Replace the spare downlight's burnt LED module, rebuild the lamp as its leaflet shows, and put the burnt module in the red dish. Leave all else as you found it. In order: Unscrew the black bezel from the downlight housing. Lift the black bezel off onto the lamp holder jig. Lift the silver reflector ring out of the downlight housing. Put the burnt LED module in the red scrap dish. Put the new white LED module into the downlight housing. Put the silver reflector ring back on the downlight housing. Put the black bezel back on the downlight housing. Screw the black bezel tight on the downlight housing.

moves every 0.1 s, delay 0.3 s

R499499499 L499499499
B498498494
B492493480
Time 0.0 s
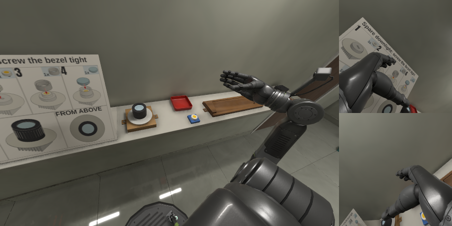C546 R560544346401499513513507599096t515488623i521606624m504606625r487607622l472604602e594616285 L405543289578496563563514423096t515512623i521394624m504394625r487393622l472396602e413616213

B484487463
B477482448
B473479441
B473479439
L500500500 B477482447
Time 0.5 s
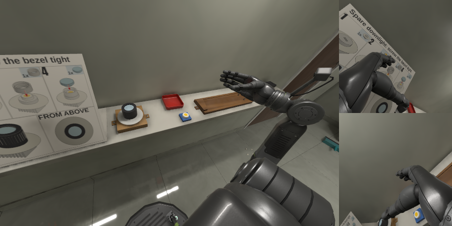C546 R561544345401499513513507599096t515488623i521606624m504606625r487607622l472604602e595616285 L405543289578496563562514423096t515512623i521394624m504394625r487393622l472396602e414616213

B483486461
B491493480
hold
hold
hold
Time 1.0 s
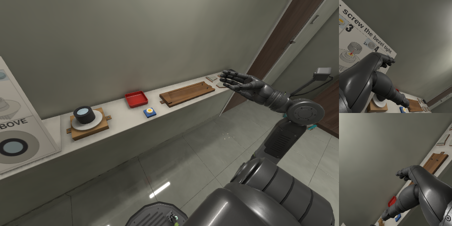C546 R560544345401499513513507599096t515488623i521606624m504606625r487607622l472604602e593616285 L404542289578496563563514423096t515512623i521394624m504394625r487393622l472396602e412617213

hold
hold
R501499499
hold
hold
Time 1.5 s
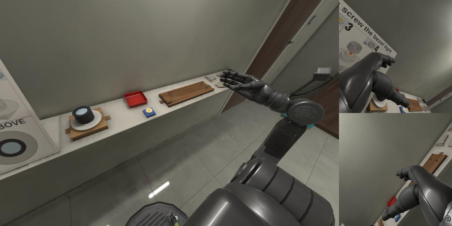C546 R560544346401499513513507599096t515488623i521606624m504606625r487607622l472604602e594616285 L405543289578496563563514423096t515512623i521394624m504394625r487393622l472396602e413616213

hold
Lr500504501
Li501500500m501500500r500524499l501512505
Li502500500m502500500r501557481l504543504
Li502500500r502558455l507562480
Lr503536451l505548456
Lr501510470l502520458
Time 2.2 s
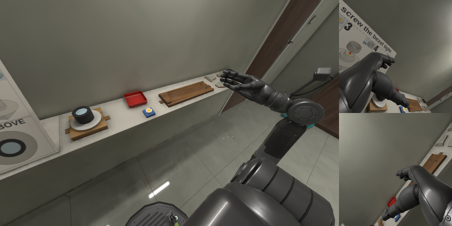C546 R560544346401499513513507599096t515488623i521606624m504606625r487607622l472604602e594616285 L405543289578496563563514423096t515512623i522395624m505394625r487412622l473404606e413616213

Lr501501490l500501479
Lr500500495l501500494
Lr500499495l501499497
Ri499500500m500490500r500497501 Lr500500498l501500498
Ri497500500m500466493r500476499l501488505 Lr500500499
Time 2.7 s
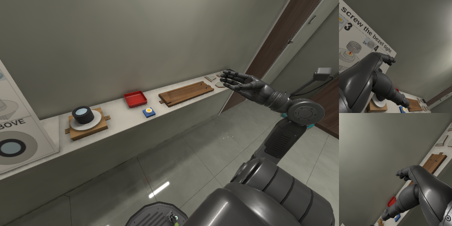C546 R560544346401499513513507599096t515488623i521606624m504606625r487607622l472604602e594616285 L405543289578496563563514423096t515512623i523394624m506394625r490461570l478462563e413616213

Ri495500500m501446471r501442481l505457504 Lr500500499l500500499
Ri495500500m502453457r502441455l507438480
Rm501475463r503465451l505452456
Rm501493482l502481460
Rm501498493l501499477
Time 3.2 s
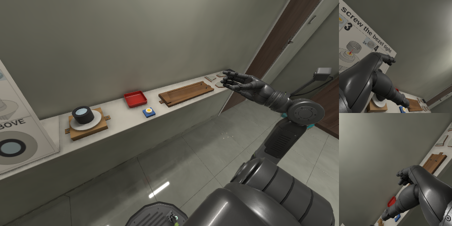C546 R560544346401499513513507599075t515488623i516605624m505551597r489549601l476558604e594616285 L405543289578496563563514423096t515512623i523394624m506394625r490460566l479461560e413616213

Rm500500495l501500495
Rr500500496l500500496
R497500499500499499500t500504501i500490502 L502500501499499501500t500496501i500507501m500504500
R492502500500498496500t500510501i500484501l500501498 L507502504497497503500t500490501i500513501m500510500
R487504500500497492500t500511501i500485496 L513504507494494505500t500492501i501507500m500512500
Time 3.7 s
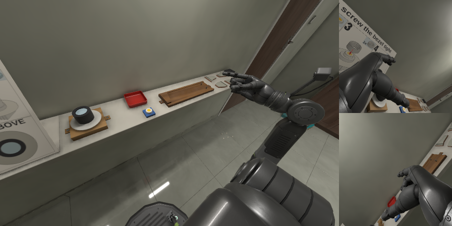C546 R560544346401499513513507599072t515488623i515605624m506544576r490540570l479538562e594616285 L405543289578496563563514423096t515512623i523394624m506394625r490460566l479461560e413616213

R482506501500496489500t500511500i500488490 L518507511492491507500t500494500i501504500m500505500
R479508501500495488500t500510495i501489484 L522508514490490509500t500495500i500502500m500504500
R477509501500494487500t500512487i501489487 L523509516488489509500t500493501i500505501
R476509501500494486500t500512484i500497493 L523509516488489509500t500498500i500501500m500501500
R475510501500494485500t500510487i500497498 L523509517487489509500m500501500
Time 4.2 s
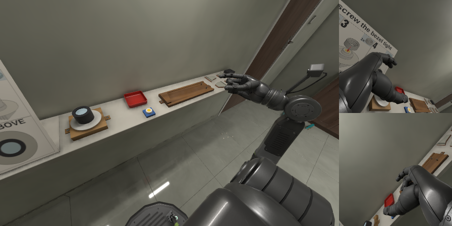C546 R555547346401511508508506599047t515502624i515583618m506544575r490540567l479539560e598613286 L411546294571508570569512428082t515502624i524406625m506405625r490460566l479461560e412616212

R475510500501494485500t499501500i500496499m500500499 L522510517487489508500
R474509500501494485500t500505503i502490498m500500497r500501498l500500498 L521510517486488508500
R473509501501494486500t501502498i500499500m500499500r500500499l501500500 L519511517486489508500
R473509501502494486500t501501495i500503501l500500501 L517511518486489507500
R473510500502494485500m500500501r500500501l500500501 L516512519485489506500
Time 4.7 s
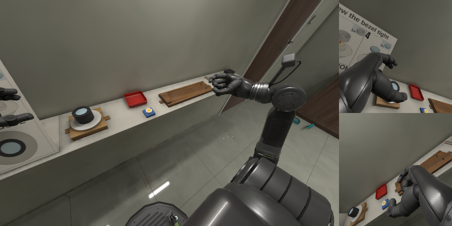C546 R542554346407536497499504600028t515516610i517573607m506544574r490540566l479539560e604605291 L422552303553535577580508441077t515499624i524407625m506407625r490460566l479461560e408609221

R474509500502495485500t500501499 L515512519485489506500
R473509500503495485500 L514513519485489506500e500473531
R473510500503494486500 L512514519485489505500e496470527
R474510500503494486500 L508515519485490504500e496468525
R474509500504495487500 L506516520484490504500e495465523
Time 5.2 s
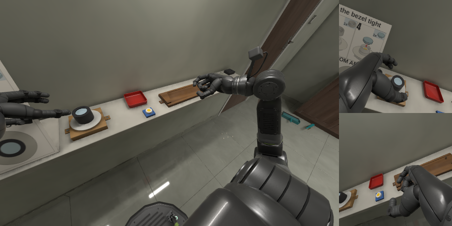C546 R529560346420559489489503599025t516519607i517574608m506544574r490540566l479539560e610592299 L430560313533560573590505456077t515499624i524407625m506407625r490460566l479461560e408598238

R475509500504495487500 L503516520484490503500e490457518
R477508499503495488500 L499515519485491503500e488453514
R480507499503496489500 L496515516487491502500e491459511
R483506499503497491500 L494513513490493501500e497472510
R487504499503498494500 L496508508493496500500e501484508
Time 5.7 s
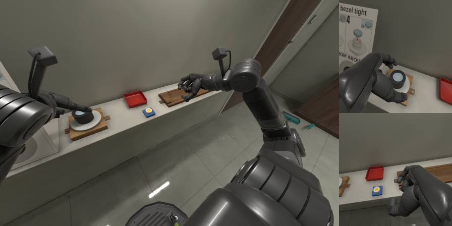C546 R516567347438577486479501598024t516520607i517574608m506544574r490540566l479539560e613572308 L433569323515580558596502473077t515499624i524407625m506407625r490460566l479461560e404579248

L498503503496498500500
R498499498
R500499498500500500500 L500499499
hold
hold
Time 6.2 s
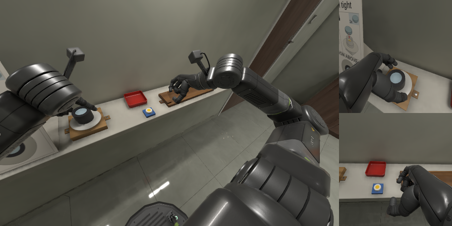C546 R511569347448584487475500597024t516520607i517574608m506544574r490540566l479539560e614559311 L431574328509588548598500482077t515499624i524407625m506407625r490460566l479461560e404570251

hold
hold
R500498498
R500497497 L501498497
hold
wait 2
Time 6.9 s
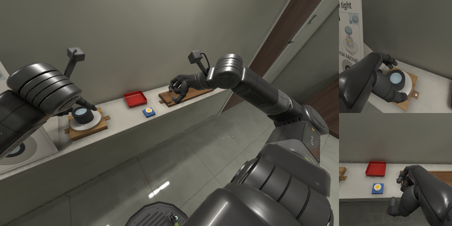C546 R511570346448584487475500597024t516520607i517574608m506544574r490540566l479539560e613559312 L431574328509587548598500482077t515499624i524407625m506407625r490460566l479461560e404570251

L498499500498503501500t500498500i500501500m500501500e497492499
L497499500495505501500t500493500i500503500m500503500r500499499l500499499e494486498
L495500500491507502500t500497500i500501500m500501500r500499500l500499500e493480498
L494501501489509503500t500501500e493477498
L494501502487511504500r500500501l500500501e493474498
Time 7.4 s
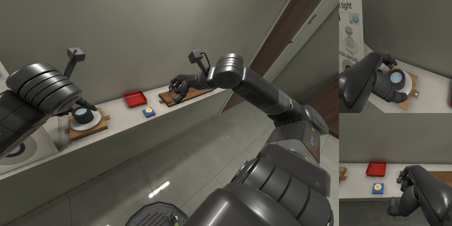C546 R510569346448584487475500597024t516520607i517574608m506544574r490540566l479539560e613559312 L431574328509588546598500479075t515498624i524408625m506408625r490460566l479461560e402568250

L493502501486512505500e495473499
L493503501486512505500e496474499
L494505501487513506500e498476499
L496510501488512506500e501480501
L497514501488511506500e503488503
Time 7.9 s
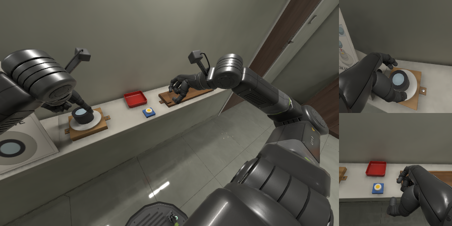C546 R511569346448584487475500597024t516520607i517574608m506544574r490540566l479539560e613559312 L427576328509597521592500460074t515497624i524409625m506409625r490460566l478461560e399555249

L499517501490510506500
L500517500493511505500t500498500i500502500m501502500
L500510499497523503500t500495500r500500499l501500499
L500503498499537501500t500499500m500502500l501500500
L500499498500545500500e477505471
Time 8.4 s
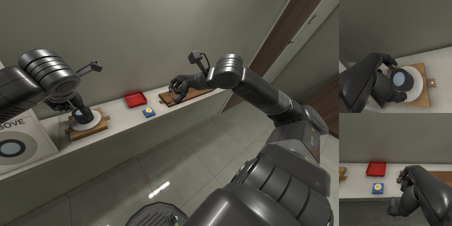C546 R510569346448584487475500597024t516520607i517574608m506544574r490540566l479539560e613559312 L426583329501600502583500444074t515497624i524409625m506409625r490460566l478461560e400551250

L500499498501547499500
L500498499501547499500
L500498499501544499500
L499498499501529499500
L499498499501512499500
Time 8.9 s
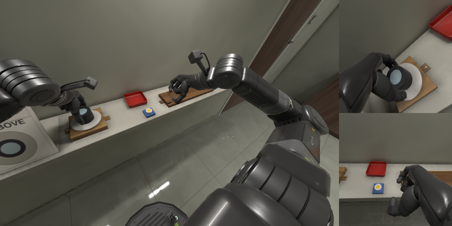C546 R510569346448584487475500597024t516520607i517574608m506544574r490540566l479539560e614559312 L426586328500600499529499404070t515496624i524410625m506411625r490460566l479461560e391554239

hold
hold
hold
L501500499t500495500i500505500m500505500
L503500499t500492500i500508500m500508500
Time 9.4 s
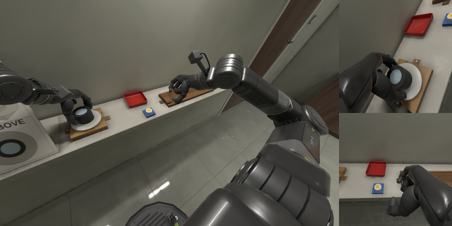C546 R511569346448584487475500597024t516520607i517574608m506544574r490540566l479539560e613559312 L426585329500600500495500400070t515496624i524410625m506411625r490460566l479461560e390556236

Lt500488500i500512500m500512500
L501499498t500494500i500507500m500507500
Lt500493500i499503500m500503499l500500499
Lt501482498i499507499m500507498r500500497l500500497
Lt502471494i499512498m500512496
L499499499500498500500m500513497r500500497l501500497
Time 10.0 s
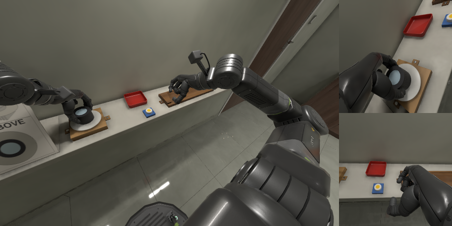C546 R511569346448584487475500597024t516520607i517574608m506544574r490540566l479539560e613559312 L427586328501600500495500400054t515488625i524420626m506419626r490460566l479461560e390556236

L500499499500488500500t502470494i498516498m500516497r500500497l501500498
L500499499500476501500t502471494i498516498l500500498
L500500499500462501500r500500497l500500498e509489515
L499500499500451500500t505478496i498511498m499513497
L498500498500444500500t503492500i499503500m500504500r500500501l501500500
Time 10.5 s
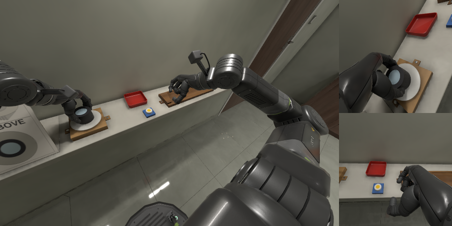C546 R511569346448584487475500597024t516520607i517574608m506544574r490540566l479539560e613559312 L427586329500600500512500401051t512486624i525420625m507419625r490460561l479460555e390556238

L499500498500443500500t501500500i499500500m500501500l500500501e529489535
L500500499499444500500m501500500e533474535
L500500498499443500500t502496500m500501500r500500505l500501505e538462534
L500500498499444501500t503491499i499504500m499504499l500500504e542459530
L500498499500447501500m499504499r500499501l500500501e545465527
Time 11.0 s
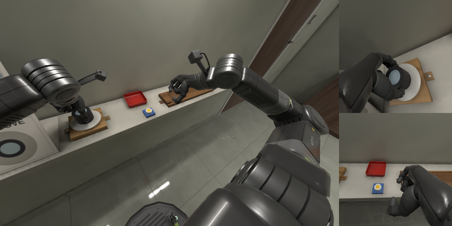C546 R511569346448585487475500597024t516520607i517574608m506544574r490540566l479539560e613558312 L427586328501600500591499459054t512488624i525419625m507418626r490460561l479460555e402548252

L500497499501460501500t500497500i500501500m500501500r500500498l500500498e535480520
L499498499501480500500t499501500i500499500m501498500r500500498l500500498
L499499499500513500500t499502500i500499500m501498500r500500498l500500498e495487493
L499498499500541500500t500503500i500498500m500497500e476479477
L500498497500556500500i500497500m500497500r500500499
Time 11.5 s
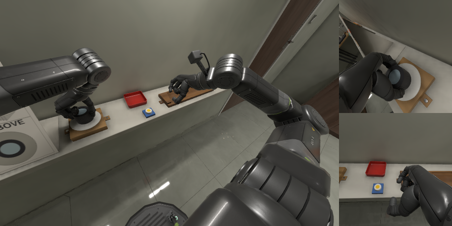C546 R510569346448584487475500597024t516520607i517574608m506544574r490540566l479539560e613558311 L426586328500600500597500524055t512488624i525418626m507419626r491460563l478461557e418534262

L500499498500559499500t500502500
L501498499500559499500t501501500r500500501l500500501
L500499499500560500500r500500502l500500502
L501498499501559500500t502500500
L500498499501557499500i499500500r500500502l501500502e473516468
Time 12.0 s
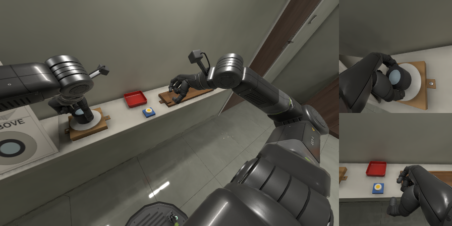C546 R510569346448584487475500597024t516520607i517574608m506544574r490540566l479539560e613558312 L426586328500600499580499440062t513492624i524415626m507415625r491460562l478461556e402530248

L500498499501552499500m499500500r499500502
L500498499501549499500l500500502
L500499499501542499500t500495500i500504500m500505500r500500502
L499499500501530499500i500505500m500505500r500500501l500500501
L500499499501511499500t500495500m500505500
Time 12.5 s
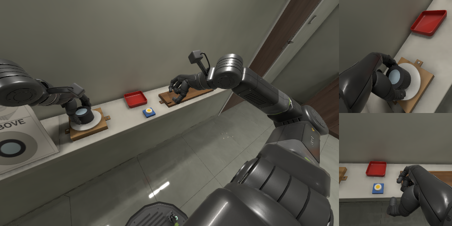C546 R511569346448584487475500597024t516520607i517574608m506544574r490540566l479539560e614559312 L427586328500600499496499400062t515492624i524415626m506415625r490460565l479461559e390538234

L500499498501485500500i500501500m500501500e501489499
L500499498500465500500t501486499i500506500m500506499r500500498l501500498e504483502
L500499498500454500500t503475496i499512499m500511497r500500497
L500499499500451500500t503474495i499514498m500513496r500500497l501500497
L500499499500448500500i498515498m500515497r500500497
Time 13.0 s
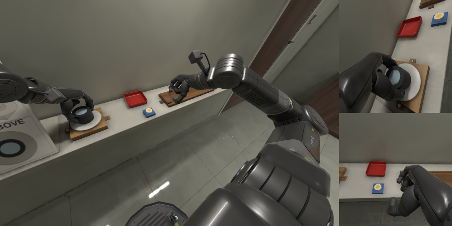C546 R511569346448584487475500597024t516520607i517574608m506544574r490540566l479539560e614559312 L427586328500600499494499400054t514487624i524418626m506418626r490460565l479461559e389538234

L500499500500444500500t502479496i498513498m500513497r500500497l501500497
L500499499500442501500t502481497i498511499m500510498r500500497e534490538
L500499499500440501500t502483497i499509499m500508498r500500497l500500498
L500499499500440501500t502485498i499507499m500507499r500499497l500500498
L500500499499441501500t502486498l500499498e547498538
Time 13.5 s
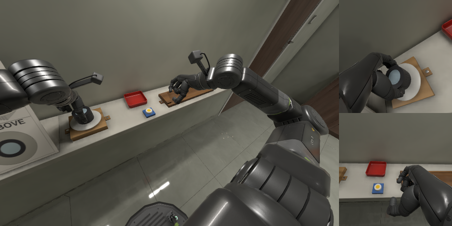C546 R511569346448584487475500597024t516520607i517574608m506544574r490540566l479539560e613559312 L427586329501600500577499436052t514486624i524420625m506420625r490460561l479461555e400532247

L500499498499448500500t501492500i499503500m500504500r500500499l500500499e543495530
L500499498499464500500t500499500i500500501m500501500r500501501l500500501
L500499498500481500500t500501500i500499500m500499500e514508511
L500499498500493500500i500499500m500498500
Lt501501500i500498500m500498500r500500501
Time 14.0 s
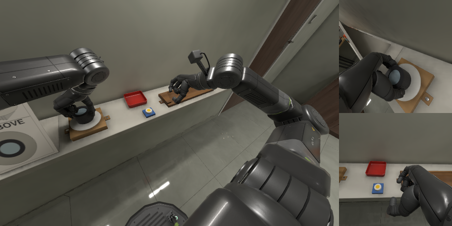C546 R510569346448584487475500597024t516520607i517574608m506544574r490540566l479539560e613558311 L426585328500600500598500522054t514488624i524419626m506420626r490460558l479461553e418531262

Lt501502500i500497500m500497500
Lt501503500
L500499499500503500500l501500501
L500499499500521500500t500501500r500500502l500500502e489489490
L499499499500542500500e476480478
L499498498500555500500t500499500r500500502l500500502
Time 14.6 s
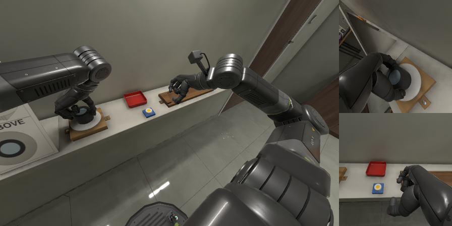C546 R510569346448584487475500597024t516520607i517574608m506544574r490540566l479539560e613558312 L427586328500600500596500527061t515492624i524415626m506416625r491461560l479460554e419532263

L500498497500559500500r500500502
L500498498501559500500r500500502l500500502
L500499499501558499500r500500502
L500499499500556499500r500500502l500500502
L500498499500556499500e473517470
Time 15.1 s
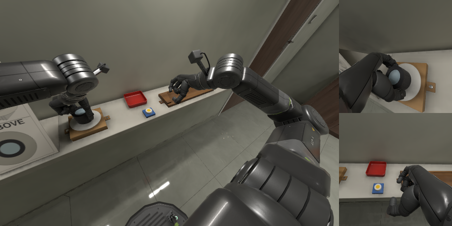C546 R510569346448584487475500597024t516520607i517574608m506544574r490540566l479539560e613558312 L427585328500600500586500449061t515491624i524415626m506416625r491461563l479461557e402527248

L500498499501551499500r499499502
L499498499501546499500
L499499500501542499500t500497500i499502500m500503500
L499498500501532499500t500494500i499505500m500505500e496514498
L499499499501518499500m500505500
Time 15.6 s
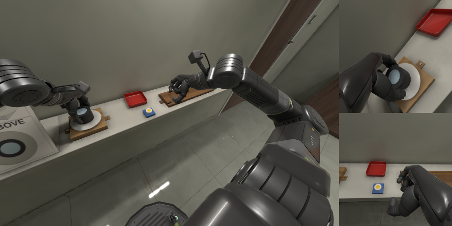C546 R511569346448584487475500597024t516520607i517574608m506544574r490540566l479539560e614559312 L427585328500600499500499400061t515491624i524415626m506416625r490460566l478461559e390536234

L500498499500493500500t500499500i501500500m500501500
L500499498500471500500t501489500i500504500m500505499r500500498
L500499498500458500500t502478497i499509499m500510497r500500497l501500497
L500500499500453500500t503472494i498513498m500514496
L500500499500449500500t502476495m500513497r500500497
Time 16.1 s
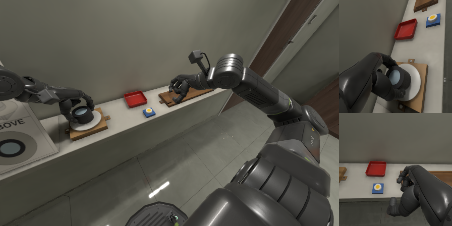C546 R511569346448584487475500597024t516520607i517574608m506544574r490540566l479539560e614559312 L427585328500600499489499401054t514487624i524418626m506418626r490460566l478461559e390537233

L500500499500445500500t502478496m500514498r500500497l501499498
L500500499500442501500t501481497i499510499m500511498l501499498
L499499499500440501500t501483497i499509499m500510498r500500497l500500498e537493539
L499499499499441501500t501486498i499507499m500508498l500500498
L499500499499441500500t501488499i499506500m500507499r500499497l500500498e542503537
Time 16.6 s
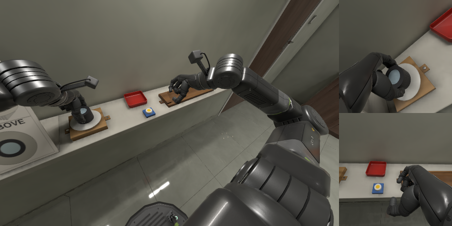C546 R511569346448584487475500597024t516520607i517574608m506544574r490540566l479539560e613559312 L427585328501600500564499423051t515486624i524419625m506419625r490460562l479460555e399530245

L500500498499444500500t501491499i499504500m500505499r500500498e543506535
L500499498500458501500t500496500i500501500m500502500r500500501l500500501
L500499498499479501500t500499500i500499500m500499500e516511513
L500500498500512500500t500501500i500499500m500499500
L500500498500541500500t500501500i500498500m500498500
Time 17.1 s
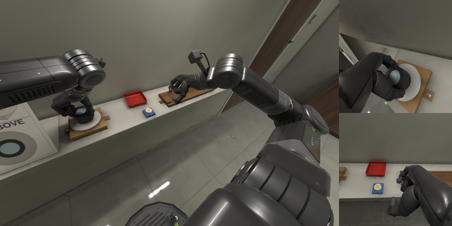C546 R510569346448584487475500597024t516520607i517574608m506544574r490540566l479539560e613558312 L426585328500600500599500514053t515487624i524420625m506419625r490460558l478460553e418531261

L499498498500556500500t500502500i500497500m500498500
L500498498500559500500t500503500i500497500m500497500e461495465
L500498499500560499500m500498500
L501499499500560499500r500500501l500500501e464505462
L500499499500559499500r500500503l501501503
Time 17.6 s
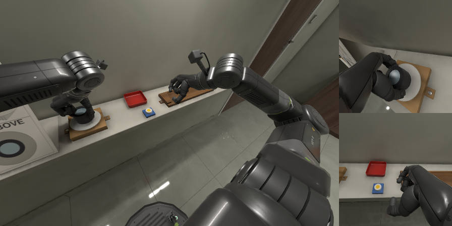C546 R510569346448584487475500597024t516520607i517574608m506544574r490540566l479539560e613558312 L426585328500600500591500458060t515491624i524416625m506416625r490460560l478460554e405531252

L500498499501557500500t500499500r500500504l501501504
R500498499 L500498499501552499500r500499503l501501504e480517475
L500498499501549499500r500500502l500500502
L499498499501542499500t500496500i500505500m500504500r500500502l500500502
L499499499501530499500t500495500m500505500l500500501
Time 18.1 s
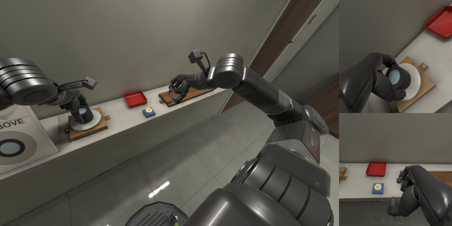C546 R511569346448584487475500597024t516520607i517574608m506544574r490540566l479539560e614559312 L427585328499600499521499402062t515492624i524415625m506415625r490460563l479461557e391536235

L500499500501511499500t500495500i500505500m500505500
L500499499501485499500i499501500m500501500
L500499498500464500500t501485499i499506500m500505499r500500498l500500498
L500499498500454500500t502475496i499511499m500510498r500500497
L500499499500450500500t502474495i499513498m500513497r500500497l501500497
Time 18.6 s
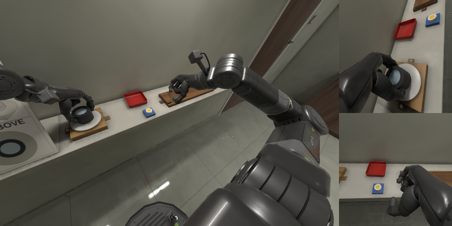C546 R511569346448584487475500597024t516520607i517574608m506544574r490540566l479539560e614559312 L427585328500600500479500402055t514489624i524419625m506419625r490460566l479461560e389541233

L500499500500448500500i499515498m500514497r500500497
L500499500500444500500t502479496i498513498m500513497r500500497l501499497
L500499499500442501500t502481497i498510499m500510498r500500497e534490538
L500499499500441501500t502484498i499509499m499509498r500500497l500500498
L499499499499441501500t502485498i499508499m499508498r500499497l500500498e543498540
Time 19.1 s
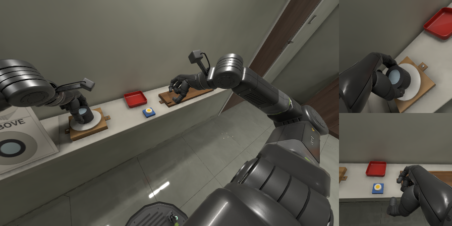C546 R511569346448584487475500597024t516520607i517574608m506544574r490540566l479539560e613559312 L427585329501600500563499422052t514486624i524420625m507419625r490460561l479461556e397533243

L499500498499440500500t502486499i499507500m500507499l500500498e545496535
L500499498499448500500t501492500i499504500m500504500r500500499l500500499e543494529
L500499498500464500500t500499500i500501500m501500500r500501501l500500501
L500499498500482500500t499500500i500499500m500499500e514509512
L500500498500493500500t500501500i500498500m500498500
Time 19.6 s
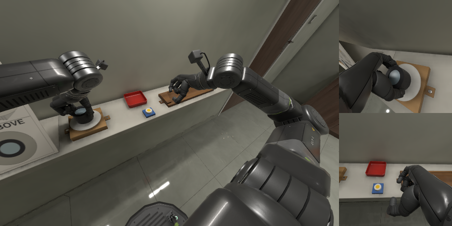C546 R510569346448584487475500597024t516520607i517574608m506544574r490540566l479539560e613558312 L426585328500600500600500504053t514488624i524420626m506420625r490459558l479460553e416530260

Lt500501500i500497500m500498500r500500501
Lt501502500i500497500m500497500
Lt501502500m500498500
L500499499500503500500r500500501l501500501
L500498499500521500500r500500503l500500502e489487489
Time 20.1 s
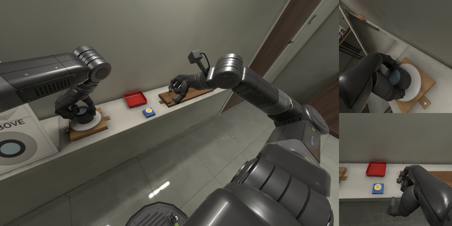C546 R510569346448584487475500597024t516520607i517574608m506544574r490540566l479539560e613558312 L427585328500600500596500528059t514490625i524416626m506416625r491460559l478460554e420533263

L499498499500543500500r500499503e475481478
L499498497500555500500r499499503l500500502
L500499497500558500500r499499503
L500498499500558500500r500500502l500500502
L500498499500558499500r500500502
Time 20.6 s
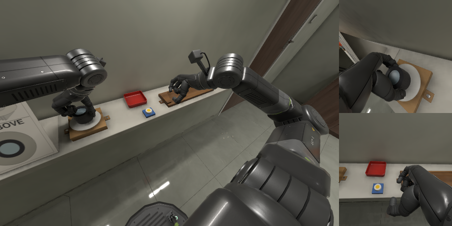C546 R510569346448584487475500597024t516520607i517574608m506544574r490540566l479539560e613558311 L426585328500600500598500478061t515491625i524416626m506415625r490459563l478460556e410527255

L500498499501558499500l500500502e466514464
L500499499501555499500
L500498499501550499500
L499499499501547499500l501501501e486518485
L499498499501543499500t500498500i500502500m500503500
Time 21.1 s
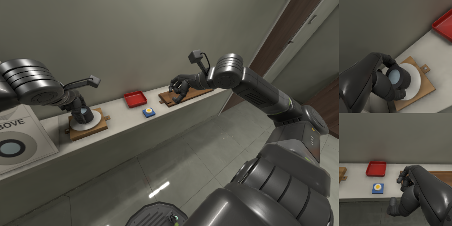C546 R510569346448584487475500597024t516520607i517574608m506544574r490540566l479539560e614559312 L427585328500600499533499406061t515491625i524416626m506415625r490459566l478460559e393532238

L499498500501532499500t500495500i500504500m500505500
L499499500501518499500i500505500m500505500
L500499499500493500500t500496500m500500499
L500499498500471500500t500494500i499502500m500502500
L500499498500458500500t502483498i499507499m500508498r500500498l500500498
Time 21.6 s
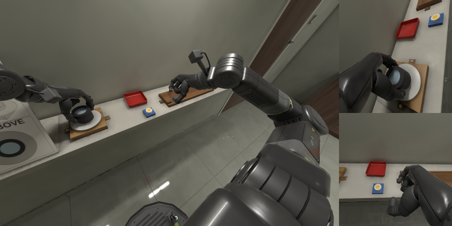C546 R511569346448584487475500597024t516520607i517574608m506544574r490540566l479539560e614559312 L427585329500600500471500404055t515489625i524419626m506419626r490459566l479461560e389540233

L500499498500452500500t503473495i498513498m500514497r500500497
L500500499500449500500t503474495i498515498m500515497l501500497
L500500499500445500500t503478496i498513498m500513497r500500497
L500499499500443500500t502481497i499511499m500511498r500500497l501499497e533488537
L500499499500441500500t502484497i499509499m500508498
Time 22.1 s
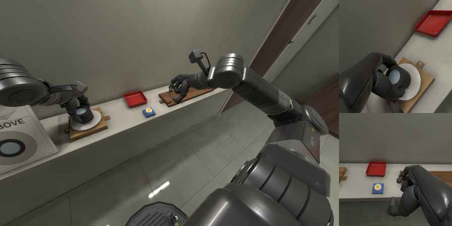C546 R511569346448584487475500597024t516520607i517574608m506544574r490540566l479539560e614559312 L427585328500600500539500408052t514486624i524419625m506419625r490459563l479461557e393532238

L500499499499440501500t501485498i499508499m500507499r500500497l500500498
L500499499499441500500t502486498i499506499l500500498e543504539
L500499499499444500500t501490499i499504499m500504499e543501532
L500499498499458500500t501496500i500501500m500502500r500500501l501500500
L500499498499479501500t501500500i500499500m500499500l500500501
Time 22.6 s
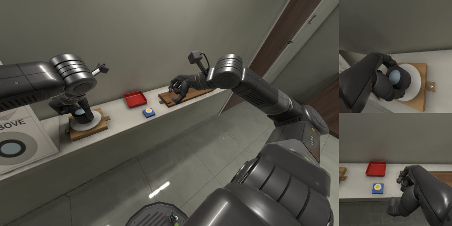C546 R510569346448584487475500597024t516520607i517574608m506544574r490540566l479539560e613558312 L426585329501600501600499496053t514488624i524420625m506420625r490460559l479460553e411530256

L500499498500512500500t501501500i500499500m500499500e491505496
L499499498500540500500t501501500i500498500m500498500l500500501
L499499498500556499500t500502500i500498500m500498500
L500499498500559500500t500503500i500497500m500498500
L501499499500559500500t499502500i500498500e462501463
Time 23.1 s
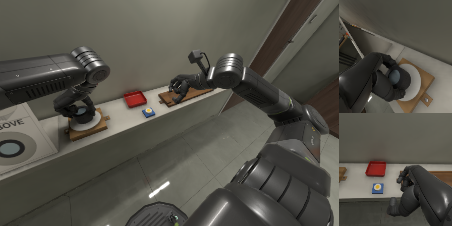C546 R510569346448584487475500597024t516520607i517574608m506544574r490540566l479539560e613558311 L426585328500600500600500498057t515490624i524418625m506418625r490460560l479460554e413531258

L501499499500559500500t500501500m500499500r500500502l500500502
L500498499500558499500
L500498498500557499500t500499500r500500502e473516468
L499498499501553499500r500500502l500500502
L500498499501549499500r500500502
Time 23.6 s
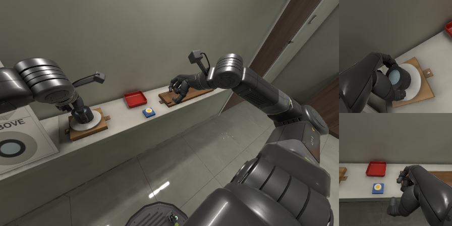C546 R510569346448584487475500597024t516520607i517574608m506544574r490540566l479539560e613559312 L427585328500600499540499408061t515492624i524416625m506416625r490460562l478460556e395533240

L500499500501541499500t500495500i500505500m500504500r500500503l501500503
L499498500501530499500t500494500m500505500
L499499499501511499500i500505500m500505500e499503499
L500499498500484500500t500493500m500502500
L500499498500464500500t501481498i499509500m500507499r500500497l500500497e504485503
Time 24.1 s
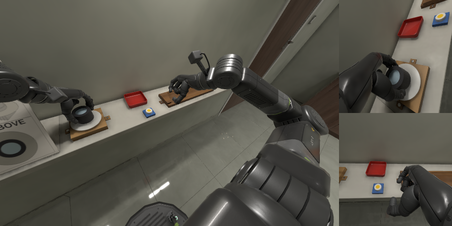C546 R511570346448584487475500597024t516520607i517574608m506544574r490540566l479539560e614559312 L427585329500600500471500404055t515488624i524419625m506419625r490460566l479461560e389542234

L500499498500455500500t503472495i498513499m500512497
L500500499500451500500t503476495r500500497
L500500500500447500500t503478496i499514498m499513497r500500497l501500498
L500500500500444500500t502481497i499513498m499511498l501499498
L500500499500442501500t502483498i499510499m500509499r500500497l501499498e535487538
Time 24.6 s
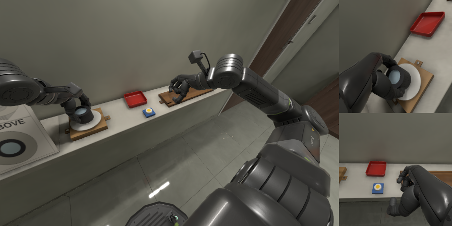C546 R511569346448584487475500597024t516520607i517574608m506544574r490540566l479539560e614559312 L427585328500600499528499404052t514486624i524419626m507419625r490460563l479461557e392535237

L500500499500440501500t502484498i499508499m500507499r500500497l500500498
L500499499499440501500t502486499i499507500m500506499l500500498
L500500498499441500500t503487499m500505499r499499498l500500498e545498536
L500500498499449500500t501493500i500504500m500503500r500500499l500500499e543495530
L500499498500465501500t500499500i500501500m500501500r500500501l500500501
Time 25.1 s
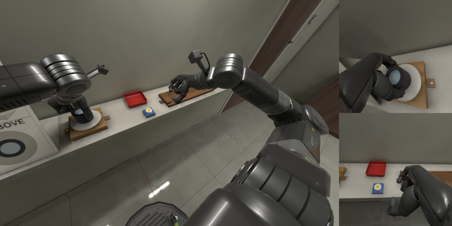C546 R511569346448584487475500597024t516520607i517574608m506544574r490540566l479539560e613558312 L426585329501600501597500474052t514487624i524420625m506420625r491460559l479460553e408531255

L500500498500481501500t499500500i500499500m500499500e514510512
Lt500501500i500498500m500498500
Lt500501500i500498500m500498500
L500498499500500500500t501502500i500497500m500497500
Lt501503500
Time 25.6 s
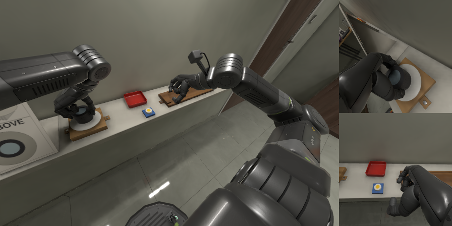C546 R511569346448585487475500597024t516520607i517574608m506544574r490540566l479539560e613558311 L427585328500600500596500528056t514489625i524418626m506419626r490460559l479460554e420532263

hold
L500499499500503500500t500501500r500500502l501501502
L499498499500521500500t500499500r500500504l501502503e489487489
L499498499500543500500r500500504e474480476
L499498497500555499500t501499500r499499503l500500502
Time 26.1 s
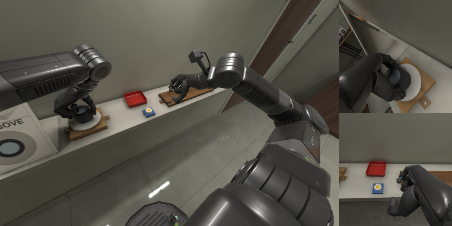C546 R511569346448584487475500597024t516520607i517574608m506544574r490540566l479539560e613558311 L427585328500600500596500527062t514492625i524416626m506416625r491460560l479460554e420532263

L500500497500559499500r500500502l500500502
L500498499501558500500r500500502
L500498499501559500500r500500502l500500502
L500498499500557499500
L500499499500555499500e474514470
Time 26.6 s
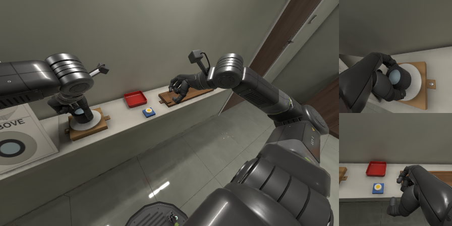C546 R510569346448584487475500597024t516520607i517574608m506544574r490540566l479539560e613558312 L427585328500600500581500441061t515491625i524416626m506416625r490460565l479461558e402528248

L500499499501552499500
L499498499501549499500
L499499499501543499500t500497500i499503500m500504500
L499499500501532499500t500495500i499504500m500505500
L500499499501516499500i500504500m500505500
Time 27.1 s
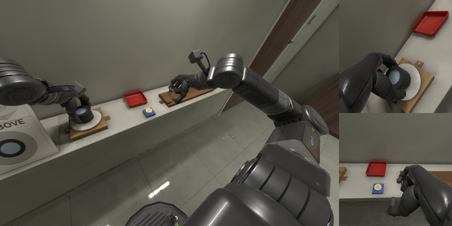C546 R511569346448584487475500597024t516520607i517574608m506544574r490540566l479539560e614559312 L427585328500600499491499400060t515491625i524416626m506416626r490460566l479461560e390536234

L500499498500490500500t499500500i500500499m500501500
L500499498500469500500t500489499i500505500m500505499r500500499l500499499
L500499498500457500500t502478496i499510499m500511497r500500497l501500497
L500499499500452500500t503471494i499514498m500514496l501500497
L500500499500449500500t503476496i499512499r500500497l501500497
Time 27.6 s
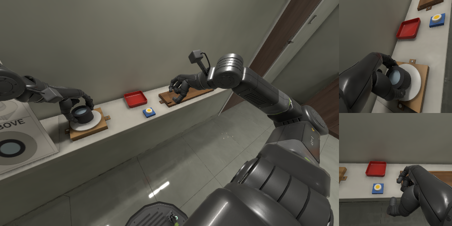C546 R511569346448584487475500597024t516520607i517574608m506544574r490540566l479539560e614559312 L427585328500600500498500400053t514487624i524419625m506419626r490460565l479461559e389537233

L500499500500445500500t503480497i499510499m500511497r500500497l501500497
L500499499500442501500t503483497i499508499m500509498r500500497e535487539
L500499499499441501500t502486499i499506500m500507499r500500497l500500498
L500499499499441501500t502488499i499505500m500506499r500500497l500500498e543497541
L500499499500441500500t502489499i499504500l500499498
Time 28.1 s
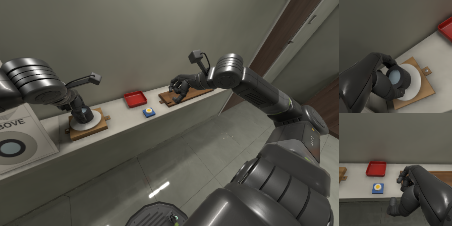C546 R511569346448584487475500597024t516520607i517574608m506544574r490540566l479539560e613559312 L427585329501600500573500432052t515487624i524420625m506420625r490460561l479461555e400530245

L500499499500445500500t501492499i499503499m500504499e542504533
L500499498499459500500t500497500i500501500m500501500r500500501l500500501
L500499498t501500500i500499500m500499500
L499499498500515500500t501501500i500499500m500499500
L499499498500543500500t501501500i500498500m500498500e473488478
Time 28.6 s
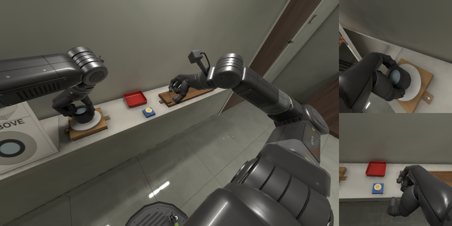C546 R510569346448584487475500597024t516520607i517574608m506544574r490540566l479539560e613558311 L426584328500600500597500522054t514488624i524419625m506419625r491460559l479460553e418530261

L499499498500557500500t500502500i500497500m500498500
L500498498500559500500t499502500m500498500
L501499499500559500500i500499500e462501463
L501499499500559500500t500501500m500499500r500500502l500500502
L500499499500559500500r500500503l501501502
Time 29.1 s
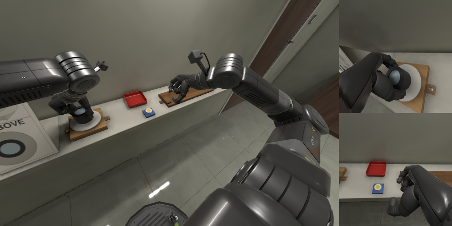C546 R510569346448584487475500597024t516520607i517574608m506544574r490540566l479539560e613558312 L426585328500600500585500447060t515491624i524415625m506416625r491460559l479461554e405528251

L499499498500556499500r500500504l501501503e474513469
L499498499501551499500r499499503l500500502
L500498500501546499500r499499503l500500502e488514486
L500499500501540499500t500495500i500504500m500504500r500500503l500500503
L499498500501529499500i500505500m500505500l500500502
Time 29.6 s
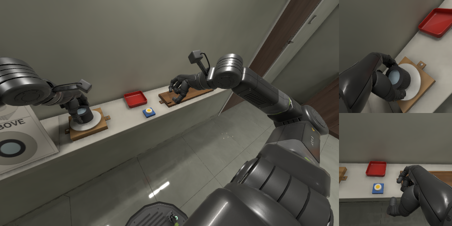C546 R511569346448584487475500597024t516520607i517574608m506544574r490540566l479539560e614559312 L427585328499600499511499401061t515491624i524415625m506416625r490460563l479461557e391533235

L499499499501511499500t500495500i500505500m500505500
L499499499500486500500t500495500i500502500m500501500
L500499498500466500500t500484498i499506499m500506498r500500497l500499498
L501499498500455500500t502473495i499512498m500511497l501500497
L500499499500451500500t503473495i499513498m500512497r500500497l501499497
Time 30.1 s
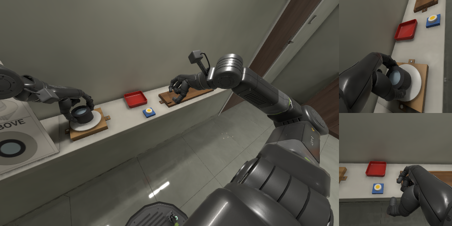C546 R511569346448584487475500597024t516520607i517574608m506544574r490540566l479539560e614559312 L427585329500600500485500401054t515488624i524419625m506419625r490460566l479461559e389537233

L500499499500448500500t503477496i499514499m499513498r500500497l501499497
L500499499500444500500t503480497i499511499m499511498r500500497
L500499499500442500500t503483498i498510500m500509499r500500497l500500498e535489538
L500499499500442501500t502486498i499508499m500507498r500500497l500500498
L500499499499440501500t502487499i499507499m500506499l500500498
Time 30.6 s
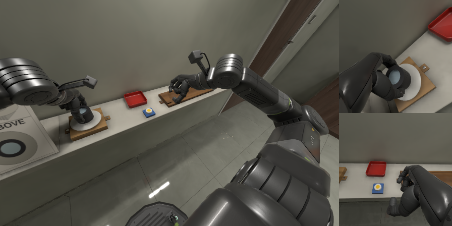C546 R511569346448584487475500597024t516520607i517574608m506544574r490540566l479539560e614559312 L427585329501600500562499421052t514486624i524420625m506420625r491460561l479460555e398528242

L500499499499440500500t502488499r499499497l500499498e543506537
L500499499499447500500t501492500i499504500m500503500r500500499l500500499
L500499498499464501500t501498500i500501500m500501500r500500501l500500501e526515522
L500499498499480500500t501500500i500499500m500499500
L500500498500491500500t501501500i500498500m500498500
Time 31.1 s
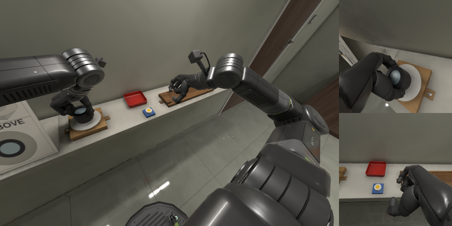C546 R510569346448584487475500597024t516520607i517574608m506544574r490540566l479539560e613558312 L426584329500600500599500517053t514488624i524420625m506420625r490460558l479460552e417528260

L500500498500497500500t501501500i500497500m500498500
Lt501502500i500497500m500497500
Lt501503500
L500499499500502500500t500502500
L500498499500519500500i500499500m500499500r500500502l500500502e490490491
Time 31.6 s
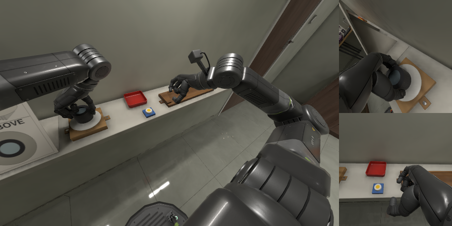C546 R510569346448584487475500597024t516520607i517574608m506544574r490540566l479539560e613558312 L426584328500600500596500529058t515490624i524417625m506417625r490460559l479460553e420532263

L500498499500541500500t500499500l500500503e475483478
L499498498500555500500r500500502l500500503
L500499497500558499500r500500502l500500503
L500499498500558499500r500500502
L500498499500558499500r500500502
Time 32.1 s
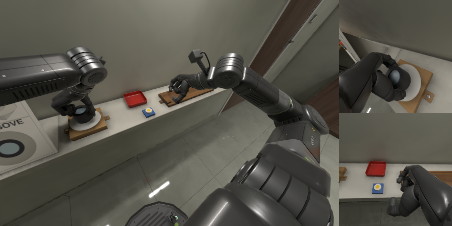C546 R510569346448584487475500597024t516520607i517574608m506544574r490540566l479539560e613558311 L426584328500600500598500480061t515492624i524415625m506416625r490460561l478460556e411527255

L500498499501557500500r500500502l500500501e466511463
L500498499501555499500r500500502
L500498499501552499500r500500502
L499499499501548499500l501501501
L499499499501544499500t500497500i500503500m500503500e491519492
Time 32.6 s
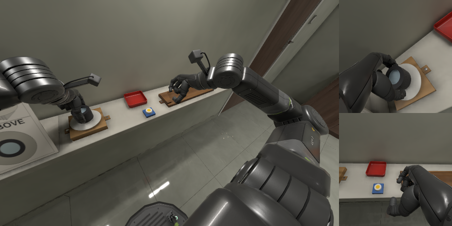C546 R511569346448584487475500597024t516520607i517574608m506544574r490540566l479539560e613559312 L427584328500600499526499403061t515491624i524415625m506416625r490460565l478460558e393531238

L499498500501533499500t500495500i500505500m500505500
L499498500501518499500i500505500m500505500
L500499499500493500500t500499500i500501500m500501500
L500500498500471500500t500489499i499504500m500504499r500500499l500500499
L500499498500458500500t501478497i499509499m500509498r500500497l500500497
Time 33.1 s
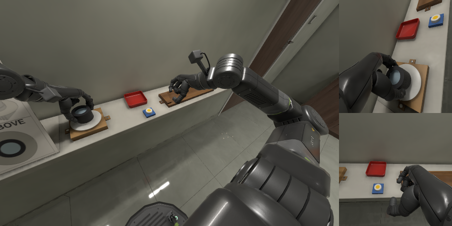C546 R511569346448584487475500597024t516520607i517574608m506544574r490540566l479539560e614559312 L427584329500600500471500404055t515489625i524419625m506419626r490460566l479461559e389540233

L500499498500453500500t503472494i499514498m500513496
L500500499500449500500t502476496i499513499m500513497r500500497l501500497
L500500499500445500500t502478496i498514498m500514497r500500497
L500499499500442500500t502481497i498511499m500511498l501499498
L499499499500441500500t502484498i499509499m500509499r499500497l500500498e538490539
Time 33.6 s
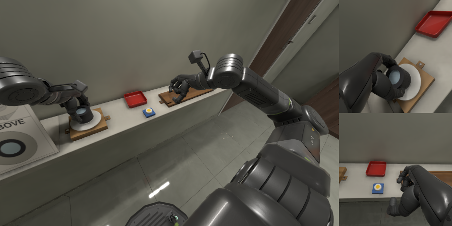C546 R511569346448584487475500597024t516520607i517574608m506544574r490540566l479539560e613559312 L427584328500600500538500408051t515486624i524419625m506419625r491460563l479461556e393532238

L499499499499441501500t502486498i499508499m500508499l500500498
L500499499499440501500t502487499i499507500m500507499r500499497l500500498
L500500498499443500500t501490499i499505500m500505499e543506535
L500500498500457500500t500496500i500501500m500501500r500500501l500500501
L500500498500478500500t501500500i500499500m500499500
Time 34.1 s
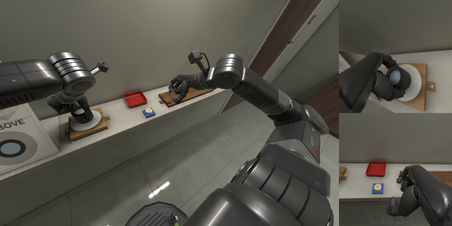C546 R510570346448584487475500597024t516520607i517574608m506544574r490540566l479539560e613558312 L426584329500600500599500485052t515487624i524420625m506420625r490460558l479460553e411529256

L500500498500512500500t500501500i500498500m500499500
L500500498499541500500t501501500i500498500m500498500e475488479
L499498498500556500500t500502500i500498500m500498500
L500498498500559500500t500503500i500497500m500497500
L500498499500560499500e460502462
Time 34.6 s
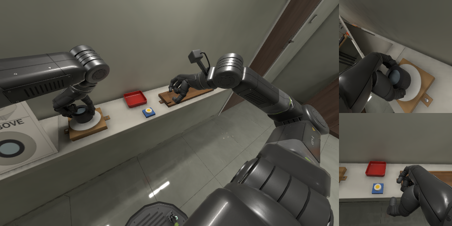C546 R510569346448584487475500597024t516520607i517574608m506544574r490540566l479539560e613558311 L427584328500600500599500488057t516490624i524418626m506418625r490460559l478460554e414528258

L501498499500559499500t500501500r500500501l501500501
L500498499501558499500r500500502l500500502e467512464
L500499499501557500500t500499500l500500503e474512469
L500498499501552500500r500500502l500500503
L500497499501548499500r500500502
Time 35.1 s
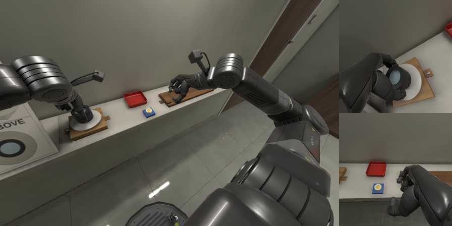C546 R511569346448584487475500597024t516520607i517574608m506544574r490540566l479539560e613559312 L427584328500600499549499413062t515492624i524415626m506415625r490460560l479460555e395530240

L499499499501541499500t500496500i499503500m500504500r500500504l501501503e491519493
L498498500501530499500t500495500i499504500m500505500
L499498500501519499500i500504500m500505500
L500498499500509499500t500499500i500501500m500501500
Lt500487499i500505500m500505499r500499499l500499498
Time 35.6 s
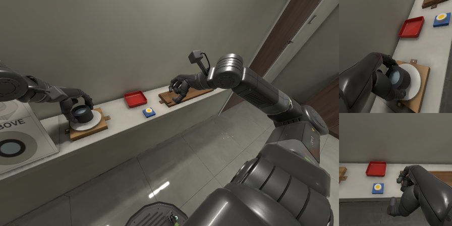C546 R511569346448584487475500597024t516520607i517574608m506544574r490540566l479539560e614559312 L427584328500600500471500404055t516488625i523418626m506418626r490460565l479461560e389537233

Lt501476496i499510499m500511497r500500497l500500497
Lt501472494i499513498m500514496l501500497
L500499499501499500500t501477496i499512499m500512497r500500497l501500497
L500499499500487500500i499512498m500513497r500500497
L500499498500471500500t500481497i499510499m500511498r500500497l500500498
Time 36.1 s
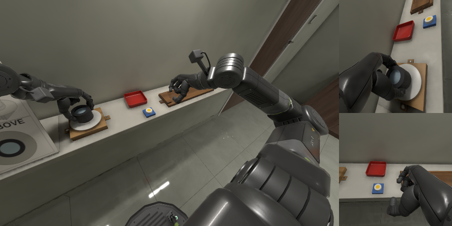C546 R511569346448584487475500597024t516520607i517574608m506544574r490540566l479539560e614559312 L427584328500600500466500406052t516486624i524419626m506419625r490460563l479461557e389539233

L501499498500459500500t501484498i499508499m500509499r500500497l500500498
L501500498500453500500t501486498i499507499m500508498l500500498e509497514
L500500499500449500500t502488499m500507499r500499498l500499498
L500500499500445500500t502489499i499506500m500508499l500499498
L500499499500442501500r499499498
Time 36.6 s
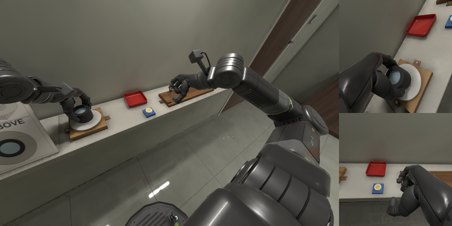C546 R511569346448584487475500597024t516520607i517574608m506544574r490540566l479539560e613559312 L427584328500600500517500401052t514486624i524419625m506419625r491460559l479461554e391534235

L500500499499441501500t502487499r499499499l500499499e537490539
L500500499499441501500i499506499e541491538
L500500498499447501500r500498499l500499499
L500500498500455500500
L500500498500465500500
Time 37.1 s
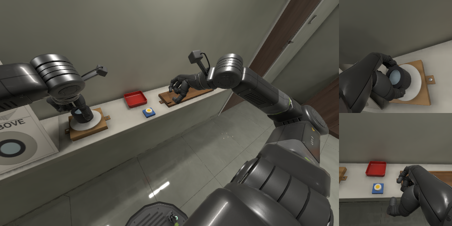C546 R510569346448584487475500597024t516520607i517574608m506544574r490540566l479539560e613559312 L426584329500600500596500471053t515487625i524420625m506420626r490459557l478459551e406530252

L500499498499473500500
L500499499499480500500
L500500499500485500500
L500498498500491500500
L500496498
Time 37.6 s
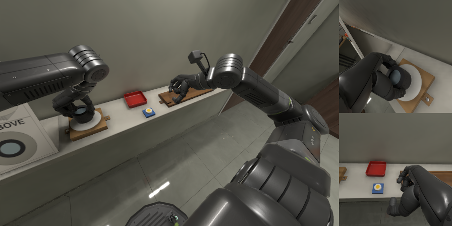C546 R510569346448584487475500597024t516520607i517574608m506544574r490540566l479539560e613558312 L426584328500600500598500520053t516487625i524420625m506420626r490457556l478458551e418533262

L500494499
L500494499
L500495498
hold
hold
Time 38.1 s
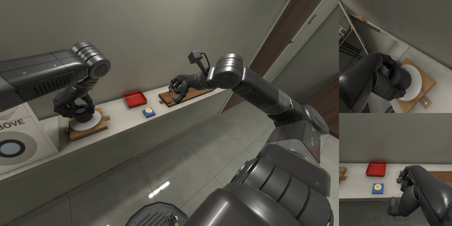C546 R510569346448584487475500597024t516520607i517574608m506544574r490540566l479539560e613558312 L427583328500600500596500528053t516487625i524420625m506420626r490457556l478458551e420533263

L499499499
hold
L500497499t501480497i499509499m501509498l500500501
L500491498t501471493i498514498m501514496
L500482498t501469493m500515496
L500475499i498515498m500516496l501500500e507482498
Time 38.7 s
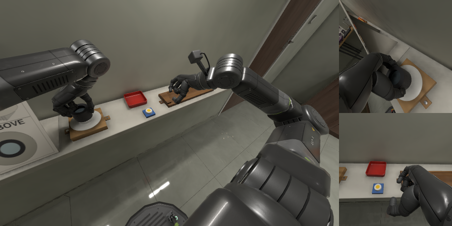C546 R510569346448584487475500597024t516520607i517574608m506544574r490540566l479539560e613558312 L427582328500600500596500528052t516487625i524420625m506420626r490457556l478458551e420533263

L503474500500502500500t502471494m500515496e509480498
L511480501500507500500t502473494i498514498e509485500
L522489504500512500500t502474495i499513499m500514497
L533496507500516500500t501476495i499512499m500513497
L541501509500518500500m500512497
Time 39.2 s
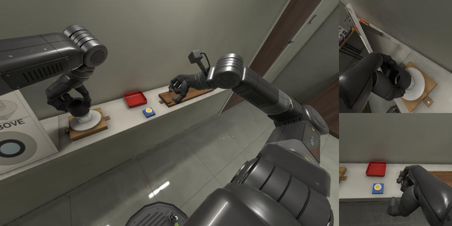C546 R510569346448584487475500597024t516520607i517574608m506544574r490540566l479539560e613558312 L427573329500600500597500526051t516486625i524420625m506420625r490457556l478458551e422526262

L545503510501519500500t501477496i498511498
L542506509501519500500t501478496
L536511508500519500500e514502506
L527518506500519500500e508503504
L517527503500519500500t501476496
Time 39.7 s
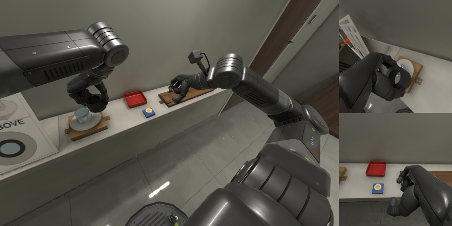C546 R510569346448584487475500597024t516520607i517574608m506544574r490540566l479539560e613558312 L446572334500600500600500496052t516486624i524420625m506420625r490457556l478458551e430526266

L509532500501518499500
L503535498500515499500t501475495i499512499m501513497e485527502
L500529499500511500500e487529502
L500522499500506500500e493522502
L500513499t501484498i499507499m500508498e497514501
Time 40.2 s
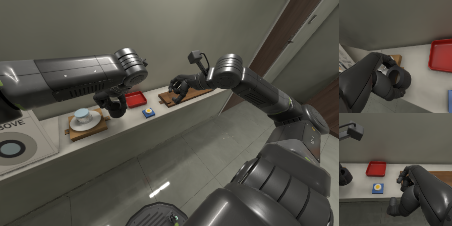C546 R510569346448584487475500597024t516520607i517574608m506544574r490540566l479539560e613558312 L457587336500600500592500462052t516487624i524420625m506420625r490457556l478458551e427532267

L500505499t500497500i499501500m500501500
Lt500501500i500499500m500499500
Lt500501500i500499500m500499500
Lt500501500i500498500m500498500
L500499498t500502500i500497500m500498500
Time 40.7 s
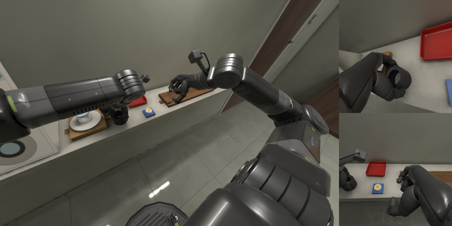C546 R510569346448584487475500597024t516520607i517574608m506544574r490540566l479539560e613558312 L457594336500600500590500457054t516488625i524419625m506419626r490457556l478458551e425539268

L500499498t500507500i500493500m500493500r500501502l500501501
Lt500507500m500493500r500503504l501503503
Lm500495500r500502506l500502505
Lm500499500r500501503l500501503
Lr500500502l500500502
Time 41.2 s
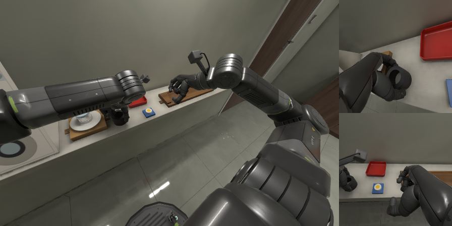C546 R510569346448584487475500597024t516520607i517574608m506544574r490540566l479539560e613558312 L457594336500600500590500457065t516493625i524413625m506413626r490458557l478459552e425539268

Lr500500502l501500502
Lt500499500
Lr500500502l500500502
Lr500500502l500500502
Lr500500502
L500494499r500500502
L500488499
L500480499
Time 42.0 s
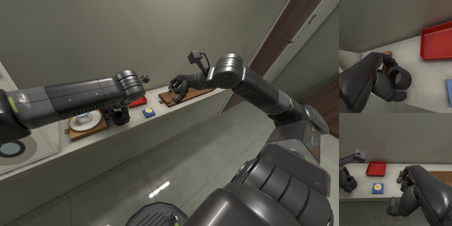C546 R510569346448584487475500597024t516520607i517574608m506544574r490540566l479539560e613558312 L457594336500600500590500457070t516496625i524411625m506411626r490460565l479461559e425539267

L499476498
L496472497502498499500
L491472496505495498500t499499500i500502500m500502500
L485476493508491497500t500498500i500501500m500501500
L480481492510487496500t500489500i499505500m500505499r500500498l500500499e484490489
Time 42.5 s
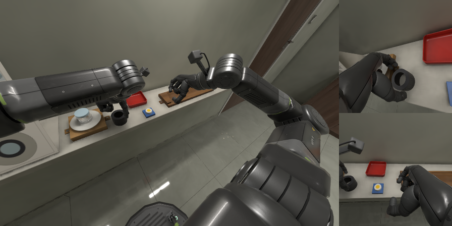C546 R510569346448584487475500597024t516520607i517574608m506544574r490540566l479539560e613558312 L456583336501600502591500459070t516496625i524411625m506411626r490460566l479461559e425534266

L478485491511485496500t500497500i500503500m500503500r499500500l500500501e486485488
L477488490511485497500t500493500i500505500m500505500r500500499l501500500e485485486
L477490490512485498500t500503500i500499500m500500501r500500501l500500501e485491487
L476494490512484498500i500499500m500499500e484498488
L476497490512484499500e485500489
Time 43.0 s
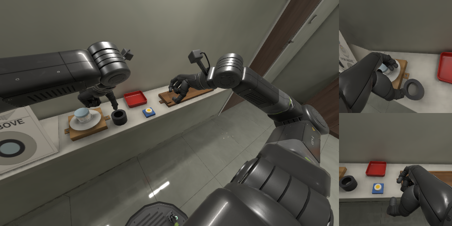C546 R510569346448584487475500597024t516520607i517574608m506544574r490540566l479539560e613558312 L446575333504598521598500481057t515488625i524417625m506416625r490460565l479461559e417528260

L476500490512485500500
L477501491512486500500
L479502492511487500500
L483503492508489501500
L487502494506492501500
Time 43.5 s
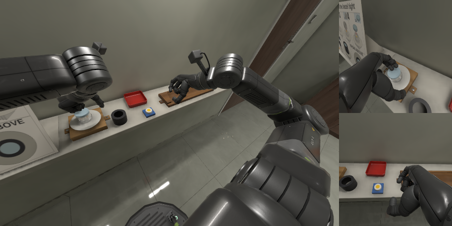C546 R511569346448584487475500597024t516520607i517574608m506544574r490540566l479539560e613558312 L434574329497591542600500508062t515492625i524415625m506415625r490460566l478461560e409528254

L493500496504496501500
L497500498
L499499498500499500500
hold
hold
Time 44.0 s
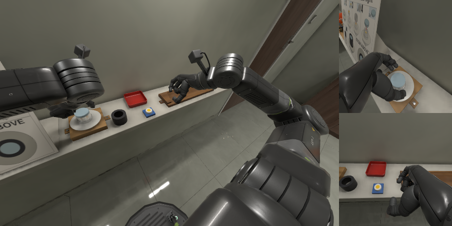C546 R511569346448584487475500597024t516520607i517574608m506544574r490540566l479539560e613558312 L429575328491587548598500517062t515492625i524415625m506415625r490460566l478461560e406530252

L498506499t500499500i500501500m500501500
L495512499t500494500i500503500m500503500r500500499l501500499
L494518498t500499500i500501500m500501500r500501500l501500500
L496519498r500500501e498509501
L499517498r500500501e500506502
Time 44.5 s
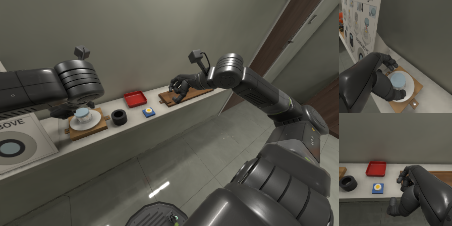C546 R510569346448584487475500597024t516520607i517574608m506544574r490540566l479539560e613558312 L428578328491588547598500518059t515490625i524416625m506416625r490460566l478461560e405532252

L500512499
L500506499
hold
hold
Lt500498500i500503500m500503500
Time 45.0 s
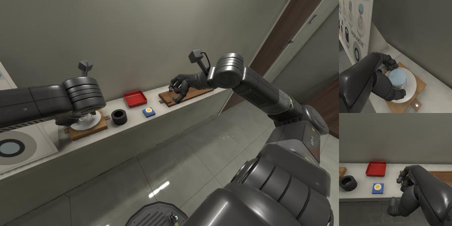C546 R511569346448584487475500597024t516520607i517574608m506544574r490540566l479539560e613558312 L427585328491587548598500518059t515490625i524416625m506416625r490460567l479461560e404535252

Lt500492500i500508500m500509500
Lt500488500i500512500m500512500
Lt500489500i500511500m500511500
Lt500500499i500505500m500505500
Lt500495499i499502499m500502499r500500499l500500499
Lt501488498i499504499m500504498r500500497l500500498
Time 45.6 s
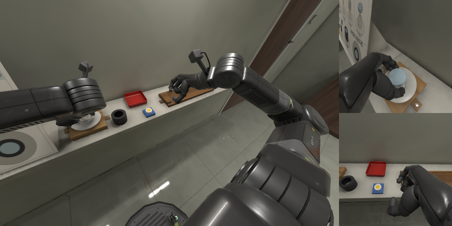C546 R511569346448584487475500597024t516520607i517574608m506544574r490540566l479539560e613558312 L427585328491587548598500518043t515483625i524425626m506425626r490460567l479461560e404535252

Lt501482497i499506499m500506498l501500497
L500499499r500500497
Lt501483497i499509499m499509498r500500497l501500497
Li499509498r500500497
Lr500500497l500500498
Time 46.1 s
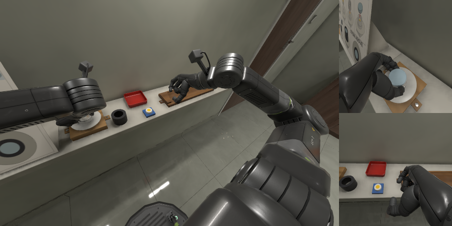C546 R511569346448584487475500597024t516520607i517574608m506544574r490540566l479539560e613558312 L427585328491588548598500518041t515482624i524426626m507426625r490460564l479461557e404535252

Lr500500497l500500498
hold
Lr500499498l500499498
Re499507501
Re496511503
Re494513504 Lr499499498l500499499
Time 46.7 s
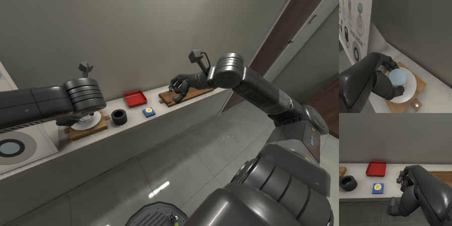C546 R511569346448584487475500597024t516520607i517574608m506544574r490540566l479539560e613558312 L427585328491587548598500518040t515482624i524427625m506427625r490460559l479461553e404535252

Re494515504
Re492518505
Re490521506 Lr500498499l500499499
Re487524507
Re484526507
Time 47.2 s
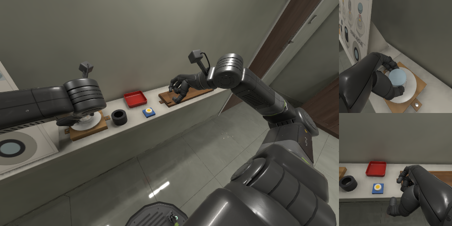C546 R511569346448584487475500597024t516520607i517574608m506544574r490540566l479539560e611565314 L427586328491587548598500518040t515482624i523427625m506427625r490459557l478459552e404535252

R492499497e486514509 L500495499
R482501495500499499500e490493512 L500488499
R474502493e487487517 L500482497
R469502492 L501481495
R465502491500499500500 L503483492500501500500
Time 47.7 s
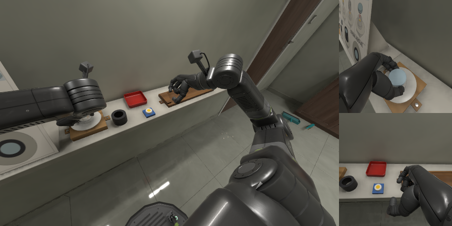C546 R508570346448584486475500597024t516520607i517574608m506544574r490540566l479539560e604572318 L427585328491588547598500518040t515482624i523427625m506427626r490457556l478458551e405534252

R458503490 L508485482500502500500
R450504488501498499500 L513488470500502500500e495487490
R445504486 L512491459500503500500e493478483
R443503485501498499500 L507492452500503500500
R444504486 L498493450500503500500e486474468
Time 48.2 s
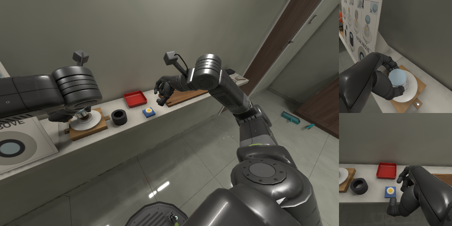C546 R491572342450585485473501596024t516520607i517574608m506544574r490540566l479539560e582577331 L430577323492587548599500516040t515482624i523427625m506427626r490457556l478458551e403529249

R444505487501499499500 L489494450499504500500e481479461
R445505487501499499500 L483494455499503500500e479489460
R445505487501498499500 L481495460499503499500e478499460
R446508487 L484496467
R446511487501499500500 L488497475500502500500
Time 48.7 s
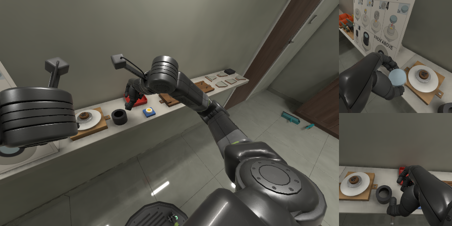C546 R462574335452586485471500596024t516520607i517574608m506544574r490540566l479539560e550581337 L430573299494587548599501510040t515482624i523427625m506427626r490457556l478458551e395519232

R452514488501499500500 L494498486500501500500
R458516490500499500500 L498498494
R468514493500499500500
R477511495
R488506498e493499497
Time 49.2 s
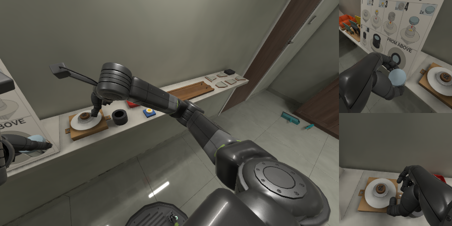C546 R435580329454588484468500595024t516520607i517574608m506544574r490540566l479539560e527582334 L424572287497587548600500507040t515482624i523427625m506427626r490457556l478458551e390520221

hold
hold
hold
hold
hold
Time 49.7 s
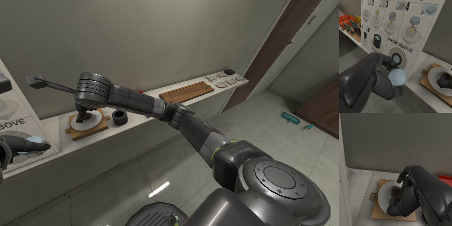C546 R426585328454587484467500594024t516520607i517574608m506544574r490540566l479539560e522582332 L424572287497588548600500507040t515482624i523427625m506427626r490457556l478458551e390520220

hold
L501499500
R502499500
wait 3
R501505501
R500510502 Lt500483497m501508497
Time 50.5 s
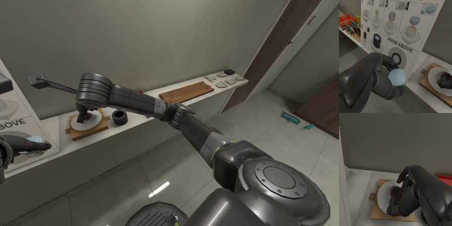C546 R427585328454587484467500594024t516520607i517574608m506544574r490540566l479539560e523583332 L424572287497588548600500507040t515482624i523427625m506427626r490457556l478458551e390520221

R500512501
R501510500
hold
hold
hold
R501499499t501506500i500494500
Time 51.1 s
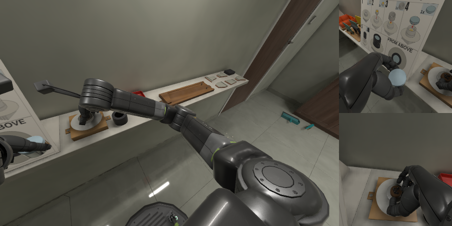C546 R427590329454587484467500594024t516520607i517574608m506544574r490540566l479539560e525585331 L424572287497588548600500507040t514482624i524427625m507427625r490457556l478458551e390520221

Rt501512500i501489500
R500500500t501511500i501488500
Rt501508500i501495500 Lt502484497
Rt499497498i500498498r500500499
R501501499t500500497i501495497m500500497r500500497l500500498
Rt499503497i501493496l501500497
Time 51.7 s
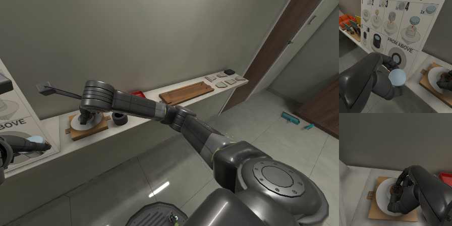C546 R426590329454587484467500594014t517526608i517567609m506544574r490540566l479539560e524585331 L424572287497588548600500507040t514482624i524427625m507427625r490457556l478458551e389520221

R501499499t500505498m501500497r500500497
Rt500507498i501492498m501500497r500500497l501501497
Rt500505498i501493498m500500497r500500497
Rt500503499i501495499m500500497r500500497l500500498
Ri501494498m500500497r500500497l500500498 Lt502483497m499508498
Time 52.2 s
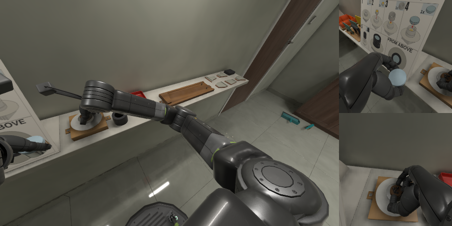C546 R427590329454587484467500594015t517525606i517567608m506544571r490540563l479539557e525585331 L424572287497588548600500508040t514482624i524427625m507427625r490457556l478458551e390520221

Rt500502499i501496499m500500497r500501498l500500498
R501498499m500501498l500501499
R501492499r499502499
R501485500
R503479503500501500500
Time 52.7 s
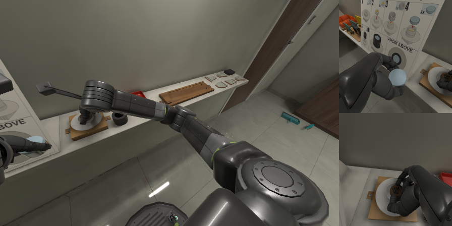C546 R427590329454587484467500594015t518525607i518567608m506544566r491540559l479540553e525585331 L424572287497588548600500507040t515482624i524427625m506427625r490457556l478458551e389520221

R508479508500503499500
R518486519501506498500
R528495530501510497500e519493510
R534500538501513496500
R536501540501514496500
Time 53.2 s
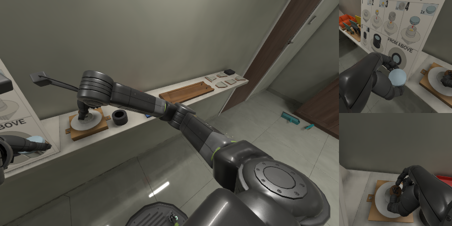C546 R429583331454588485470500595015t518526607i518567608m506545565r490542558l478541553e524581333 L424572287497588548600500508040t515482624i524427625m506427625r490457556l478458551e390520221

R536501541501514496500
R536503540500513496500
R536506540500513496500e524496505
R535508539500514495500e523496504
R532509536500513496500e519497503
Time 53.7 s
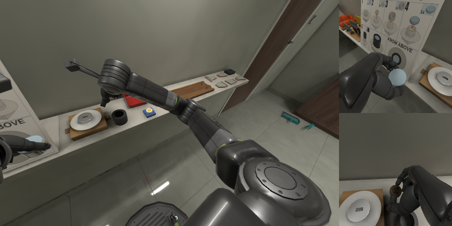C546 R446583351458591497492500600015t518526607i518567608m506545565r490542558l478541553e537579337 L424572287497588548600500507040t515482624i524427625m506427625r490457556l478458551e390520220

R528510532500512496500
R522509524500509497500
R516506517500506498500
R509503509501503499500
hold
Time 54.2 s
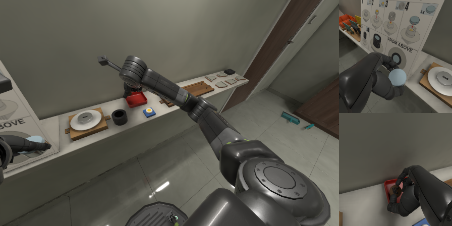C546 R463589371466594505516501599015t518526607i518567608m506545565r490542558l478541553e547578338 L424572287497588548600500507040t515482624i524427625m506427625r490457556l478458551e389520220

hold
hold
hold
hold
R499498498
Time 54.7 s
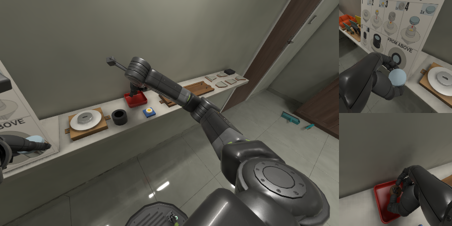C546 R465590374467594506518500598015t518526607i518567608m506545565r490542558l478541553e548579338 L424572287496588548600500507040t515482624i524427625m506427625r490457556l478458551e389520220

hold
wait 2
R502507500500501500500
R503516500500502500500
R503518500
R502513499t500501499m500500501r500500501
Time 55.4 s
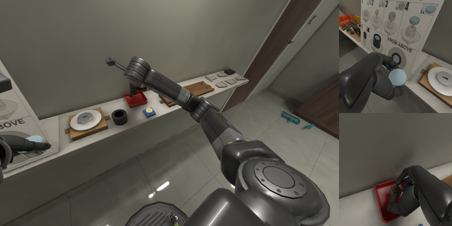C546 R465590374466594506518500598015t518526607i518567608m506545565r490542558l478541553e548579338 L424572287497588548600500507040t515482624i524427625m506427625r490457556l478458551e389520220

R501508499i500499500r500500501
Rt500499500i500501500m500500499r500500499
Rt500498500i500502500m500500499r500500499
Rt500497500i500502500
Rt499497500i499505500m500499503r500500502l500500502
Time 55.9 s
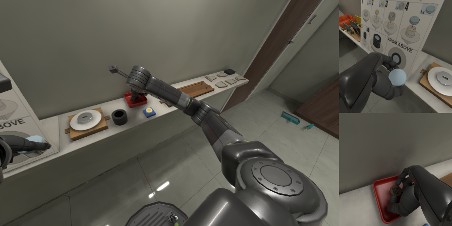C546 R466597374467594507520500598015t518526607i518567609m506545566r490542559l478541553e550582337 L424572287497588548600500507040t515482624i524427625m506427625r490457556l478458551e389520220

R500499499i499503499m500499506r500500504l500499504
Rm500500506
Rm500500505r500500503l501499503
Rm500500504l501499503
Rr500500502l500500502
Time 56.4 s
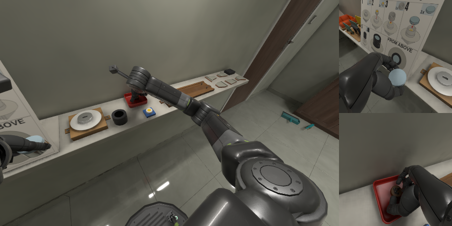C546 R466597374467594507520500598021t517522607i517571608m506544570r490541562l478540557e550582337 L424572287496588548600500507040t515482624i524427625m506427625r490457556l478458551e389520220

Rt500501500r500500502l500500501
hold
Rr500499501
R500494499t500499500i500501500r500499501
R500487499t500499500
R501479498
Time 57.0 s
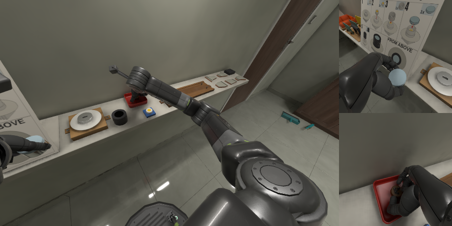C546 R466597374467594507520500598020t517522607i517571608m506544574r490541565l478539559e550582337 L424572287497588548600500507040t515482624i524427625m506427625r490457556l478458551e389520220

R503475496500498501500e500487504
R509478490500494502500t500498500i500502500
R518487481500489503500
R525498474500486504500
R528501470500483505500
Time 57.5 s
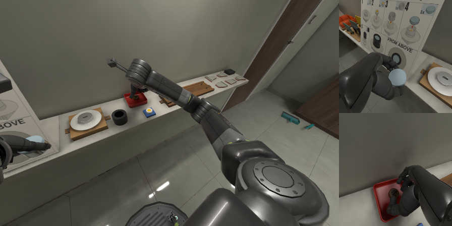C546 R467588373465594506516500599022t517521607i517573608m506544574r490540566l478539559e551579338 L424572287497588548600500507040t515482624i524427625m506427625r490457556l478458551e390520220

R529502469500482506500
R529503469499482506500e557498485
R526505472499483505500e553494483
R520507477499484504500e546491483
R513508483499487503500
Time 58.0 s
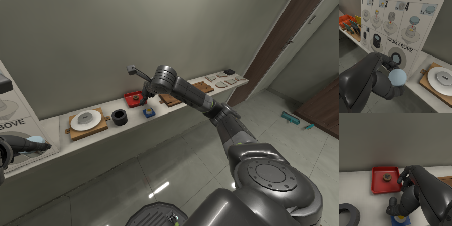C546 R480589358457590495488500599024t517520607i517574608m506544574r490540566l478539559e575581333 L424572287497588548600500507040t515482624i524427625m506427625r490457556l478458551e389520220

R508510490499491503500
R503508496499494502500
L500499499
hold
hold
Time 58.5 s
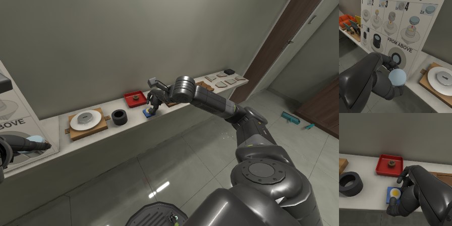C546 R486593350454588485468500595024t517520607i517574608m506544574r490540566l478539559e591577327 L423572287496588548600500507040t515482624i524427625m506427625r490457556l478458551e389520221

R500505500
R500511501500501500500
R500512500
R500509499
hold
R500501499
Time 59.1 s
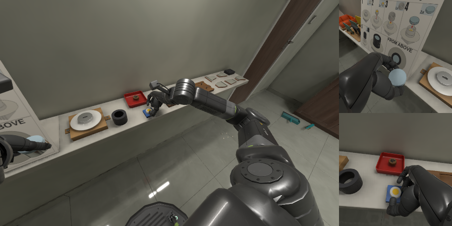C546 R487597351454587484468500595024t517520607i517574608m506544574r490540566l478539559e592578326 L424572287496588548600500507040t515482624i524427625m506427625r490457556l478458551e389520221

hold
Rt500506500i500494500
Rt501512500i501489500
R500499499t501511500i501488500
Ri500498500
Rt500498498i501498498
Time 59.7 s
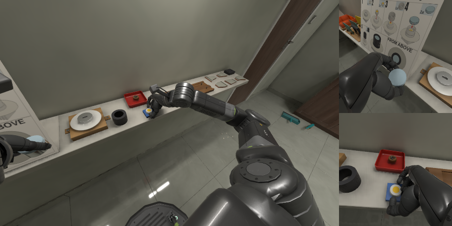C546 R487599351454587484468500595016t517525607i517568608m506544574r490540566l478539559e592579325 L424572287496588548600500507040t515482624i524427625m506427625r490457556l478458551e389520221

Rt499500497i501495496m500500497r500500498l501500498
Rt499503497i501492496r500500497
Ri501494498m500500497r500500497l501500497
Rt500507498i501492498m500500497r500500497
Rm500500497r500500497l500500498
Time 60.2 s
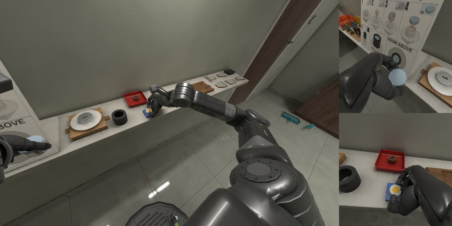C546 R487599351454587484468500595016t517525606i517567607m506544572r490540564l479539558e592579325 L423572287496588548600500507040t515482624i524427625m506427625r490457556l478458551e389520221

Rm500500497r500500497l500500498
Rm500500497r500500497l500501498
hold
R499498499m500500497r500501498l500501498
R500492499
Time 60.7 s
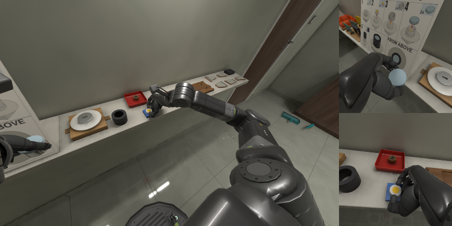C546 R487599351454587484468500595015t517525607i517567608m507544567r490540559l479540554e592579325 L423572287496588548600500507040t515482624i524427625m506427625r490457556l478458551e389520221

R500484499
R499474498m500501498r499501499l500501499
R495469497
R482471492
R468478488r500501499l500500499
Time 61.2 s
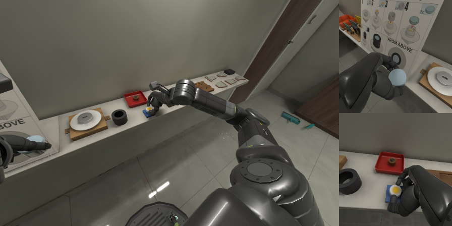C546 R486593351454587484468500595015t517525607i517567608m507544564r490541557l478541552e591578327 L423572287496588548600500508040t515482624i524427625m506427625r490457556l478458551e389520221

R456487483500499500500
R450493481
R448497479
R448498480
R449498480e444501504
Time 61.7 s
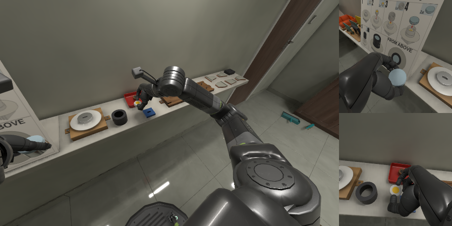C546 R470584345454587484467501595015t517525607i517566608m507545563r490542556l478541551e569582335 L424572287496588548600500508040t515482624i524427625m506427625r490457556l478458551e389520221

R449498480501499500500e446498501
R448498480e446497497
R450498481e449497494
R456499482e456497492
R463502485e465498491
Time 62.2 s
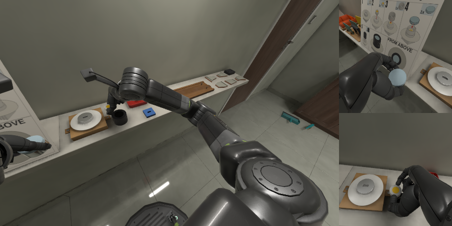C546 R443584335455588484466500594015t517525607i517566608m507545563r490542556l478541551e539582336 L424572287496588548600500508040t515482624i524427625m506427625r490457556l478458551e390520221

R476506491500500501500
R488508495
R497507498
R500502499
hold
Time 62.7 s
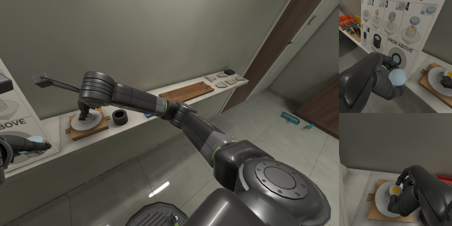C546 R427586329455588484466500594015t517525607i517566608m507545563r490542556l478541551e524582333 L424572287497588548600500508040t515482624i524427625m506427625r490457556l478458551e390520221

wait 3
R502499500
hold
hold
R501498500
hold
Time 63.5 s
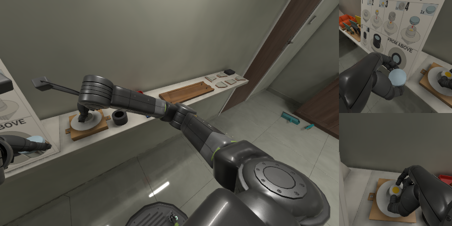C546 R427587329454587484466500594015t517525607i517566608m507545563r490542556l478541551e524583332 L424572287497588548600500507040t515482624i524427625m506427625r490457556l478458551e390520221

hold
R501500500
hold
R501501500
R501503499
R501505499
R501505499
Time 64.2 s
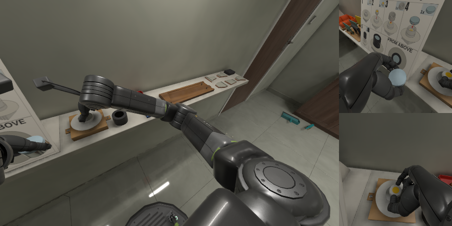C546 R427587329454587484466500594015t517525607i517566608m507545563r490542556l478541551e525583332 L424572287497588548600500508040t515482624i524427625m506427625r490457556l478458551e390520221

R501504500
R501504500
R501503500
R501501499
R501499499
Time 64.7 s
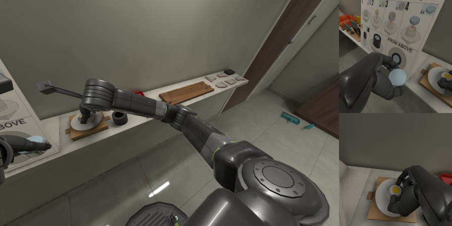C546 R427590329454587484466500594015t517525607i517566608m507545563r490542556l478541551e525585332 L424572287497588548600500507040t515482624i524427625m506427625r490457556l478458551e390520221

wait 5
Rt500504498i501494498
Rt500501499i500498499
R501498500t500499500i500501500
Rt500498500i500502500
Rt500497500i500502500
Rt500497500i500503500
Rt499496500i499505500m500499504r500500503l500499503
Rt499498500m500499506r500499504
Rm500500506r500497504l501498506
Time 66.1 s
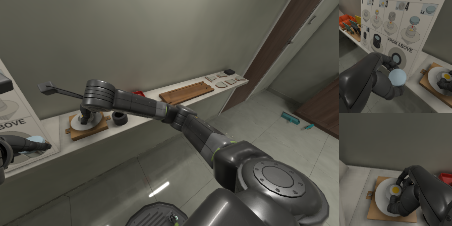C546 R427590329454587484466500594019t517523607i517569608m507545563r490542556l478541551e526585332 L424572287497588548600500507040t515482624i524427625m506427625r490457556l478458551e390520221

Ri500501499m500500506r500499505
R501497499t500499499i500501499m500500505r500499505l500500503
R501491499m500500504r500500504l500500502
R501484499t500499500i500501500
R505478500l501500501
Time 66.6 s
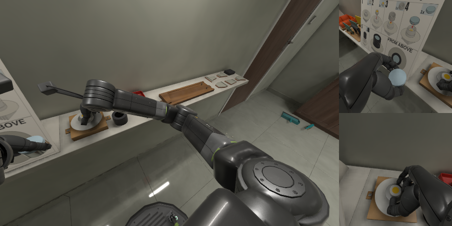C546 R427590329454587484466500594023t516520607i516573608m507544571r490540562l478539557e525585332 L424572287497588548600500507040t515482624i524427625m506427625r490457556l478458551e390520221

R512476501t500496501i500504500r500500501l501500501
R527479505500501501500t499491508i499509508
R542486507t499488513i499513515
R552490509499501501500t499492512e543500510
R555490510499502501500 L502499502
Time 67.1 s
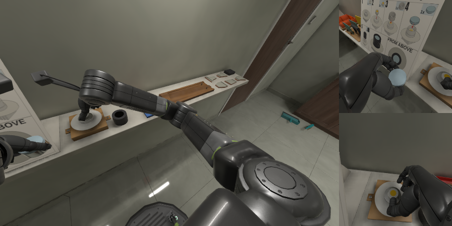C546 R432580330454587484467500594031t516515609i516579610m507544574r490540566l479539559e527581334 L424572287497588548600500507040t515482624i524427625m506427625r490457556l478458551e390520221

R556490510t499499502i500500501 L506500509500499500500
R556491510500501500500 L510501517
R557491510500502500500t500499500 L516502528500498500500
R556491510 L519503536500497500500
R555491510499501501500e560491491 L520504542500496500500e526500542
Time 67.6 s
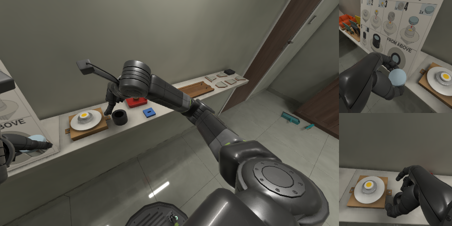C546 R459575335452586485469500595044t515507621i515588622m507544574r490540566l479539559e551581338 L425573291496588548600500508040t515482624i524427625m506427625r490457556l478458551e391520225

R555491510499501501500t500499500e564487486 L516504546500496500500e527502539
R556491509499502501500 L506506548501496500500e523506533
R553491508 L496508545501497500500e517509526
R544492507500501500500 L489508534501498501500
R537492506500501500500 L488507524501498500500
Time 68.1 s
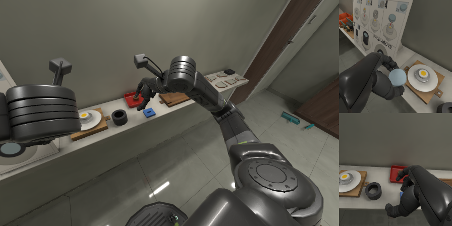C546 R484572340450585486472500596046t515506621i515588622m507544574r490540566l479539559e583576332 L433575310494588547599500514040t515482624i524427625m506427625r490457556l478458551e403521245

R531493504500501500500t499500500e545469470 L489507517
R527493503e530489476 L492508513
R524495503500501500500e511513485 L495508508
R518498503t501500500e503521491 L496507504
Re503510495
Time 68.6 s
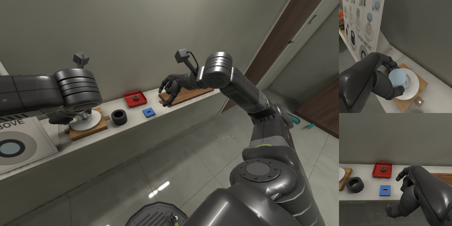C546 R505568344449585487474500597046t514505621i515588622m507544574r490540566l479539559e607564318 L428580326492588547598500518040t515482624i524427625m506427625r490457556l478458551e406526251

R502498499 L499499499
R500498498500500500500
Rt499500500
L500498499
hold
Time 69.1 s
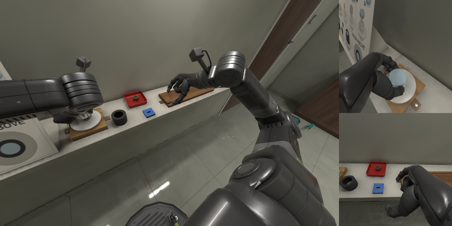C546 R511568345449585487475500597046t515506621i515588622m507544574r490540566l479539559e608569316 L427582328492588548598500518040t515482624i524427625m506427625r490457556l478458551e406527251

Rt501500500
R498499498
L499498498
Rt499500500
hold
hold
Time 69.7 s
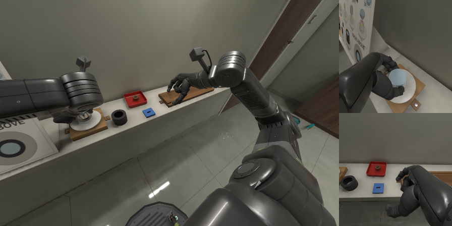C546 R511568345449585487475500597046t515506621i515588622m507544574r490540566l479539559e608569316 L427582328492588548598500518040t515482624i524427625m506427625r490457556l478458551e406527251

Rt501500500
L499500499
L498501499
Rt499500500 L498502499t500483497
L499503499
L500503499
Rt501499500 L500503499
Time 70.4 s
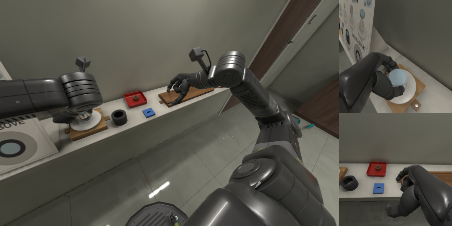C546 R511568345449585487475500597045t515506621i515588622m507544574r490540566l479539559e608569316 L426582328492588548598500518040t515482624i524427625m506427625r490457556l478458551e406527251

Rt501499500 L500504498
Rt499500500 L500504498
Rt499500500 L500504498
L500503499
Rt501500500
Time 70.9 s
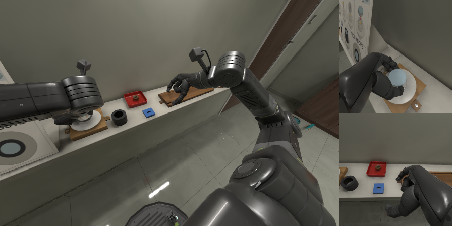C546 R511568345449585487475500597046t515505621i515588622m507544574r490540566l479539559e608569316 L426585328492588548598500518040t514482624i524427625m506427625r490457556l478458551e406529251

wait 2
Lt502488498i500506499m500506498
Lt500497500i500502500m500502500
Lt500501500i500499500m500499500
Lt499501500i500499500m500498500
Lt500501500i500498500m500498500
Lt500502500i500497500m500498500
Lt500506500i500494500m500494500r500501502l500501501
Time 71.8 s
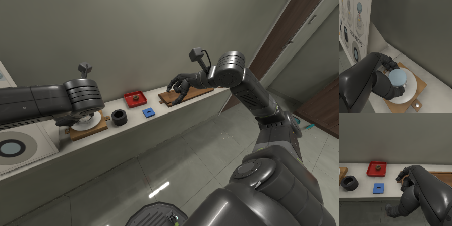C546 R511568345449585487475500597046t515506621i515588622m507544574r490540566l479539559e608569316 L426586328492588548598500518044t514484624i524425625m506425625r490457556l478458551e406529252

Li500493500m500493500r500502504l500502504
Lt501504500r500501503l500501503
Lt501501500r500501506l501501505
L500497498t501502500i500498500m500497500
L500492498i500498500r500501505l500500503
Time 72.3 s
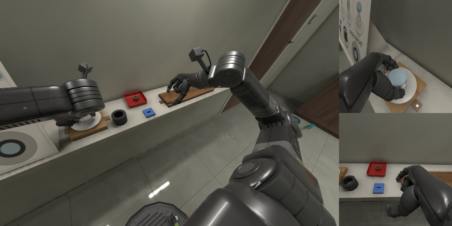C546 R511568345449585487475500597046t515506621i515588622m507544574r490540566l479539559e608569316 L426586328492588548598500518057t514490624i524418625m506418625r490459559l478460554e406529252

L500486499i500498500r500500502l500500502
L500479499r500500502
L501476499499500500500t500503500i500497500m500497500
L506477501497503500500t500505500i500495500m500495500l501500501e507485500
L514482503494507500500
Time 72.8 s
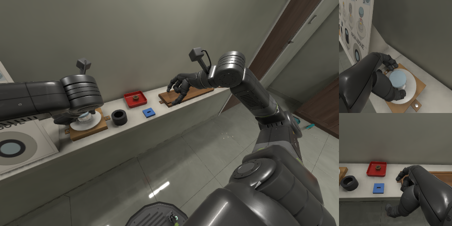C546 R511568345449585487475500597046t515506621i515588622m507544574r490540566l479539559e608569316 L427581328492588548598500518061t515491624i524415625m506415625r490460565l478460558e406527251

L522490505492511500500t500503500
L527496506490514499500m500499500
L528501507488515499500
R499499498 L529502507488515500500
L529503507488515501500
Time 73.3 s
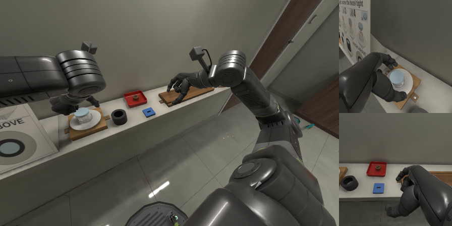C546 R511567345449585487475500597046t515506621i515588622m507544574r490540566l479539559e608569316 L435574330498593538600500504071t515497625i524410625m506410625r490460566l479460559e411522253

L528505506488515502500
L526508506489515503500e519510516
L525511506489515503500e517514515
L522513505490514503500
L519514504491513503500
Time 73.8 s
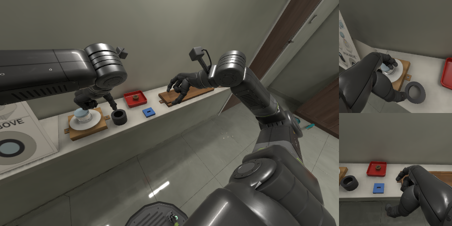C546 R511568345449585487475500597046t515506621i515588622m507544574r490540566l479539559e608569316 L450577333503599516597501477072t515497625i524410625m506410625r490460566l479460559e420524261

L514511503493510503500
L510509501495507502500e509510507
hold
L501501499
hold
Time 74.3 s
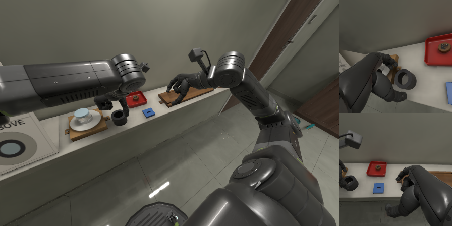C546 R510568345449585487475500597046t515506621i515588622m507544574r490540566l479539559e608569316 L458584335500600500590500457072t515497625i524410625m506410625r490460566l479460559e427530266

L500499499
Li500501500m500501500
L498502500t500498500
L495508501t500493500i499504500m500504500r500500499l500500499
L493514502t500499500i500501500m500501500r500501500l500501500e496515502
L495519501t500493500i500504500m500504500r500500499e496521503
L497518500t500501500i500499500m500501500r500500501l500500501e497521503
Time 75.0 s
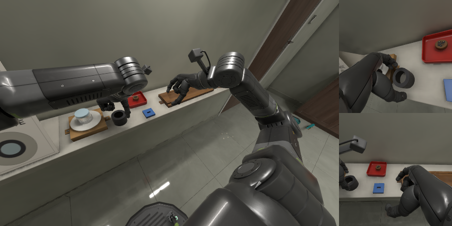C546 R510568345449585487475500597046t515506621i515588622m507544574r490540566l479539559e607569316 L458586336500600500590500457070t515496625i524411625m506411625r490460566l479460559e427532267

L499514499i500499500m500499500e499517503
L500508498m500499500e500512502
L500503498m500499500
hold
Li500501500m500501500
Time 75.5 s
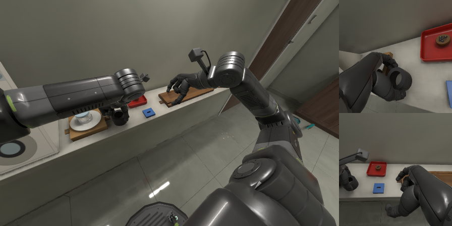C546 R510568345449585487475500597046t515506621i515588622m507544574r490540566l479539559e608569316 L457594336500600500590500457065t515493625i524413625m506413625r490460566l479461560e425540268

Lt500494500i500506500m500506500
Lt500489500i500512500m500512500
L500499499t500494500i500506500m500507500
Lt500495500i500501500m500502500r500500499l500500499
Lt501486498i499504499m500504498r500500497l500500497
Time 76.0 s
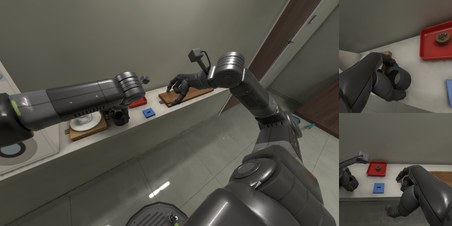C546 R510568345449585487475500597046t515506621i515588622m507544574r490540566l479539559e608569316 L457595337500600500590500457055t515489625i524419625m506419625r490460566l479461560e425541268

Lt502478497i499508499m500508498l501500497
Li499509499m500510498r500500497
Lt501478496i499513498m500513497r500500497l501499498
Lr500500497l501500498
Li499512499r500500497l500500498
Lr500500497l500500498
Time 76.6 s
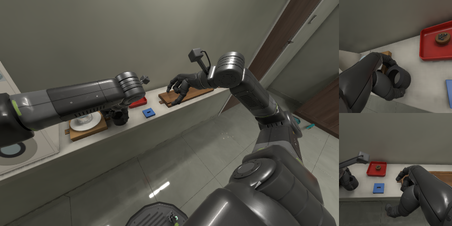C546 R510568345449585487475500597046t515506621i515588622m507544574r490540566l479539559e608569316 L457595337500600500590500457052t515486624i524420625m506419625r490460562l479460556e425541268

L499497499
L499491499r500499497l500499498
L500482498
L500471498
L498463498500499500500r499499499l500499499
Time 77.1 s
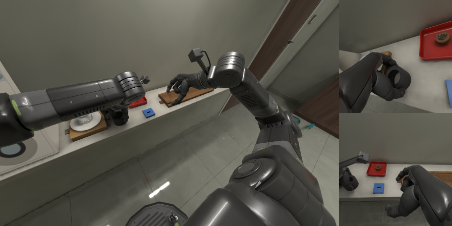C546 R510568345449585487475500597046t515506621i515588622m507544574r490540566l479539559e608569316 L456593337500600500590500457052t515487624i524420625m506420625r490459558l479460552e425540268

L490460497500496500500
L481462494500493500500e498472492
L469471491500488500500r500498499e492474488
L461482488500484500500e488483488
L457492487500482500500e485491488
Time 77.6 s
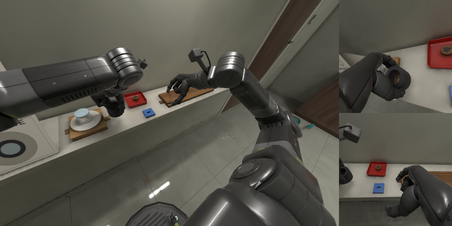C546 R510568345449585487475500597046t515506621i515588622m507544574r490540566l479539559e608569316 L453577336500600500592500462052t515487624i524420625m506420625r490459557l478458551e424531265

L457498488500482500500e488489489
L463498490500484500500e492485489
L470499491500487500500e496489491
L480504493500492500500e496497496
L488507495500495500500
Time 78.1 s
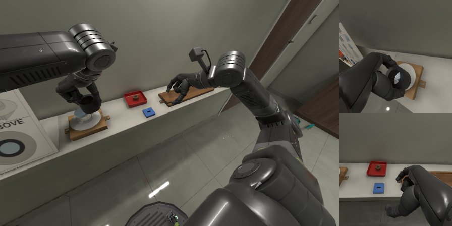C546 R511568345449585487475500597046t515506621i515588622m507544574r490540566l479539559e608569316 L431573330500600500600500493052t515487624i524420625m506420625r490457556l478458551e418523259

L494505498
L498501499
hold
hold
hold
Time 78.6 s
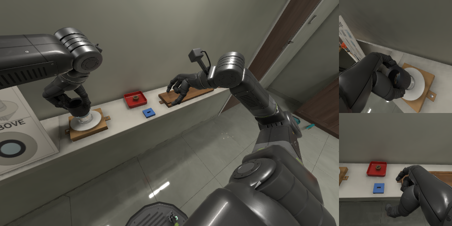C546 R510568345449585487475500597046t515506621i515588622m507544574r490540566l479539559e608569316 L426575329500600500600500499052t515487624i524420625m506420625r490457556l478458551e416523257

L500499498
L500500498
L500502498
L500503498
L500504498
L500505499
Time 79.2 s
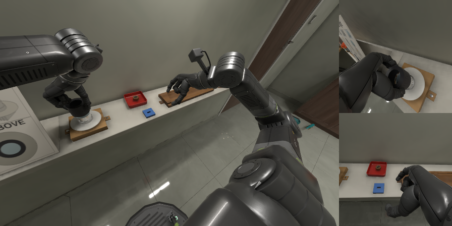C546 R510568345449585487475500597046t515506621i515588622m507544574r490540566l479539559e608569316 L427576329500600500600500499052t515487624i524420625m506420625r490457556l478458551e416523257

L500505499
L500504499
L500504498
L500505498
L499505499
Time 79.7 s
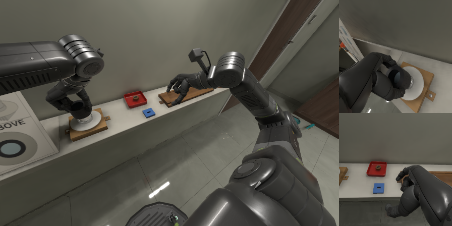C546 R510568345449585487475500597046t515506621i515588622m507544574r490540566l479539559e608569316 L427579329500600500600500499052t515487624i524420625m506420625r490457556l478458551e416525258

L499504499
L500504499
L500505498
L500504498
hold
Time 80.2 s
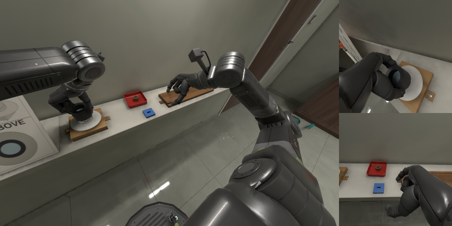C546 R510568345449585487475500597046t515506621i515588622m507544574r490540566l479539559e608569316 L427582329500600500600500499052t515487624i524420625m506420625r490457556l478458551e415526258

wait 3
L499499499
L499501499
L500503499
L500503499
L500503499
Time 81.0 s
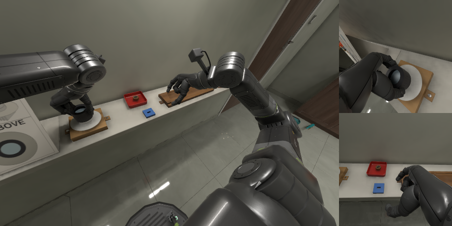C546 R510568345449585487475500597046t515506621i515588622m507544574r490540566l479539559e608569316 L426583329500600500600500499052t515487624i524420625m506420625r490457556l478458551e415527258

L500502498
L500501498
hold
hold
L500500499500512500500t500479497i499510499m500510499
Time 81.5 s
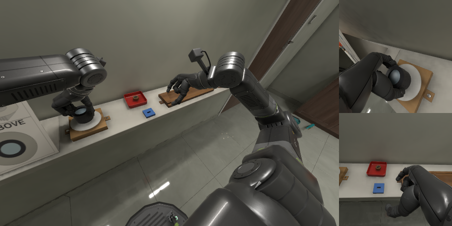C546 R510568345449585487475500597046t515506621i515588622m507544574r490540566l479539559e608569316 L426585329500600500600500499052t515487624i524420625m506420625r490457556l478458551e415528258

L500500499500525500500t500482498i499509499m500509499e485493486
L500500498500539500500t500484498i499508499m500509499
L500501498500549500500t501486498i499507499m500508499
L500501498500555500500t501487499m500507499e464504466
L500501498500557499500t501488499i499506500
L500501498500556499500
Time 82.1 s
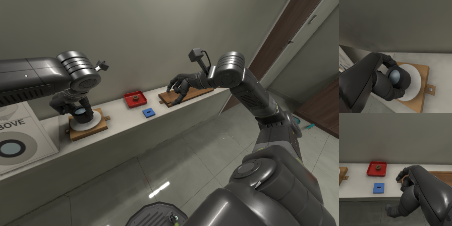C546 R510568345449585487475500597046t515506621i515588622m507544574r490540566l479539559e608569316 L426585329500600500592500460052t514487624i524420625m506419625r490457556l478458551e405526250

L500501498500554499500t500486499e474517471
L500501497501551500500t500486498i500507499
L500501497501548500500
L500501498501540499500t500493499i500504499m500504499
L500500499500529499500t500499500i499500500m500501500
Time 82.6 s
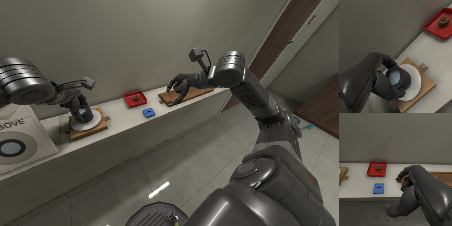C546 R511568345449585487475500597046t515506621i515588622m507544574r490540566l479539559e608569316 L427585329500600499519499402053t515487625i523420626m506419625r490457556l478458551e391532235

L500500498500509499500t500501500i499499500m500499500
L500500498500484500500t500501500i500498500m500498500e502488499
L499500498500465500500t500502500i500498500m500498500
L500498499500456500500t500503500i500497500m500498500e510481509
L500498499500451500500m500498500
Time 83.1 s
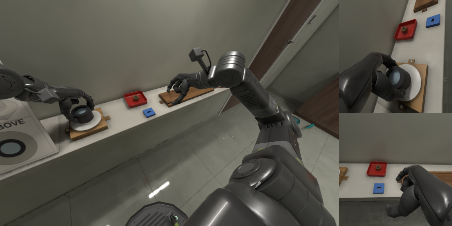C546 R511568345449585487475500597046t515506621i515588622m507544574r490540566l479539559e608569316 L427585328500600500475500403056t515489624i523419625m506418625r490457556l478458551e389537233

L500498500500448500500
L500499499500444500500r500502502l500501501e530485534
L500498499500442501500r500501504l501503503
L500498499500441501500r500503504l501502505
L500498499500441500500t500499500r500501506l500501503e541500538
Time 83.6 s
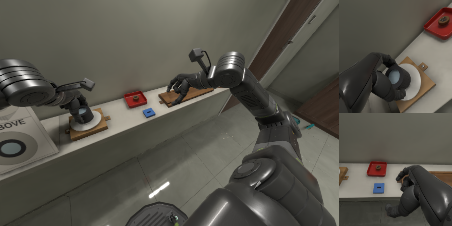C546 R511568345449585487475500597046t515506621i515588622m507544574r490540566l479539559e608569316 L427585329501600500562499422061t515492624i523415625m506415625r490458556l478459551e398529243

L500499499499440500500r500500504l500500502
L500498499499448500500t500494500i500505500m500505500r500500505l500500504
L501499498499465500500t500499500e525515521
L500499498499492500500i500505500m500505500
L500500498500525500500t501493500i500502500m500502499
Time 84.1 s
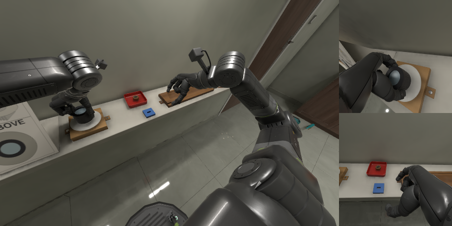C546 R510568345449585487475500597046t515506621i515588622m507544574r490540566l479539559e608569316 L426585329500600501600500504061t515491624i523415625m506415625r490459563l478461556e417530260

L500500498500549500500t501481498i500507499m500507498r500500497l501499498
L500499498500558500500t501471495i499511499m500511497
L500499498500559500500i499512499r500500497l501500497
L499499498500559500500t500475495i499513498m500513497r500500497l500500498e461505462
L499500498500559499500t499479497i499512499m500512498r500500497l500500498
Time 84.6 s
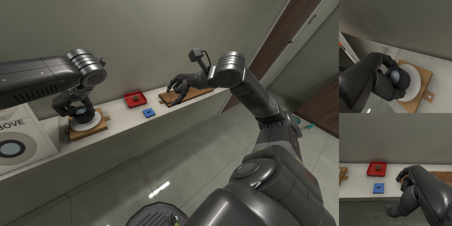C546 R510568345449585487475500597046t515506621i515588622m507544574r490540566l479539559e608569316 L426585329500600500598500479052t516487624i524420625m506420625r490460564l479460558e408530254

L499499498500559499500t499482497i499509499m500509498r500500497l500500498e470511465
L499499498501555499500t498486498i499507499m500507499r500500497l501499498
L499499498501551500500t498488499i499506500m500506500l500499498
L499499499501547499500t498490499i499505500m500505500r500500498
L498499499501537499500t500496500i500503500m500503500r500500499
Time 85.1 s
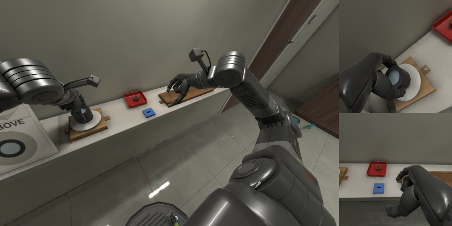C546 R511568345449585487475500597046t515506621i515588622m507544574r490540566l479539559e608569316 L427585329500600499523499403052t516487624i524420625m507419625r490460560l479460554e392534236

L498499499501525499500t501500500i500500499m500500499r500500501l500501501
L499499499500501500500t500501500i500499500e501497501
L499499499499475500500t499501500i500499500m500498500e503486501
L500499498500459500500t499502500i500498500m500498500
L500499498500452500500t500503500i500497500m500497500
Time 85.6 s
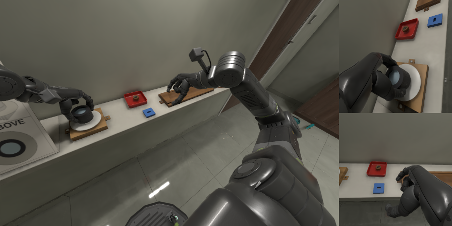C546 R511568345449585487475500597046t515506621i515588622m507544574r490540566l479539559e608569316 L427585329500600500473500404055t517488625i524419625m507418625r490460559l478460554e389541233

L500499499500450500500
L500499500500446500500
L501499500500443500500m500501500r500500502l501500502
L501498500500441500500l500500503e536492539
L500498499500441501500r500500502l500500503
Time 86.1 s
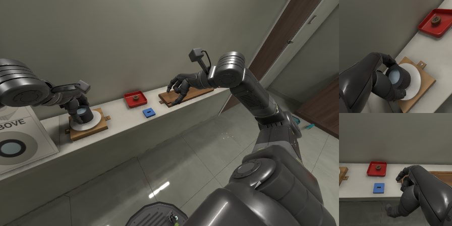C546 R511568345449585487475500597046t515506621i515588622m507544574r490540566l479539559e608569316 L426585329500600499552499415061t516491625i524415625m507415625r490460559l478460554e395533241

L500498498500441501500t499500500r500500502e543499538
L501500498499442500500t499499500i500502500m500502500r500500505l501501503e547496535
L501499498499455500500t499495500i500505500m500505500
L501498498499472500500
L500499498500487500500t500496500i500504500m499500500
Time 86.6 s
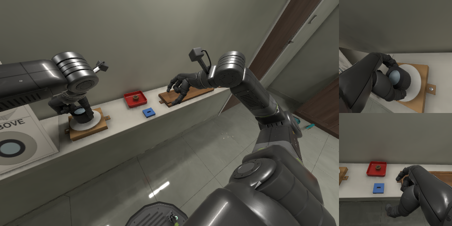C546 R511568345449585487475500597046t515506621i515588622m507544574r490540566l479539559e608569316 L426585329500600501600500502061t515492625i524416625m507416625r490460564l479461558e414530259

Li499501500m499501500
L500499498500499500500t502486499i499506500m500507499r500499498l500499498
Lt503475496i498512499m500512498r500500497l500500497
Lt503471494i499514498m500513497l501500497
L500499499500509500500t502475495r500500497l501500497
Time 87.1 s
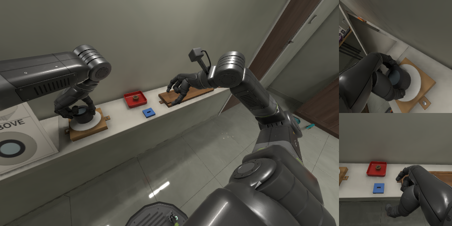C546 R510568345449585487475500597046t515506621i515588622m507544574r490540566l479539559e608569316 L426585328500600500596500528055t514489625i524420625m506419625r490460566l479461560e420531263

L499499499500530500500t502479497i499511499m500511498r500500497
L499500499500549499500t501483498i499510499m500509498l500500498e466489473
L499500498500558499500t501486498i499508499m500507499r499500497l500500498
L500500498500559500500t501488499i499506499m500505499l500500498e461495464
L500500499500560500500t500490499i499505499m500504499r500499497l500499498
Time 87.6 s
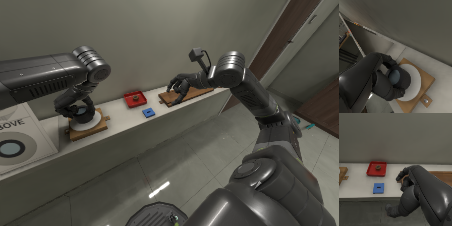C546 R510568345449585487475500597046t515506621i515588622m507544574r490540566l479539559e608569316 L426585328500600500600500502052t515487624i524421626m506420625r491460561l479461555e413529257

L500500499500559499500e464508462
L500500498500558499500t499489499i499506500m500505499r500499498l500499499
L500500498501555499500t499487498i499507499m500506499r499499499l500499499e475512469
L500500498501551499500t499486498i499508499m500507499
L500500498500546499500i499509499r500499499l500499499
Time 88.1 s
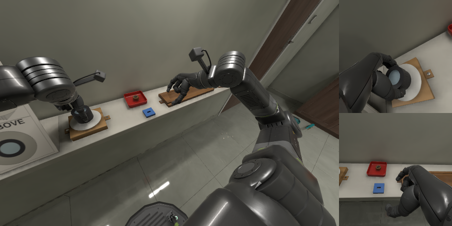C546 R511568345449585487475500597046t515506621i515588622m507544574r490540566l479539559e608569316 L427585329500600499543499410053t516488624i524420625m506420625r490459557l479460552e395531239

L499499499500538499500t500493500i500504500m500504500
L499499499500527499500t501500500i500500501m500501500r500501500l500501500e497513499
L499499499500506499500t500501500i500499500m500499500r500501501l500501501
L500500499500481500500t500502500i500499500m500498500
L500500498500463500500t499502500i500498500m500498500
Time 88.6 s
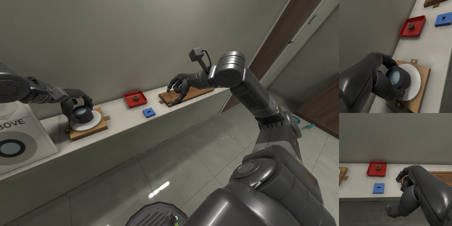C546 R511568345449585487475500597046t515506621i515588622m507544574r490540566l479539559e608569316 L427585329500600500475500403053t515488624i524420625m506420625r490458556l478458551e389538233

L500499498500455500500t500503500i500497500m500497500
L500498499500451500500t500502500
L500498500500448500500
L500498500500444501500i499500500r500500503l501500502
L500499499500441501500l501502503
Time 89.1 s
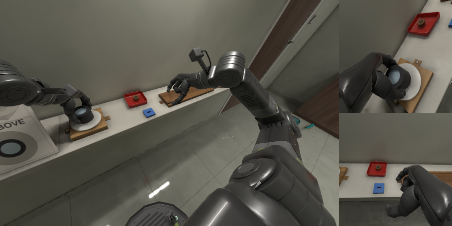C546 R511568345449585487475500597046t515506621i515588622m507544574r490540566l479539559e608569316 L427585328500600499522499402060t515491624i524416626m506416625r490459557l478459552e393530237

L501498499500441501500m501500500l501501505e540496540
L500499499500440500500r500499504
L500499498499441500500r500500504l500500503e544505537
L501500498499450500500t500495500i500504500m500505500r500501505l500500503
L501498498499467500500e523516520
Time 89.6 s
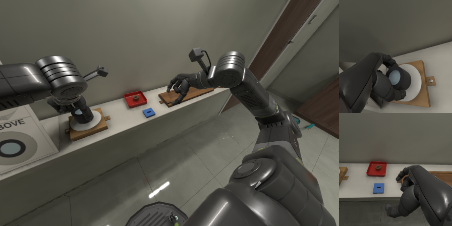C546 R510568345449585487475500597046t515506621i515588622m507544574r490540566l479539559e608569316 L426585329500600501594500466061t515492624i523415626m506415625r490459561l479461556e410528254

L501499498499496500500t500495500i500504500m500505500
L499500498500528500500t500495500
L499500498500550500500t501484498i500507499m500507498r500500498l500500498
L500500498500559500500t501473495i499512498m500512497r500500497
L500500498500560500500t501472495r500500497l501500497e461498464
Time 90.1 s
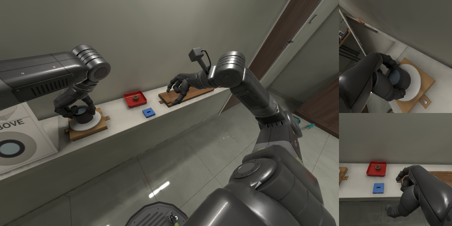C546 R510568345449585487475500597046t515506621i515588622m507544574r490540566l479539559e608569315 L426585328500600500600500508055t515489624i523419626m506419626r490460566l479461560e416531260

L500500499500560499500t500474495i499513498m500513497r500500497
L500500498500559499500t500477496i499511499m500511498r500500497l501499498
L500500498500558499500t500481497i499509499m500510498r500500497l500500498e470515466
L500499498501555500500t499484498i499508500m500508499r500500497l500500498
L500499498501551500500t499487499i499507500m500507499r500500497l500500498
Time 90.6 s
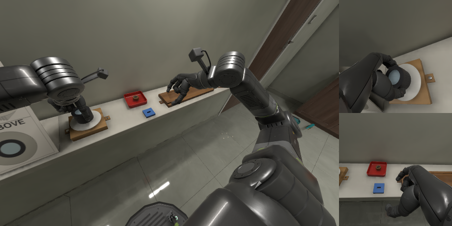C546 R510568345449585487475500597046t515506621i515588622m507544574r490540566l479539559e608569316 L427585329500600499557499418052t516487624i524420625m506420625r490460562l479460556e396532242

L499499499501546499500t499489499i499506500m500506499
L499500499500536499500t500496500i500503500m500503500r500499500e495515496
L499500499500522499500t501500500i500500499m500500499r500500502l500500501
L499499499500498499500t500501500i500499500m500499500
L500500499500473499500t500501500i500498500m500499500
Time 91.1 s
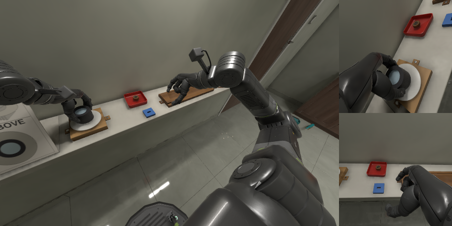C546 R511568345449585487475500597046t515506621i515588622m507544574r490540566l479539559e608569316 L427585329500600500482500402053t516487624i524419626m506420625r491460558l479460553e389540233

L500499498500458500500t500502500i500498500m500498500
L501498499500452500500t500503500i500497500m500497500
L500498499500449500500i500499500m500497500
L500499500500446500500m500499500r500500502l500500502
L500499499500443501500l500501503
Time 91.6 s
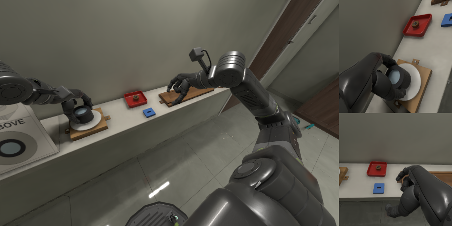C546 R511568345449585487475500597046t515506621i515588622m507544574r490540566l479539559e608569316 L427585328500600500511500401058t516490625i524416625m506417625r491460560l479460554e391535236

L500498499500440501500t499500500r500500502l500501504
L500498499500441501500r500500502e541497540
L501499499499441500500r500500502e544499538
L501499498499443500500t500498500i500502500m500502500r499499503l501500501e545497533
L501500498499457500500t500495500i500505500m500505500
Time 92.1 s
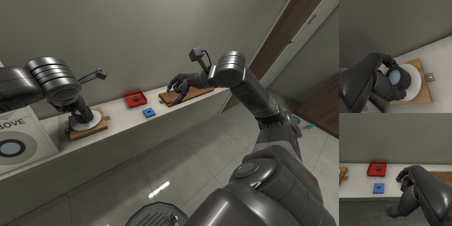C546 R511568345449585487475500597046t515506621i515588622m507544574r490540566l479539559e608569316 L426585329500600501589500454062t515492625i524415625m506415625r491460563l478461558e406531252

L500498499500473500500i500505500m500505500
L500499498500488500500t500496500i500504500m500504500
Lt501492499i499503499m500504499
Lt502480497i499508499m500508498r500500497l500500498
Lt502471494i499513498m500513496
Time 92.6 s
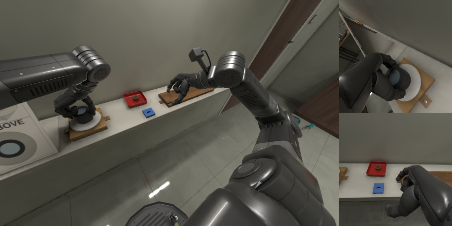C546 R510568345449585487475500597046t515506621i515588622m507544574r490540566l479539559e608569315 L426585328500600500596500527055t515489625i524419625m506419625r490460566l479461559e420531263

Lt502475496i499512499m500512497r500500497l501500497
L499499499500510500500t501478497r500500497
L499499499500532500500t501481497i499511499m500510498l501499497e477499485
L499499498500551500500t500483498i499509499m500509499r500500497
L499500498500558500500t500486499i499507500m500508499l500500498
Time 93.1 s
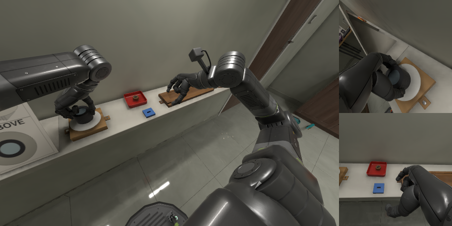C546 R510568345449585487475500597046t515506621i515588622m507544574r490540566l479539559e608569316 L426585328500600500597500524052t515487624i524420625m506420625r490460562l479461556e419531262

L500500498500559500500t500487499m500507499r500499497l500500498e461497464
L500500498500558500500t500488499i499505500m500506499l500500498
L500500498500559499500m500505499r500499498l500499498
L500500498500558499500t499488499r500499498e470515466
L499500498500556499500t499487499i500506499m500506499l500499499
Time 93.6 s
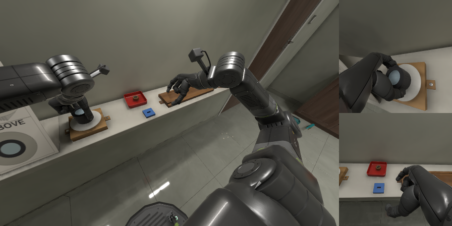C546 R510568345449585487475500597046t515506621i515588622m507544574r490540566l479539559e608569316 L427585329500600500581500441053t516488625i524420626m506420625r490459558l479460553e400531246

L499500498501551500500i500507499r500499499l500499499
L499500498501547499500t499489499i500507499
L499500499500537499500t499495500i499503500m500503500
L499500499500524499500t500501500i499500500m500500499r500501500l500501501
L499500499500500499500t500501500i500499500m500499500e500497500
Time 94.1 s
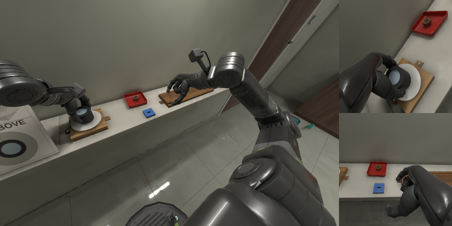C546 R510568345449585487475500597046t515506621i515588622m507544574r490540566l479539559e608570316 L427585329499600500489500401053t516487625i524420625m506419626r490458556l478459551e389540234

L499500498500475499500t500501500i500498500m500498500e502486500
L500499498500459500500t500502500i500498500m500498500
L501498499500453500500t500503500i500497500m500497500
L500498499500449500500
L500499500500446500500m500499500r500500501
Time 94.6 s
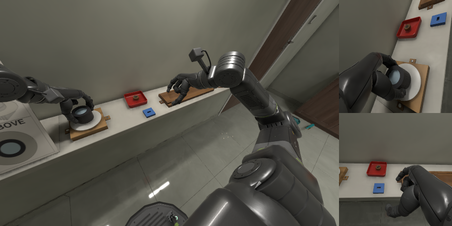C546 R511568345449585487475500597046t515506621i515588622m507544574r490540566l479539559e608569316 L427586328500600500493500400057t516489625i524417625m506417626r490459556l478460552e390538234

L500499500500443501500r500502503l501500502
L500499499500441501500t499500500r500501505l501501505
L500498499500441500500t499499500l501501504e539497539
L501499498499441500500r500500503
L501499498499441500500i500502500m500502500r500500505l500500504e548493535
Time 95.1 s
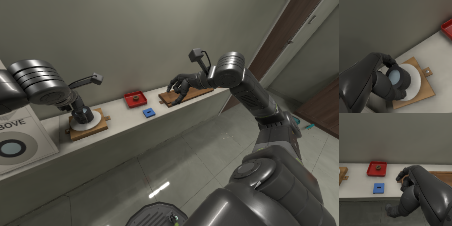C546 R511568345449585487475500597046t515506621i515588622m507544574r490540566l479539559e608569316 L426586329500600500576500435062t516492625i524415625m506415625r490460558l478460553e402532249

L502499498499455500500t500496500i500505500m500505500
L501497499500474501500m500505500e522504515
L500500498499506500500t500496500i500504500m500504500
L499500498500536500500t500498500i499501500m500502500
L499499498500554499500t501487498i499506499m500506498r500499498l500500498
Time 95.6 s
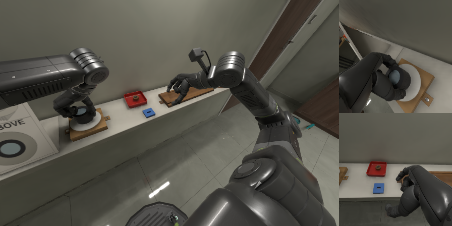C546 R510568345449585487475500597046t515506621i515588622m507544574r490540566l479539559e607569315 L426585329500600501598500521056t515489625i524418625m506418626r490460566l479461559e419532262

L500499498500558499500t501476496i499511499m500511497r500500497e460495465
L500499498500559500500t500472494i499513498m499513497l501500497
L500499498500560500500t499476496i499511499m499511498r500500497e463503461
L500499498500559500500t499478497i499512499r500500497l501499498
L499499498500558500500t498482497i499510499m500510498r500500497l501500498
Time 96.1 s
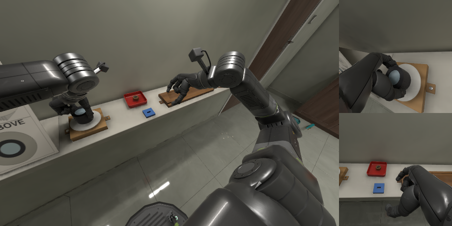C546 R510568345449585487475500597046t515506621i515588622m507544574r490540566l479539559e608569316 L426585329500600500588500453052t517487624i524421625m506420625r490460564l478461558e402530248

L499499498501554499500t498486498i499508499m501508499r500500497l500500498
L499499499501550499500t498489499i500507499m501507499l500500498e485518482
L499499499501544499500t498492499i500505499m500505499
L499499499501532499500t500497500i500501500m499502500r500500501l500500501
L499499499500517499500t501500500i499499500m499500500
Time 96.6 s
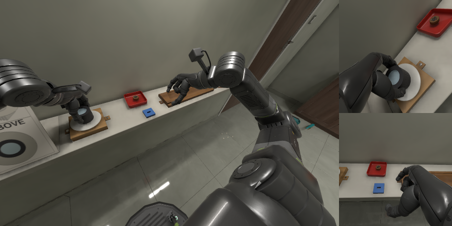C546 R511568345449585487475500597046t515506621i515588622m507544574r490540566l479539559e608569316 L427586328500600499508499400052t516487624i524420625m506420625r491460559l479460554e390537234

L499499499500491500500t501501500i500498500m500499500
L499499499500469500500t500501500i500498500m500498500
L500498498500457500500t500502500i500498500m500497500
L500498498500452500500t500503500i500497500m500497500
L501498499500450500500
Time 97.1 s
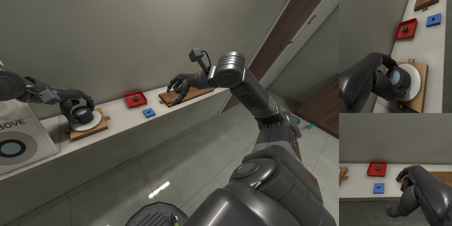C546 R511568345449585487475500597046t515506621i515588622m507544574r490540566l479539559e608570316 L427586329500600500490500400056t517489625i524418625m506418626r491460560l479460555e389538234

L500499500500445500500m500499500
L500499500500442500500t499501500r500500502l500500502
L500499499500441501500t499500500e538493540
L501498499500441501500r500500502l500500503
L501498499499441501500t499499500r500500502e545500538
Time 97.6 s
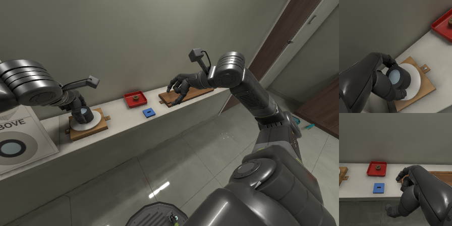C546 R511568345449585487475500597046t515506621i515588622m507544574r490540566l479539559e608569316 L426586329501600500566499425062t517492625i524415625m506415625r491460560l479460555e399532246

L501500498499444500500t499497500i500504500m500503500r499500504l500501503e545497532
L500499498500460500500t499495500i500505500m500505500
L500498498500477500500i500505500m500505500
Lt500496500m500504500
L501499498500497500500t501494500i499503500m500503499r500499500l501500499
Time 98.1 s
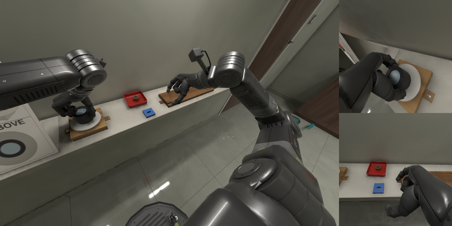C546 R510568345449585487475500597046t515506621i515588622m507544574r490540566l479539559e608569315 L426585329500600501598500520057t515489625i524418625m506417626r490460566l478461560e418530261

Lt502482498i499508499m500508498r500499498l501499498
Lt503472495i498513499m500512497r500500497l501500497
Lt502474495r500500497l501500497
L499500499499515500500t502476495i498514498m500513497r500500497e489504494
L499500499500537500500t502480497i499512499m500511498r500500497l501500497
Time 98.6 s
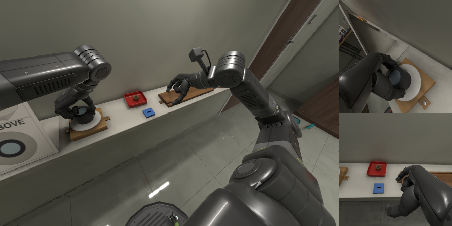C546 R510568345449585487475500597046t515506621i515588622m507544574r490540566l479539559e608569316 L427585328500600500596500529052t515487625i524420625m506419625r490460565l479461558e420531263

L499500498500553499500t501483498i499510499m500510499r500500497
L499500498500559499500t501485498i499508499m500508499r500500497l500500498
L500500499500559500500t500487499i499507499m500506499r500499497l500500498e461500464
L500500499500559500500t499489499i499506499m501505499l500499498
L500500498500559499500t499490499i499505500m501504499r500499498e466510463
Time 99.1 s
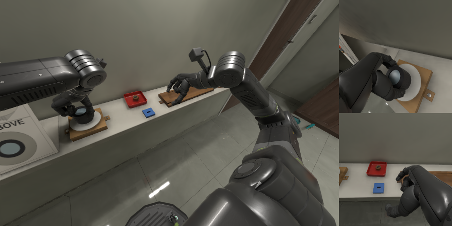C546 R510568345449585487475500597046t515506621i515588622m507544574r490540566l479539559e608569316 L426585329500600500597500475052t516487624i524421626m506420626r490460560l479461554e407531253

L500500498500558499500t499490499l500499499
L500500498501554499500t499489499m500505499r500499499l500499499
L500500498501550499500t499487499i499507499m500506499e484516480
L499500498500546499500t500490499i500506499
L499500499500535499500t500496500i500502500m500502500
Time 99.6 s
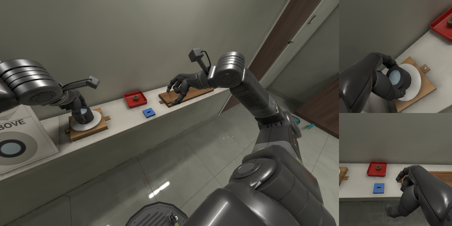C546 R510568345449585487475500597046t515506621i515588622m507544574r490540566l479539559e608570316 L427585329499600499520500402053t515487624i524420626m506419625r490459557l479459552e391536236

L499500499501520499500t500501500i500500501m501500500r500501500
L500500498500495500500t500501500i500499500m500499500
L500500498500471500500t500502500i500498500m500498500
L500499498500457500500t500503500i499498500m500497500
L500498499500451500500t500503500i499497500m500497500
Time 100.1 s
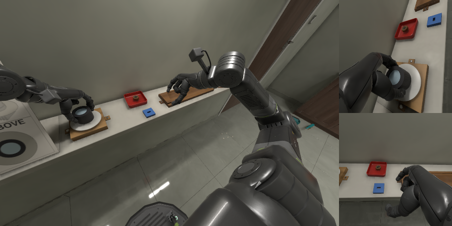C546 R511568345449585487475500597046t515506621i515588622m507544574r490540566l479539559e608569316 L427585329500600500471500404055t516489625i524419626m506419626r490459557l478459551e389541233

L500498500500449500500
L500498500500446500500r500500501l500501501
L500498499500443500500r500500504
L500499499500441501500t500499500r500501504l500501505e536493538
L500499499500440501500r500500506
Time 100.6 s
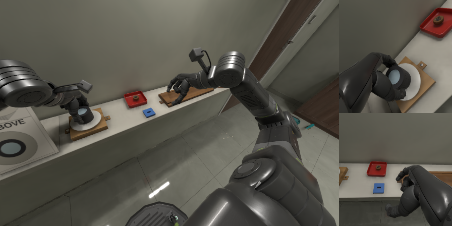C546 R511568345449585487475500597046t515506621i515588622m507544574r490540566l479539559e608569316 L426586329500600500547500412062t515492625i523415626m506415626r490459557l478459551e396533242

L501498499499440501500e546498539
L501499498499444500500t500498500i500501500m500503500r499500504l501501504e545495532
L501498498500459500500t500496500i500504500m500505500
L501498498500479500500t500496500m500505500r500500502e516507512
L500499498499512500500t500496500i500504500m500504500
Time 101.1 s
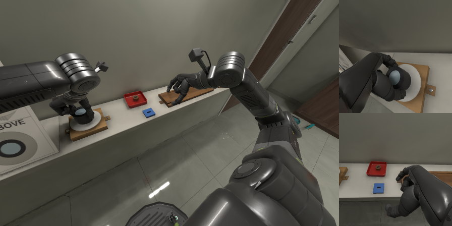C546 R510568345449585487475500597046t515506621i515588622m507544574r490540566l479539559e608569316 L426586329500600500600500496061t515491625i523415626m506415626r491460564l478460557e415531260

L499500499499541500500t500495499i500501499m500503499
L499499498500556500500t500484498i500506499m500507498r500500497l500499498
L500499498501558499500t501473495i499511499m500512497l501500497e461494465
L500499499500560499500t501473495i499512499r500500497l501500497
L500499499500559500500m500513497r500500497l501500497
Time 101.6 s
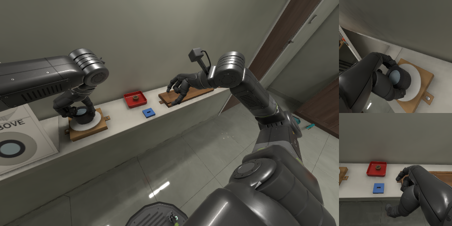C546 R510568345449585487475500597046t515506621i515588622m507544574r490540566l479539559e608569316 L426586329500600499599500487054t516488624i523419625m506420625r490460566l479461559e409531255

L500499499501559500500t500478497i499511499m500512498r500500497e467511463
L500499498501557499500t499483497i499508499m500509498r500500497l500500498
L500499498500552499500t499486499i499507500m501508499r500500497l500500498
L500499499500548499500t499488499i499506500m501507499l500500498
L500499499501542499500t500493500i500504500m500505500l500500499
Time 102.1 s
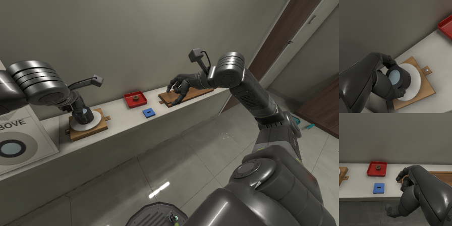C546 R511568345449585487475500597046t515506621i515588622m507544574r490540566l479539559e608569316 L427586329499600500539500408052t516486624i524420625m506420625r490460561l479461555e392534237

L499499499501530499500t500498500i500501500m500501500r500500501l500500501
L499499499501511499500t501500500i500499500m499500500e499504499
L500499499500485500500t500501500i500498500m500499500
L500499498500466500500t500501500i500498500m500498500
L500499498500456500500t500502500i500498500m500497500e508485509
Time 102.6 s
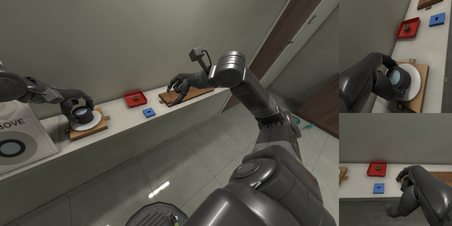C546 R511568345449585487475500597046t515506621i515588622m507544574r490540566l479539559e608569316 L427585329500600500471500404054t516488625i524419626m506419626r491460559l479461553e389541233

L500499499500452500500t500503500i500498500m500496500
L500499500500448500500
L500498500500444500500m500500499r500500502l500500502e528485533
L500498499500442500500r500499504l500500504
L500498499500441501500t500500499
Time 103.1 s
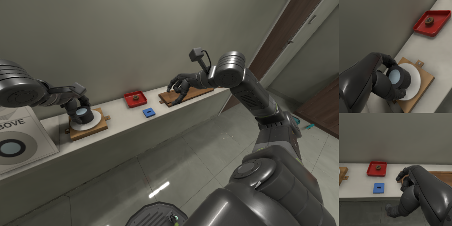C546 R511568345449585487475500597046t515506621i515588622m507544574r490540566l479539559e608569316 L427586328500600500535500406061t516491625i524416626m506415626r491460560l479461554e394534239

L500499499499441501500t500499500r499500503e542500540
L501499498499441500500m501500501l500500502e546496537
L501498498499447500500t499495500i500504499m501504500r500500502e544496531
L501498498499463501500i500504500m500505500
L500499498499479500500t500495500i500505500m500505500r500500501
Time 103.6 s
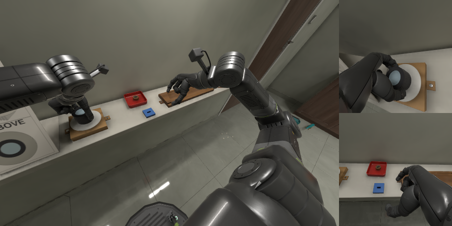C546 R510568345449585487475500597046t515506621i515588622m507544574r490540566l479539559e608569316 L426586329501600501600499492061t516491624i524415626m506415625r490460565l479461558e412531258

L499499498500492500500t501495500i499502500m500502500
Lt502484498i499507499m500506498r500500497l501500498
Lt503473495i499512498m500511497
Lr500500497l501500497
L500499499500502500500t502476496i499512499m500511498r500500497
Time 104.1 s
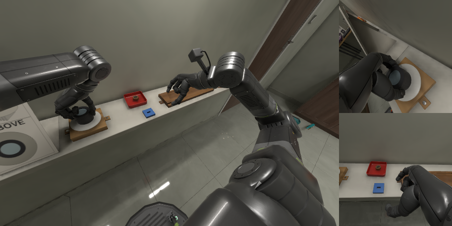C546 R510568345449585487475500597046t515506621i515588622m507544574r490540566l479539559e608569316 L426585329500600500596500528054t514488624i524419625m506419625r490460566l478461559e420532263

L500499499500519500500t502480497i499511499m500510498r500500497l501500498e486502492
L500499499500541500500t501483498i499510499m500509499r500500497l500500498
L499500498500555500500t501485498i499508499m500508499r500500497l500500498
L499500498500559499500t501486498m500507499l500500498
L500500499500558499500t501487499i499507500m500506499r500499497l500499498e462500464
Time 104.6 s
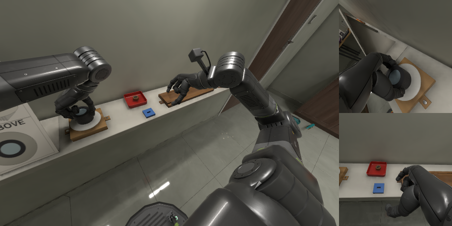C546 R510568345449585487475500597046t515506621i515588622m507544574r490540566l479539559e607569316 L426585329500600500599500511052t515486624i524420625m506420625r490460561l479461555e414531259

L500500499500558500500t500487499
L501500498501558500500l500499499
L500500498500557499500t500486498r499499499l500499499e472515467
L500500498500553499500i500508499
L500500499500548499500r500498499l500499499
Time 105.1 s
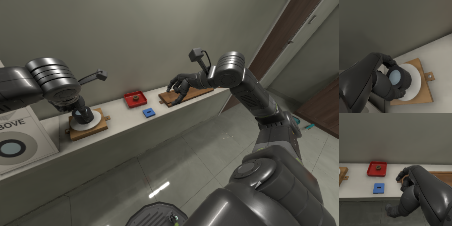C546 R510568345449585487475500597046t515506621i515588622m507544574r490540566l479539559e608569316 L426585329499600499560500420052t516487624i523420626m506420625r490459557l479460552e395533241

L500500499500544499500t500490499i500506499m500505499r500499500
L500500499500532499500t500497500i500502500m500502500r500501500
L500500499501516499500t501501500i499499500m500499500l500501501
L500500498500490499500t500501500i499498500e500493498
L500500498500468500500t500501500i500498500m500498500e503485501
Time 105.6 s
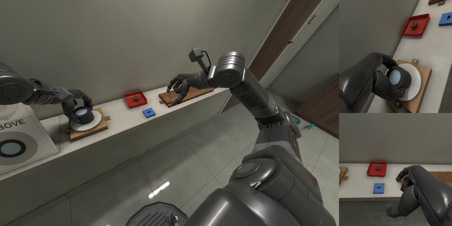C546 R511568345449585487475500597046t515506621i515588622m507544574r490540566l479539559e608570316 L427586329499600500478500402053t515487624i524419625m506420625r490458556l478458551e389541234

L500498499500455500500t500502500i500497500m500498500
L500498499500451500500t500502500m500498500
L500499499500449500500t500502500m500498500r500500501
L500499499500445500500r500500503l501500502
L500498500500441501500r500501503l501501505e533488537
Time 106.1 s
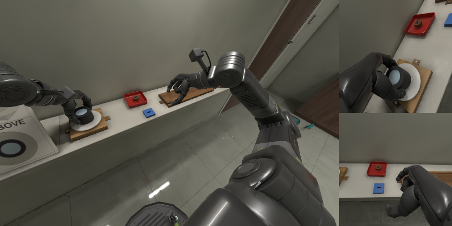C546 R511568345449585487475500597046t515506621i515588622m507544574r490540566l479539559e608570316 L427586329500600500525500403059t515490624i523416625m506417625r490459557l478459552e391536236

L500498500500441501500r500501506
L500498499499441501500l500500503e542496539
L500499498499440500500r500500504l500500502e545498537
L500498498499445500500t500496500i500504500m500504500r500499503l501501503e544496531
L500498498499462501500t500490500i500510500m500510500
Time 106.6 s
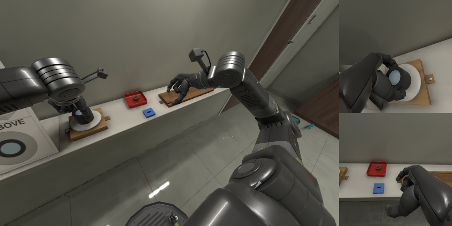C546 R511568345449585487475500597046t515506621i515588622m507544574r490540566l479539559e608569316 L426586329500600501591500459061t515491624i523415625m506415625r490460562l478460556e407532254

L500498498500479501500t500495500i500502500m500502500e517507513
L500499498500491500500t501487499i500504500m500504499r500500498l500499498
R499498498 Lt502476496i499509499m500509497r500500497l500500497
Lt502471494i499513498m499512496r500500497l501500497
Lm499512497r500500497l501500497
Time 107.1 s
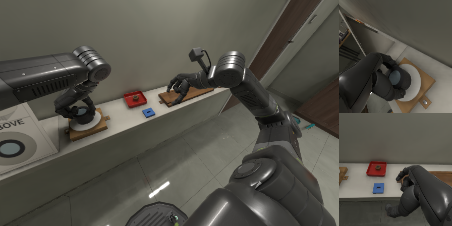C546 R510568345449585487475500597046t515506621i515588622m507544574r490540566l479539559e608569315 L426585328500600500596500527055t515489624i524419625m506419626r490459566l479461560e419533263

L499499498500501500500t502470494i499515498m500515497r500500497
L499499499500511500500m500515497r500500497l500500498
L499499499500526500500r500500497l500500498e486486487
L499500498500538500500
L500500498500543500500t503470493r500499498l500499498e473487476
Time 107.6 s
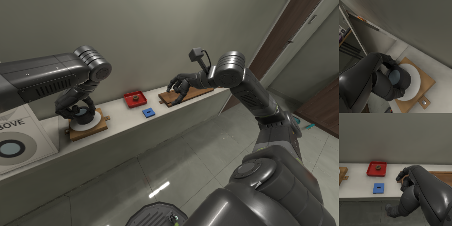C546 R510568345449585487475500597046t515506621i515588622m507544574r490540566l479539559e608569316 L426585328500600500596500527052t515486624i524420625m506420625r490460561l479461555e419532262

L500500498500538500500
L500500498500530500500
L500500499500524500500t500470493i498515498r499499499l500499499
L500500500500523500500
L500500500501523499500t497470493r500499499l500499499
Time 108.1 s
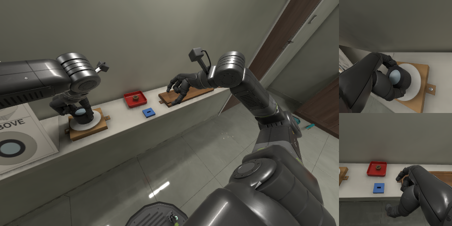C546 R510568345449585487475500597046t515506621i515588622m507544574r490540566l479539559e608569316 L426585328500600500594500465051t518487624i524420625m506421625r490459558l479460552e407527252

L500500500501523499500
L500500499500519500500t496470493m501513497r500499499
L500500499500513500500
L501500500500510500500t492470493m501512497
L500499499500498500500
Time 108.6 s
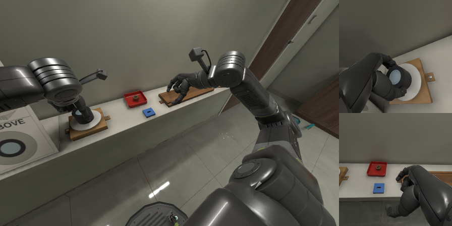C546 R511568345449585487475500597046t515506621i515588622m507544574r490540566l479539559e608569316 L426585329500600500573500432051t520487624i522420625m505421625r490458556l478458551e400529245

Lt489470493i501516498
hold
L500499499
hold
L500499499500501500500t495482497i500509499m501507498
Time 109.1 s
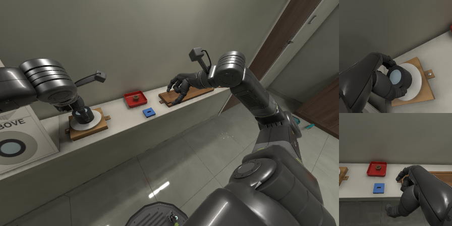C546 R511568345449585487475500597046t515506621i515588622m507544574r490540566l479539559e608569316 L426585328499600499571500430051t519487624i522420625m505422625r490457556l478458551e399529245

L500499499500499500500t499497500i500502500m500501500
L500499499500498500500t500501500i500499500m500499500
Lt500501500i500498500m500499500
L500497499500499500500m500499500
L500492499t500501500i500498500m500499500
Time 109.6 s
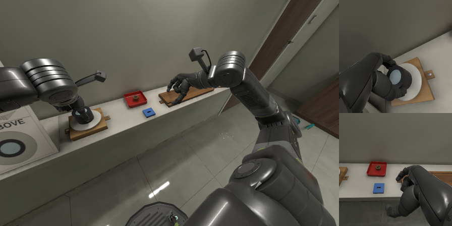C546 R511568345449585487475500597046t515506621i515588622m507544574r490540566l479539559e608569316 L426585328499600500573500431053t519488625i523419625m505421625r490457556l478458551e400529245

L500485499t499507500i500494500m500493500r500501502l500501501
L500478498t497513499i500489500m501487500r500501504l500501504
L500474496501501499500t497511500i501489500m501488500l500501503e501487495
L502474490502503498500t497505500i501495500r500501506l501501505e496488489
L506476481505504496500t498501500i501498500l500500503e489491480
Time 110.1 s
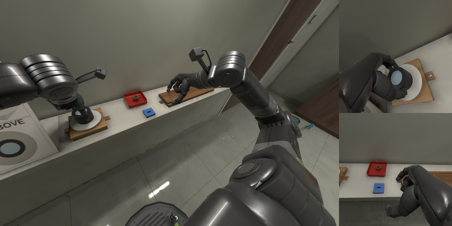C546 R511568345449585487475500597046t515506621i515588622m507544574r490540566l479539559e608569316 L427582328499600499574500432064t519493625i523413626m505415625r490458557l478459552e401527245

L510478468508503493500t499503500i500496500m500495500r500501505l500500503e481494470
L513481459509501491500r500500502e477497463
L514482454510500489500r500500502e477499459
L515483453511500488500l501500501e480500458
L516483454511500489500e482502459
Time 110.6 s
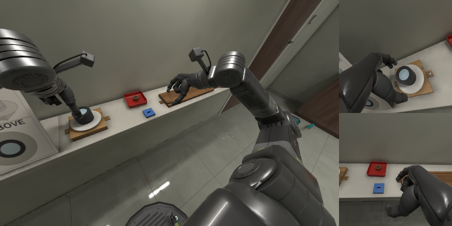C546 R510568345449585487475500597046t515506621i515588622m507544574r490540566l479539559e608570316 L430570320507599508571501429085t515503624i524403626m506403625r490460565l478460557e394523233

L516483455510500489500
L514485459509500490500l500501501
L511487465508500491500
L509490473506501493500
L506493481503501495500
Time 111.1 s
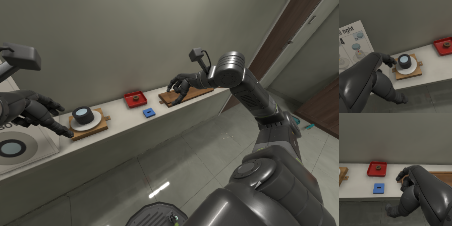C546 R510568345449585487475500597046t515506621i515588622m507544574r490540566l479539559e608570316 L439561296526592528571502430088t515505624i523401626m506401625r490460566l479460559e385524212

L503496490
L501499496500500499500
hold
hold
hold
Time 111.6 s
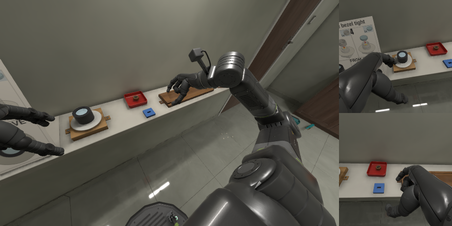C546 R511568345449585487475500597046t515506621i515588622m507544574r490540566l479539559e608570316 L442558288533588534571501429088t515505624i523401626m506401625r490460566l479461559e383526205

hold
hold
hold
hold
hold
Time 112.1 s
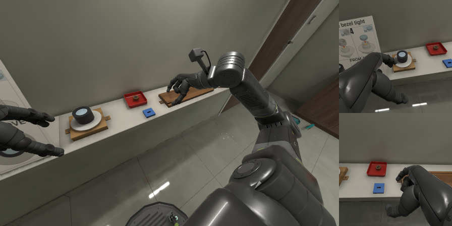C546 R511568345449585487475500597046t515506621i515588622m507544574r490540566l479539559e608570316 L442558288533588533571500429088t515505624i523401626m506401625r490460566l479461559e383526205

hold
hold
hold
hold
hold
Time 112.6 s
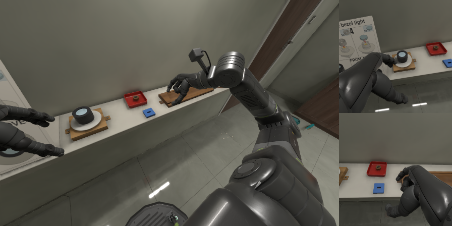C546 R511568345449585487475500597046t515506621i515588622m507544574r490540566l479539559e608570316 L442558288533588533571500429088t515505624i523401626m506401625r490460566l479461559e383526205

done
